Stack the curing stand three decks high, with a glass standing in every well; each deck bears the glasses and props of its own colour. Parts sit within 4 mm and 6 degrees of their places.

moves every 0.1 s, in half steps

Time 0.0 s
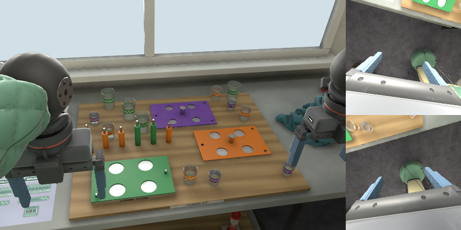C537 R584618374500600500599500517110e706579402 L461608337500600500599500517110e445551211

R504498498 L503496497
B502502502
B507508507
L500498500 B514516513
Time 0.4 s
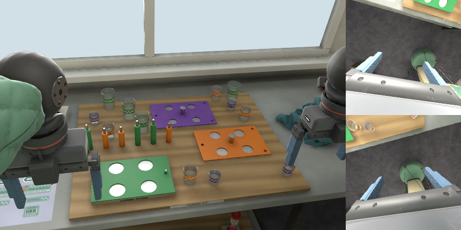C537 R581617374500600500598500518110e703579404 L459607336500600500598500518110e443551211

B520524519
R494500501 B526532525
B531538530
B536543535
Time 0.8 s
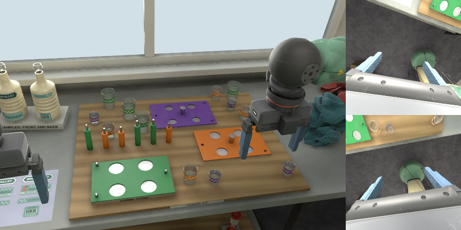C537 R554618380501600500597500526110e677579417 L435608332500600500597500526110e432552206

B538546537
B539547538
B538547538
B538546538
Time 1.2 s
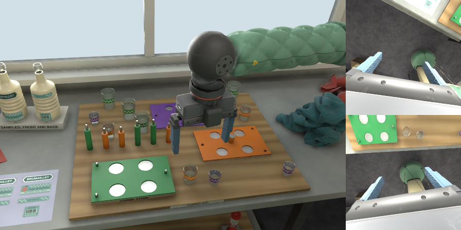C537 R517618383501600500593500536110e636579433 L404608322500600500593500537110e415552197

B536544536
B532539532
B527533527
B522526521
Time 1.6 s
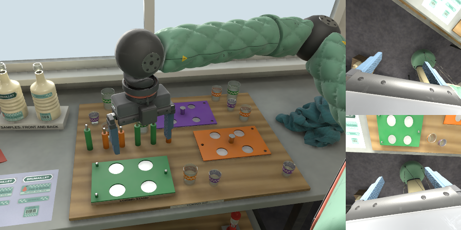C537 R487618383501600500590499545110e600579444 L380608312501600500589499545110e402551188

B516519515
B509511508
hold
hold
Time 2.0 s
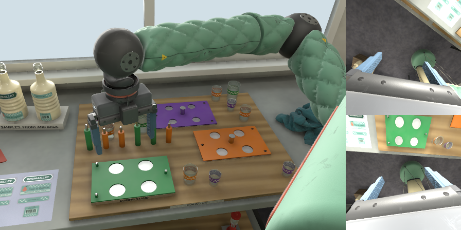C537 R481618382501600500589500546110e588579447 L375608310500600500589500546110e397551185

hold
hold
hold
hold
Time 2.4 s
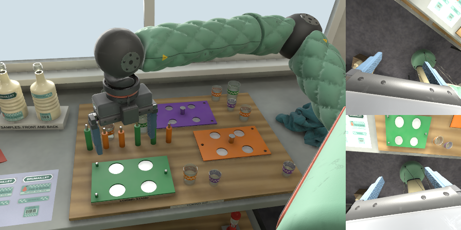C537 R480618382501600500589500546110e588579447 L374608310500600500589500546110e397552185

hold
hold
R501502517 L506496498
R493510538
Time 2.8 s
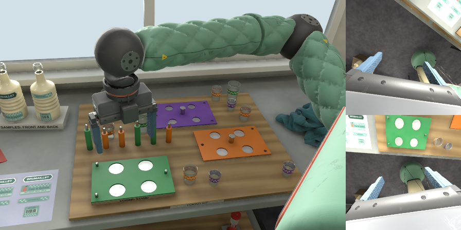C537 R480618385500600500589500546110e588579447 L375608310500600500589500546110e397551185

R485520561
R480526579500500500497
R476530595
R475532603501500502496e509526505
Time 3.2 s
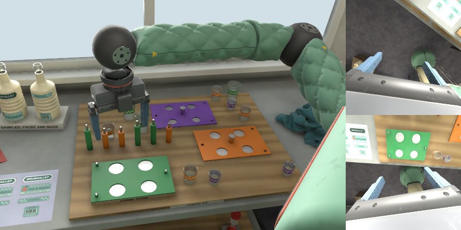C537 R475625403501600499589500546103e591585448 L375608310500600500589500546110e397552185

R475532604
R475532604501500502495
R474532605
R473532608503500501496
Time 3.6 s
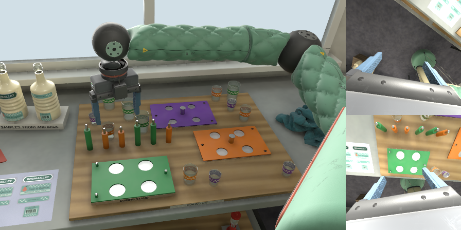C537 R469632425500600499589500546094e592591449 L375608310500600500589500546110e397552185

R474532605
R474532605503500501495
R474532605
R474532605501500502496e464520498
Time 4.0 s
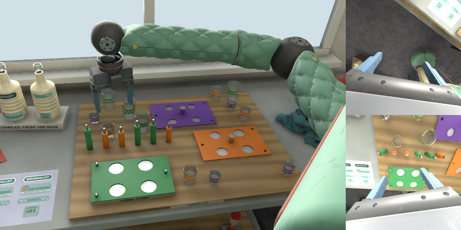C537 R463640448500600499589500546085e590596449 L375608310500600500589500546110e397552185

R473532603e457518497
R473532608503500501495e452516495
R474532605
R473532603501500502495
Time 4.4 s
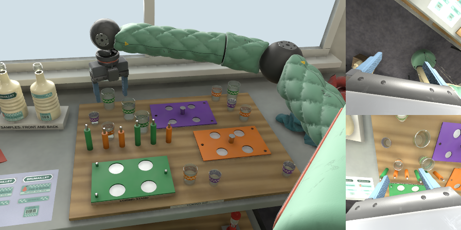C537 R456647471500600499589500546074e582598448 L375608310500600500589500546110e397552185

R473532603
R473532603
R473532603503500501500
R475536603
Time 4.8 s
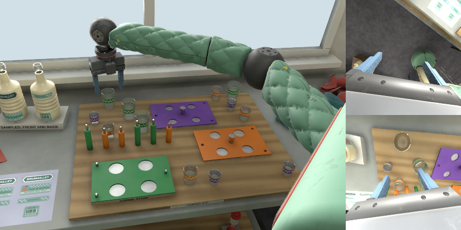C537 R450655493500600499589500546075e571602446 L375608310500600500589500546110e398552185

R475538594
R479536577
R486532554
R492524532
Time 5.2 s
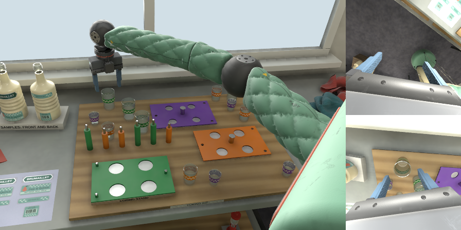C537 R446663508500600499589500546075e556606442 L374608310500600500589500546110e398552185

R497512514
hold
hold
hold
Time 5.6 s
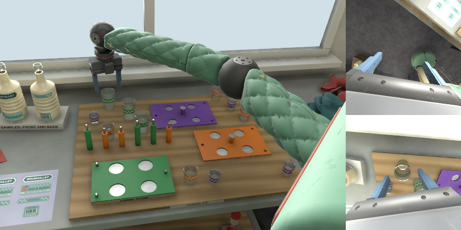C537 R446664509500600500589500546075e554607441 L375608310500600500589500546110e398552184

hold
hold
R503494497
hold
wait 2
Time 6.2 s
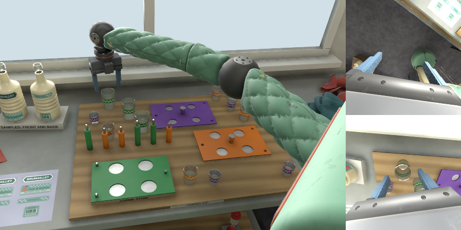C537 R445664509500600500589500546075e554607441 L375608310500600500589500546110e398552184

R501514497
R499532498
R499540498
R502532499
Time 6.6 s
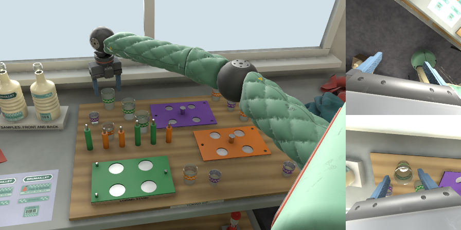C537 R445670509500600500589500546075e553610440 L375608310500600500589500546110e398552185

R503520497
R505508496
R503500497
hold
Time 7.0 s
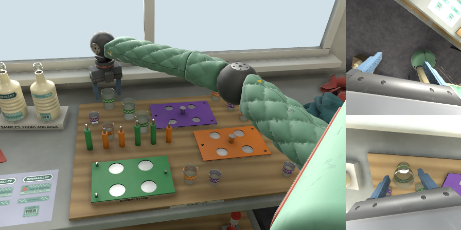C537 R445673508500600500589500546075e553612440 L375608310500600500589500546110e398552184

R502498499500500500460
R504496498500500500460
R504496498500500500460
R504496498500500500460
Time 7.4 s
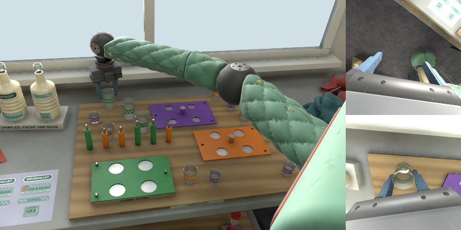C537 R445673509500600500589500546049e553612440 L375608310500600500589500546110e398552184

R504494498500500500490
R505478496500500500490
R504460489500500500490
R508442473
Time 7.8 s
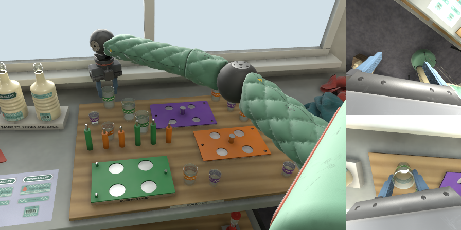C537 R445670508500600500589500546048e554610441 L375608310500600500589500546110e398552184

R514432452
R520434430
R524442409
R524454400
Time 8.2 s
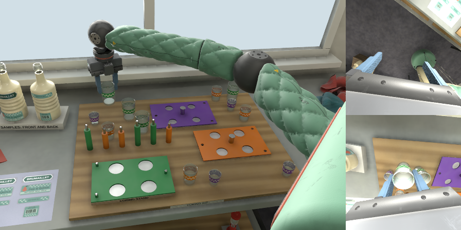C537 R448657494500600501589500546048e566604445 L375608310500600500589500546110e398552184

R526460393
R526470393
R527474392
R527476392
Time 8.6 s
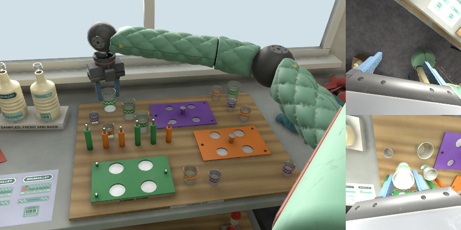C537 R454651472500600500589500546048e579601448 L375608310500600500589500546110e398552185

R527476390
R526480389e519492503
R527484390
R526494389
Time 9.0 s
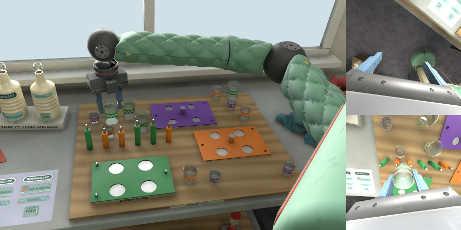C537 R459647450500600500589500546048e586599449 L375608310500600500589500546110e397551185

R527508390
R523530403 L502496499
R520550415
R515566439
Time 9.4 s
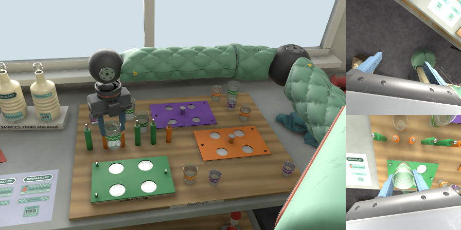C537 R463653429500600500589500546048e589602450 L375608310500600500589500546110e397551185

R511572460
R507560482
R505542491
R503518497
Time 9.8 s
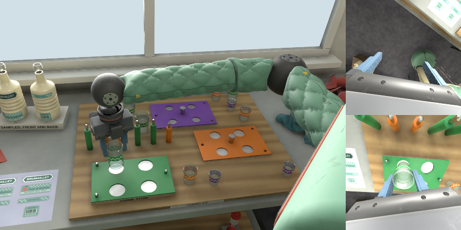C537 R465666424500600500589500546048e589609450 L374608310500600500589500546110e397551185

hold
hold
hold
R500502500
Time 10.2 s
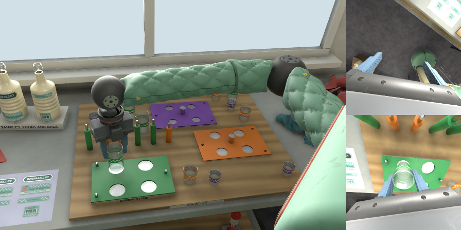C537 R465667424500600500589500546048e589610450 L374608310500600500589500546110e397551185

R498510501
R500512500
R502510499
R502504499
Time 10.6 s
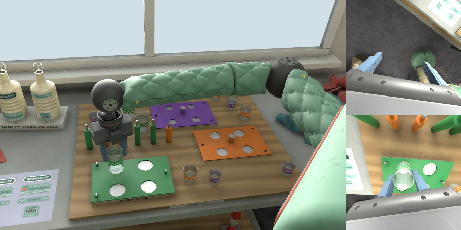C537 R464670424500600500589500546048e588611449 L374608310500600500589500546110e397551185

R502502499501500502517
hold
hold
hold
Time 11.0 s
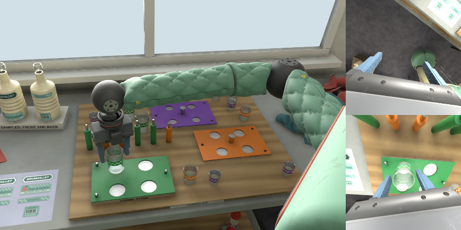C537 R464671424500600500589500546065e588612449 L375608310500600500589500546110e397551185

R503494501
R503480501e491486500
R503462501
R504444509
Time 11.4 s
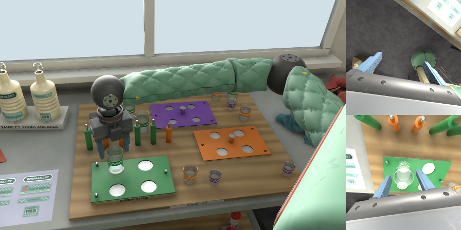C537 R464666425500600500589500546065e589609450 L374608310500600500589500546110e397552185

R504436524
R505442552
R505456576500500500503
R506474593
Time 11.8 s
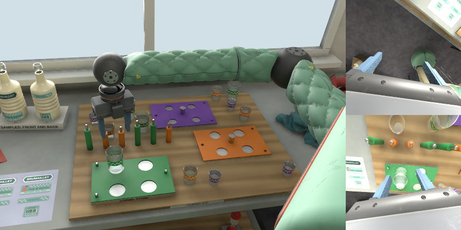C537 R464655437500600500589500546065e591603450 L375608310500600500589500546110e397552185

R507488602500500500505
R507498608
R507502606
R507506606
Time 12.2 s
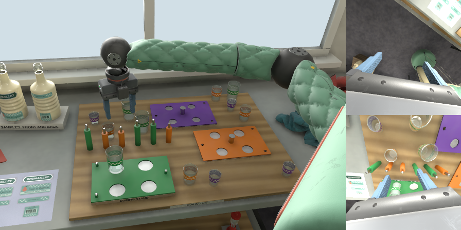C537 R465655460500600499589501546070e592604450 L374608310500600500589500546110e397552185

R506510604502500499503
R506514604
R507514606
R507516593
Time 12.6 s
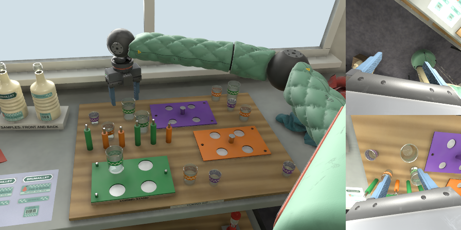C537 R466659482500600499589500546073e589605450 L374608310500600500589500546110e397552185

R507520576
R504522555
R504518533
R502510514
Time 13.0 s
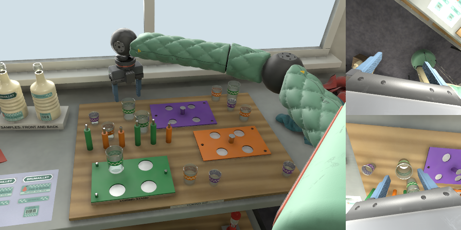C537 R466663493500600499589500546073e586607449 L374608310500600500589500546110e398552185

hold
hold
hold
R504516498
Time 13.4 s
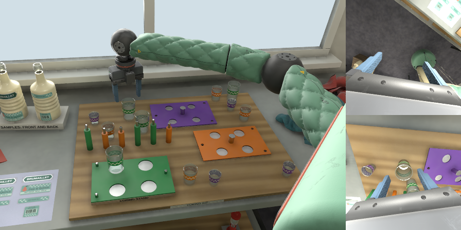C537 R466664493500600500589500546073e586608449 L375608310500600500589500546110e398552185

R504534498
R504542498
R502534499501500502500
R501522497
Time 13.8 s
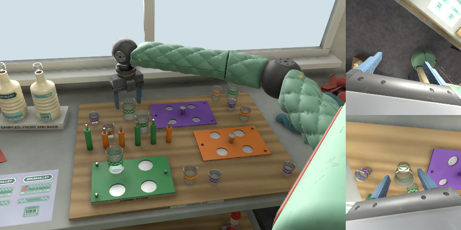C537 R466672493500600500589500546073e586612449 L374608310500600500589500546110e397552185

R503508497
R504500498
hold
R503498501500500500460
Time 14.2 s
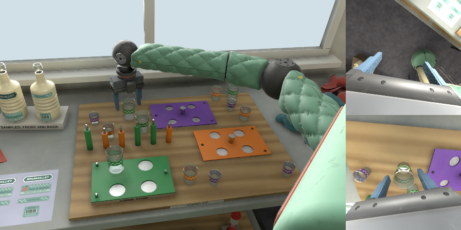C537 R466673493500600500589500546073e586612449 L375608310500600500589500546110e398552185

R502498499500500500460
R502496499500500500460
R504496498500500500460
R504496498500500500490
R504496498500500500490
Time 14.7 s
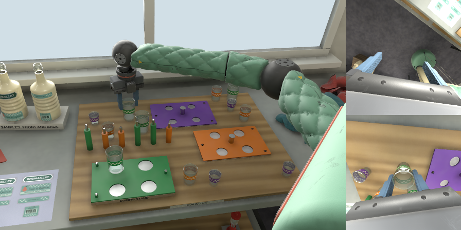C537 R466673493500600500589500546049e586612449 L374608310500600500589500546110e398552185

R502492499500500500490
R501478497
R503458497
R506432489e493468499 Le487504514
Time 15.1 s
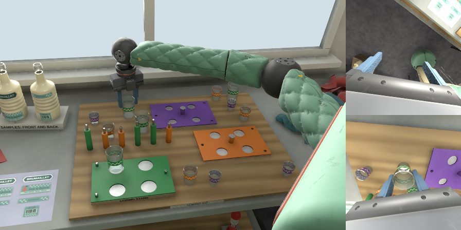C537 R466669493500600500589500546049e586611449 L374608310500600500589500546110e398552185

R508412479
R514402461
R520408441
R527422421
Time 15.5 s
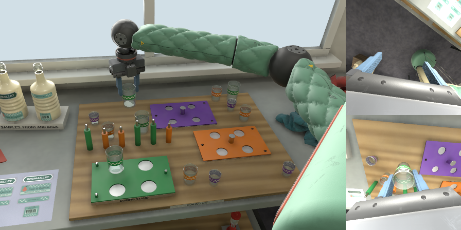C537 R469651485500600501589500546049e591601450 L375608310500600500589500546110e398551184

R531444410
R533460401
R536474393
R537490388e535496500
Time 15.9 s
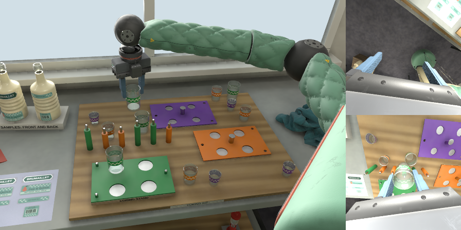C537 R475642465500600501589500546049e601597450 L375608310500600500589500546110e397552185

R537500388
R536512391
R534526392
R531548401
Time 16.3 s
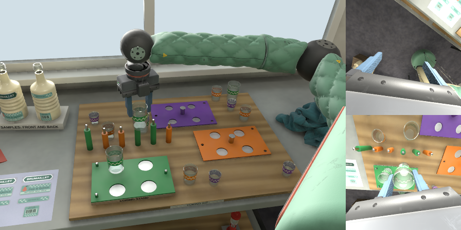C537 R482644442500600501589500546049e609598450 L375608310500600500589500546110e397552185

R528566418
R522578440
R512576462e496538502
R506564480
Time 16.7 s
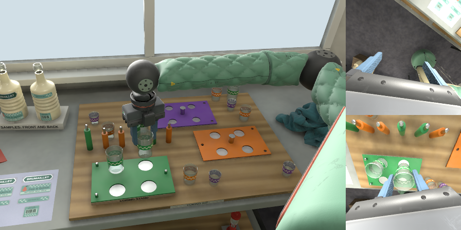C537 R486660429500600500589500546048e611605450 L375608310500600500589500546110e397552185

R505544491
R503520497
R504504498
hold
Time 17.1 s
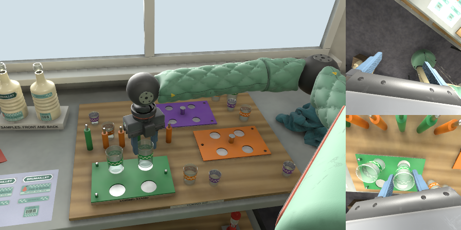C537 R487666428500600500589500546048e611608450 L374608310500600500589500546110e397552185

hold
R502500504
R501502506
R500508504
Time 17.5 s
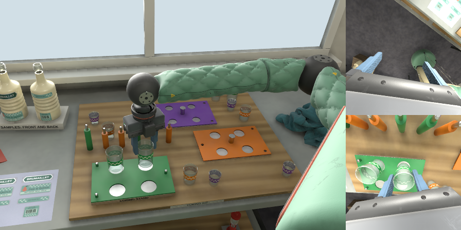C537 R487667429500600500589500546048e611609450 L374608310500600500589500546110e397552185

R501512502
R502512499
R504510498
R504506498
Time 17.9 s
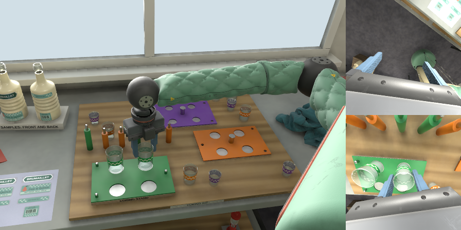C537 R487670429500600500589500546048e611610450 L374608310500600500589500546110e397552185

R502504499501500502518
hold
hold
R502498499500500500500
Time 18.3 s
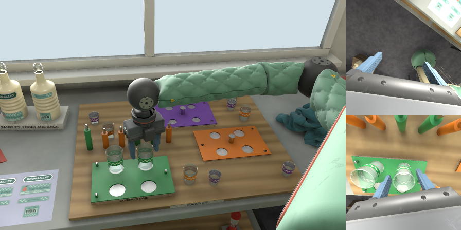C537 R486671429500600500589500546066e611611450 L374608310500600500589500546110e397552185

R502494499
R504478498
R505460502
R511442510500504500500
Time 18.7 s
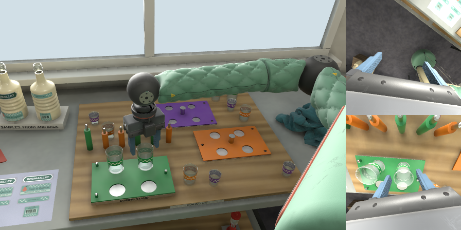C537 R487665430500600500589500546066e612609450 L374608310500600500589500546110e397552185

R522434521500508500500
R541440543500514500500
R556454563500520500500e552480495
R568472577500524500500e564484492
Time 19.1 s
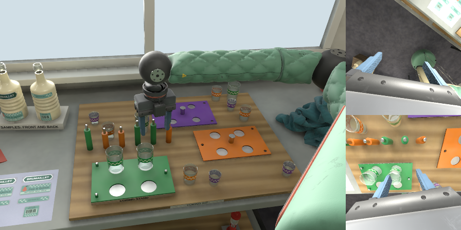C537 R495654440500600500593500536066e620604450 L375608310500600500589500546110e397551185

R571482583500526500500
R574494586500528500500
R574498586500528500503
R573502584500528500500
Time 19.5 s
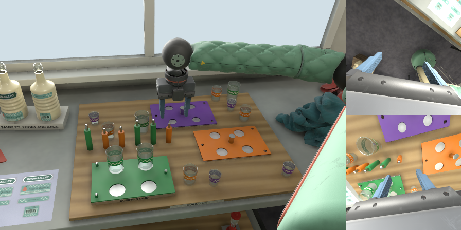C537 R510654458500600500599500516066e635603447 L375608310500600500589500546110e397552185

R574504586500528500500
R574504586500528500500e545504487
R574504586502528499500e538498488
R573502584502528499500
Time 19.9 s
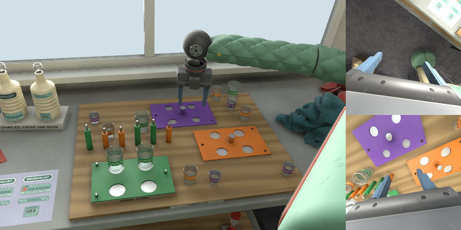C537 R525655477500600500600500495069e647603444 L375608310500600500589500546110e397552185

R572504582500528500500
R573502584500528500500
R577506587502528499503
R574504586502526499500
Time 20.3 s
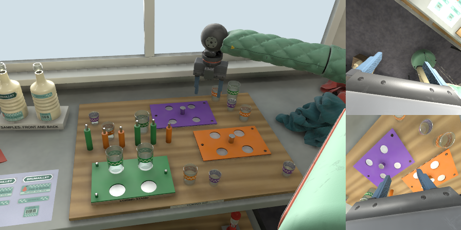C537 R541656495500600500597500475069e654605441 L375608310500600500589500546110e397552185

R574504586503526501504e514502496
R571504583501528502500e507498497 Le488498514
R572506582500528500500
R573510584502528499500
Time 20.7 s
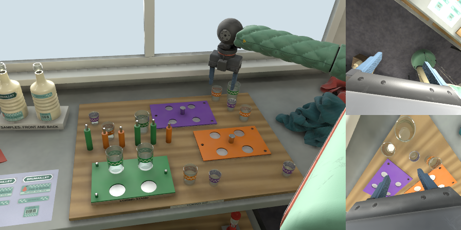C537 R556658513500600500590500456073e659605439 L375608310500600500589500546110e397552185

R571504583502526499500
R567512575500524500500
R556516563500520500500
R540518546502516499500
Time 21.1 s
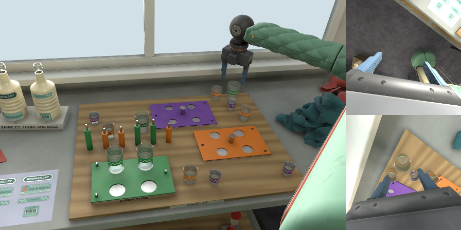C537 R568661528500600499581500442073e659606439 L375608310500600500589500546110e397552185

R525516526502510499500
R514510512
hold
hold
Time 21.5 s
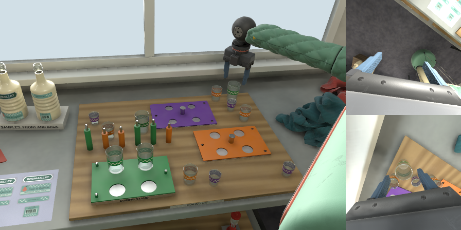C537 R570663531500600500579500439073e658607439 L375608310500600500589500546110e397552185

hold
R502516499
R502536499
R503544497
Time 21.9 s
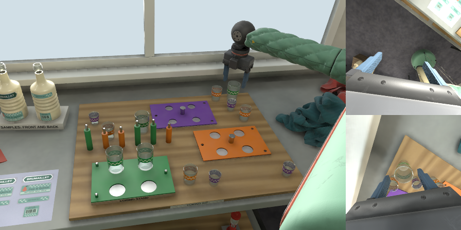C537 R570668531500600500579500439073e658609439 L375608310500600500589500546110e397552185

R501536497
R502522499
R502508499
hold
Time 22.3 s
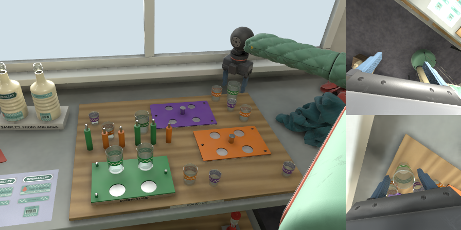C537 R571673531500600500579500439073e658611439 L375608310500600500589500546110e397552185

R501498497501500502460
R501498497501500502460
R502498499500500500460
R502498499500500500460
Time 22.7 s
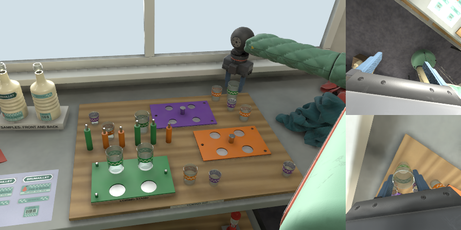C537 R571673531500600500580500439051e659611439 L375608310500600500589500546110e397552185

R501496497500500500490e489492505
R501480497500500500490e489490505
R501460497500500500490
R497434493
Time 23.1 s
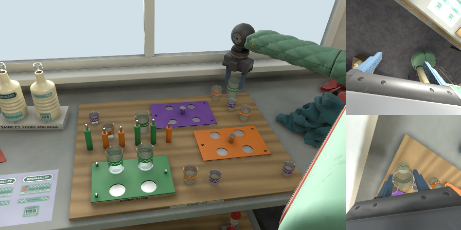C537 R570668531500600500579500439050e659609439 L375608310500600500589500546110e397552185

R492418482
R481408467500498500500
R470408450
R458426433500498500500
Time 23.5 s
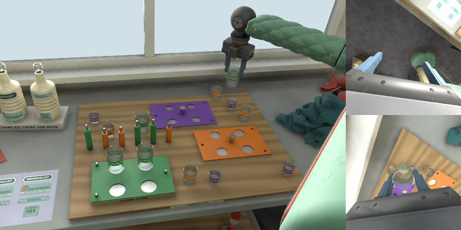C537 R565650523500600501580501440050e660603438 L375608310500600500589500546110e397552185

R449440422500496500500e493480503
R445458413e491484504
R443472409498496501500e489492505
R442486407498496501500e487498506
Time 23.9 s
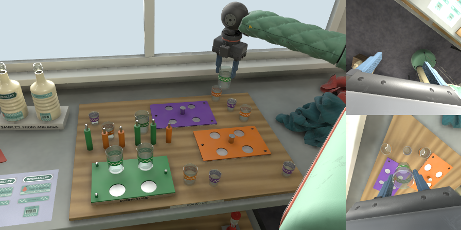C537 R553643504500600501582500442050e661600438 L375608310500600500589500546110e397552185

R442490407500496500500e485496506
R441496404500496500500
R441496404498496501500
R439496404498496501500
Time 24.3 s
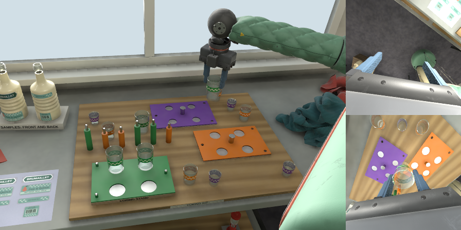C537 R541642485500600501583500445050e659599439 L375608310500600500589500546110e397552185

R440496406498496501500
R442496405498496501500e465498515
R442496407500496500500e457492516
R442496407500496500500e455496517
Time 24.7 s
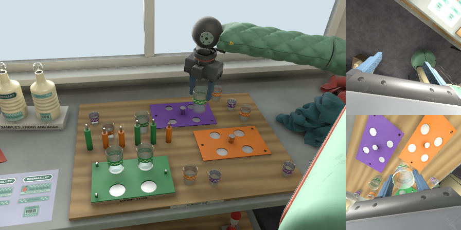C537 R528642465501600501585500447050e653598441 L375608310500600500589500546110e397551185

R442498407498496501500e447502519
R441494408499496503500e443496518
R442496407e443498518
R443494405500496500500e436496519
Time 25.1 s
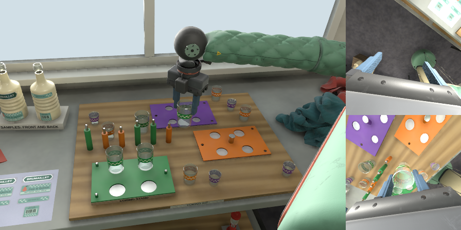C537 R515641445500600501586501449050e643597445 L374608310500600500589500546110e397552185

R442496407e430498519
R442500405498496501500e425496517
R442506407498496501500
R444516411500496500500
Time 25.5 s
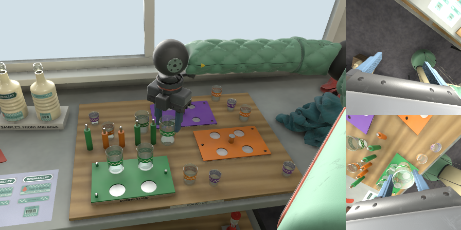C537 R502642425500600500588500452050e628596448 L374608310500600500589500546110e397552185

R446528415500496500500
R452550420
R462564432499498503500
R473572453499498503500e450538504
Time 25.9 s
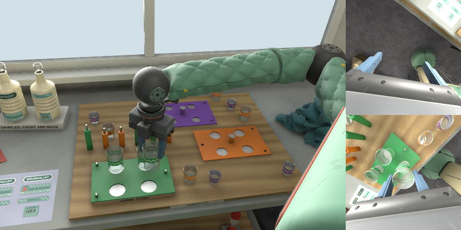C537 R492654410500600500589500453050e613600450 L374608310500600500589500546110e397552185

R485572471e464538502
R494558485500498500500e480534504
R499540494e487524501
R501518497
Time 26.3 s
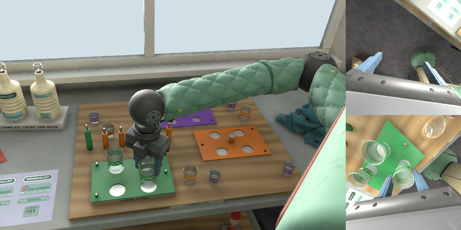C537 R490666407500600500589500454050e609606450 L375608310500600500589500546110e397552185

R502502499
hold
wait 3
R504498500
hold
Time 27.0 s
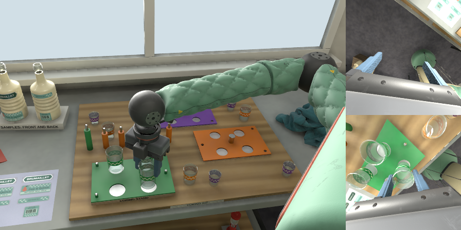C537 R490666407500600500589500454050e609607450 L374608310500600500589500546110e397552185

hold
hold
R502504499
R504512498
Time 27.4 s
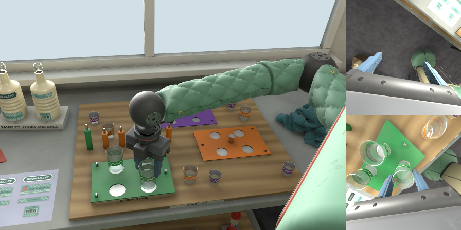C537 R491667407500600500589500454050e609607450 L374608310500600500589500546110e397552185

R504514498
R504512500
R503508501
R502504499501500502516
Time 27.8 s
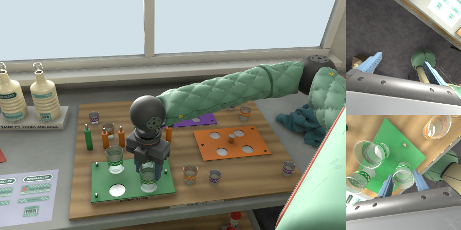C537 R491670407500600500589500454050e609609450 L375608310500600500589500546110e397552185

hold
hold
hold
R504494498
R504480498
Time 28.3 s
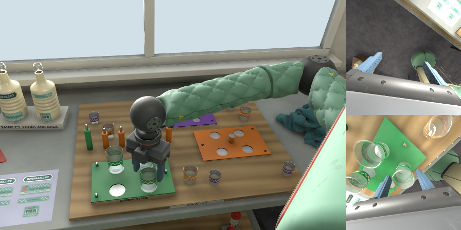C537 R491670407500600501589501454066e610609450 L374608310500600500589500546110e397552185

R503460501
R499442513
R497432529
R493436555
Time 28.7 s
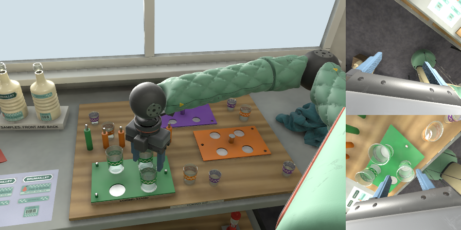C537 R490660410499600501589501454066e610604450 L374608310500600500589500546110e397552185

R491446580500500500503
R488462599e502484499
R488476608500500500503e500488500
R486486609
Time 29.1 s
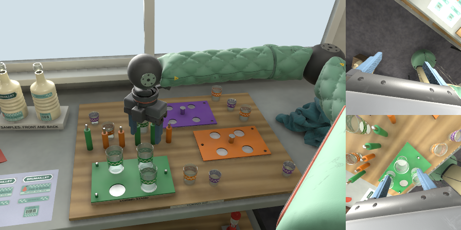C537 R487651429500600500589500454070e612600450 L374608310500600500589500546110e397551185

R487492610
R487498610
R485502611502500499503
R485510607
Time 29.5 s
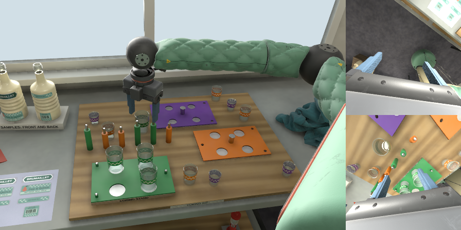C537 R484651453500600500589500454073e610600450 L374608310500600500589500546110e397551185

R485522602
R490536587
R493546564
R498544540
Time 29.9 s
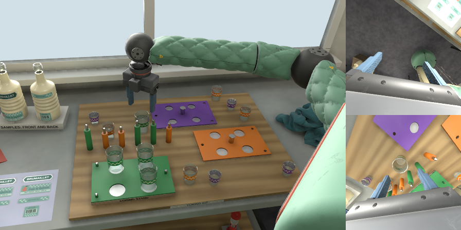C537 R481658472500600500589500454073e606604450 L374608310500600500589500546110e397551185

R498536516e483516501
R502520504
hold
hold
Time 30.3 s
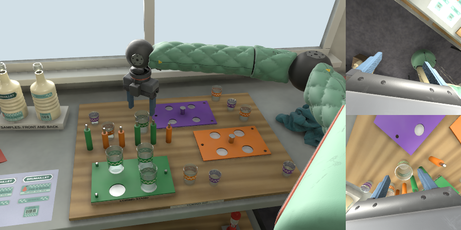C537 R481663474500600500589500454073e605606450 L374608310500600500589500546110e397551185

hold
R504518498
R504536498498502501500
R504544498
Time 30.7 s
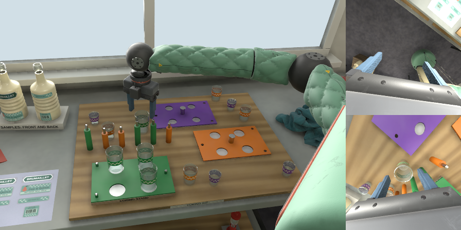C537 R481668474500600500589500454073e606608450 L374608310500600500589500546110e397551185

R502534499
R502522499
R501510497
hold
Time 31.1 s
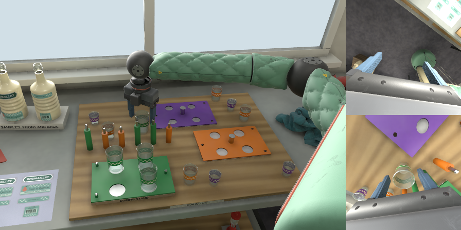C537 R481673474500600500589500454073e605611450 L374608310500600500589500546110e397551185

R504498498
R504496500501500502460
R502498499501500502460
R502496499500500500460
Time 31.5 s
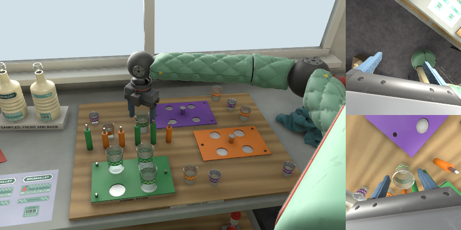C537 R481673474499600500589501454073e606611450 L375608310500600500589500546110e397551185

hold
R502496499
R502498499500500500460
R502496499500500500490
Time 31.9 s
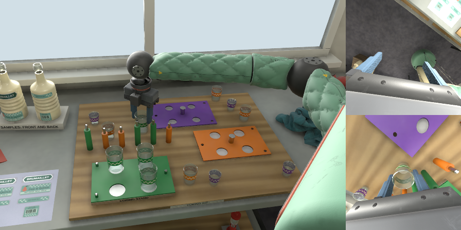C537 R481673474500600500589500454050e605611450 L374608310500600500589500546110e397551185

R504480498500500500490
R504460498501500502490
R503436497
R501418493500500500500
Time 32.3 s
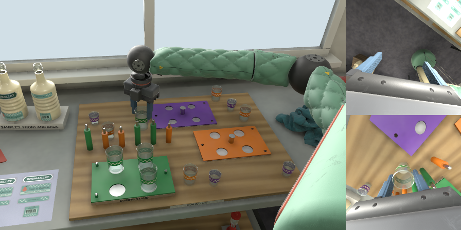C537 R481666474499600500589501454050e606608450 L374608310500600500589500546110e397551185

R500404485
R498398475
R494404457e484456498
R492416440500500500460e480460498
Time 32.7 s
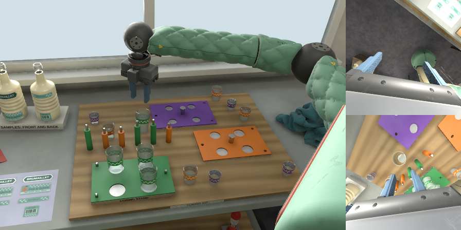C537 R480646468499600500589501454040e606598450 L374608310500600500589500546110e397551185

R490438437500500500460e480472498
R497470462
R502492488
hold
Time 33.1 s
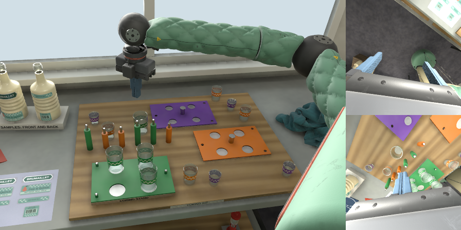C537 R478638460500600500589501454000e605594450 L374608310500600500589500546110e397552185

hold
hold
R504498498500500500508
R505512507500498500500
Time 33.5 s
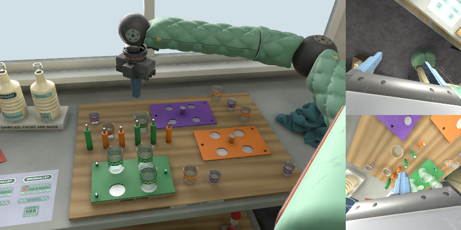C537 R478639460500600500589500454000e605594450 L374608310500600500589500546110e397552185

R506530519500496500540
R509554535500494500540
R511570545500492500540
R510576544500492500528
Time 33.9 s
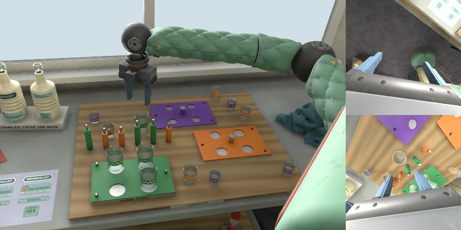C537 R479649467500600500591500457067e605600450 L374608310500600500589500546110e397552185

R509572535500492500500
R506556524500494500500
R503540512
R502518504
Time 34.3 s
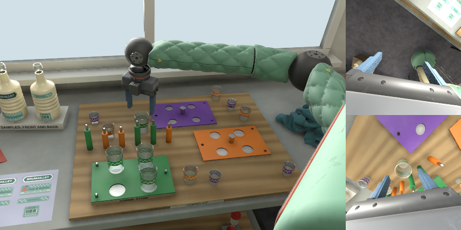C537 R480662473500600500592500461074e605606451 L374608310500600500589500546110e397552185

hold
hold
R504498498
hold
R504498498
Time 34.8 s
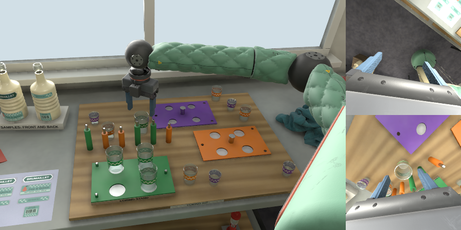C537 R480664473500600500592500461074e605607450 L374608310500600500589500546110e397552185

hold
hold
R504516498
R504534500501498502500
R504542500
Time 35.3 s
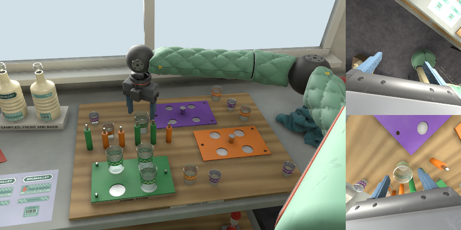C537 R481668473500600500592500462074e606609450 L374608310500600500589500546110e397552185

R503534501
R502524499
R501510497
hold
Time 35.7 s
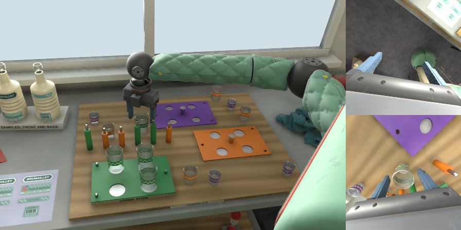C537 R480673473500600500593500462074e606612450 L374608310500600500589500546110e397552185

hold
R503496501500500500460
R503498501500500500460
R502498499500500500460
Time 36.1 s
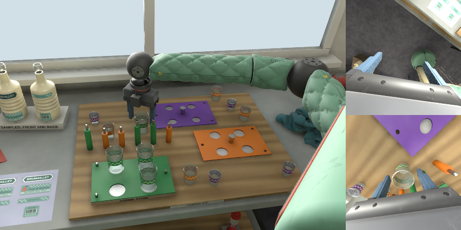C537 R480673473500600500593500462060e606612450 L375608310500600500589500546110e397552185

R504496498500500500460
R504496498500500500460
R504496498500500500490
R502494499500500500490
R502478499500500500490
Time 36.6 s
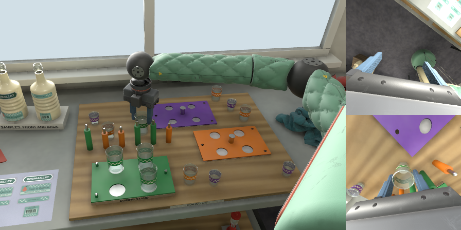C537 R481673473500600500593500462050e606612450 L375608310500600500589500546110e397552185

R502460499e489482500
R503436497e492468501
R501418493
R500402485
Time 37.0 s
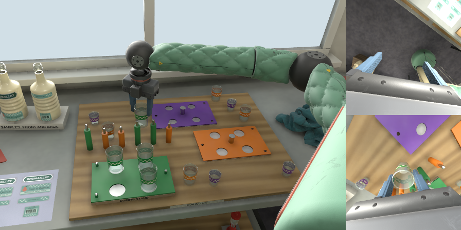C537 R481662472500600500593500462050e606605450 L375608310500600500589500546110e397552185

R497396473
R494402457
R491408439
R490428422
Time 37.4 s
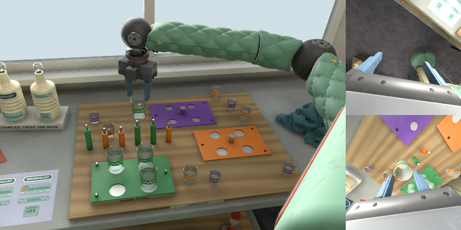C537 R479641464500600500593500462051e605596450 L375608310500600500589500546110e397552185

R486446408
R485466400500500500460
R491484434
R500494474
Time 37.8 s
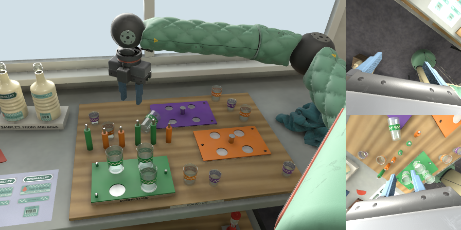C537 R476634446500600501593500462030e602592450 L374608310500600500589500546110e397552185

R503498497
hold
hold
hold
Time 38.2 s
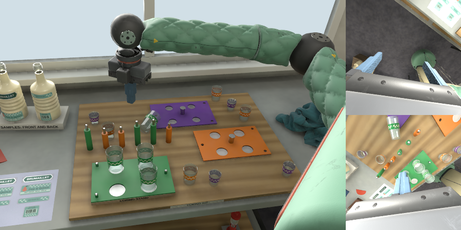C537 R476634446500600500592500462000e602592450 L375608310500600500589500546110e397552185

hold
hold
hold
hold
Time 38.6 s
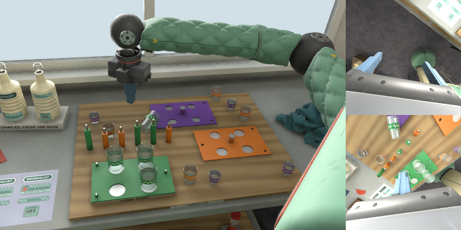C537 R476634446500600500593500462000e602592450 L374608310500600500589500546110e397552185

hold
hold
R507504506494500502510
R509512516488502507513
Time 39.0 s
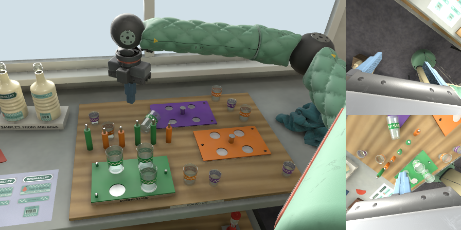C537 R476634446500600499593500462000e602593450 L374608310500600500589500546110e397552185

R513524529481504511500
R517532539473504514512
R521540548466504517500
R523542553463504520512
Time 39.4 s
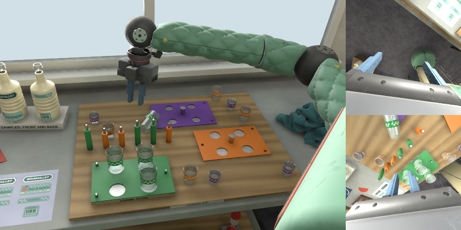C537 R479641454490598480591501459025e609603450 L375608310500600500589500546110e397552185

R523542553463504520500
R521544554462504519511
R521542554462504519500
R521542554460504519512
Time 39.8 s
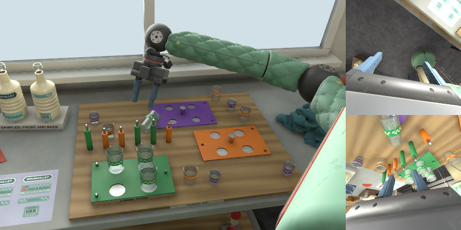C537 R483650466476586455590502456048e615618450 L375608310500600500589500546110e397552185

R522542556460504519500
R520540552462502519509
R521538548465502515500
R517534540469502513503
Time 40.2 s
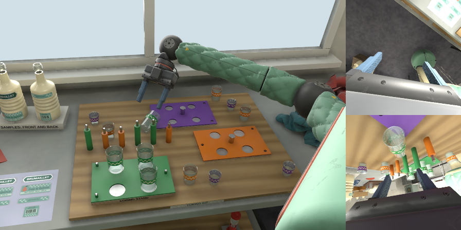C537 R487659477465567434589501454069e614631448 L375608310500600500589500546110e397552185

R513528529478502510500
R510524518487502506500
R505510507
hold
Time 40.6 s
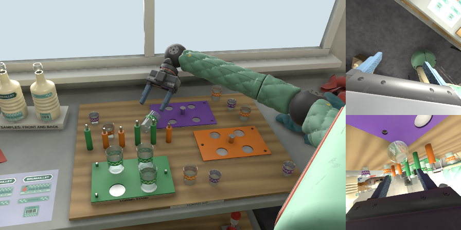C537 R488665482461557427588500453072e613636447 L374608310500600500589500546110e398552184

hold
hold
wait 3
R502496499
hold
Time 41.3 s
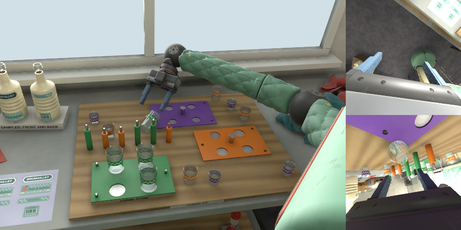C537 R488664482461557428588500453072e612636447 L374608310500600500589500546110e397552185

hold
hold
R503522501
R504546500499500503500e484516498
R504556498e483522496
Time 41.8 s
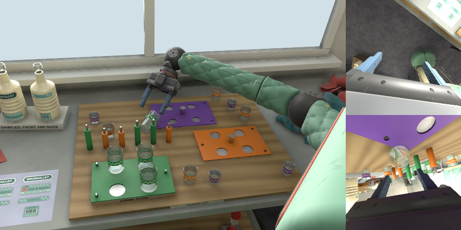C537 R488670482461557427588500453072e612638447 L374608310500600500589500546110e397552185

R502546499500500500500e481522495
R502544499
R504540498
R504526498
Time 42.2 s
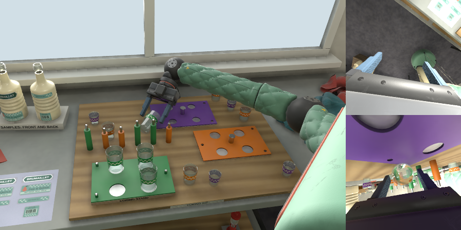C537 R488680482461556427588500453072e611642446 L374608310500600500589500546110e398552185

R504510498
R502502499
hold
R502496499500500500460
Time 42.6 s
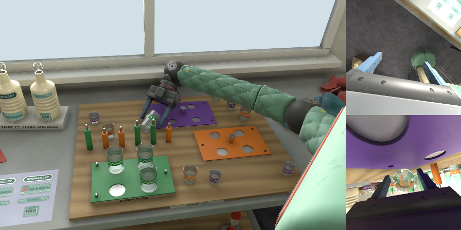C537 R488681482461557427588500453072e611643446 L375608310500600500589500546110e398552185

R504496500500500500460
R504496498500500500460
R502498499
R502498499501500502460
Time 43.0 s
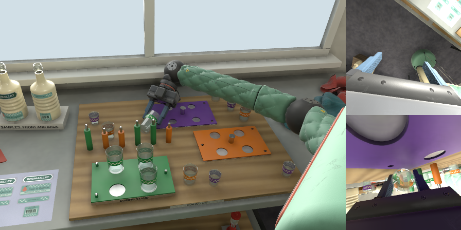C537 R488681482461557427588500453050e611643446 L375608310500600500589500546110e398552185

R502498499501500502490
R504496498500500500490
R502492499500500500490
R502486499
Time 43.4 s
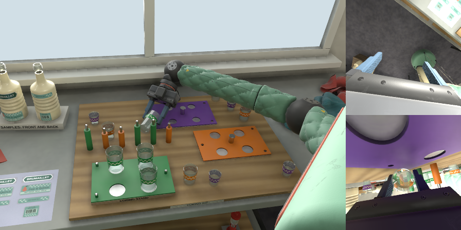C537 R488681482461557427588500453050e611643446 L374608310500600500589500546110e397552185

R502478499
R504474498
R504480498
hold
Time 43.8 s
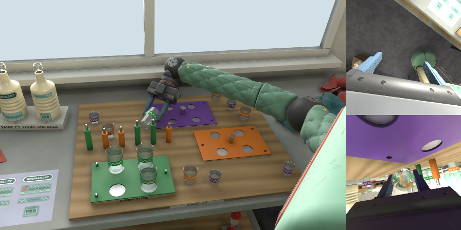C537 R488677482461557427588500453050e612641446 L375608310500600500589500546110e398552185

hold
hold
R502480499
R502460499
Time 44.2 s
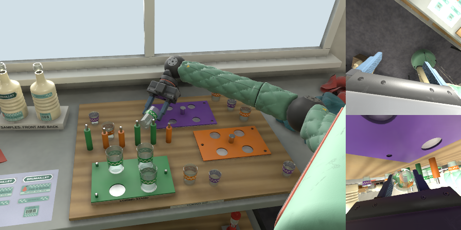C537 R488675482461557427588500453050e612641446 L374608310500600500589500546110e397552185

R501434497
R502420495502500499500
R499406487511500495500
R496402476522498490500e503432512
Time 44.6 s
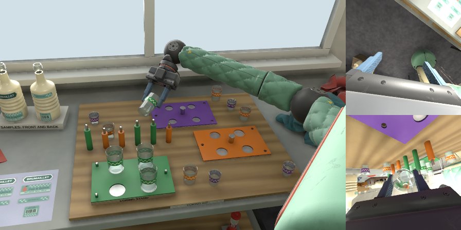C537 R488659480463562431588500453050e613634447 L375608310500600500589500546110e398552184

R492410456532498488500
R489426439538498486500
R482448423540498483500
R480466413540498483500
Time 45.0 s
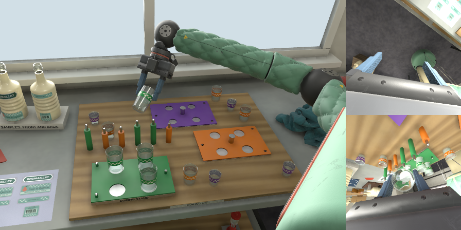C537 R484645467472582450589503455050e617619449 L375608310500600500589500546110e398552184

R479484407539496483500
R478492405540496483500
R478496403540496483500
R478494405540496483500
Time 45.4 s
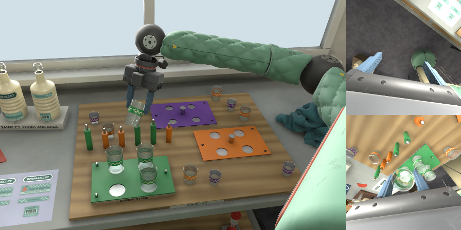C537 R479644447485596477591505459050e614609450 L374608310500600500589500546110e397552185

R479492407539496483500
R479492407539498483500e430440500
R478494403540498481500e416440497
R478496405540496481500e401446493
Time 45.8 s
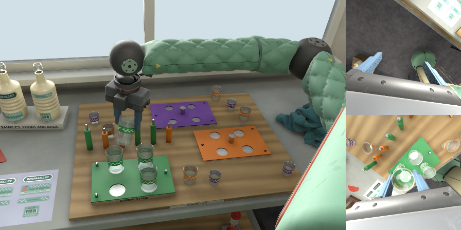C537 R474644427498600506592504462050e602596450 L374608310500600500589500546110e397552185

R478508405537496480500e395454489
R482522412537496480500
R485544424538496481500e384470478
R487560440534498483500e387452470
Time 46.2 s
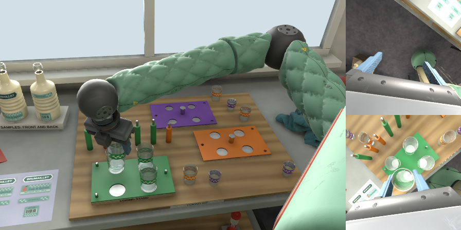C537 R470651409511594533594501465050e580587447 L374608310500600500589500546110e397552185

R493574459521498489500e413468475
R499570477e451510488
R502556490500500500500e476536500
R503538497
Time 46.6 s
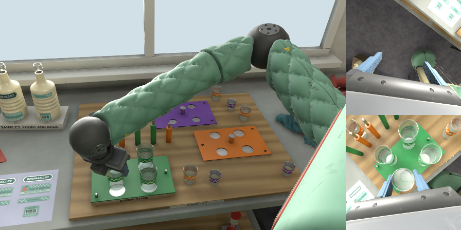C537 R469665405515591539594500466050e569585444 L375608310500600500589500546110e397552185

R503518497
hold
R501496497
hold
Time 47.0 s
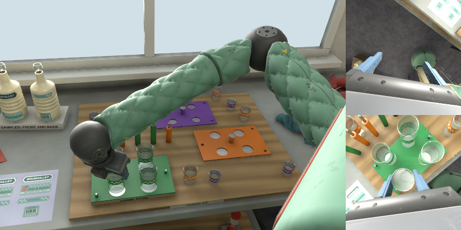C537 R469667405515591539594500466050e568587444 L374608310500600500589500546110e397552185

R503498501
R503506503
R503512503
R503514501
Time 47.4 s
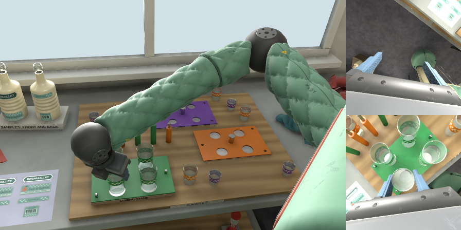C537 R469669405515591539594500466050e568588444 L375608310500600500589500546110e397552185

R502512499
R503508497
R504504498503500501516
R502500499
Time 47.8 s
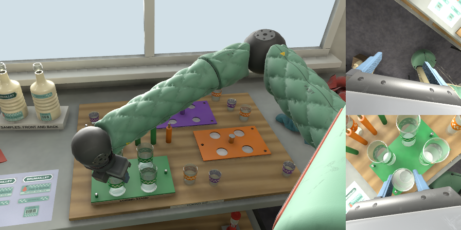C537 R469671405514590540594500466052e567589444 L374608310500600500589500546110e397552185

R503500501500500500500
hold
R502494499
R502480499
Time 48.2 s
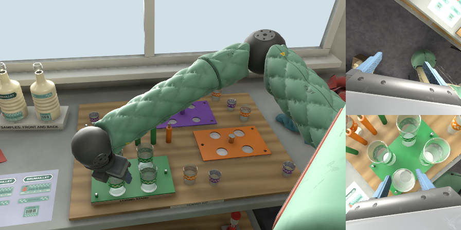C537 R469671405515591540594500466066e567589444 L374608310500600500589500546110e397552185

R504460500
R509444511500502500500
R516438528498504501497
R526444556494508502500
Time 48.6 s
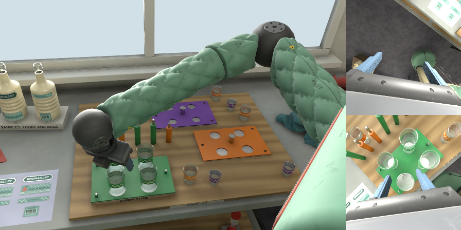C537 R471660410515591539593500464066e571584444 L374608310500600500589500546110e397552185

R535456576489512505500
R541470589482512508493
R544480592475512513487
R542486593471514515500
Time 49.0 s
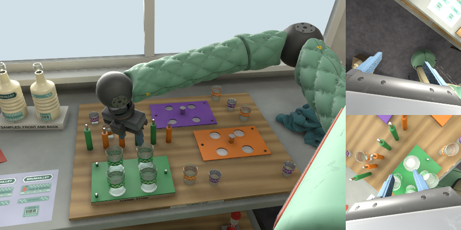C537 R479654429511597523590500455050e592585448 L375608310500600500589500546110e397552185

R542490591471514515493
R540494594472514516500e583536506
R541498589474512516500
R539500585483512512500
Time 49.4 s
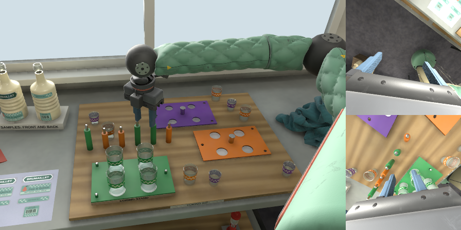C537 R487653448502600503585500447043e611592450 L375608310500600500589500546110e397552185

R534506573492510506500
R524512555497508503500
R515514535
R510508518500502500500
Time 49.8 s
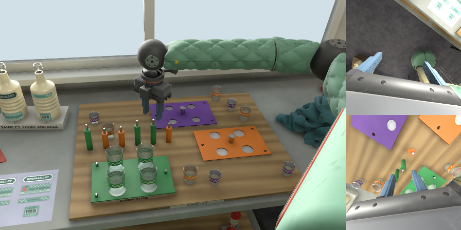C537 R491657459500600500582500443043e618596449 L374608310500600500589500546110e397552185

R506500504500502500500
hold
hold
R504520498
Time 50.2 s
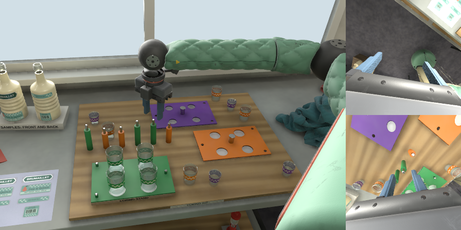C537 R491657459500600500582500442043e618596449 L375608310500600500589500546110e397552185

R504542498
R502552499
R502544499
R504542498e490520502
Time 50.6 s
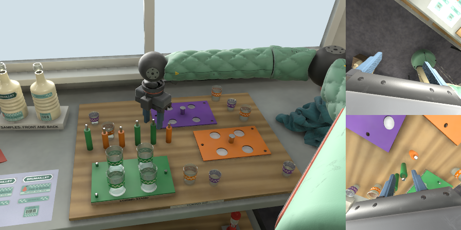C537 R492667459500600500582500442043e618601450 L374608310500600500589500546110e397552185

R504536498e486514502
R502522499
R502512499
R502500499
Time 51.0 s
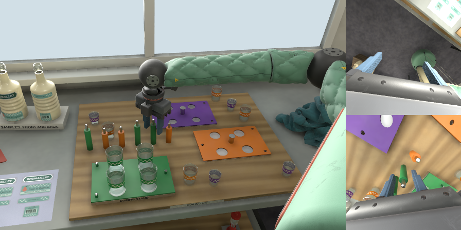C537 R491672459500600500582500442043e617603450 L374608310500600500589500546110e397552185

R502498499500500500460
R504498498500500500460
R502498499500500500460
R502496499500500500465
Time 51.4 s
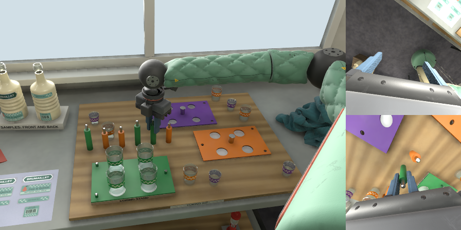C537 R491672459500600500582500442019e617603450 L375608310500600500589500546110e397552185

R502496499
hold
R504494498
R504480498
R503464497
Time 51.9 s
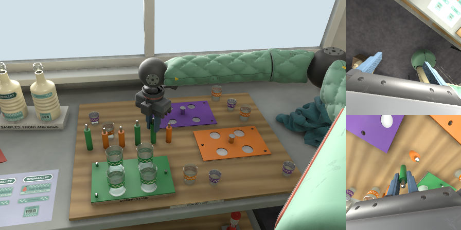C537 R492670459500600500582500442019e617602450 L374608310500600500589500546110e397552185

R507448486
R511438469
R516434447
R524436429
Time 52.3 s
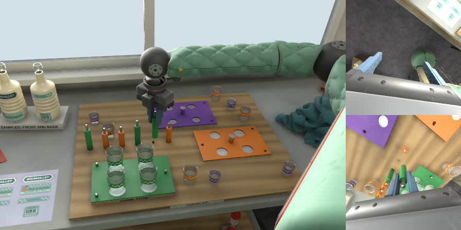C537 R494658451500600500582500442019e620597449 L374608310500600500589500546110e397552185

R527442416
R529446411e515470495
R527458412
R527472412
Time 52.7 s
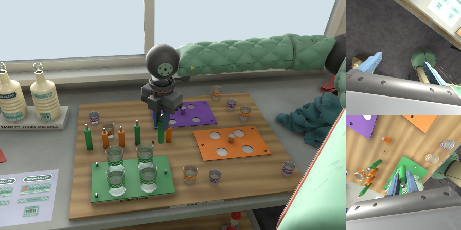C537 R499648433500600500582500442019e625591448 L375608310500600500589500546110e397552185

R525500422
R519526439
R514548461
R509558476
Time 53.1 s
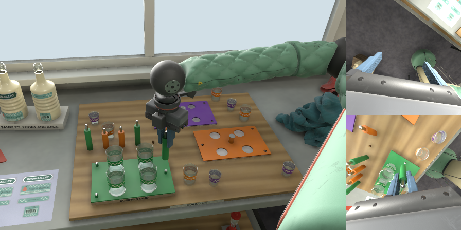C537 R503655421500600500582500442019e626594448 L374608310500600500589500546110e397552185

R507552486e495526504
R504536494e493518503
R503518497e494510502
hold
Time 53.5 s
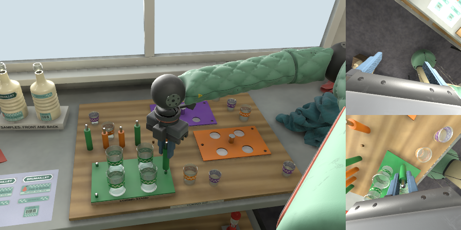C537 R503662420500600500582500442019e626597448 L375608310500600500589500546110e397552185

hold
hold
R503508501501500502500
R503520501
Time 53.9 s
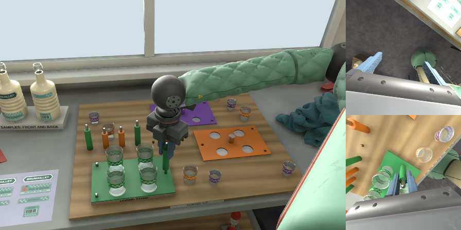C537 R503664420500600500582500442019e626598448 L374608310500600500589500546110e397552185

R502526499
R502520499
R502512499
R502506499500500500515
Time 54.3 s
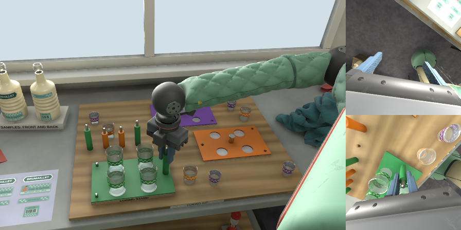C537 R503668420500600500582500442019e626600449 L375608310500600500589500546110e397552185

hold
hold
hold
R502494499
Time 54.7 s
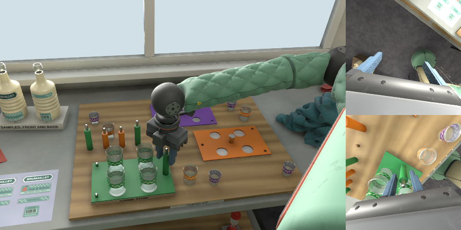C537 R503668420500600500582500442034e626601449 L374608310500600500589500546110e397552185

R504480498
R502464499
R501442502
R497426508e493464499
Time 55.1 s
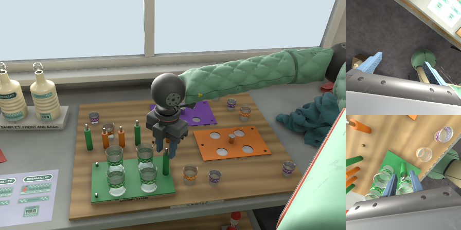C537 R503660421500600500582500442034e626598448 L375608310500600500589500546110e397552185

R491418519e488460498
R479420533500500500503e476464500
R466438552e464478502
R457460567500500500505e456486504
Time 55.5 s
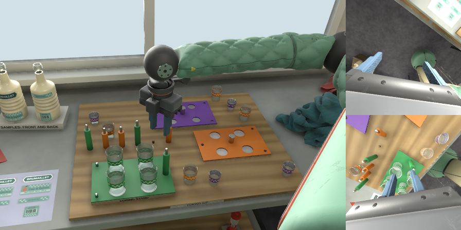C537 R497645429500600500582500442039e623590448 L374608310500600500589500546110e397552185

R451488573e450502506
R448504581501500502503e444510507
R446518582e438518507
R448526577e440522507
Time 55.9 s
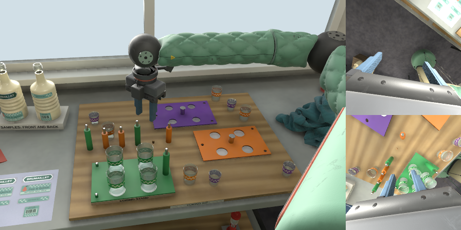C537 R485647446500600499582500442042e614591449 L374608310500600500589500546110e397552185

R456534565e443522505
R468538551
R481536532
R492530517
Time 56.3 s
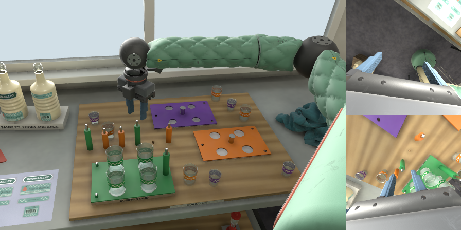C537 R478655456500600500582500442042e606595450 L374608310500600500589500546110e397552185

R498516505
hold
hold
hold
R504520500
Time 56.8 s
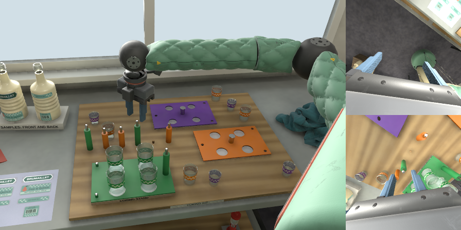C537 R478657456499600500582500443042e605596450 L374608310500600500589500546110e397552185

R504542500
R504550500
R502542499
R502538499502500499500
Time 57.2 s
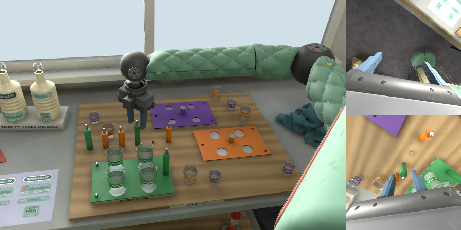C537 R478666457499600500582500442042e605601450 L374608310500600500589500546110e397552185

R504536498
R504524498500500500500
R504510498
R502502499
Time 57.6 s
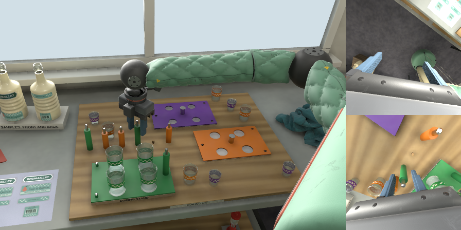C537 R478672456500600500582500442042e605603450 L374608310500600500589500546110e397552185

hold
hold
R502496499500500500460
R502496499500500500460
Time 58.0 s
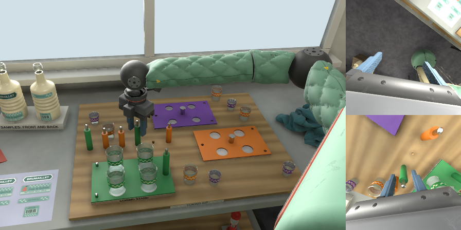C537 R478672457500600500582500442038e604604450 L374608310500600500589500546110e397552185

R504496498500500500461
hold
R504494498
R502478499
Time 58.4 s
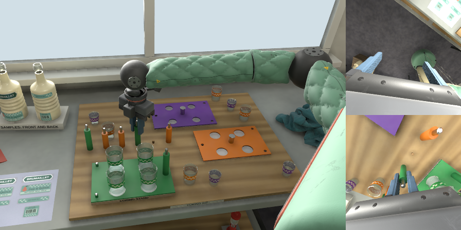C537 R478672456500600500582500443019e605604450 L374608310500600500589500546110e397552185

R502456499
R498430494500502500500
R489412485500506500500e481456497
R473406468500512500500
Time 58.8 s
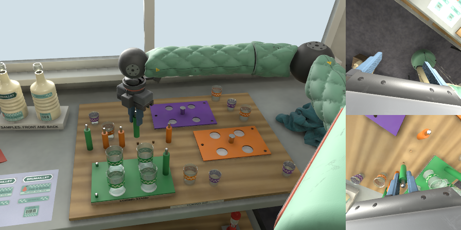C537 R477660455500600500581500441019e604597450 L375608310500600500589500546110e398552185

R457412451500518500500
R442428436500524500500
R433442426500530500500
R428466420500532500500
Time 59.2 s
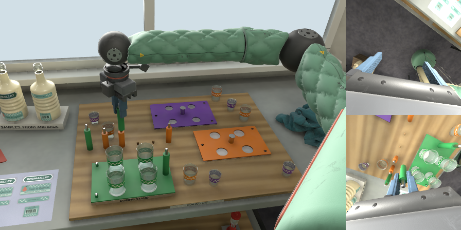C537 R465644443500600500569500428019e592589449 L374608310500600500589500546110e397552185

R430486424500532500500
R438516431501528502500e421504488
R452544444501522502500e435518491
R472568464498514501500e455536496
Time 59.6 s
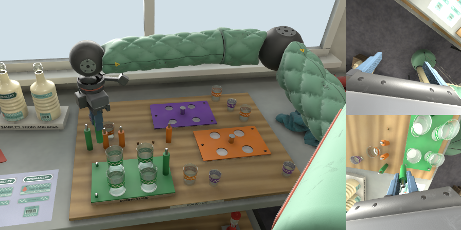C537 R452647429500600501553501415019e578588446 L374608310500600500589500546110e397552185

R484576479498508501500
R493564490
R499544494
R503520497
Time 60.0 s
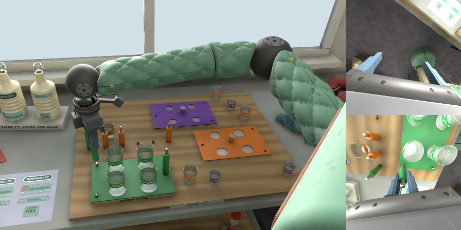C537 R449661426500600500550500414019e574595447 L374608310500600500589500546110e397552185

R504504498
hold
hold
R503510501500502500500
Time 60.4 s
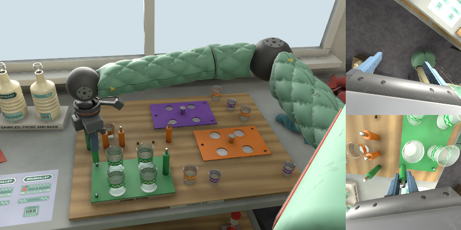C537 R449662426500600500550500414019e574596447 L374608310500600500589500546110e397552185

R502520499
R502524499
R502518499
R502512499
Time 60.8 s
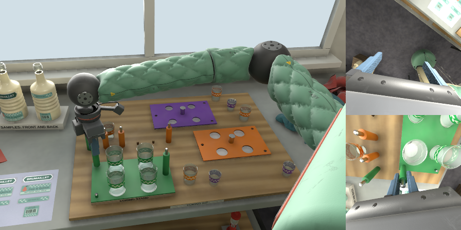C537 R449667426501600500550500413019e573598447 L374608310500600500589500546110e397552185

R504506498501500502515
hold
hold
hold
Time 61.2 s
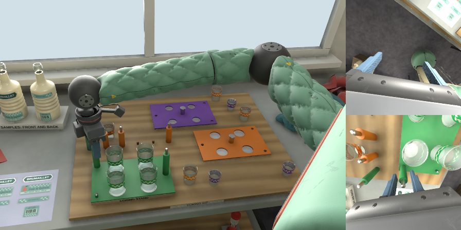C537 R449668426500600500550500413034e574599447 L375608310500600500589500546110e397552185

R502494499
R502478499
R502458499
R502432504
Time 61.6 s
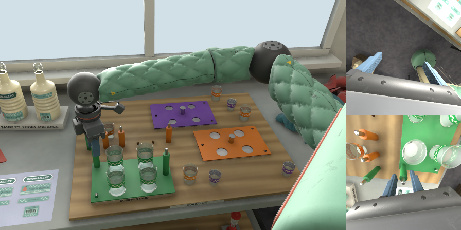C537 R449665426500600500550500413034e574597447 L374608310500600500589500546110e397552185

R498416510
R491416524
R484434539500500500505
R475468559
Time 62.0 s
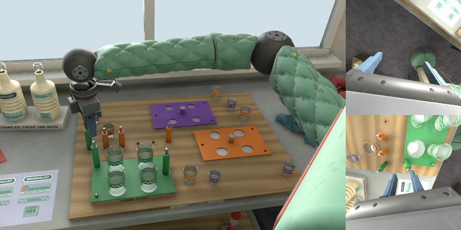C537 R447649431500600500550500413037e573590446 L375608310500600500589500546110e397552185

R470498572500500500505e459508491
R469522574e459518491
R472534567
R480536545
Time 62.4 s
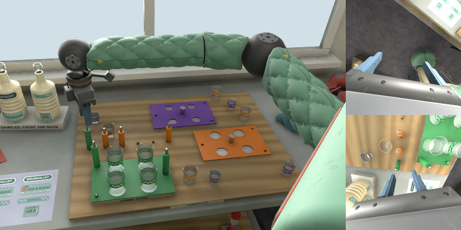C537 R440652445500600500549500413042e567592445 L374608310500600500589500546110e397552185

R490530526
R498514510
R503504501
hold
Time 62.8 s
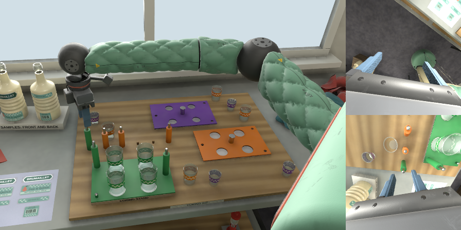C537 R438657449500600500550500413042e566595444 L375608310500600500589500546110e398552185

hold
R504520498
R504542500
R504550500
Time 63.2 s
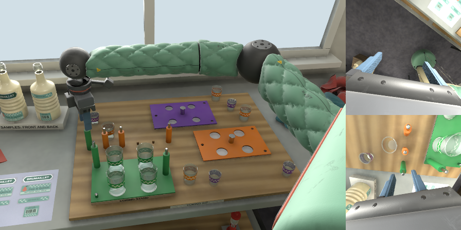C537 R438661449500600500550500413042e566597445 L374608310500600500589500546110e397552185

R503542501
R502538499
R503534497
R504522498
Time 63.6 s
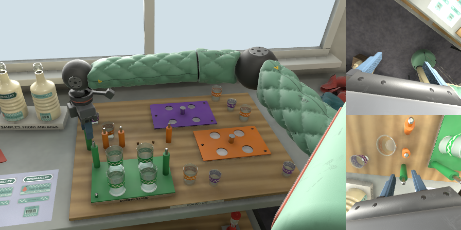C537 R438670449500600500550500413042e565602445 L374608310500600500589500546110e397552185

R502510499
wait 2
R504496498500500500460
R504496498500500500460
R502498499500500500460
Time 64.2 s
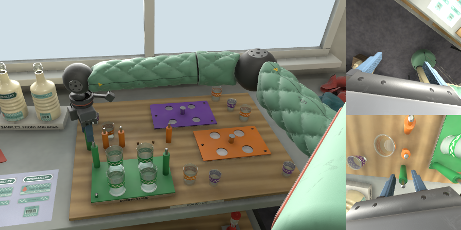C537 R439672449500600500550500413042e565603445 L374608310500600500589500546110e397552185

R502498499
hold
hold
R504496498500500500472
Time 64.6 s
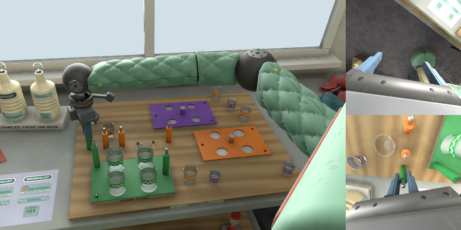C537 R438672449500600500550500413019e565603445 L374608310500600500589500546110e397552185

hold
R502492499
R503478501
R502460499
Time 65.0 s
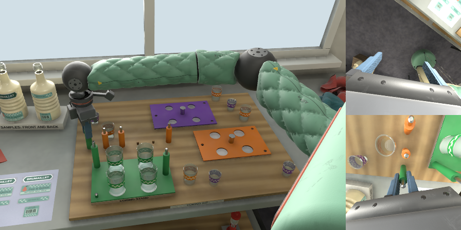C537 R438670449500600500550500413019e565602445 L374608310500600500589500546110e397552185

R503436497
R506416493
R508400483
R511400471e495452493
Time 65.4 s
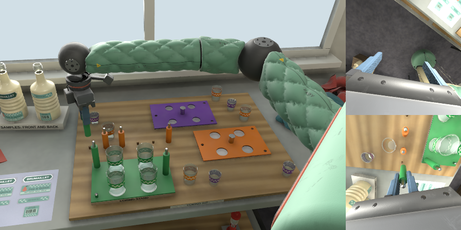C537 R439653447500600500550500413019e566595445 L375608310500600500589500546110e398552185

R516404452e499450494
R522418436
R527442416
R530462404
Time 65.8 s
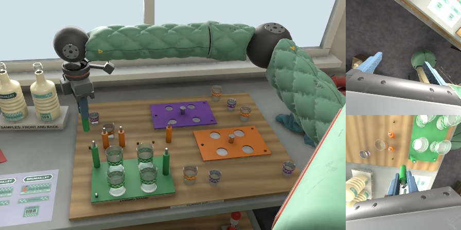C537 R444638432500600501550501413019e570585444 L375608310500600500589500546110e398552185

R532486399
R534502396
R532520399
R531534401e494510501
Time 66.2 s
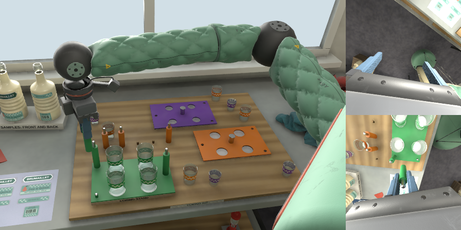C537 R450640411500600501550501413019e572583445 L374608310500600500589500546110e397552185

R530552413
R526566423
R518574446
R511572469
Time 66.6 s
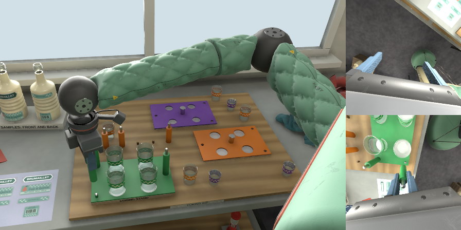C537 R454655397500600500550500413019e571588445 L374608310500600500589500546110e397552185

R507560486
R504538494
R505518496
R504502498
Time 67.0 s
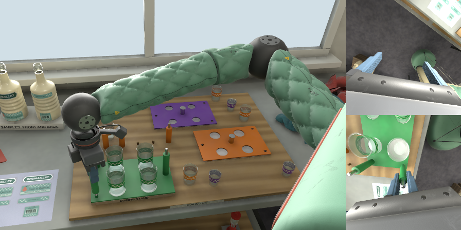C537 R455662396500600500550500413019e570594446 L374608310500600500589500546110e397552185

hold
hold
R502508499
R502520499
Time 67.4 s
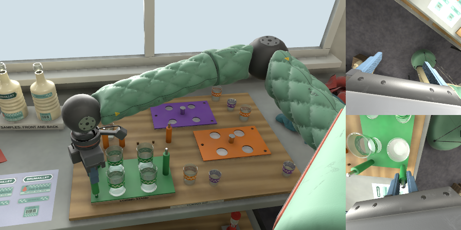C537 R455664396500600500550500413019e570594446 L375608310500600500589500546110e397552185

R501524497
R501520497
R502512499
R502506499501498502515
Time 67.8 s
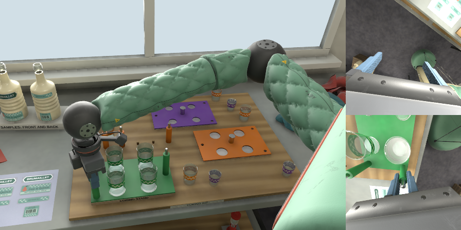C537 R455668396500600500550500413019e570597446 L374608310500600500589500546110e397552185

hold
hold
hold
R502494499
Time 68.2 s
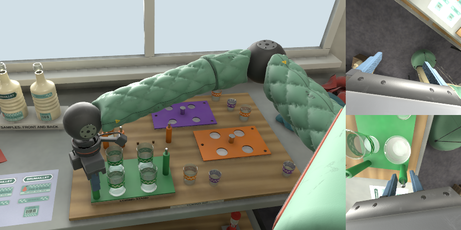C537 R454668396500600501550500414034e570597446 L374608310500600500589500546110e397552185

R504478498
R504458500
R511436504500502500500
R522422510498504501500e520460500
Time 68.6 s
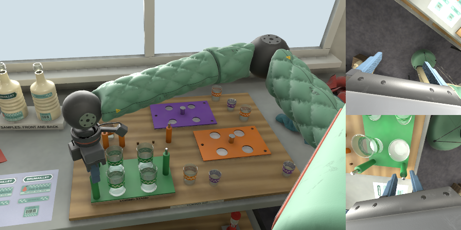C537 R456659397500600500549500413034e571593446 L374608310500600500589500546110e397552185

R543426525500508500500e544460505
R564436538500510500500
R582458549500512500500
R594480555500514500503
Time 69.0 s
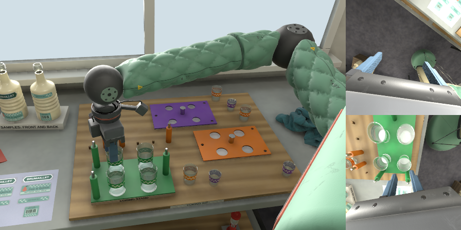C537 R469648405500600500543501410034e586586448 L375608310500600500589500546110e397552185

R600494559500516500500
R596502556499516498500e598508505
R596508556499516498500e598508501
R597512558500516500500e599512497
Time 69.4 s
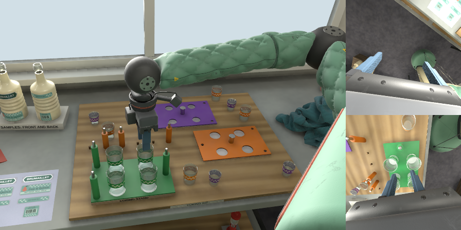C537 R490649418500600500532500405037e610587449 L374608310500600500589500546110e397552185

R596512556500516500500
R599514557500516500503
R597514558500516500500
R597514558500516500504e592514480
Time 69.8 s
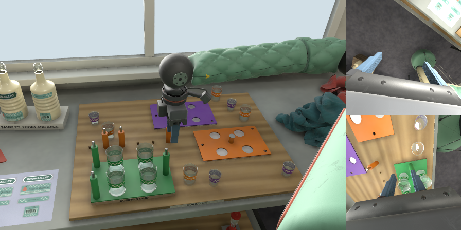C537 R510652430499600500520500402041e633591447 L375608310500600500589500546110e397552185

R599514557501516497500
R596512556502516499500
R597512558500516500500
R596514556500516500500e586514467
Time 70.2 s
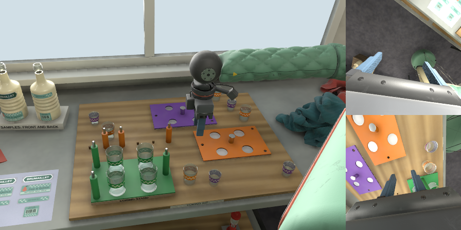C537 R530656443500600500509500400041e654594440 L375608310500600500589500546110e397552185

R597518558500516500503
R594522557500516500500
R594530555500516500500
R588538553502514499500
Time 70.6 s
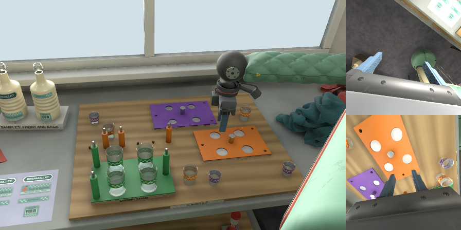C537 R550661455499600500497500400044e672598432 L375608310500600500589500546110e397552185

R574546544502512499500e545520474
R556552533499508498500e530518483
R535548520500504500500e514514492
R518540507500502500500
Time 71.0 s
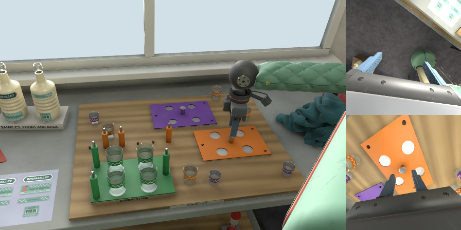C537 R560672461500600500492500400044e680602427 L375608310500600500589500546110e397552185

R505518502
hold
hold
hold
hold
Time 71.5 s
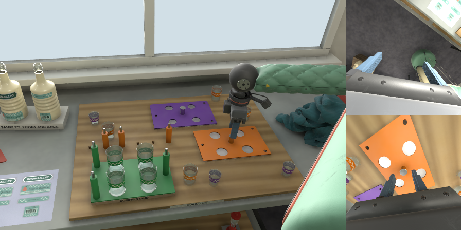C537 R560674462500600500492500400044e681603427 L375608310500600500589500546110e397551185

R503516497
R503534497
R504540498
R502532499
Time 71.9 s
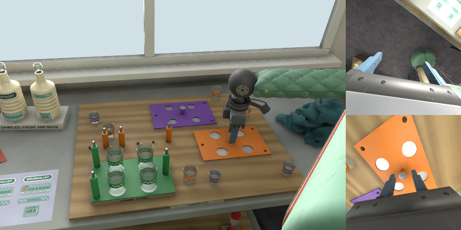C537 R560680461500600500492500400044e680605427 L375608310500600500589500546110e397551185

R502520499
R502510499500502500460
R502502499500502500460
R502500499500500500460
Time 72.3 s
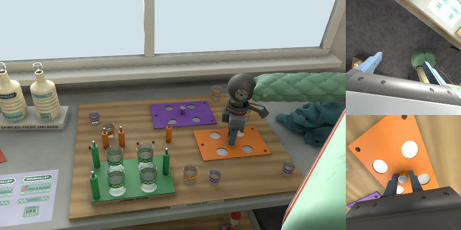C537 R560683461500600500491500400021e680606427 L375608310500600500589500546110e397551185

R502498499500500500479
R502494499
R502480499
R501458497500498500500
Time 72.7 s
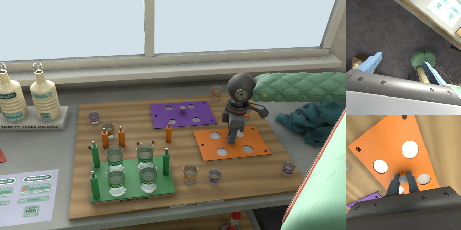C537 R560682461500600500491500400021e680606427 L375608310500600500589500546110e397551185

R496428495502492499500
R487404490503484501500e492470506
R472396481501470502500e478462514 Le490502513
R459398476500456500500e468464521
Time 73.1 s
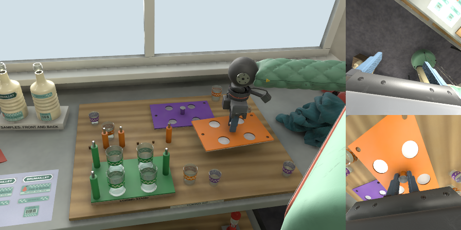C537 R557665459500600500503500400021e679600428 L375607310500600500589500546110e397550185

R451420473499446498500e453474527
R444432472500442500500e447472529
R445452469500440500500
R447460468501442502500
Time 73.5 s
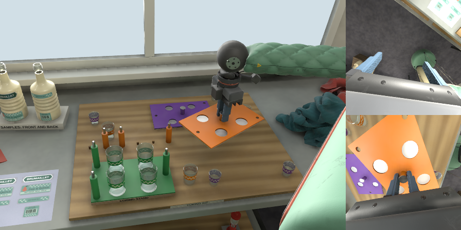C537 R546652454500600500544500410021e671595433 L374608310500600500589500546110e397551185

R449472468500442500500
R450478469500442500500
R447482468500442500500e444490526
R447484468500442500500e441488525
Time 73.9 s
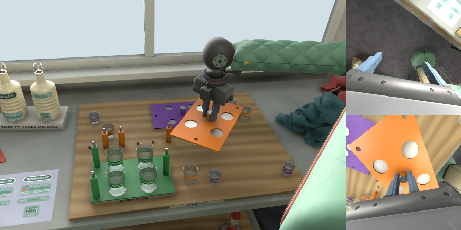C537 R534648447500600500578500437021e660593438 L375608310500600500589500546110e397551185

R447486468500442500500e443494525
R449488468498440501500e440500524
R447488468498440501500e442498523
R448490470500442500500e440498522
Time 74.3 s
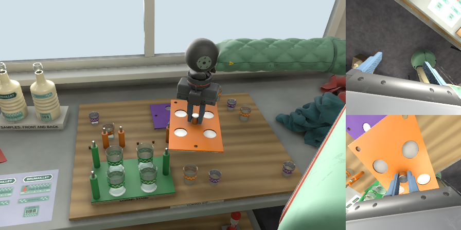C537 R522647440500600500597500477021e649592442 L374608310500600500589500546110e397551185

R450490469501442502500e441500519
R447490468501442502500e436500519
R447488468500442500500e432500519
R448488470500442500500e433496516
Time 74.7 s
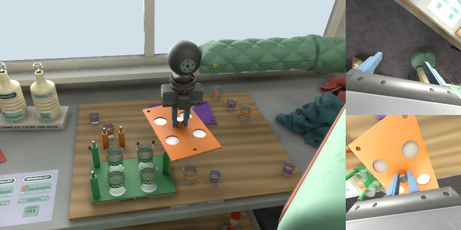C537 R511646434500600500598500520021e637591446 L374608310500600500589500546110e397551185

R450488469500442500500
R449490468501442502500
R449492468501442502500
R450492469500442500500
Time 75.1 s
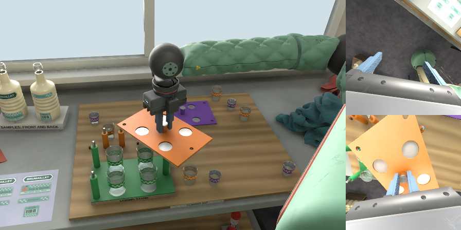C537 R500645428500600500580500559021e625591448 L374608310500600500589500546110e397551185

R448492470500440500500e428504509
R447494468500442500500e431502508
R447498468501442502500e428504505
R450500469501442502500e432508503
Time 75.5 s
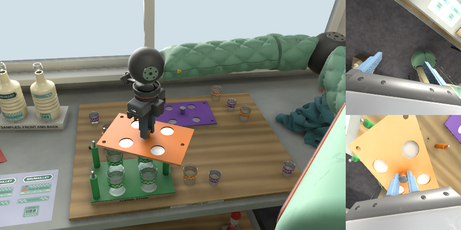C537 R488645421500600500547500588021e611592450 L374608310500600500589500546110e397551185

R453504472500446500500e434510503
R459508476500454500500e444512502
R472514480500466500500e457514501
R484516487500478500500e468520501
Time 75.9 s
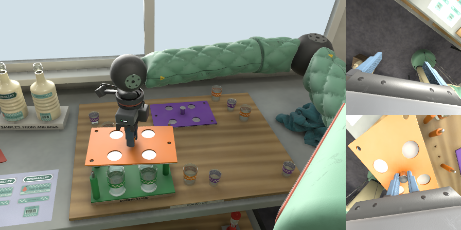C537 R479648416500600500514500599021e601593450 L374608310500600500589500546110e397551185

R493510494e478514501
Re489504500
R504494498501500502500
hold
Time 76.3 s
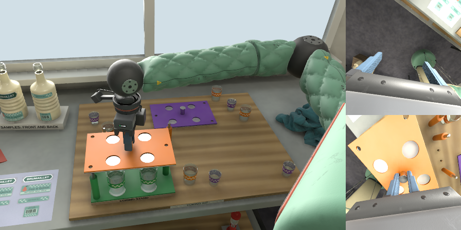C537 R477651415500600500509500600021e599595450 L375608310500600500589500546110e397551185

hold
R504496500500496500500
R504502500500494500500
R504512500
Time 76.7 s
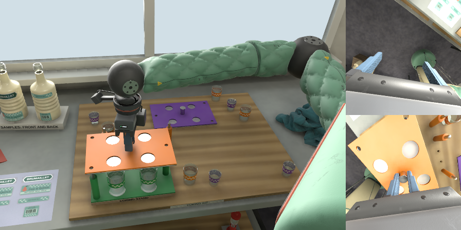C537 R478651415500600500507500600021e600595450 L374608310500600500589500546110e397551185

R504520500
R504524498
R504522498
R504512498
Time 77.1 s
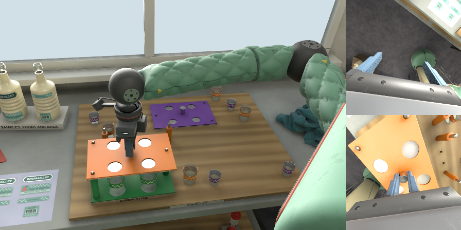C537 R478657416500600500507500600021e600599450 L374608310500600500589500546110e397551185

R504506498500500500514
hold
hold
hold
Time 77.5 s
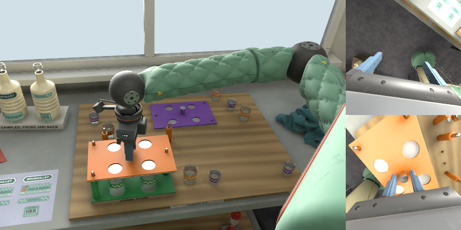C537 R478658415500600500507500600035e600599450 L375608310500600500589500546110e397551185

R502496499
R502480499
R506462499
R526454500
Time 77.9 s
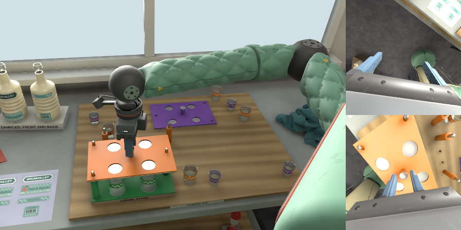C537 R479653416500600500507500600035e600597450 L374608310500600500589500546110e397551185

R550460500500504500511e539478499
R580472498500506500500
R602482499500506500522
R613496499500508500500
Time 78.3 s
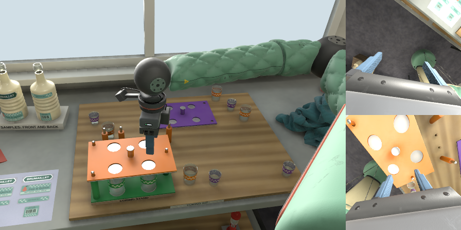C537 R496649416500600500511500599058e615594450 L375608310500600500589500546110e397551185

R614506501500508500508
R607526500500508500500e599520483
R595546498499506498500e591524483
R571564498499504498500e564530486
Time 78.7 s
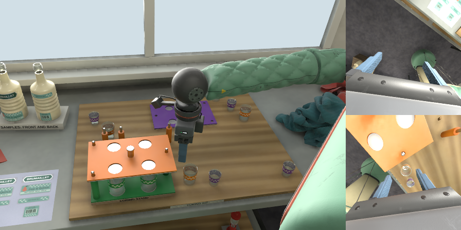C537 R517656416500600500516500599066e638598446 L375608310500600500589500546110e397551185

R544570501500504500500
R523562499
R511544500
R504522498
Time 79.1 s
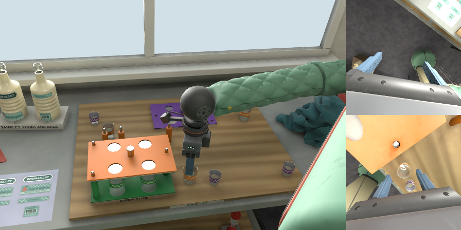C537 R521668416500600500517500598066e644604444 L374608310500600500589500546110e397552185

R504508498
hold
hold
R503516501
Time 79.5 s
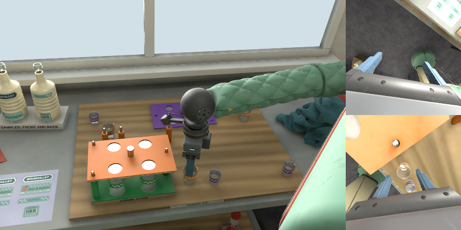C537 R522669416500600500517500598066e644605444 L375608310500600500589500546110e397552185

R501534502
R501542502
R502536499
R504524498500500500500
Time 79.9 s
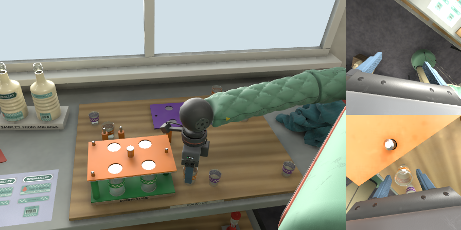C537 R521677416500600500517500598066e644609445 L374608310500600500589500546110e397552185

R504510498
R502502499
hold
R502498499500500500460
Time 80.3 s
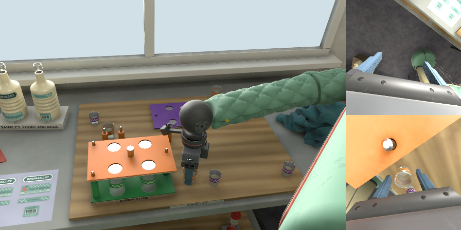C537 R521678416500600500517500598066e644610445 L374608310500600500589500546110e397552185

R502498499500500500460
R502498499500500500460
R504498498500500500460
R504494498500500500490
R502480499500500500490
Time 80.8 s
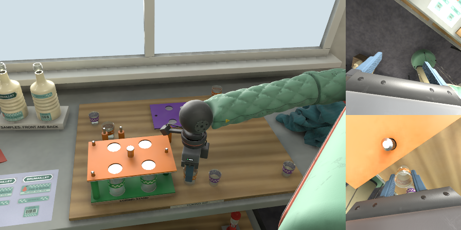C537 R521678416500600500517500598042e644610445 L374608310500600500589500546110e397552185

R500458500500500500490e494480502
R499434498e493466503
R497412497501502502500e492456501
R489400494500504500500e480452504
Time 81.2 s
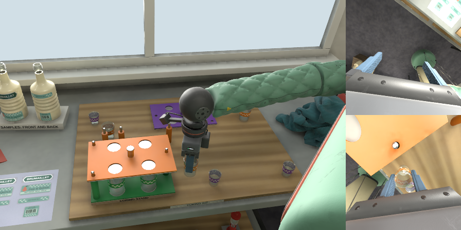C537 R521666416500600500518500598042e643603445 L375608310500600500589500546110e397551185

R479392492500508500500
R463402490500512500500
R447420484500518500500
R430450478500524500500
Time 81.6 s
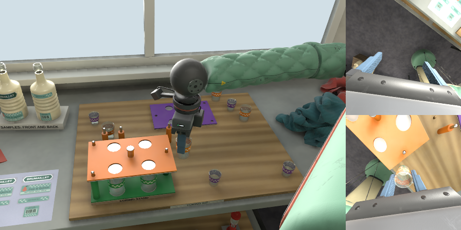C537 R513646413500600500527500596042e634593446 L375608310500600500589500546110e397552185

R417478475500528500500e399480518
R416502473500528500500e395492515
R422512475501526502500e404500511
R449522483499518503500e440510507
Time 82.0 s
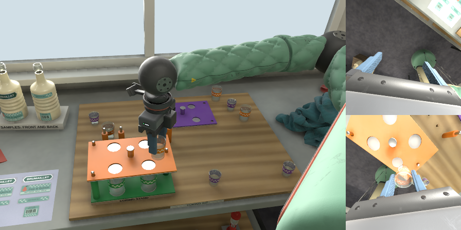C537 R495645408501600500545499589042e614590449 L374608310500600500589500546110e397551185

R471522489499512503500
R492514497
hold
hold
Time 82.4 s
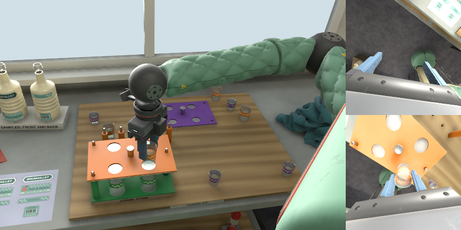C537 R491648407500600500550500587042e610592450 L375608310500600500589500546110e397551185

hold
R501504497
R502512499
R502516499
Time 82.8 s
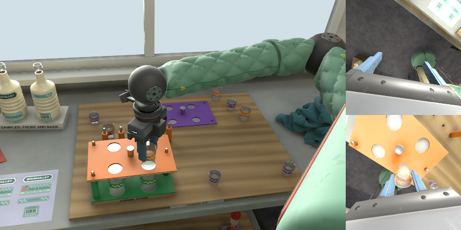C537 R491650407500600500550500587042e610593450 L374608310500600500589500546110e397551185

R503514501
R502508499
R504504498502500499516
hold
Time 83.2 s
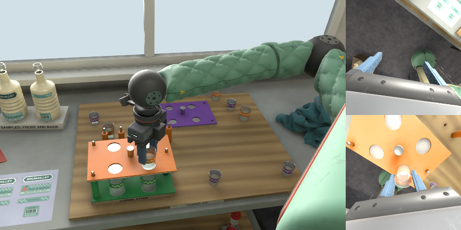C537 R491652407500600500550500587042e610594450 L375608310500600500589500546110e397551185

R504498498500500500500
hold
R503496501
R502480499
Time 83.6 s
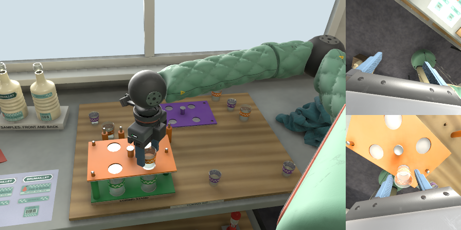C537 R491652407500600500550500587058e610594450 L374608310500600500589500546110e397551185

R504462500
R509446507500502500500
R521438519500504500500
R540448537500508500500
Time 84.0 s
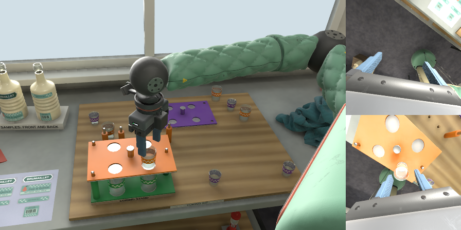C537 R492643409500600500551500586058e612589449 L374608310500600500589500546110e397551185

R558468553500514500500e567490493
R571488568500516500500e578500490
R576502574500516500500e584510488
R576512574500518500500e583516486
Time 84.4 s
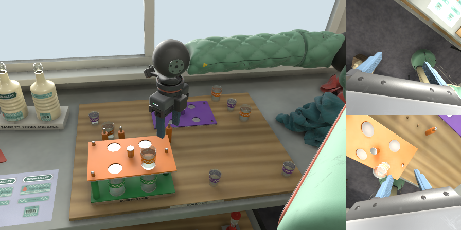C537 R506639423500600500560500580058e630589447 L375608310500600500589500546110e397551185

R576518576500518500503
R577522578502518499500
R578524575502516499500
R578522575500516500500
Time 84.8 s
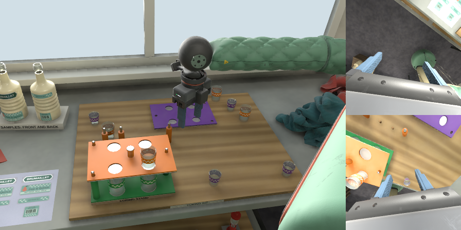C537 R521644439500600500570500572061e648593443 L374608310500600500589500546110e397551185

R576524574500518500500e562516477
R576524576500518500500e560514476
R576522574502516499503e553514477
R576524574502516499500e553518477
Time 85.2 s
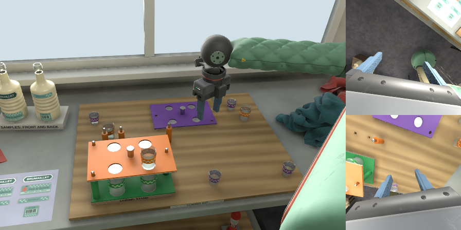C537 R537650455500600500578500563061e662597437 L375608310500600500589500546110e397551185

R577524578500518500504e549518477
R576524576500518500500e541512478
R577526573502518499500
R576522576502518499500
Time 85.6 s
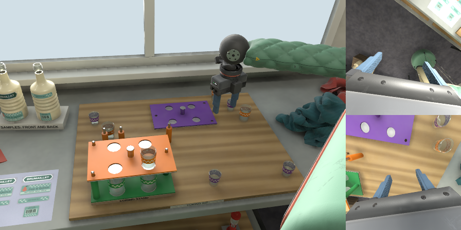C537 R553656471500600500586500552065e673600431 L375608310500600500589500546110e397552185

R576522574500516500500
R575528572500516500500
R575530572502516499500e522508486
R565530565502516499500
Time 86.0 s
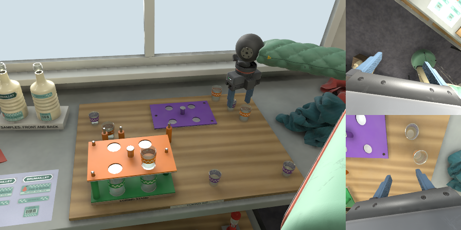C537 R568662487500600500591500541065e680602427 L375608310500600500589500546110e397552185

R556528554500514500500
R540528537500508500500
R525524522503504501500
R511512510
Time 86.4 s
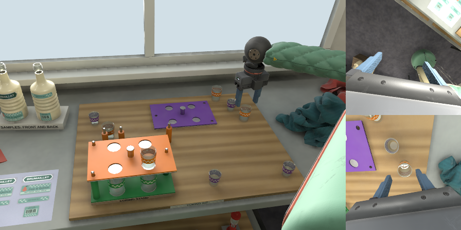C537 R577668496500600500594500535065e682604426 L375608310500600500589500546110e397552185

R505502502500502500500
hold
hold
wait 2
R501498497
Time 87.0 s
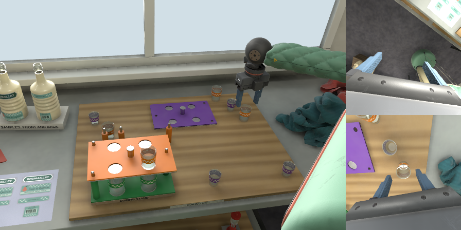C537 R577668497500600500594500534065e682605426 L375608310500600500589500546110e397552185

R498498496
hold
hold
hold
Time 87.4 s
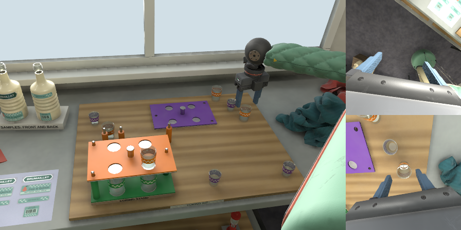C537 R577668496500600500594500534065e682605426 L375608310500600500589500546110e397552185

R502516499
R504536500
R504544500
R502534499
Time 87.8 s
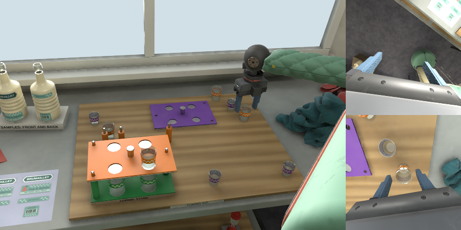C537 R577676497500600500594500534065e682607426 L375608310500600500589500546110e397552185

R502522499
R501510497
R499502498
hold
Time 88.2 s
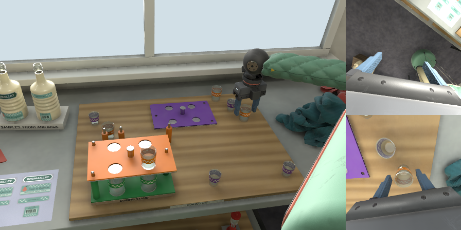C537 R577678496500600500594500534065e682608426 L375608310500600500589500546110e397552185

hold
R502496499502500499460
R502496499502500499460
R502496499500500500460
R502498499500500500460
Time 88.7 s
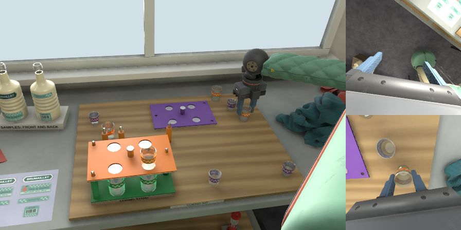C537 R577678497501600500594499534041e682608426 L375608310500600500589500546110e397552185

R501498497500500500490
R501498497501500502490
R501494497501500502490
R495482493500500500500e492492506
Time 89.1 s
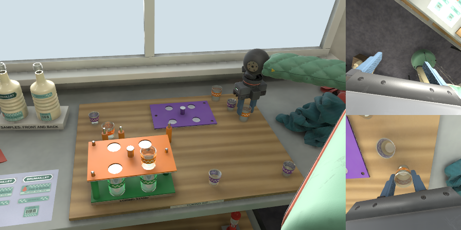C537 R577678496500600500594500534041e682608426 L375608310500600500589500546110e397552185

R486468487e487486510
R464456472e480486513
R444456457e471490519
R428454444e461490526
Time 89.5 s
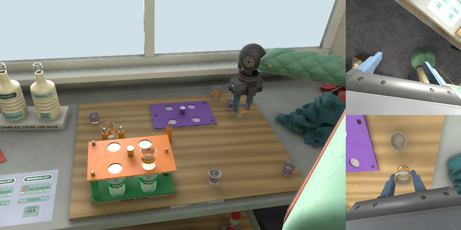C537 R570671491500600500594500534041e679605428 L375608310500600500589500546110e397551185

R421458438e457488527
R415460434e452486530
R415462434
R414464433
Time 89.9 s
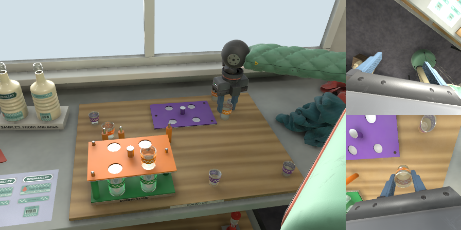C537 R553663478500600501594499534041e671602433 L375608310500600500589500546110e397552185

R414464433
R414464433
R415464434e431484532
R414464433e427480532
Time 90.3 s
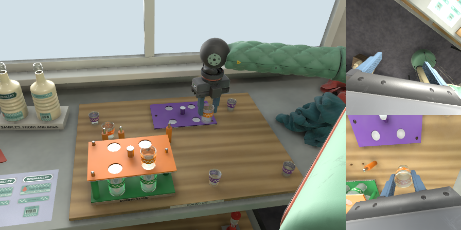C537 R534656464501600501594499534041e658599439 L374608310500600500589500546110e397551185

R415464434e419482530
R418468435e421486528
R418466435e415484526
R415464434e408482524
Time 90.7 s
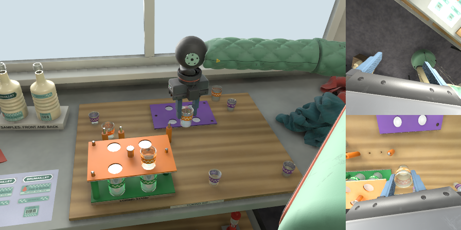C537 R516649450501600500594499534041e642595445 L374608310500600500589500546110e397551185

R415468434e409484522
R417474434e406488519
R417480434e402490516
R424494439e405496513
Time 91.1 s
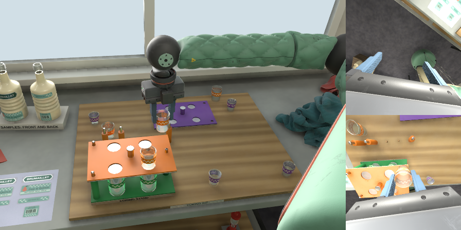C537 R497644436501600500594499534041e623591448 L374608310500600500589500546110e397551185

R437508449e421500508
R459520465
R479524483
R498516494
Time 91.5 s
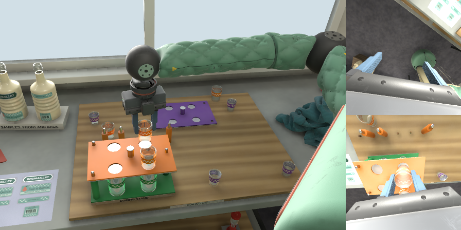C537 R487647428501600501594499534041e612591449 L374608310500600500589500546110e397551185

hold
R504498498
hold
hold
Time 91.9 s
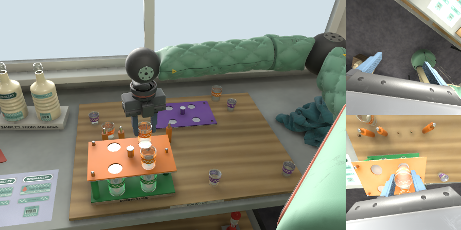C537 R487648428500600500594499534041e611592450 L375608310500600500589500546110e397551185

R502506499
R504512498
R504514500
R504512500
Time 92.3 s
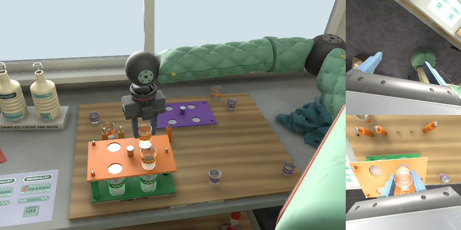C537 R487651428501600500594499534041e611593450 L374608310500600500589500546110e397551185

R502508499
R502504499501500502517
hold
hold
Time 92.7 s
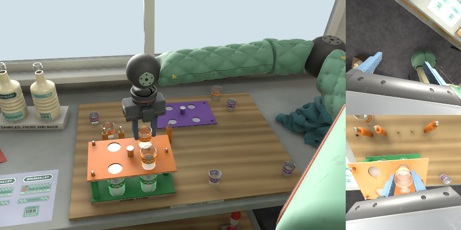C537 R487652428500600501594500534046e612594450 L374608310500600500589500546110e397551185

hold
R502494499
R502478499
R504460500
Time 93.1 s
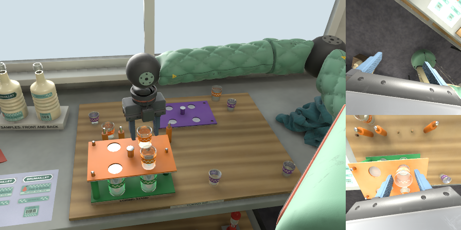C537 R487651428500600500594500534058e612594450 L374608310500600500589500546110e397551185

R511444510
R522440525
R537450550
R551470572e548492495
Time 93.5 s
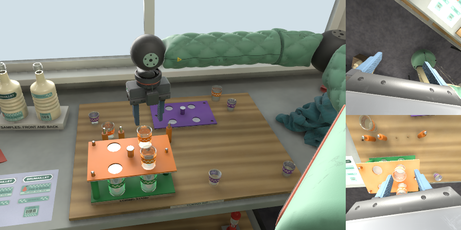C537 R491640434500600501594500534058e617589449 L374608310500600500589500546110e397551185

R561494585
R565506594500500500503
R565518596
R565520594
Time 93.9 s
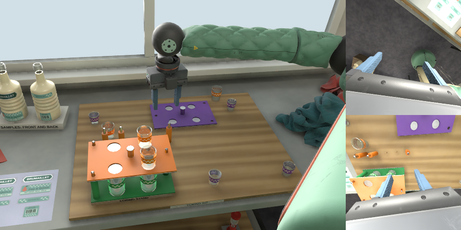C537 R503641453500600500594500534060e630592447 L375608310500600500589500546110e397551185

R564524592e543518493
R564526592e538514492
R566526591
R566526591
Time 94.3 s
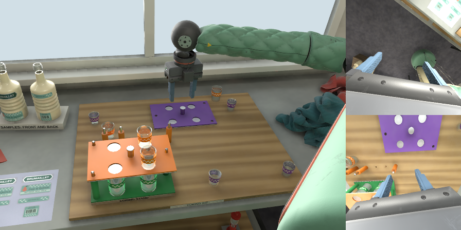C537 R516647473500600500594500534061e640595445 L374608310500600500589500546110e397551185

R565526594500500500503
R564526592
R563526590e512512497
R564524592502500499505
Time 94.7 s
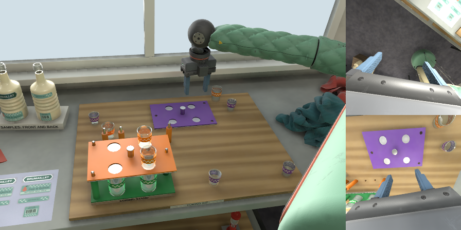C537 R529653493500600499594501534061e646598444 L375608310500600500589500546110e397551185

R563524590
R564526592
R565530594
R561530587
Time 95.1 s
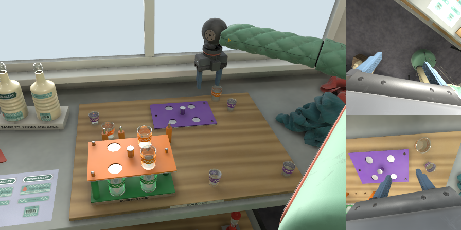C537 R542659513500600500594500534066e648601443 L375608310500600500589500546110e397551185

R556532578
R546530567e481510506
R533528547e481508506
R522522530e482516508
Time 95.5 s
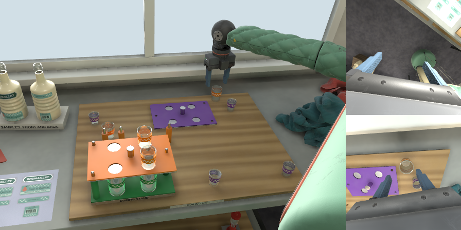C537 R552666527500600500594500534066e647603443 L375608310500600500589500546110e397552185

R510514513e483516507
Re485508505
hold
hold
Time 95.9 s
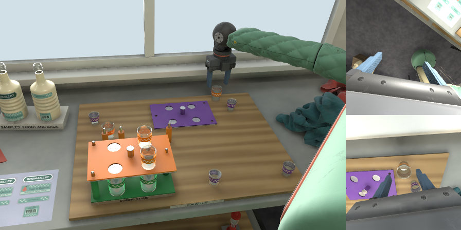C537 R553668529500600500594500534066e647605444 L375608310500600500589500546110e397551185

R504518500
R504536500
R504544500
R502536499
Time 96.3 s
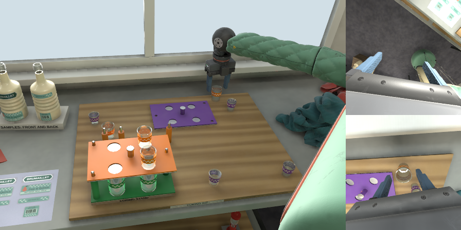C537 R553675529500600500594500534066e647608444 L375608310500600500589500546110e397551185

R502522499
R501510497
hold
hold
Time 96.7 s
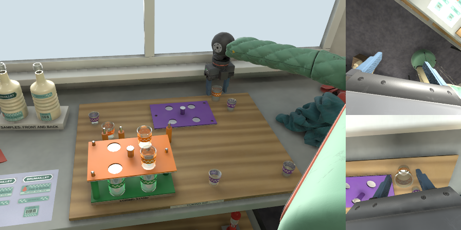C537 R553678529500600500594500534066e646609444 L375608310500600500589500546110e397551185

R502498499500500500460
R502498499500500500460
R502498499500500500460
R504496498500500500460
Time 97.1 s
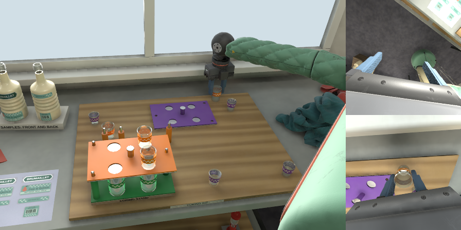C537 R553678529500600500594500534042e646609444 L374608310500600500589500546110e397551185

R504494498500500500490
R500480496500500500490
R493464490500500500490
R478452470
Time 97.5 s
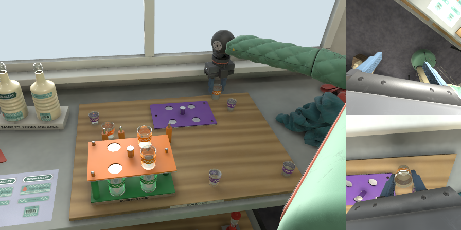C537 R553675528500600500594500534041e647608444 L375608310500600500589500546110e397551185

R461446451e491480504
R446446436e485480505
R440452426e479482507
R432458418e477488508
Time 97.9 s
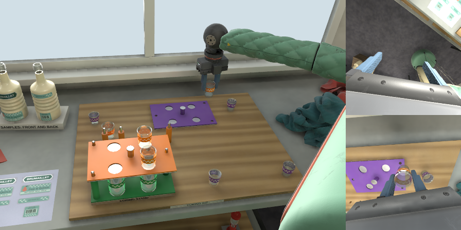C537 R542665516501600500594499534041e646603444 L375608310500600500589500546110e397551185

R435462419e475486508 Le488504512
R434466417e469488509
R436468419e469496509
R429460417499500503500e461486510 Le490500513
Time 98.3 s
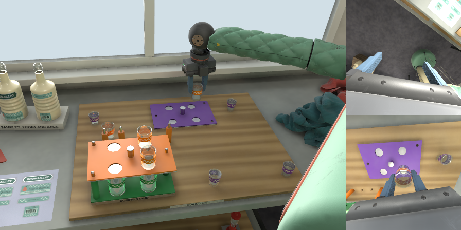C537 R527657499501600500594499534041e642600445 L374608310500600500589500546110e397551185

R434468417e461488510
R435470419e455492511
R433462420e446484512
R435468419e442486512
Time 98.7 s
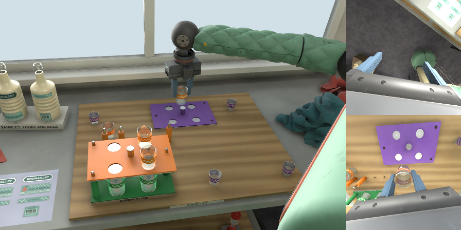C537 R513651482500600500594500534041e635596447 L374608310500600500589500546110e397551185

R431464416
R433466416
R434466417
R434466417
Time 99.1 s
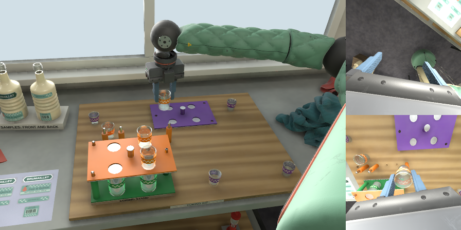C537 R498644464500600500594500534041e624593448 L374608310500600500589500546110e397551185

R435468419e429482507
R434468417e424480505
R435468419e423482503
R431472416e416488502
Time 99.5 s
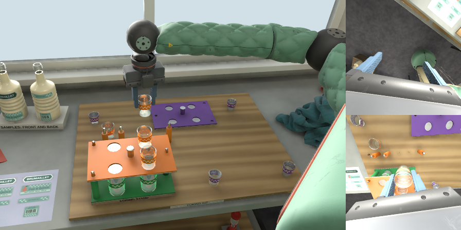C537 R483638447500600500594500534041e610588449 L374608310500600500589500546110e397551185

R433480416e415490500
R436498419e419498498
R438514422e418504496
R452536440
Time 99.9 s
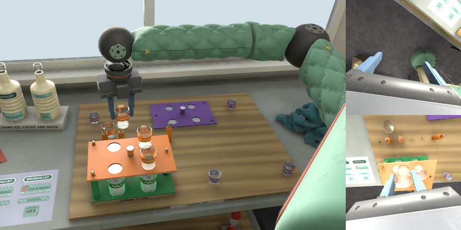C537 R469637430500600500594500534041e594586449 L374608310500600500589500546110e397551185

R469550459
R486550478
R496538491
R501518497
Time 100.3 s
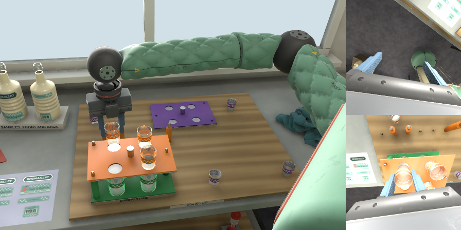C537 R464647424500600500594500534041e589591449 L374608310500600500589500546110e397551185

hold
hold
hold
hold
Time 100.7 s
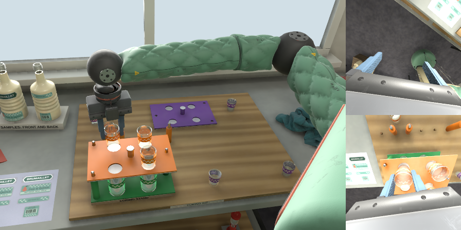C537 R464648424500600500594500534041e589592449 L374608310500600500589500546110e397551185

hold
R505496502
hold
R504496500
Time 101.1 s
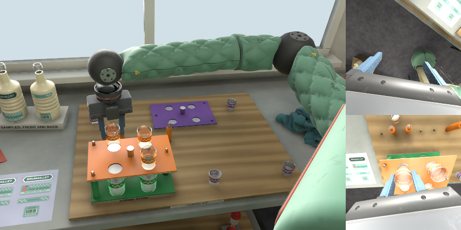C537 R465648424500600500594500534041e589592449 L375608310500600500589500546110e397551185

hold
hold
R502506499
R502514499
R502516499
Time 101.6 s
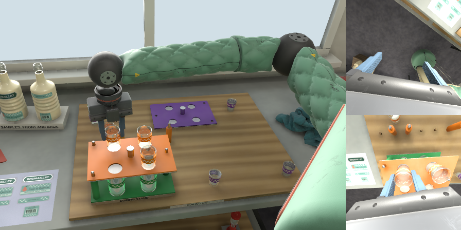C537 R464651424500600500594500534041e589593449 L374608310500600500589500546110e397551185

R504514498
R504510498
R504504498500500500516
R502500499
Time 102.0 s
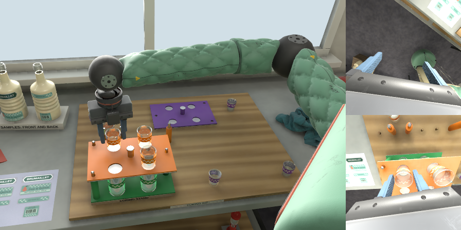C537 R465653424500600500594500534057e589594449 L375608310500600500589500546110e397551185

hold
hold
R504494498
R504478498
R503460501
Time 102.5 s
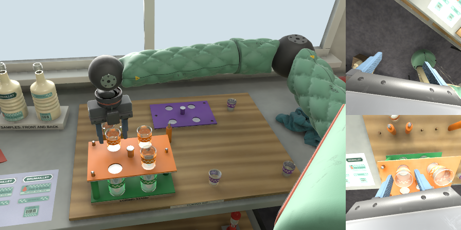C537 R465651424500600500594500534057e589594449 L374608310500600500589500546110e397551185

R498450512
R492454527500500500503
R487478549
R483508566500500500505
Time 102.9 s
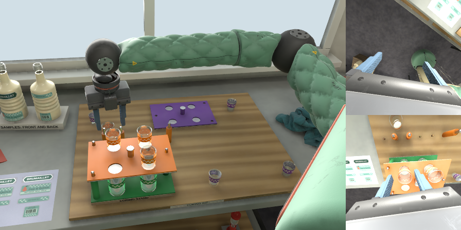C537 R462644430500600500594500534061e588590449 L375608310500600500589500546110e397551185

R478534581e476524500
R476550591501500502503e467530499
R474560592e464534498
R476564586
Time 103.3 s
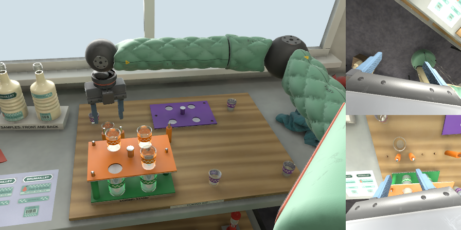C537 R457654448500600499594500534065e584596449 L374608310500600500589500546110e397551185

R479558577
R484556564
R490546542
R495534524
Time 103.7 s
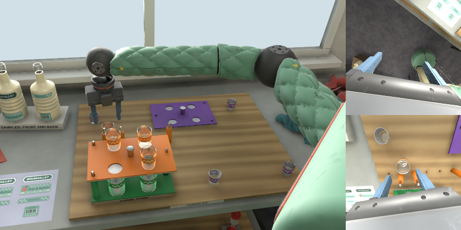C537 R453666462500600499594500534065e579602448 L374608310500600500589500546110e397551185

R500518511
hold
hold
hold
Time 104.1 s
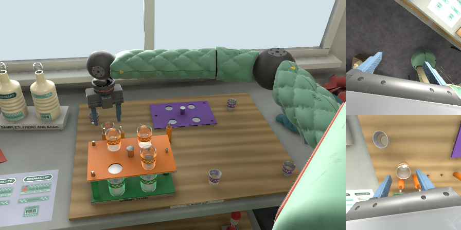C537 R452669463500600500594500534065e579604448 L375608310500600500589500546110e397551185

hold
R502496499
hold
R501496497
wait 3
R503516501
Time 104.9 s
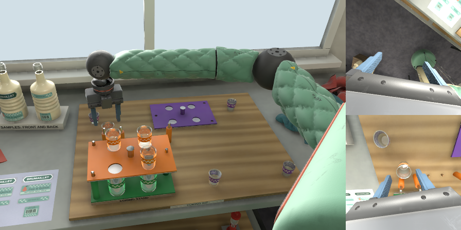C537 R452668463500600500594500534065e578604448 L374608310500600500589500546110e397551185

R503534501
R503542501
R503536501
R504524498
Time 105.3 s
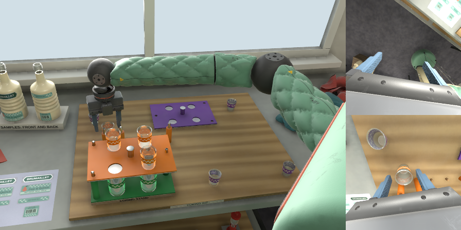C537 R452676464500600500594500534065e578608448 L374608310500600500589500546110e397551185

R504510498
hold
hold
R502498499500502500460
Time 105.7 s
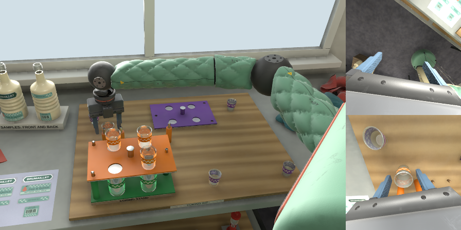C537 R452678464500600500594500534065e578609448 L375608310500600500589500546110e397551185

R502498499500502500460
R502498499500500500460
R504496498500500500460
R504496498500500500490
R502496499500500500490
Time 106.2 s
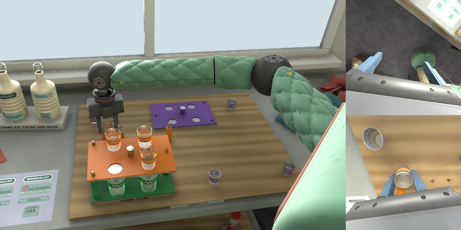C537 R452678464500600500594500534042e578609448 L374608310500600500589500546110e397551185

R502486499500500500490
R502470499
R504448498
R504426498
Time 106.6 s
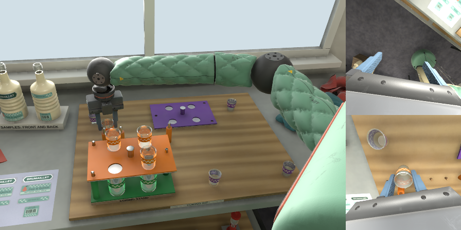C537 R452673464500600500594500534042e578606448 L374608310500600500589500546110e397551185

R505406496
R504396489
R506390480
R510392467e496448495
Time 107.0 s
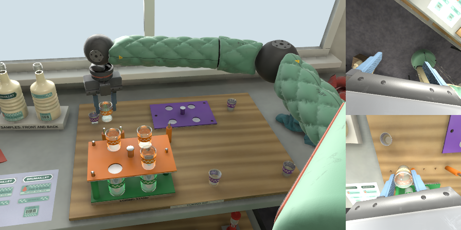C537 R453653462500600500594500534042e579596448 L375608310500600500589500546110e397551185

R516402452e500450496
R520412435
R523430418
R528446407
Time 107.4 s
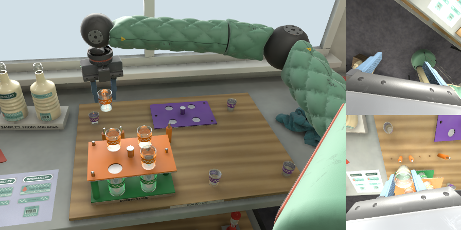C537 R456635448500600500594500534042e583586447 L375608310500600500589500546110e397551185

R529466400
R530484398
R528494394e502494499
R528504394e497496499
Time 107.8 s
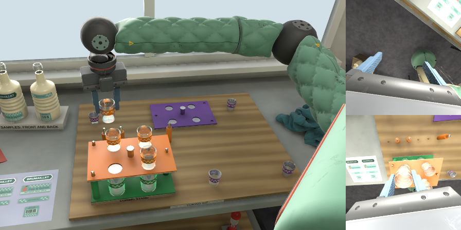C537 R462630427500600500594500534042e587583447 L375608310500600500589500546110e397551185

R529518396e494506501
R528534403e490518502
R522550421e488526503
R517562443
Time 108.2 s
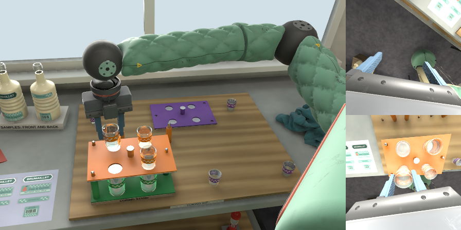C537 R467637407500600500594500534042e587584448 L375608310500600500589500546110e397551185

R512560467
R508548483
R506528493
R503510497
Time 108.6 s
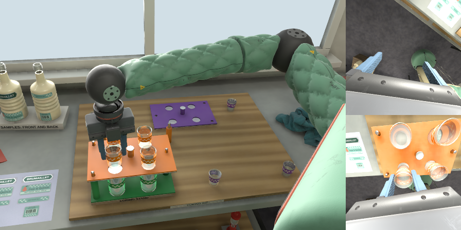C537 R468648403500600500594500534042e586590448 L374608310500600500589500546110e397551185

R502500499
hold
hold
R503506501
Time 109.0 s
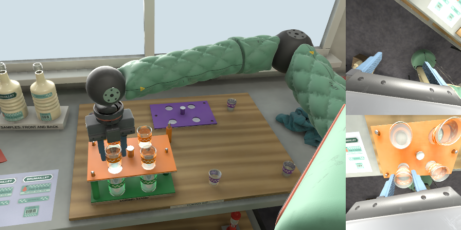C537 R468648403500600500594500534042e586590448 L374608310500600500589500546110e397551185

R503514501
R503516501
R502512499
R502508499
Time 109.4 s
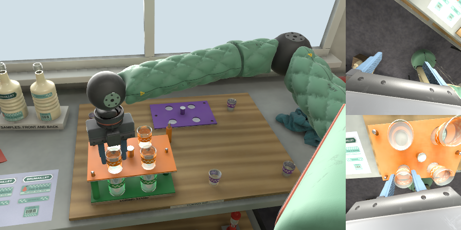C537 R468652403500600500594500534042e586592449 L374608310500600500589500546110e397551185

R504504498500498500516
hold
hold
hold
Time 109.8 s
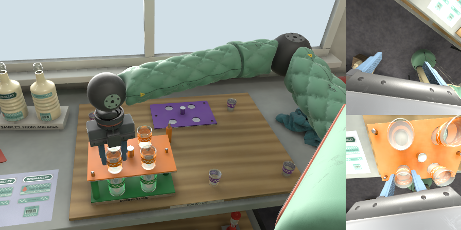C537 R468653403500600500594500534050e586593449 L375608310500600500589500546110e397551185

hold
hold
R502496499
R502482499
R503464501
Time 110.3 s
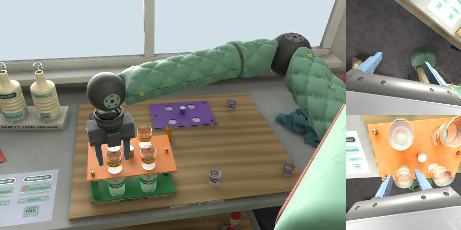C537 R468652403500600500594500534058e586592449 L374608310500600500589500546110e397551185

R508446508
R517438519501502502500e514470498
R530444539
R543458560500504500496
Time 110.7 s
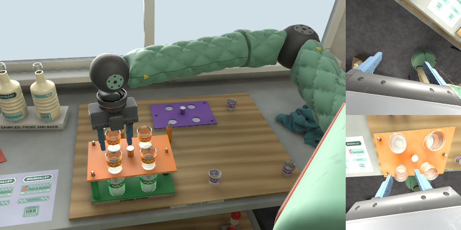C537 R471641408500600500594500534058e591586449 L374608310500600500589500546110e397551185

R550478576
R554492584500504500492
R558502588
R560508589502504499496e565510500
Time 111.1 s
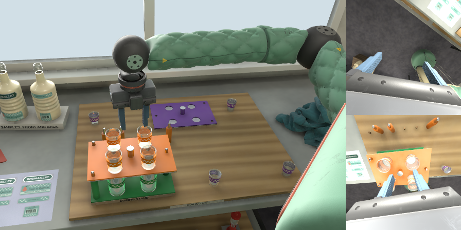C537 R482638425500600500595500531050e606588449 L375608310500600500589500546110e397551185

R559512586502504499500e558512499
R556516585500504500497e554520499
R555524583500504500500e551520497
R556532585
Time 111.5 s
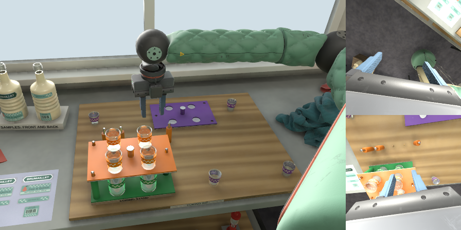C537 R493643443500600500596500528043e620590449 L375608310500600500589500546110e397551185

R553540577502504499500
R549550573
R539558555500502500500
R527558538
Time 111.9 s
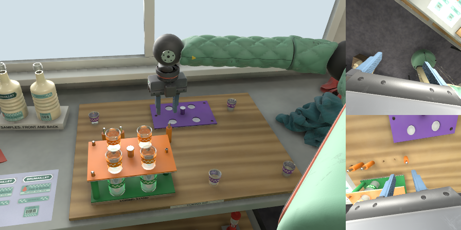C537 R503653458500600500596500526043e629596448 L375608310500600500589500546110e397551185

R515550520
R508536508
R504518500
hold
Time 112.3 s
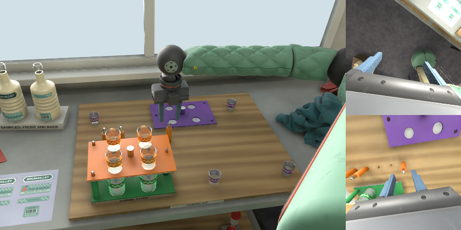C537 R505662461500600500596500526043e631601448 L374608310500600500589500546110e397551185

R502496499
hold
R502500499
R502520499500502500500
R502540499e488518503
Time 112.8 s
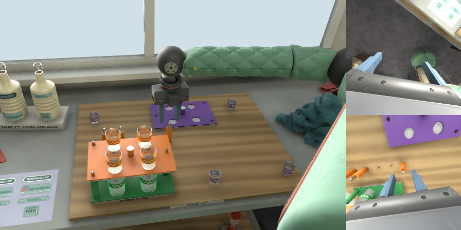C537 R505663461500600500597500526043e631601448 L375608310500600500589500546110e397551185

R502548499e488522503
R502544499e490518502
R502540499e491520504
R503534501
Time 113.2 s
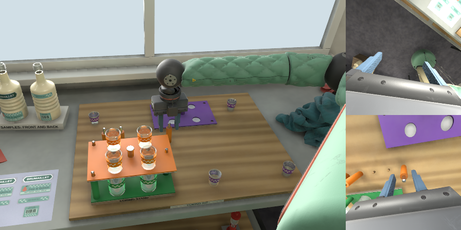C537 R505674461500600500597500525043e630605448 L375608310500600500589500546110e397551185

R504522500
R504512498
hold
hold
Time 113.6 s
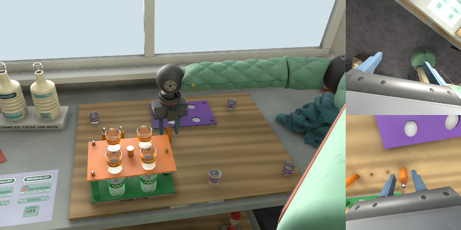C537 R505677461500600500597500525043e630607448 L375608310500600500589500546110e397551185

R502498499501500502460
R502498499501500502460
R502498499500500500463
R502496499
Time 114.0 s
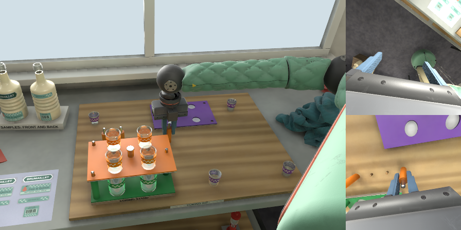C537 R505677461500600500597500525019e630607448 L375608310500600500589500546110e397551185

R502494499
R502478499
R504456498
R502430495
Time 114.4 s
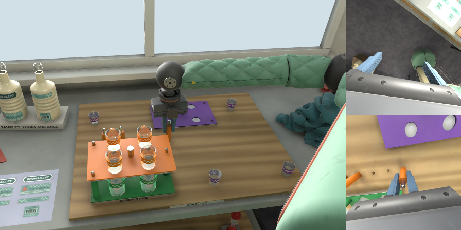C537 R505673461500600500597500526019e630605448 L374608310500600500589500546110e397551185

R503412488500504500500
R501400471500508500500
R500400454500514500500e491456500
R498416431500520500500e491460500
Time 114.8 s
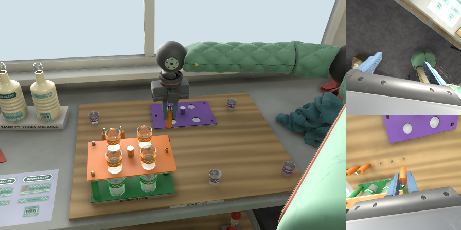C537 R504654456500600500598500520019e631597448 L375608310500600500589500546110e397551185

R499430411500526500500e487462499
R499452396498532501500
R498468394498534501500
R499482398498530501500
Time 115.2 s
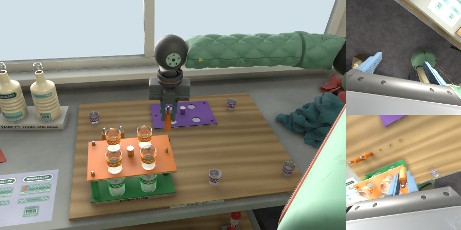C537 R504643436500600501600500498019e630590447 L374608310500600500589500546110e397551185

R500490409500528500500
R499502433500520500500
R499512457498512501500e482502503
R502510480498506501500
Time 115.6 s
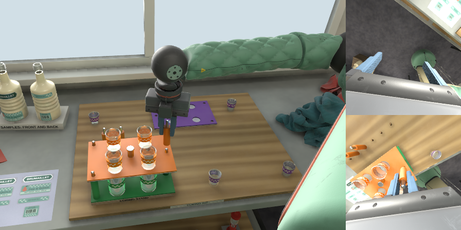C537 R503644421500600501599500483019e627589448 L374608310500600500589500546110e397551185

hold
hold
hold
R502510499
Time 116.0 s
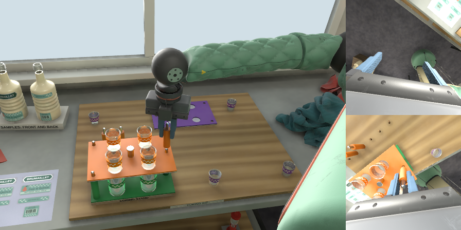C537 R503644420500600500598500482019e627589448 L375608310500600500589500546110e397551185

R502522499
R503526501
R503522501500500500500
R504514498
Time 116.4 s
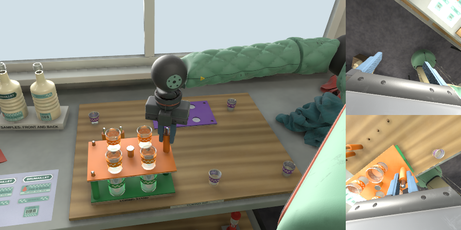C537 R503650421500600500598500482019e626592448 L374608310500600500589500546110e397551185

R504506498500500500515
hold
hold
R502498499
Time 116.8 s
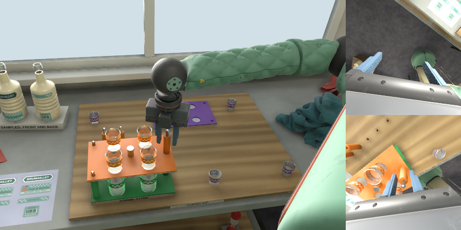C537 R503651420500600500598500482034e626592448 L375608310500600500589500546110e397551185

R502494499
R502480499
R502460499
R500436500
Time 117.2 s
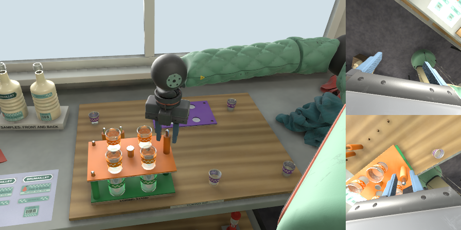C537 R503647420500600500598500482034e626591448 L374608310500600500589500546110e397551185

R496422506500504500500e488460497
R483424516500508500500
R467434530500514500503
R453466542500518500500
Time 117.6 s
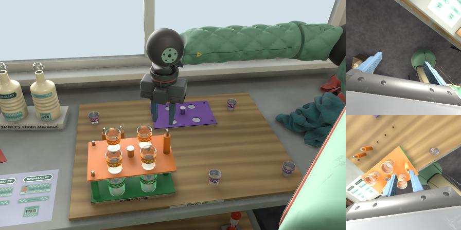C537 R499632424500600500597500477034e623583447 L375608310500600500589500546110e397551185

R442496553500524500504
R438526557500526500500
R433544562501528502500e431518508
R434556559501528502500
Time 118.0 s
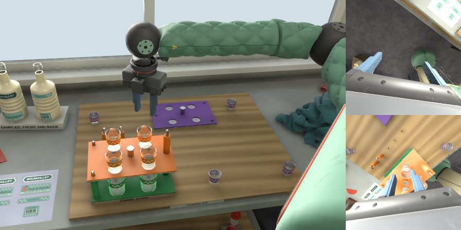C537 R485636436501600499591499459038e611584449 L374608310500600500589500546110e397551185

R434560559501526502504
R438566557501526502500
R441568554503526501500
R450566546503520501500
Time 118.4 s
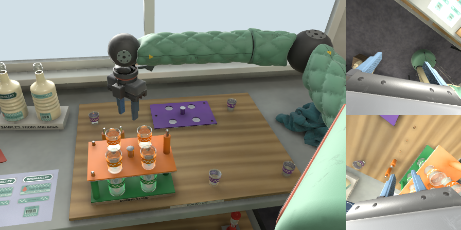C537 R471650448500600499582499442042e598591450 L374608310500600500589500546110e397551185

R461560536503516501500
R477550523501510502500
R490536511501506502500
R497518503
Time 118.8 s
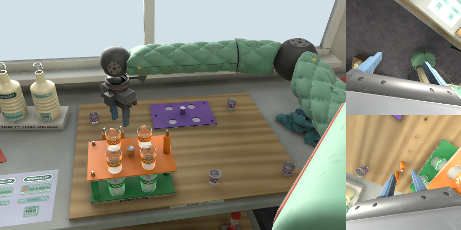C537 R465661454500600500577500436042e592597450 L374608310500600500589500546110e397551185

hold
hold
hold
R504520500e487508499
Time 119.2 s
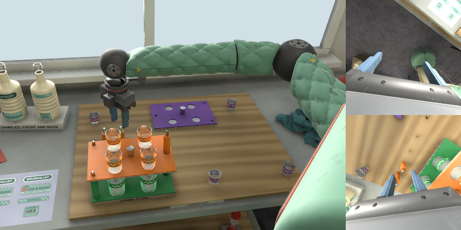C537 R465662454500600500576500435042e592597450 L374608310500600500589500546110e397551185

R504542500
R504548500
R504542498
R504540498
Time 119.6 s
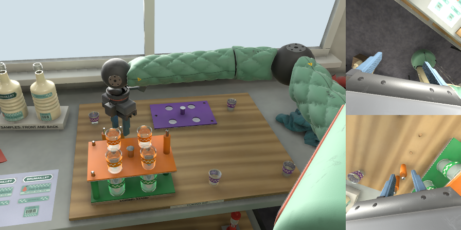C537 R465671454500600500576500436042e591601450 L374608310500600500589500546110e397551185

R502536499
R502524499
R502510499
hold
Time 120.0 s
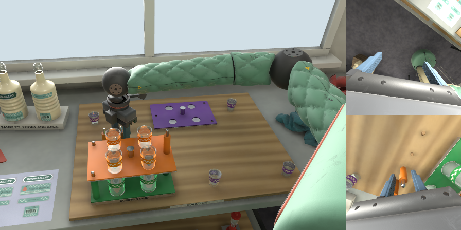C537 R465677454500600500576500436042e591604450 L374608310500600500589500546110e397551185

hold
R504496498500500500460
R504498498500500500460
R502498499500500500464
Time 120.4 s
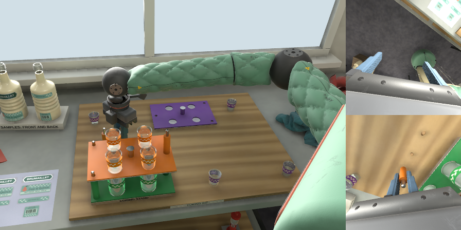C537 R465677454500600500576500436019e591604450 L375608310500600500589500546110e397551185

hold
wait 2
R502488499
R502472499
R503450497
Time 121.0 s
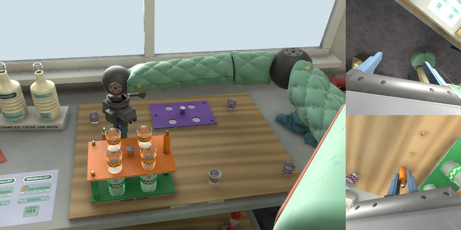C537 R465675454500600500576500436019e591603450 L374608310500600500589500546110e397551185

R502430495
R495416485500502500500
R487408471500504500500
R476410456500508500500e466454493
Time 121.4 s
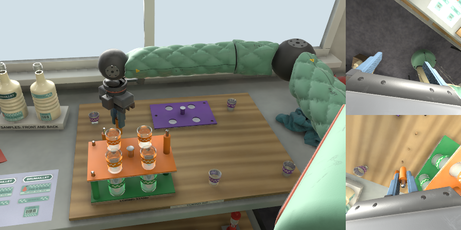C537 R463659451500600500576500434019e590596449 L375608310500600500589500546110e397551185

R468416442500510500500
R464432431500512500500
R460444423500514500500
R461458425500514500500
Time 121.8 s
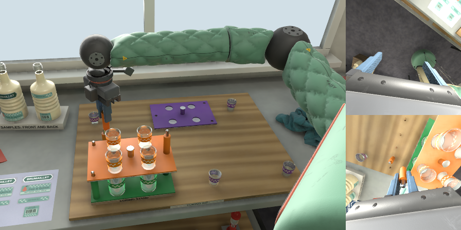C537 R455644437500600500569500428019e582587447 L374608310500600500589500546110e397551185

R467474434498512501500
R475494448498508501500
R487512469500506500500
R495516485
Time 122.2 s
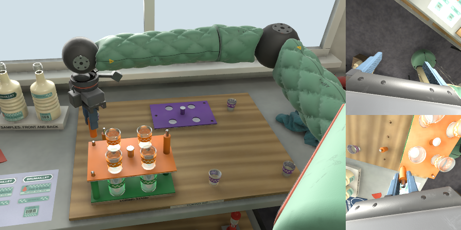C537 R450643426501600500564500423019e575586446 L374608310500600500589500546110e397551185

R500508496
hold
hold
hold
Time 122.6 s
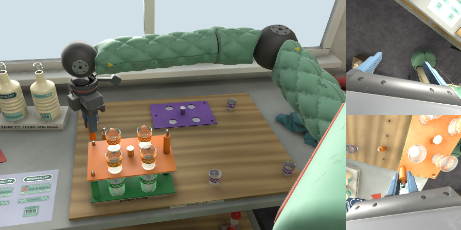C537 R449644426501600500564500423019e574586446 L375608310500600500589500546110e397551185

R503510497
R503522497
R504526498
R504518498
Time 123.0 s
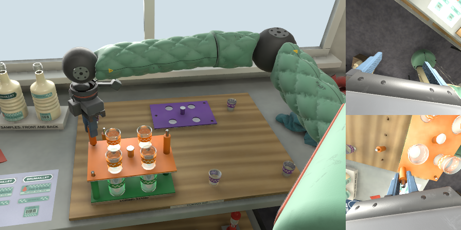C537 R449649425501600500564500423019e574588446 L374608310500600500589500546110e397551185

R504512498
R502506499501500502515
hold
hold
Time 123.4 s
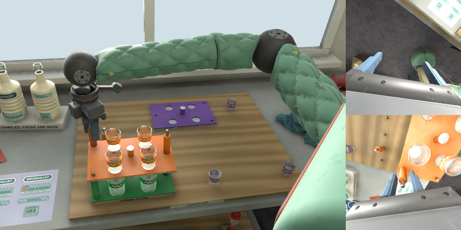C537 R449650425500600501564500423034e574589446 L375608310500600500589500546110e397551185

hold
R504494498
R504480498
R504464500
R503444503
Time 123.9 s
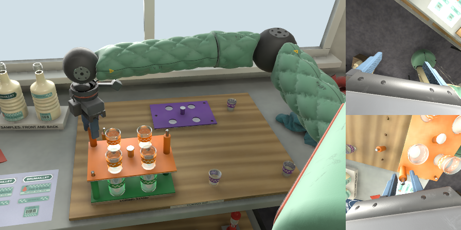C537 R449647425500600500564500423034e575588446 L374608310500600500589500546110e397551185

R502428506e491468493
R505430515e491470493
R506444528500500500503e496478495
R508474544
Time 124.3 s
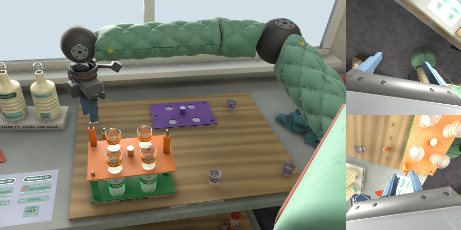C537 R450634429500600500564500423034e576581445 L375608310500600500589500546110e397551185

R507504556500500500506
R508536564
R509556566
R509570561
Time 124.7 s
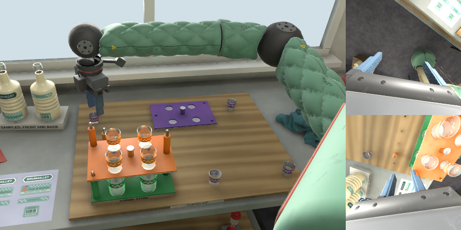C537 R451640442500600500564500423040e578585446 L374608310500600500589500546110e397551185

R508578553
R508574538
R506566524500500500503
R505550511
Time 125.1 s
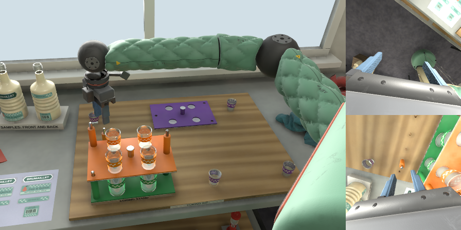C537 R452656451500600500564500423040e579594448 L374608310500600500589500546110e397551185

R503536503
R503516501
hold
hold
hold
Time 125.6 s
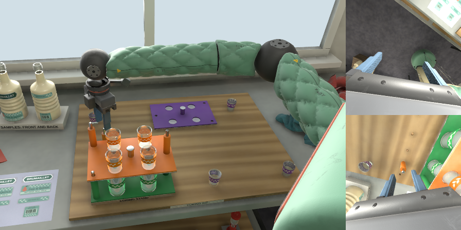C537 R452662451500600500564500423043e578597448 L375608310500600500589500546110e397551185

hold
hold
R504520498
R504542500
R504550500e488526498
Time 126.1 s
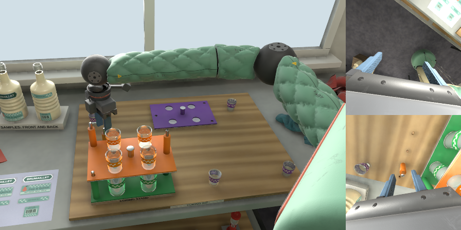C537 R452668451500600500564500423043e578600448 L374608310500600500589500546110e397551185

R503542501
R502538499
R501536497
R504524498
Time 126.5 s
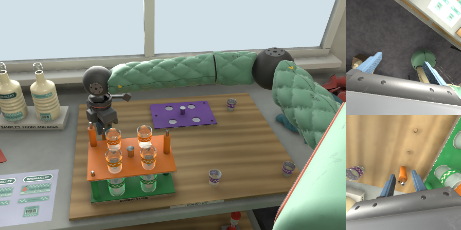C537 R452676451500600500564500423043e578603448 L374608310500600500589500546110e397551185

R504510498
R502500499
hold
R502496499501500502460
R503496501501500502460
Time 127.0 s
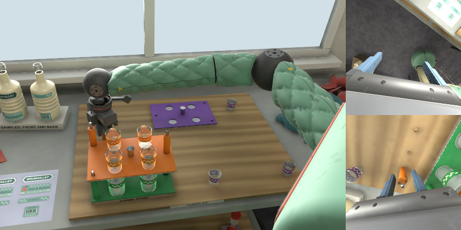C537 R452677451500600500564500423043e578604448 L374608310500600500589500546110e397551185

R503496501500500500460
R502498499500500500463
hold
hold
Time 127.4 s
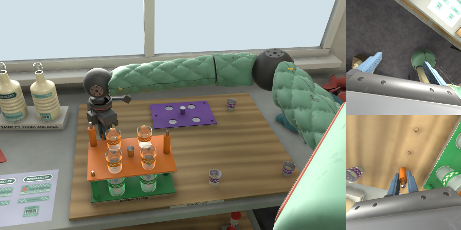C537 R452677451500600500564500423019e578604448 L374608310500600500589500546110e397551185

R504488498
R504470498
R502444499
R504422498
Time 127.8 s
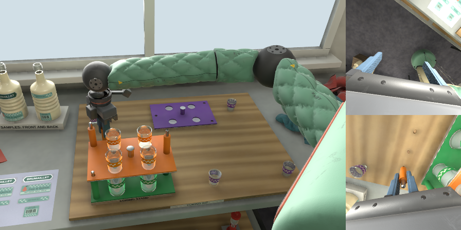C537 R452670451500600500564500423019e578602448 L374608310500600500589500546110e397551185

R504406498
R504392498
R501388493
R503386486e485444491
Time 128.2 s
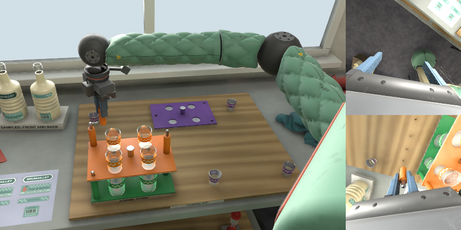C537 R452648451500600500564500423019e579592447 L375608310500600500589500546110e397551185

R503392472
R505394456
R505410437
R507428416
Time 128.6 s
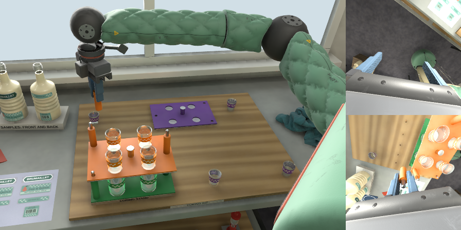C537 R452628440500600500564501423019e580580446 L375608310500600500589500546110e397551185

R509454405
R508474397
R507496390e475492493
R507512386e473496494
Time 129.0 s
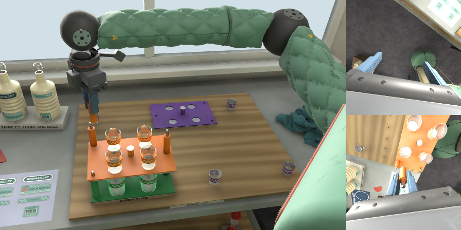C537 R454624418500600501564501423019e578575444 L374608310500600500589500546110e397551185

R509526394
R508544403
R507558421
R506568443
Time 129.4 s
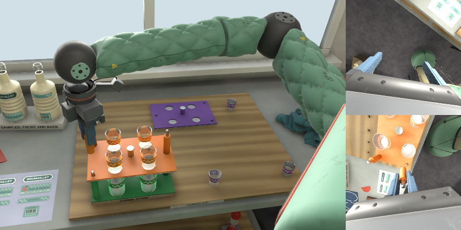C537 R455635399500600501564500423019e574577444 L374608310500600500589500546110e397551185

R504564468
R503550486
R504530494
hold
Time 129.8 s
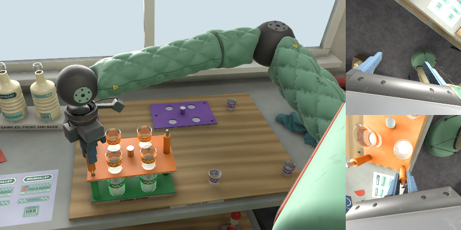C537 R455645396500600500564500423019e572583445 L374608310500600500589500546110e397551185

hold
R502496499
hold
R503504501
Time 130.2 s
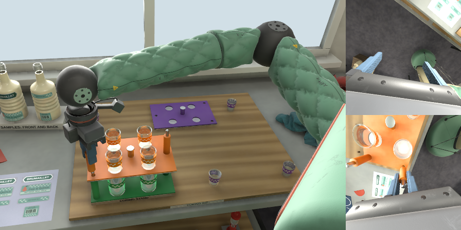C537 R455645396500600500564500423019e572584445 L374608310500600500589500546110e397551185

R503514501
R502522499
R502524499e488512498
R502518499
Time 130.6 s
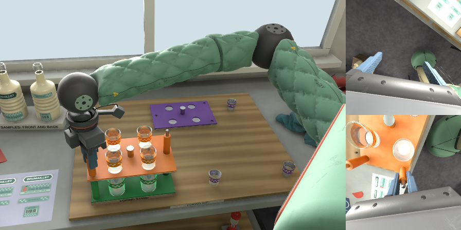C537 R455650396500600500564500423019e571585445 L375608310500600500589500546110e397551185

R502508499
R502502499500500500515
hold
hold
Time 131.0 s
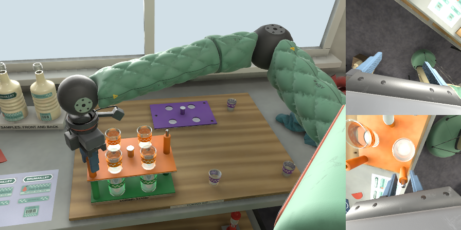C537 R454651396500600500564500423034e571586445 L374608310500600500589500546110e397551185

hold
R504486498
R504468498
R505444502
R508424509500502500500
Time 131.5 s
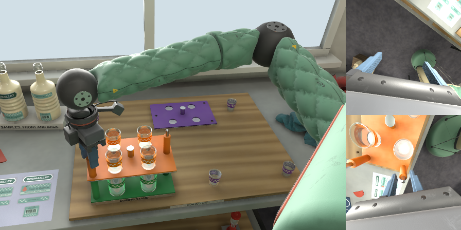C537 R455645396500600500564500423034e572583444 L374608310500600500589500546110e397551185

R518418527500506500500
R531430547500510500500
R545454568500514500500
R556478585500518500500
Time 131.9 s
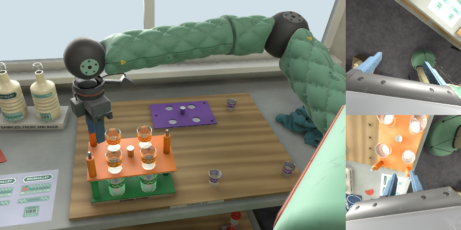C537 R460631406500600500559500419034e581577445 L375608310500600500589500546110e397551185

R562502593500522500503e571510513
R561518596500522500500e568518512
R560526594500520500500e568522510
R559532592500520500500e562526508
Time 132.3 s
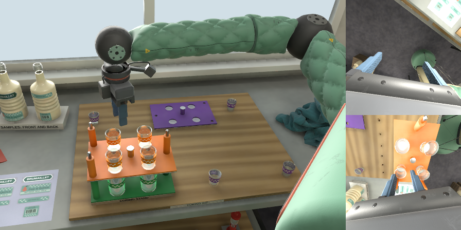C537 R472634426500600500546500411037e597580448 L375608310500600500589500546110e397551185

R559532592500520500500
R559532590500520500500
R560536594502520499503
R559536592502520499500
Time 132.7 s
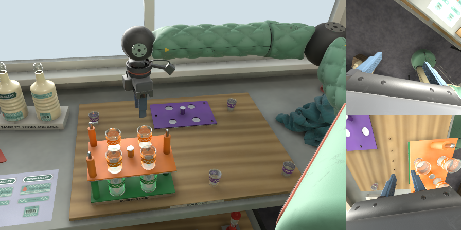C537 R484642445500600500532500405040e611585449 L375608310500600500589500546110e397551185

R559534592501520502500
R559532590501520502500e539518499
R560534594500520500500
R559532590502520499500
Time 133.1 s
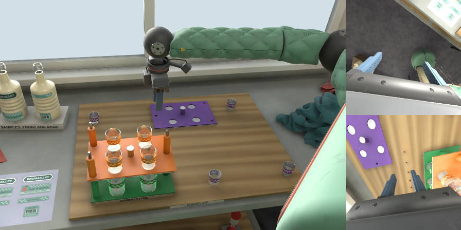C537 R496650465500600499518499402040e622589448 L375608310500600500589500546110e397551185

R559536590502520499504
R557538591502520499500
R559542590500520500500
R558546588500520500500
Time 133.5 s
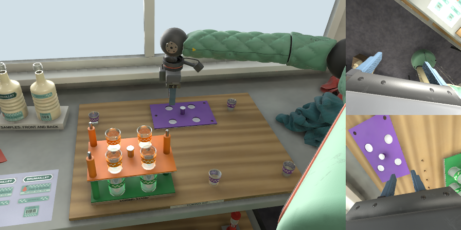C537 R508658485500600500503500400040e629595448 L375608310500600500589500546110e397551185

R553552582501518502500e509528500
R544556566503514501500e503528501
R531552546502510499500e494528502
R517542523500506500500e488520503
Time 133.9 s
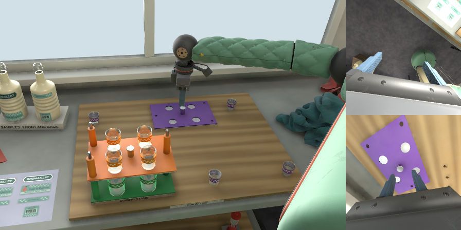C537 R517670499500600500492500400044e632600447 L375608310500600500589500546110e397551185

R508528509e488516503
R505514502
hold
R502496499
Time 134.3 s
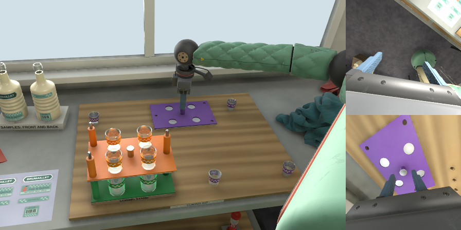C537 R518674501500600500491500400044e632602448 L374608310500600500589500546110e397551185

hold
R502506499
R502524499502500499500
R501536497
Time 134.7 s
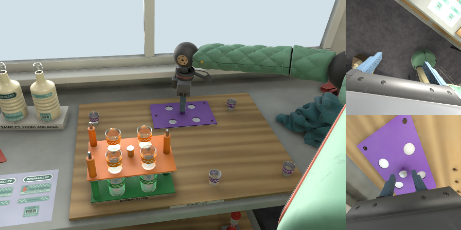C537 R518678501500600500491500400044e632603448 L374608310500600500589500546110e397551185

R501536497
R504528498
R504516498
R502504499500500500460
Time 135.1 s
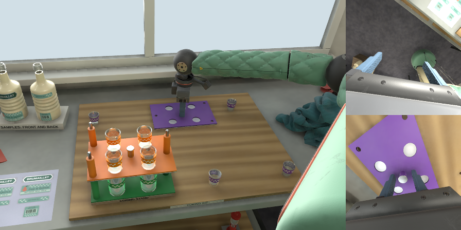C537 R518683500500600500491500400044e631605448 L375608310500600500589500546110e397551185

R502500499500500500460
R502498499501500502460
hold
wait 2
R502486499500500500500
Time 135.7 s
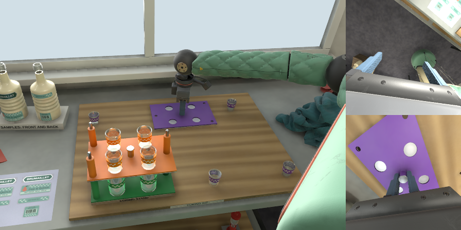C537 R518683500500600500491500400021e631606448 L375608310500600500589500546110e397551185

R502468499
R499440494500496500500
R496412486500488500500
R492394475500476500500e491458500
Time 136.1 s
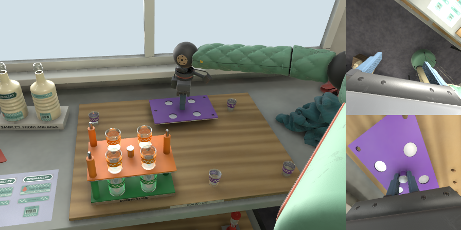C537 R517673499500600500495500400021e632602447 L374608310500600500589500546110e397551184

R486390462500462500500e491456500 Le487502514
R479396452500450500500e491462500
R474408446500444500500e483464501
R475430443500440500500e481478502
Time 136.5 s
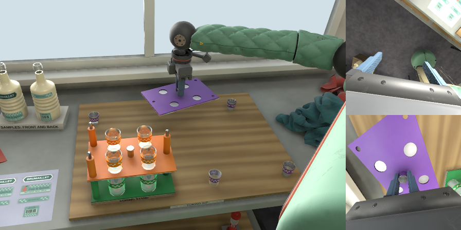C537 R513653490500600500529500404021e632592447 L374608310500600500589500546110e397551184

R475440441500438500500e481482502
R475444441498438501500e479482502
R475452441498440501500e479486502
R475460441500440500500e477492503
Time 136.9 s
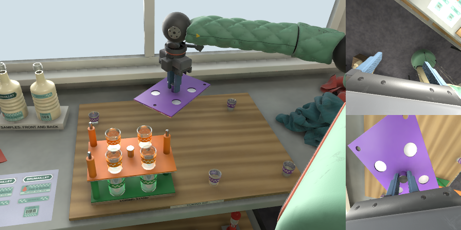C537 R507643478500600500568500427021e630588447 L374608310500600500589500546110e397551185

R475464441500440500500e476494504
R475466443500442500500e471490504
R475466441500442500500e471490504
R475466441500440500500e471494504
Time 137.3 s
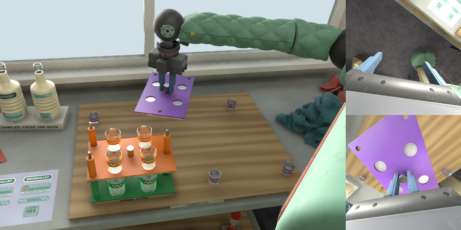C537 R501637466500600500593500464021e627586447 L374608310500600500589500546110e397551185

R475466443500440500500e471494504
R476466440500440500500e471494504
R476468440500440500500e467492504
R475468441500440500500e462490503
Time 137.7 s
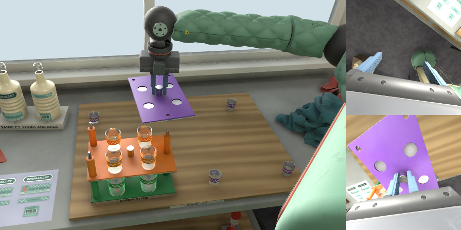C537 R495631453500600500600500509021e622584448 L374608310500600500589500546110e397551185

R475466443500442500500e462494503
R475466443500442500500e462494503
R475470443498440501500e462496503
R475470441498438501500e458496503
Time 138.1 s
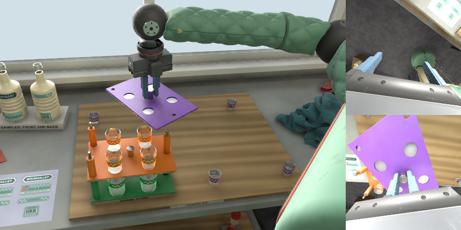C537 R490625441500600500586500550021e616582448 L374608310500600500589500546110e397551185

R475472441500440500500e458496503
R477476442500440500500e455498502
R476478440500440500500e453504503
R475488441500440500500e453506503
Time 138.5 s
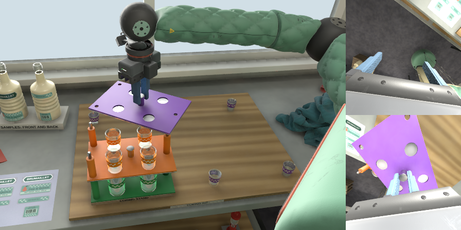C537 R484622429500600500556500583021e608581448 L374608310500600500589500546110e397551185

R475496441500440500500e453508503
R479514446500444500500e458516503
R482534453500452500500e460528504
R488544466500466500500e469532505
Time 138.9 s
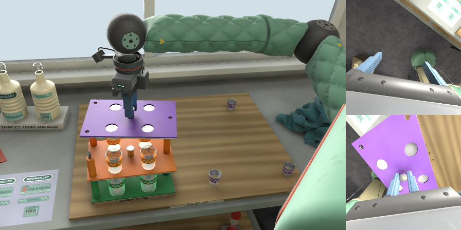C537 R479626418500600500517500599021e601584449 L374608310500600500589500546110e397551185

R494540481500482500500e480528504
R500526491e488520503
R504508498501498502500e489510500
Re494506501
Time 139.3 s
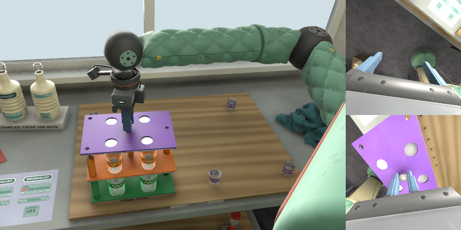C537 R477633415500600500509500600021e599588449 L374608310500600500589500546110e397551185

R504492498500500500500
hold
R502492499498498501500
R504490498496494500500
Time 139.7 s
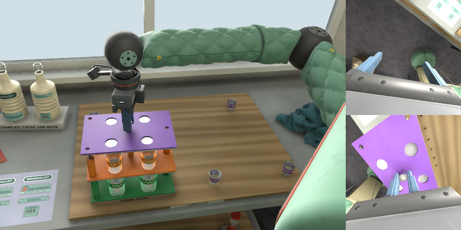C537 R477633415500600499508501600021e599588449 L374608310500600500589500546110e397551185

R506496498496494500500
R506512498497498499500
R504522498
R502524499
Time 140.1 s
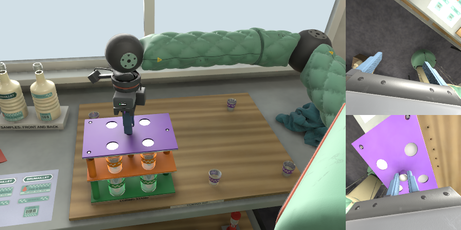C537 R478636415501600497506503600021e599591450 L375608310500600500589500546110e397551185

R502516499
R504506498
R504502498500500500514
hold
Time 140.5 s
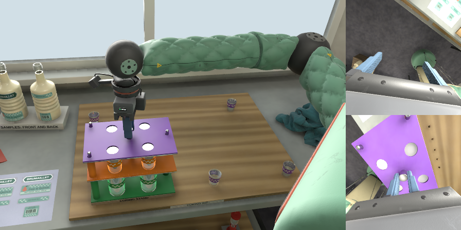C537 R478639415501600497506503600021e599592450 L374608310500600500589500546110e397551185

hold
hold
hold
hold
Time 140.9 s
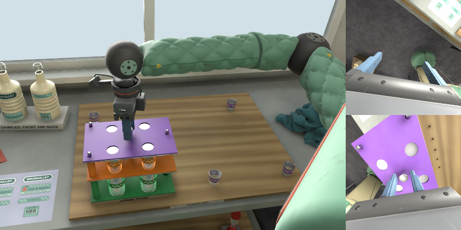C537 R478639415501600497506503600035e599593450 L374608310500600500589500546110e397551185

R504488498
R504470498e490484498
R499458507501502502500e492476497
R492452517500506500500
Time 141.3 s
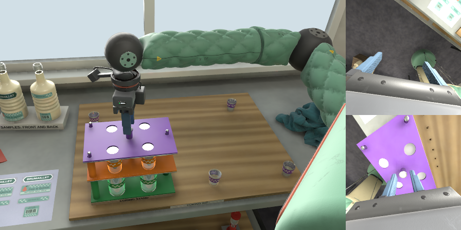C537 R477633416501600497507503600035e599589449 L375608310500600500589500546110e397551185

R480464535500514500500
R468486553500522500500
R458508570500528500505
R452522582502532499500
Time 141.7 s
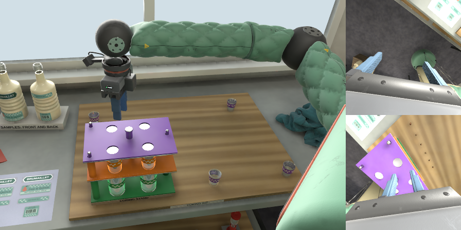C537 R469632428501600497523503597035e595588449 L374608310500600500589500546110e397551185

R451530584502532499510e451512497
R450536585503534501500
R450538585503534501505
R451540582503532501500
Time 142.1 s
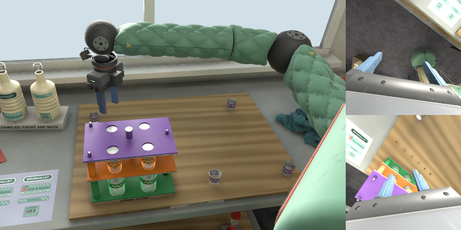C537 R458640446501600497546502589050e586591448 L374608310500600500589500546110e397551185

R450540585503534501504
R449542583503534501500
R451544582503532501505
R452548582503532501500
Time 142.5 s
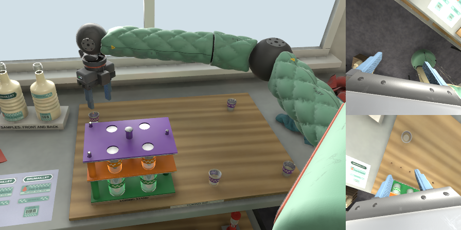C537 R447649464500600498566501575059e574596447 L374608310500600500589500546110e397551185

R455554576503530501500
R456562574503530501500
R462564564503526501500
R473564549504520500500
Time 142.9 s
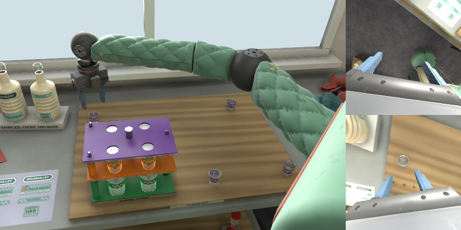C537 R438663479500600498580501561059e561602443 L374608310500600500589500546110e397551185

R483558531503512501500
R491544515503506501500
R501528506
R502510499
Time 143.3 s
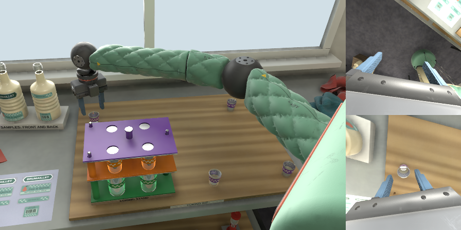C537 R436671482500600500582500557059e557608442 L375608310500600500589500546110e398551185

R502498499501500502500
hold
hold
R502516499
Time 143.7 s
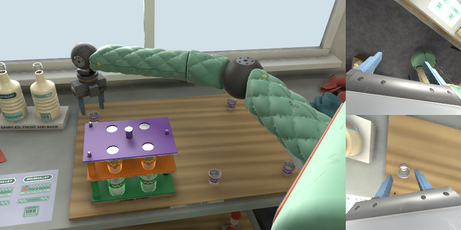C537 R436672482500600500582500557059e557608442 L374608310500600500589500546110e397551185

R502536499
R504544498
R504536498
R504522498
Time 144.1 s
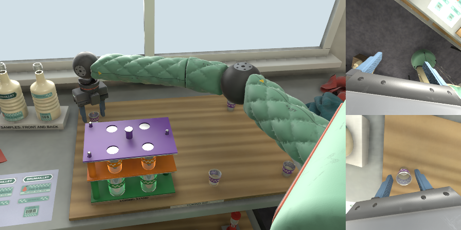C537 R436680482500600500582500557059e556612442 L374608310500600500589500546110e397551185

R502508499
hold
hold
R504496498500500500460
R504498498500500500460
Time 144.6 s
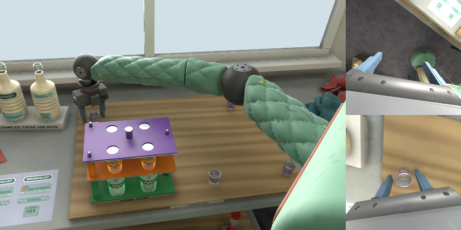C537 R436681482500600500582500557059e556613441 L374608310500600500589500546110e397551185

R504498498500500500460
R502496499500500500460
R502496499500500500463
hold
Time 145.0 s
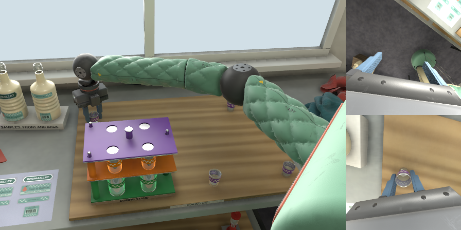C537 R436681482500600500582500557036e556613441 L374608310500600500589500546110e397551185

R504494498
R506478498
R506460493
R512442482
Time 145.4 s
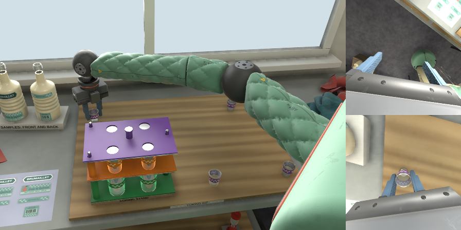C537 R436676481500600500582500557036e557611442 L374608310500600500589500546110e397551185

R518428466500502500500e513464505
R525422452
R530418439500502500500
R535420430500502500500
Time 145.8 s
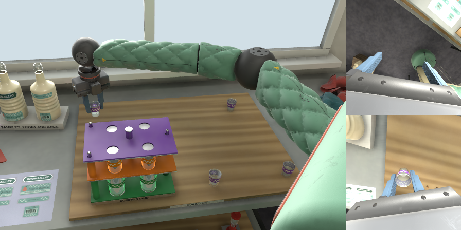C537 R441661471500600501583500556036e565602445 L375608310500600500589500546110e398551185

R538424427498504501500
R539426424
R538430422498504501500
R539432420
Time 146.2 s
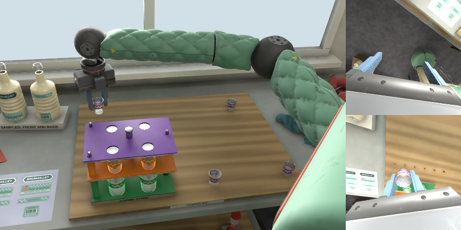C537 R449646455499600500584500554036e575594447 L374608310500600500589500546110e397551185

R540432422499504498500
R539434420
R541436419497504499500
R541446419498504501500e520472500
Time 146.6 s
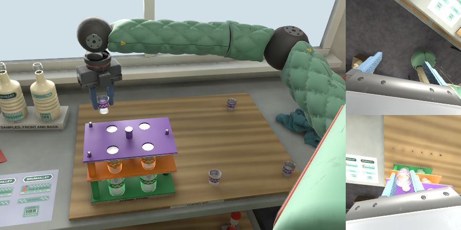C537 R457633438500600500586500551036e583587447 L374608310500600500589500546110e397551185

R541454419
R535476430500502500500
R528502444
R517518464497502499500
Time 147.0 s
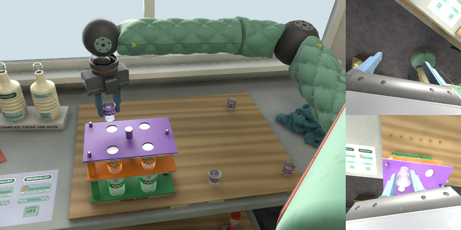C537 R464630425500600501586500550036e588584448 L375608310500600500589500546110e397551185

R510524483
R506518493
hold
hold
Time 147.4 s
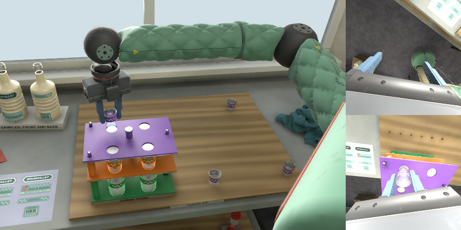C537 R464634424500600499587500550036e588586448 L374608310500600500589500546110e397551185

hold
hold
R503506501
R503516501
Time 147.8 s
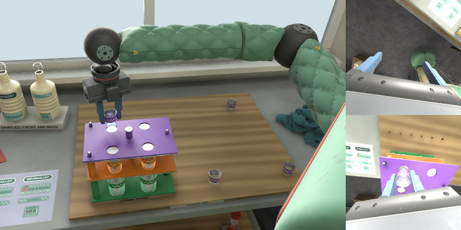C537 R464635424500600499587500550036e588586448 L374608310500600500589500546110e397551185

R503518501
R502514499
R504508498
R504504498503500501516
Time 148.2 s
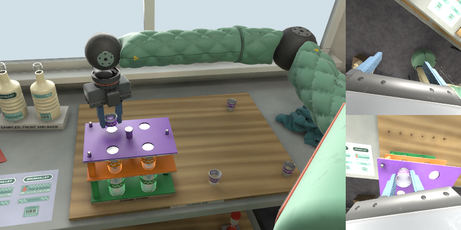C537 R464638424500600500587500550036e588588448 L374608310500600500589500546110e397551185

hold
R502500499500500500500
hold
R504494498
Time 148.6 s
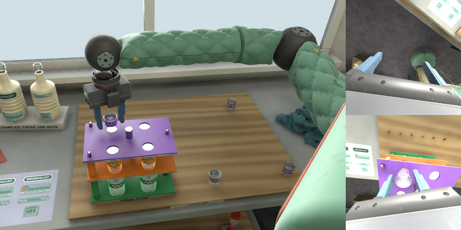C537 R464638424500600500587500550052e588588448 L374608310500600500589500546110e397551185

R504478498
R504458500
R511436504e498468494
R521426513
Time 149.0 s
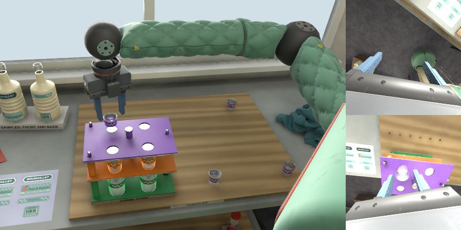C537 R465629425500600500587500550052e589584448 L374608310500600500589500546110e397551185

R539434529
R557458545
R575484561
R584506568
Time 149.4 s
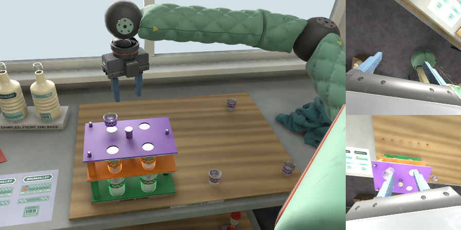C537 R477622435500600500587500550052e601581448 L375608310500600500589500546110e397551185

R587522569e575520502
R584532568500500500503
R583536566
R583538566
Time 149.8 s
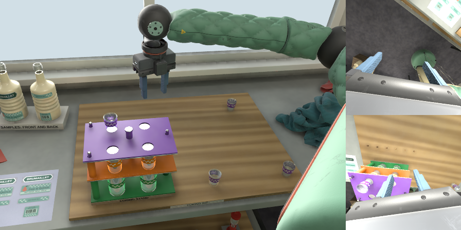C537 R495629450499600500587501550055e619586448 L375608310500600500589500546110e397551185

R584538568
R584540568e566524491
R584540568
R583538566
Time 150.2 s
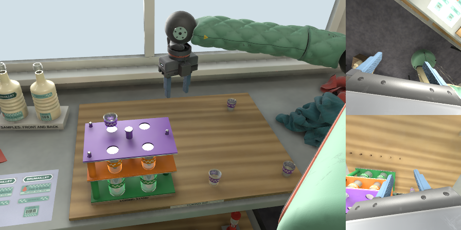C537 R512638465499600500587501550055e635592446 L375608310500600500589500546110e397551185

R584540568
R584540568502500499503
R584540568e548520486
R584540568500500500504e544516485
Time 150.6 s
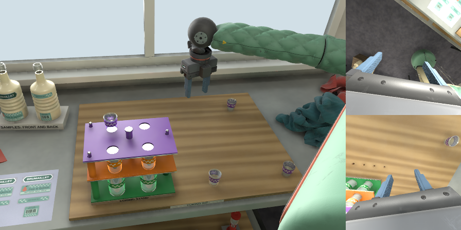C537 R529647480500600500587500550059e649597443 L375608310500600500589500546110e397551185

R584540568
R583540566
R584540568
R581542567
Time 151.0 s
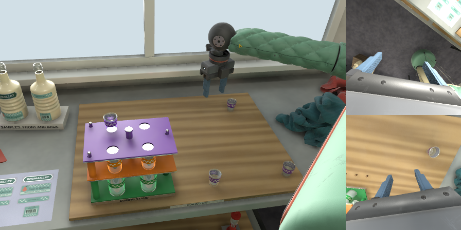C537 R546656494499600500587501550059e659601439 L375608310500600500589500546110e397551185

R581542565
R580542564e518516492
R574544560e513514494
R561542550e507514497
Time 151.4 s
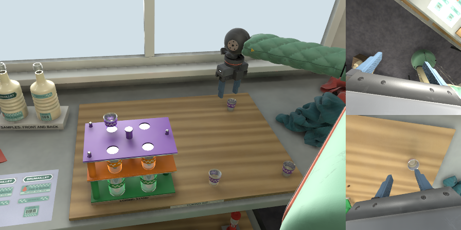C537 R562666508499600500587501550059e666605436 L375608310500600500589500546110e397551185

R545536533
R526526519
R512514508
hold
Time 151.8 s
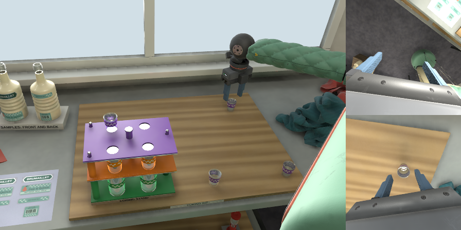C537 R567671512499600500587501550059e668607435 L375608310500600500589500546110e397551185

hold
hold
R502498499
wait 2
R499498498
hold
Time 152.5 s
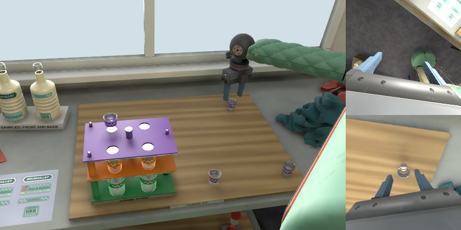C537 R566672512500600500587500550059e668607435 L375608310500600500589500546110e397551185

R502498499
hold
R502500499
R502516499
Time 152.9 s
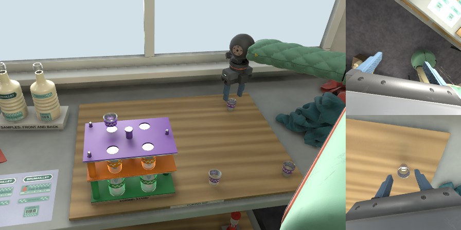C537 R566672512499600500587500550059e667607435 L375608310500600500589500546110e397551185

R502534499
R504542498
R504536498
R502522499
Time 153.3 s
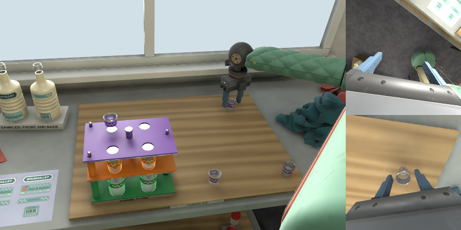C537 R567680512500600500587500550059e667610435 L375608310500600500589500546110e397551185

R501510497
R501502497
hold
R502498499500500500460
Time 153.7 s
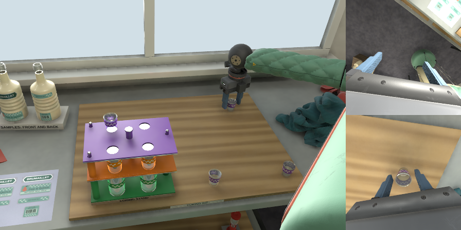C537 R567681512500600500587500550059e667611435 L375608310500600500589500546110e397551185

R502498499500500500460
R502498499500500500460
R501498497500500500464
R501494497
R497482493
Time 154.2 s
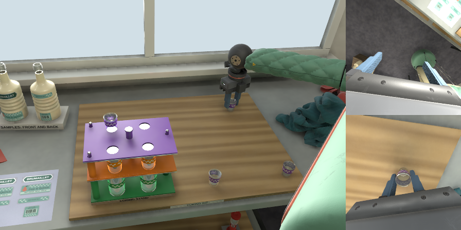C537 R567681512500600500587500550035e667611435 L375608310500600500589500546110e397551185

R490464487
R474452470
R456444454e482480510
R441442438e479478511
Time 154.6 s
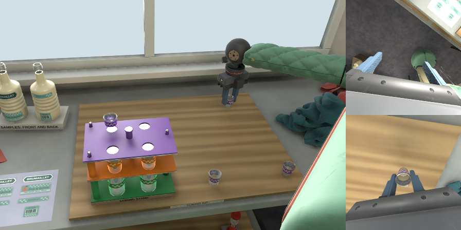C537 R561673506500600500587500550035e667607435 L375608310500600500589500546110e397551185

R436442432e471482515
R434446428e468486516
R433448426e464484518 Le491500510
R433448425e460482517
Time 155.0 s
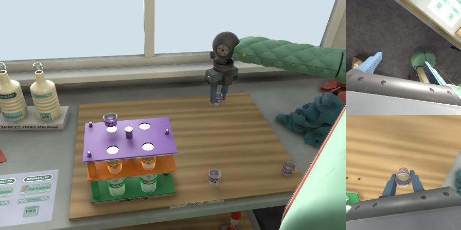C537 R547661491500600500587500550035e662603438 L374608310500600500589500546110e397551185

R433450425 Le490508511
R431448425e454486520
R429444426500500500500e444482522
R433456426
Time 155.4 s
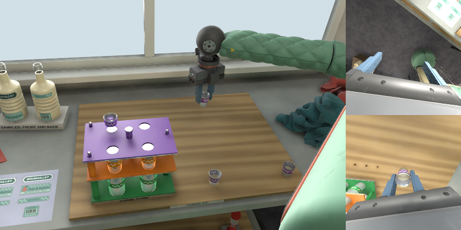C537 R532651475500600500587500550035e654599441 L374608310500600500589500546110e397551185

R434450428
R433448426
R433450426
R431450425
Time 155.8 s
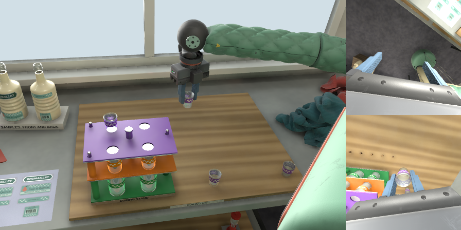C537 R517641460500600501587499550035e642594444 L375608310500600500589500546110e397552185

R433452426e431474517
R430450424e424468515
R433454425e419472513
R430462424e416482512
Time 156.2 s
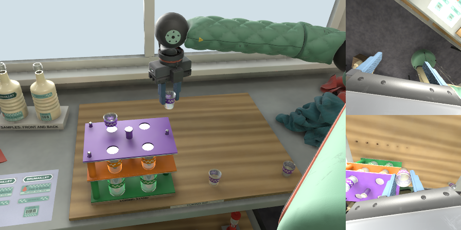C537 R502631444500600501587499550035e628588447 L374608310500600500589500546110e397551185

R431470425e413482509
R441492434e424488507
R452510444
R472526466
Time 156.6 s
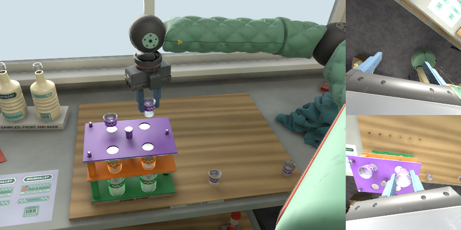C537 R489629430501600500587499550035e613584448 L374608310500600500589500546110e397551185

R488528483
R499518494
hold
R502498499
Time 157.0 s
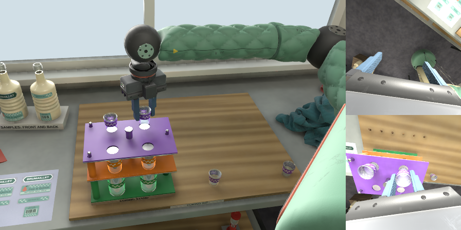C537 R487634428500600500587500550035e611587449 L375608310500600500589500546110e397551185

hold
R502500499
R504506500
R504514500
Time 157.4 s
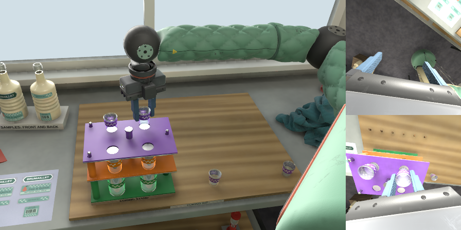C537 R487634428500600500587500550035e611587449 L374608310500600500589500546110e397551185

R503516501
R502512499
R502506499
R504504498501500502516
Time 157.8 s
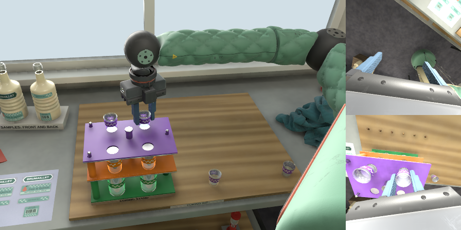C537 R487638428500600500587500550035e611589449 L374608310500600500589500546110e397551185

hold
hold
hold
R502494499
R502478499
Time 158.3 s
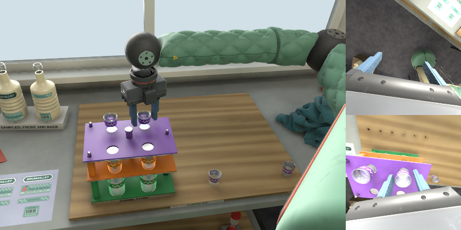C537 R487638428500600500587500550051e612589449 L374608310500600500589500546110e397551185

R504458498
R514440498
R532436497
R558448497e541482493
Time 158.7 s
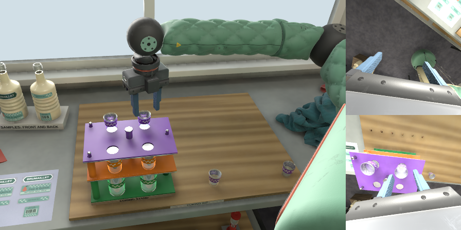C537 R489628428500600500587500550051e614585448 L374608310500600500589500546110e397551185

R580474498e566490491
R600500498
R608520497499500498503
R614534496
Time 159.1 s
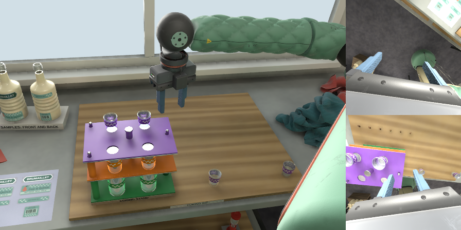C537 R508626428500600501587500550051e633585446 L375608310500600500589500546110e397551185

R609542496
R608544497e603530471
R605544496e605528466
R608544497e604530459
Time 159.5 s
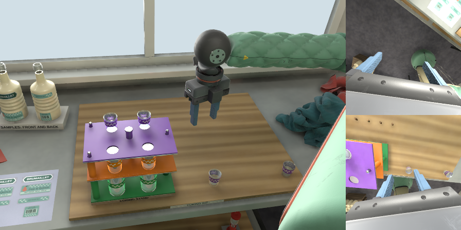C537 R531636427500600500587500550054e656592439 L375608310500600500589500546110e397551185

R607544495500500500503e602532454
R608546497e603530447
R608546497
R608546497
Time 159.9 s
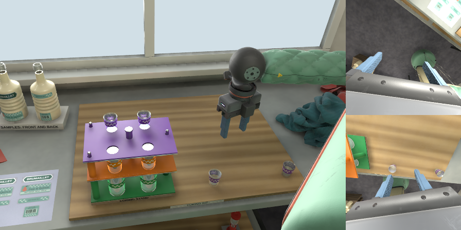C537 R553646427500600500587500550057e680598427 L375608310500600500589500546110e397551185

R608546497
R605544496
R608546497500500500503
R608548497
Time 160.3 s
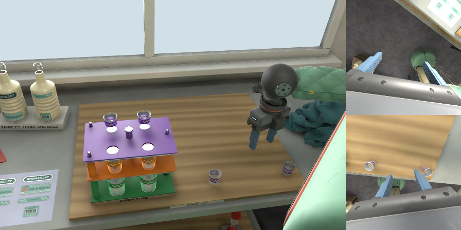C537 R575656426500600500587500550057e701604410 L375608310500600500589500546110e397551185

R603550497
R592550497
R577546497
R556538498
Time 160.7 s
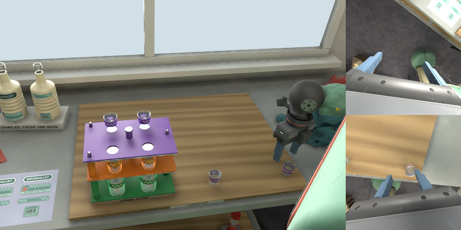C537 R595667426499600500587500550060e716606391 L375608310500600500589500546110e397551185

R534530498
R515516500
R506504499
hold
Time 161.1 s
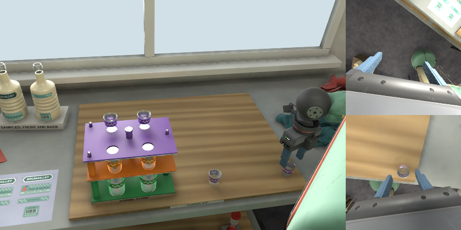C537 R600671426500600500587500550060e719607387 L375608310500600500589500546110e396551185

hold
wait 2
R499498498
hold
hold
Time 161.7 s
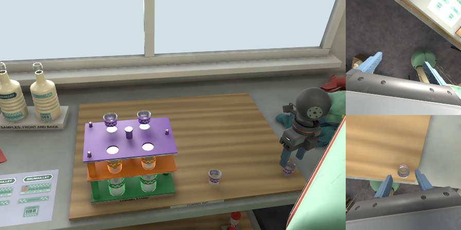C537 R599671426500600500587500550060e719607387 L375608310500600500589500546110e396551185

hold
R501516497
R502536499
R502542499
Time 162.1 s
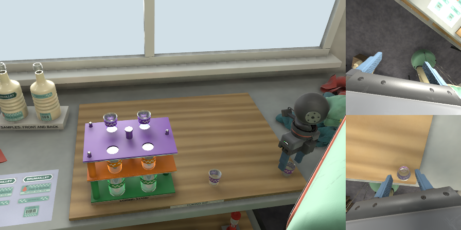C537 R599676426500600500587500550060e719607387 L375608310500600500589500546110e396551185

R502536499
R501522497500500500500
R502510499
hold
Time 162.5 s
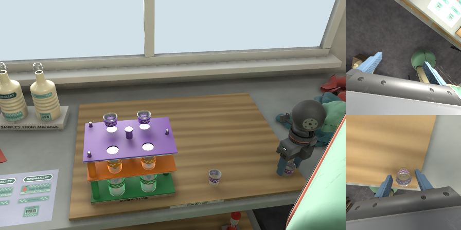C537 R599681426500600500587500550060e718608388 L375608310500600500589500546110e396551185

hold
R501498497500500500460
R501498497500500500460
R501498497500500500460
R500498500500500500460
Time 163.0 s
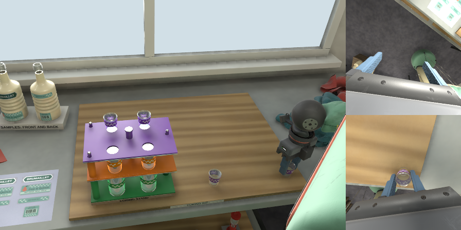C537 R599681426500600500587500550036e718608388 L375608310500600500589500546110e396551185

R500498500500500500463
hold
R501496497
R497482497
R485466496
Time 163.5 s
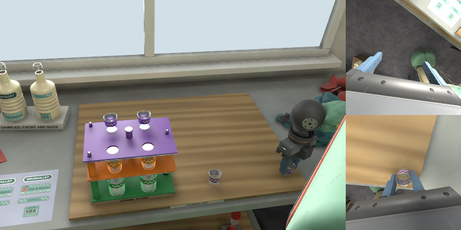C537 R599680426500600500587500550036e718608388 L375608310500600500589500546110e396551185

R464454492
R441448489
R423446488e442490577 Le494502507
R412444483
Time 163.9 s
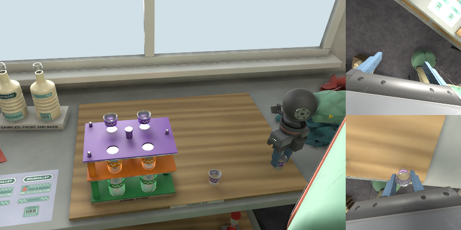C537 R588670424500600500587500550036e711607399 L375608310500600500589500546110e396551185

R405442482
R407448481
R407448481
R407450481e405476583 Le494502507
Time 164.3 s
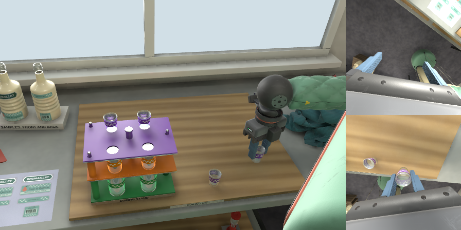C537 R568659420500600500587500550036e693604417 L375608310500600500589500546110e397551185

R405448482e399470579
R405448482
R407450481
R408452483
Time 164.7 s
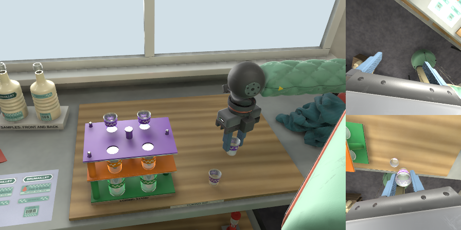C537 R547648417501600500587499550036e672598432 L374608310500600500589500546110e397552185

R408450483e392468553
R405448482e388466548
R405448482e387468542
R407452481e389470535
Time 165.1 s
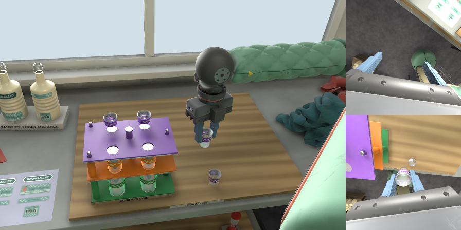C537 R526638413501600500587499550036e649591442 L374608310500600500589500546110e397551185

R405452482e386470530
R405454482e388472524
R403460483e384476520
R405472482e389484515
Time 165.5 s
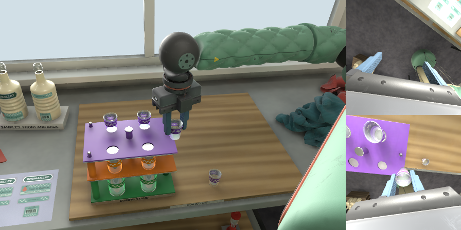C537 R506629410501600500587499550036e625584447 L374608310500600500589500546110e397551185

R419494483e404494511
R438512488e427506508
R462524493e452512505
R485528496
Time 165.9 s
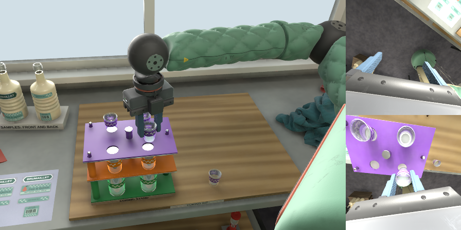C537 R491631407501600500587499550036e610583448 L374608310500600500589500546110e397551185

R497518499
hold
hold
hold
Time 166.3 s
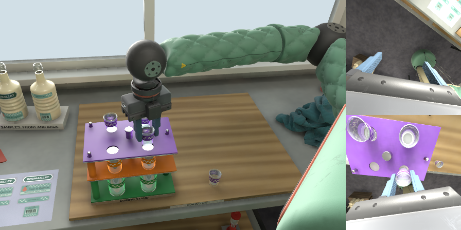C537 R490634407500600500587500550036e609585449 L375608310500600500589500546110e397551185

hold
R504498498
R506498499
hold
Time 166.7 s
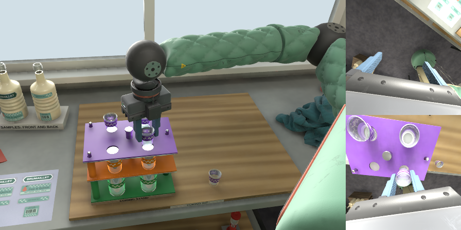C537 R490634407500600500587500550036e609585449 L374608310500600500589500546110e397551185

R504496500
hold
hold
R504504498
R504512498
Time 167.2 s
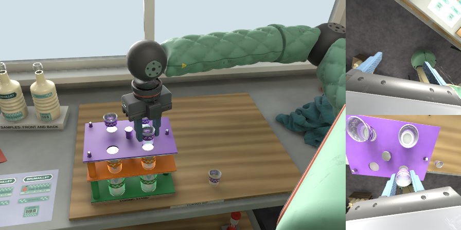C537 R491634407500600500587500550036e610585449 L374608310500600500589500546110e397551185

R502516499
R502514499
R504510498
R504504498500500500516
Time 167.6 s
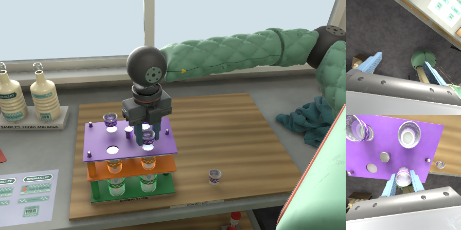C537 R491637407500600500587500550036e610587449 L374608310500600500589500546110e397551185

hold
hold
hold
R503496501
R502482499
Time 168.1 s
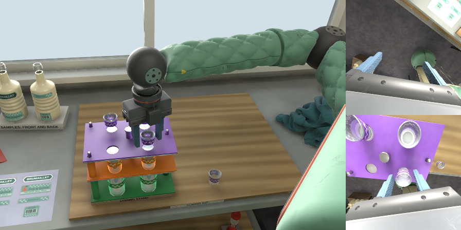C537 R491638407500600500587500550052e610587449 L374608310500600500589500546110e397551185

R504464498
R511444500
R520436502
R539448505e533478495
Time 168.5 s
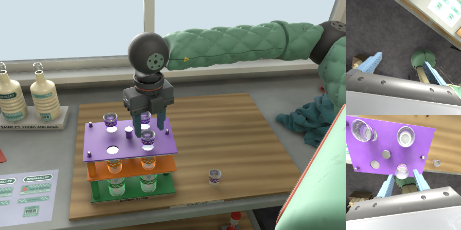C537 R492628407500600500587500550052e611583448 L374608310500600500589500546110e397551185

R555474507498500501503e548494495
R575502511e569510494
R586524513500500500504
R591540513
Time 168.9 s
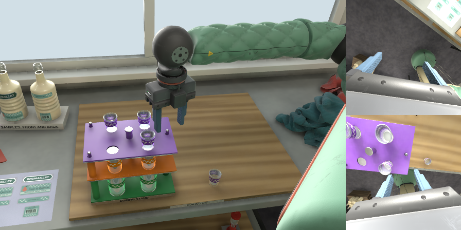C537 R507627409500600500587500550056e627583447 L375608310500600500589500546110e397551185

R588550512
R587558510
R585564511500500500504e591538478
R579572512
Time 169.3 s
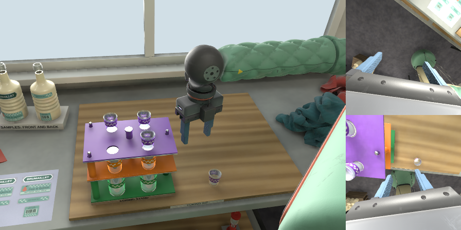C537 R524640412500600500587500550060e647592443 L374608310500600500589500546110e397551185

R572576510
R562586508
R549588507
R534582503e528540488
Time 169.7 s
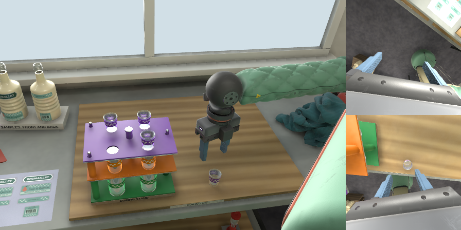C537 R537658414500600500587500550060e661602438 L375608310500600500589500546110e397551185

R522574501e515530494
R512556502
R506538499
R504518498
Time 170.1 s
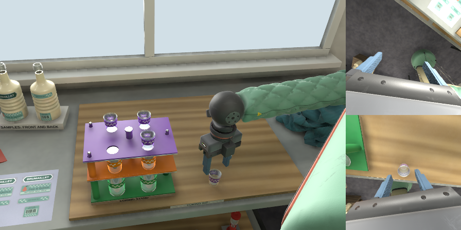C537 R540670415500600500587500550060e664607437 L374608310500600500589500546110e397551185

hold
hold
hold
R501516502
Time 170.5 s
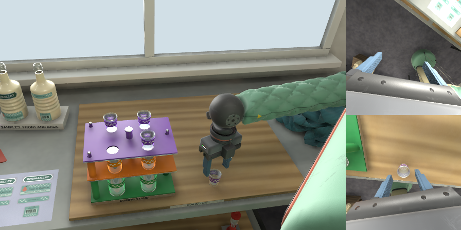C537 R540671415500600500587500550060e664607437 L375608310500600500589500546110e397551185

R501536502
R503542501
R503536501
R502522499
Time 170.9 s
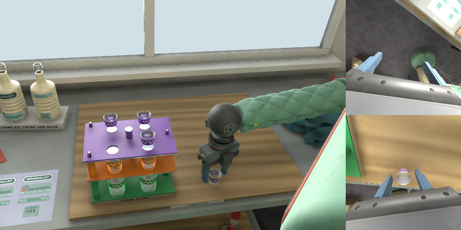C537 R540680415500600500587500550060e664611437 L375608310500600500589500546110e397551185

R503512497
hold
hold
R503498501500500500460
R503498501500500500460
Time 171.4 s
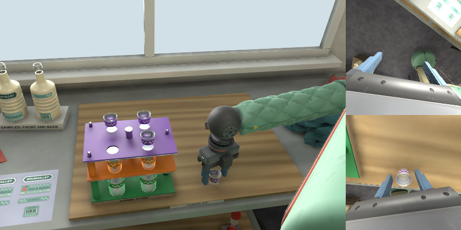C537 R540681415500600500587500550060e664612437 L374608310500600500589500546110e397551185

R502498499500500500460
R502498499500500500460
R502498499500500500464
hold
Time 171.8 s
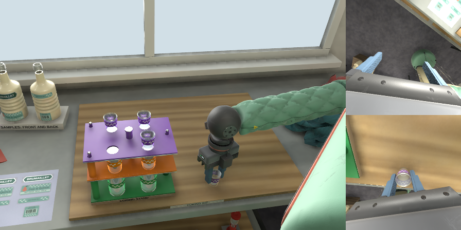C537 R540681415500600500587500550035e663612437 L374608310500600500589500546110e397551185

R502494499
R502478499
R502460499e499480503
R502434499e499466503
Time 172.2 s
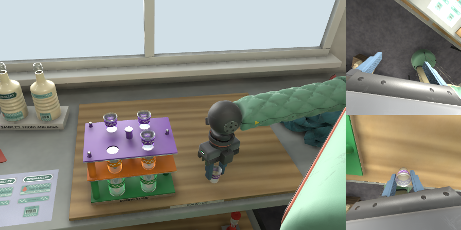C537 R540676415500600500587500550035e664610437 L374608310500600500589500546110e397551185

R502414499
R499398498
R495390498
R483386496e476446510
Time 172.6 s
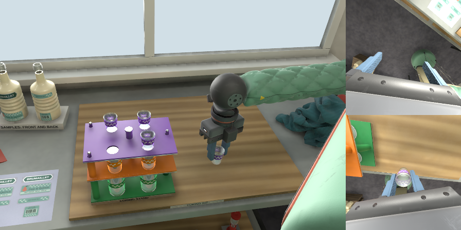C537 R539654415500600500587500550035e663601437 L375608310500600500589500546110e397551185

R471392493
R455396491
R442408488
R427418488e408456529
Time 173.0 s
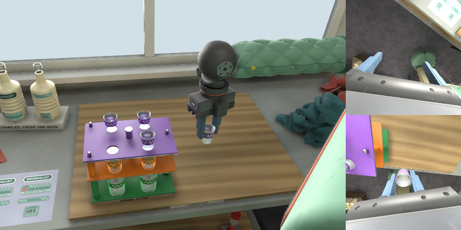C537 R528633413500600500587500550035e652591441 L374608310500600500589500546110e397552185

R415430485e395454528
R405444482e387460527
R401458482501500502500e383470522
R396466482e382476519
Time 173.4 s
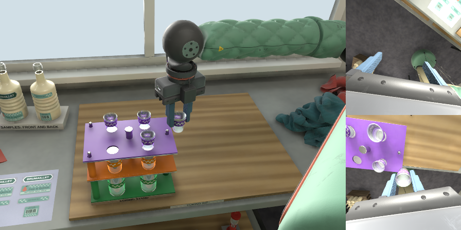C537 R507623409500600500587500550035e630581446 L374608310500600500589500546110e397551185

R394474482e379478513
R394482481
R392488481
R394504481
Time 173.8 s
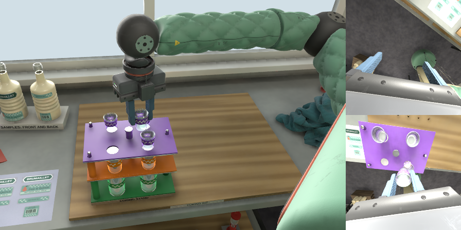C537 R484620406501600500587500550035e605577447 L374608310500600500589500546110e397551185

R403520481e392506497
R426542486
R450554491
R476552495
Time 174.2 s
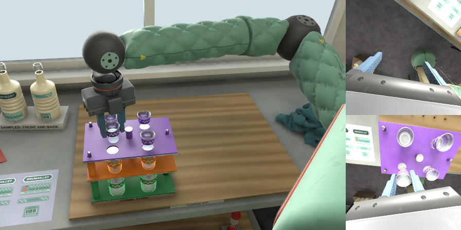C537 R469629403500600500587500550035e588580447 L374608310500600500589500546110e397551185

R493540499
R502520499
hold
hold
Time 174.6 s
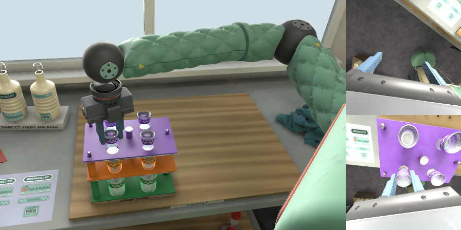C537 R468633403500600500587500550035e586583447 L375608310500600500589500546110e397551185

hold
R502506499
R503514501
R503516501
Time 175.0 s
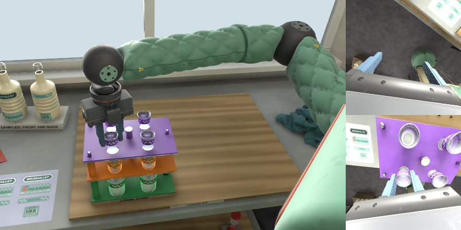C537 R468636403500600500587500550035e586584448 L374608310500600500589500546110e397551185

R504514500
R504510498
R504504498500500500516
hold
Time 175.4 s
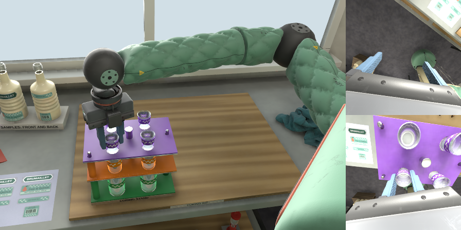C537 R468638403500600500587500550035e586585448 L375608310500600500589500546110e397551185

hold
R502500499
R502496499
R504480498
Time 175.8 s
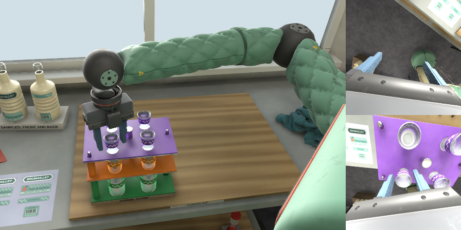C537 R468638403500600500587500550051e586586448 L374608310500600500589500546110e397551185

R505460496
R508438492e495466493
R513424484500500500510
R526418465
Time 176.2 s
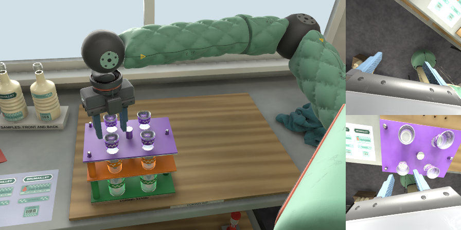C537 R470625401500600500587500550051e587579447 L374608310500600500589500546110e397551185

R537422449500500500520
R543436442
R542450445
R534464457e502478495
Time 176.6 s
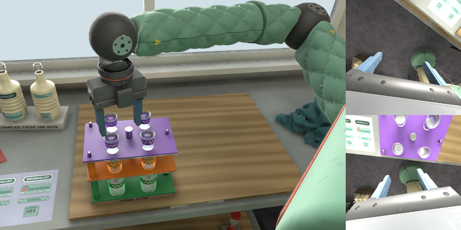C537 R478612389500600500587500550071e590571445 L375608310500600500589500546110e397551185

R522476471e500482496
R513488484e495494498
hold
hold
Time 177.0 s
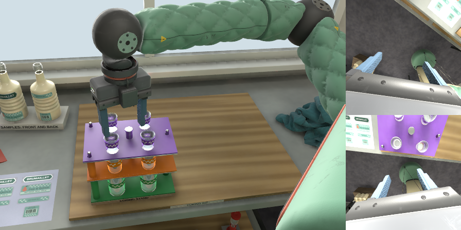C537 R479610386500600500587500550071e591568445 L374608310500600500589500546110e397551185

hold
hold
hold
hold
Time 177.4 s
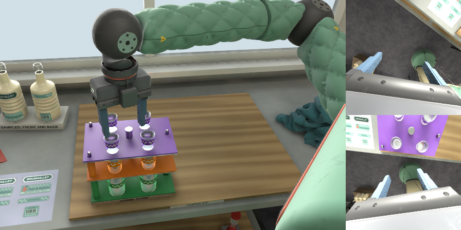C537 R479611386500600500587500550071e591569445 L375608310500600500589500546110e397551185

hold
hold
hold
hold
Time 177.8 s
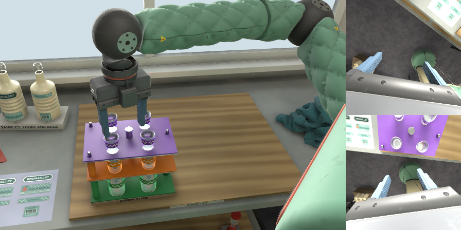C537 R479611387500600500587500550071e591569445 L374608310500600500589500546110e397551185

done
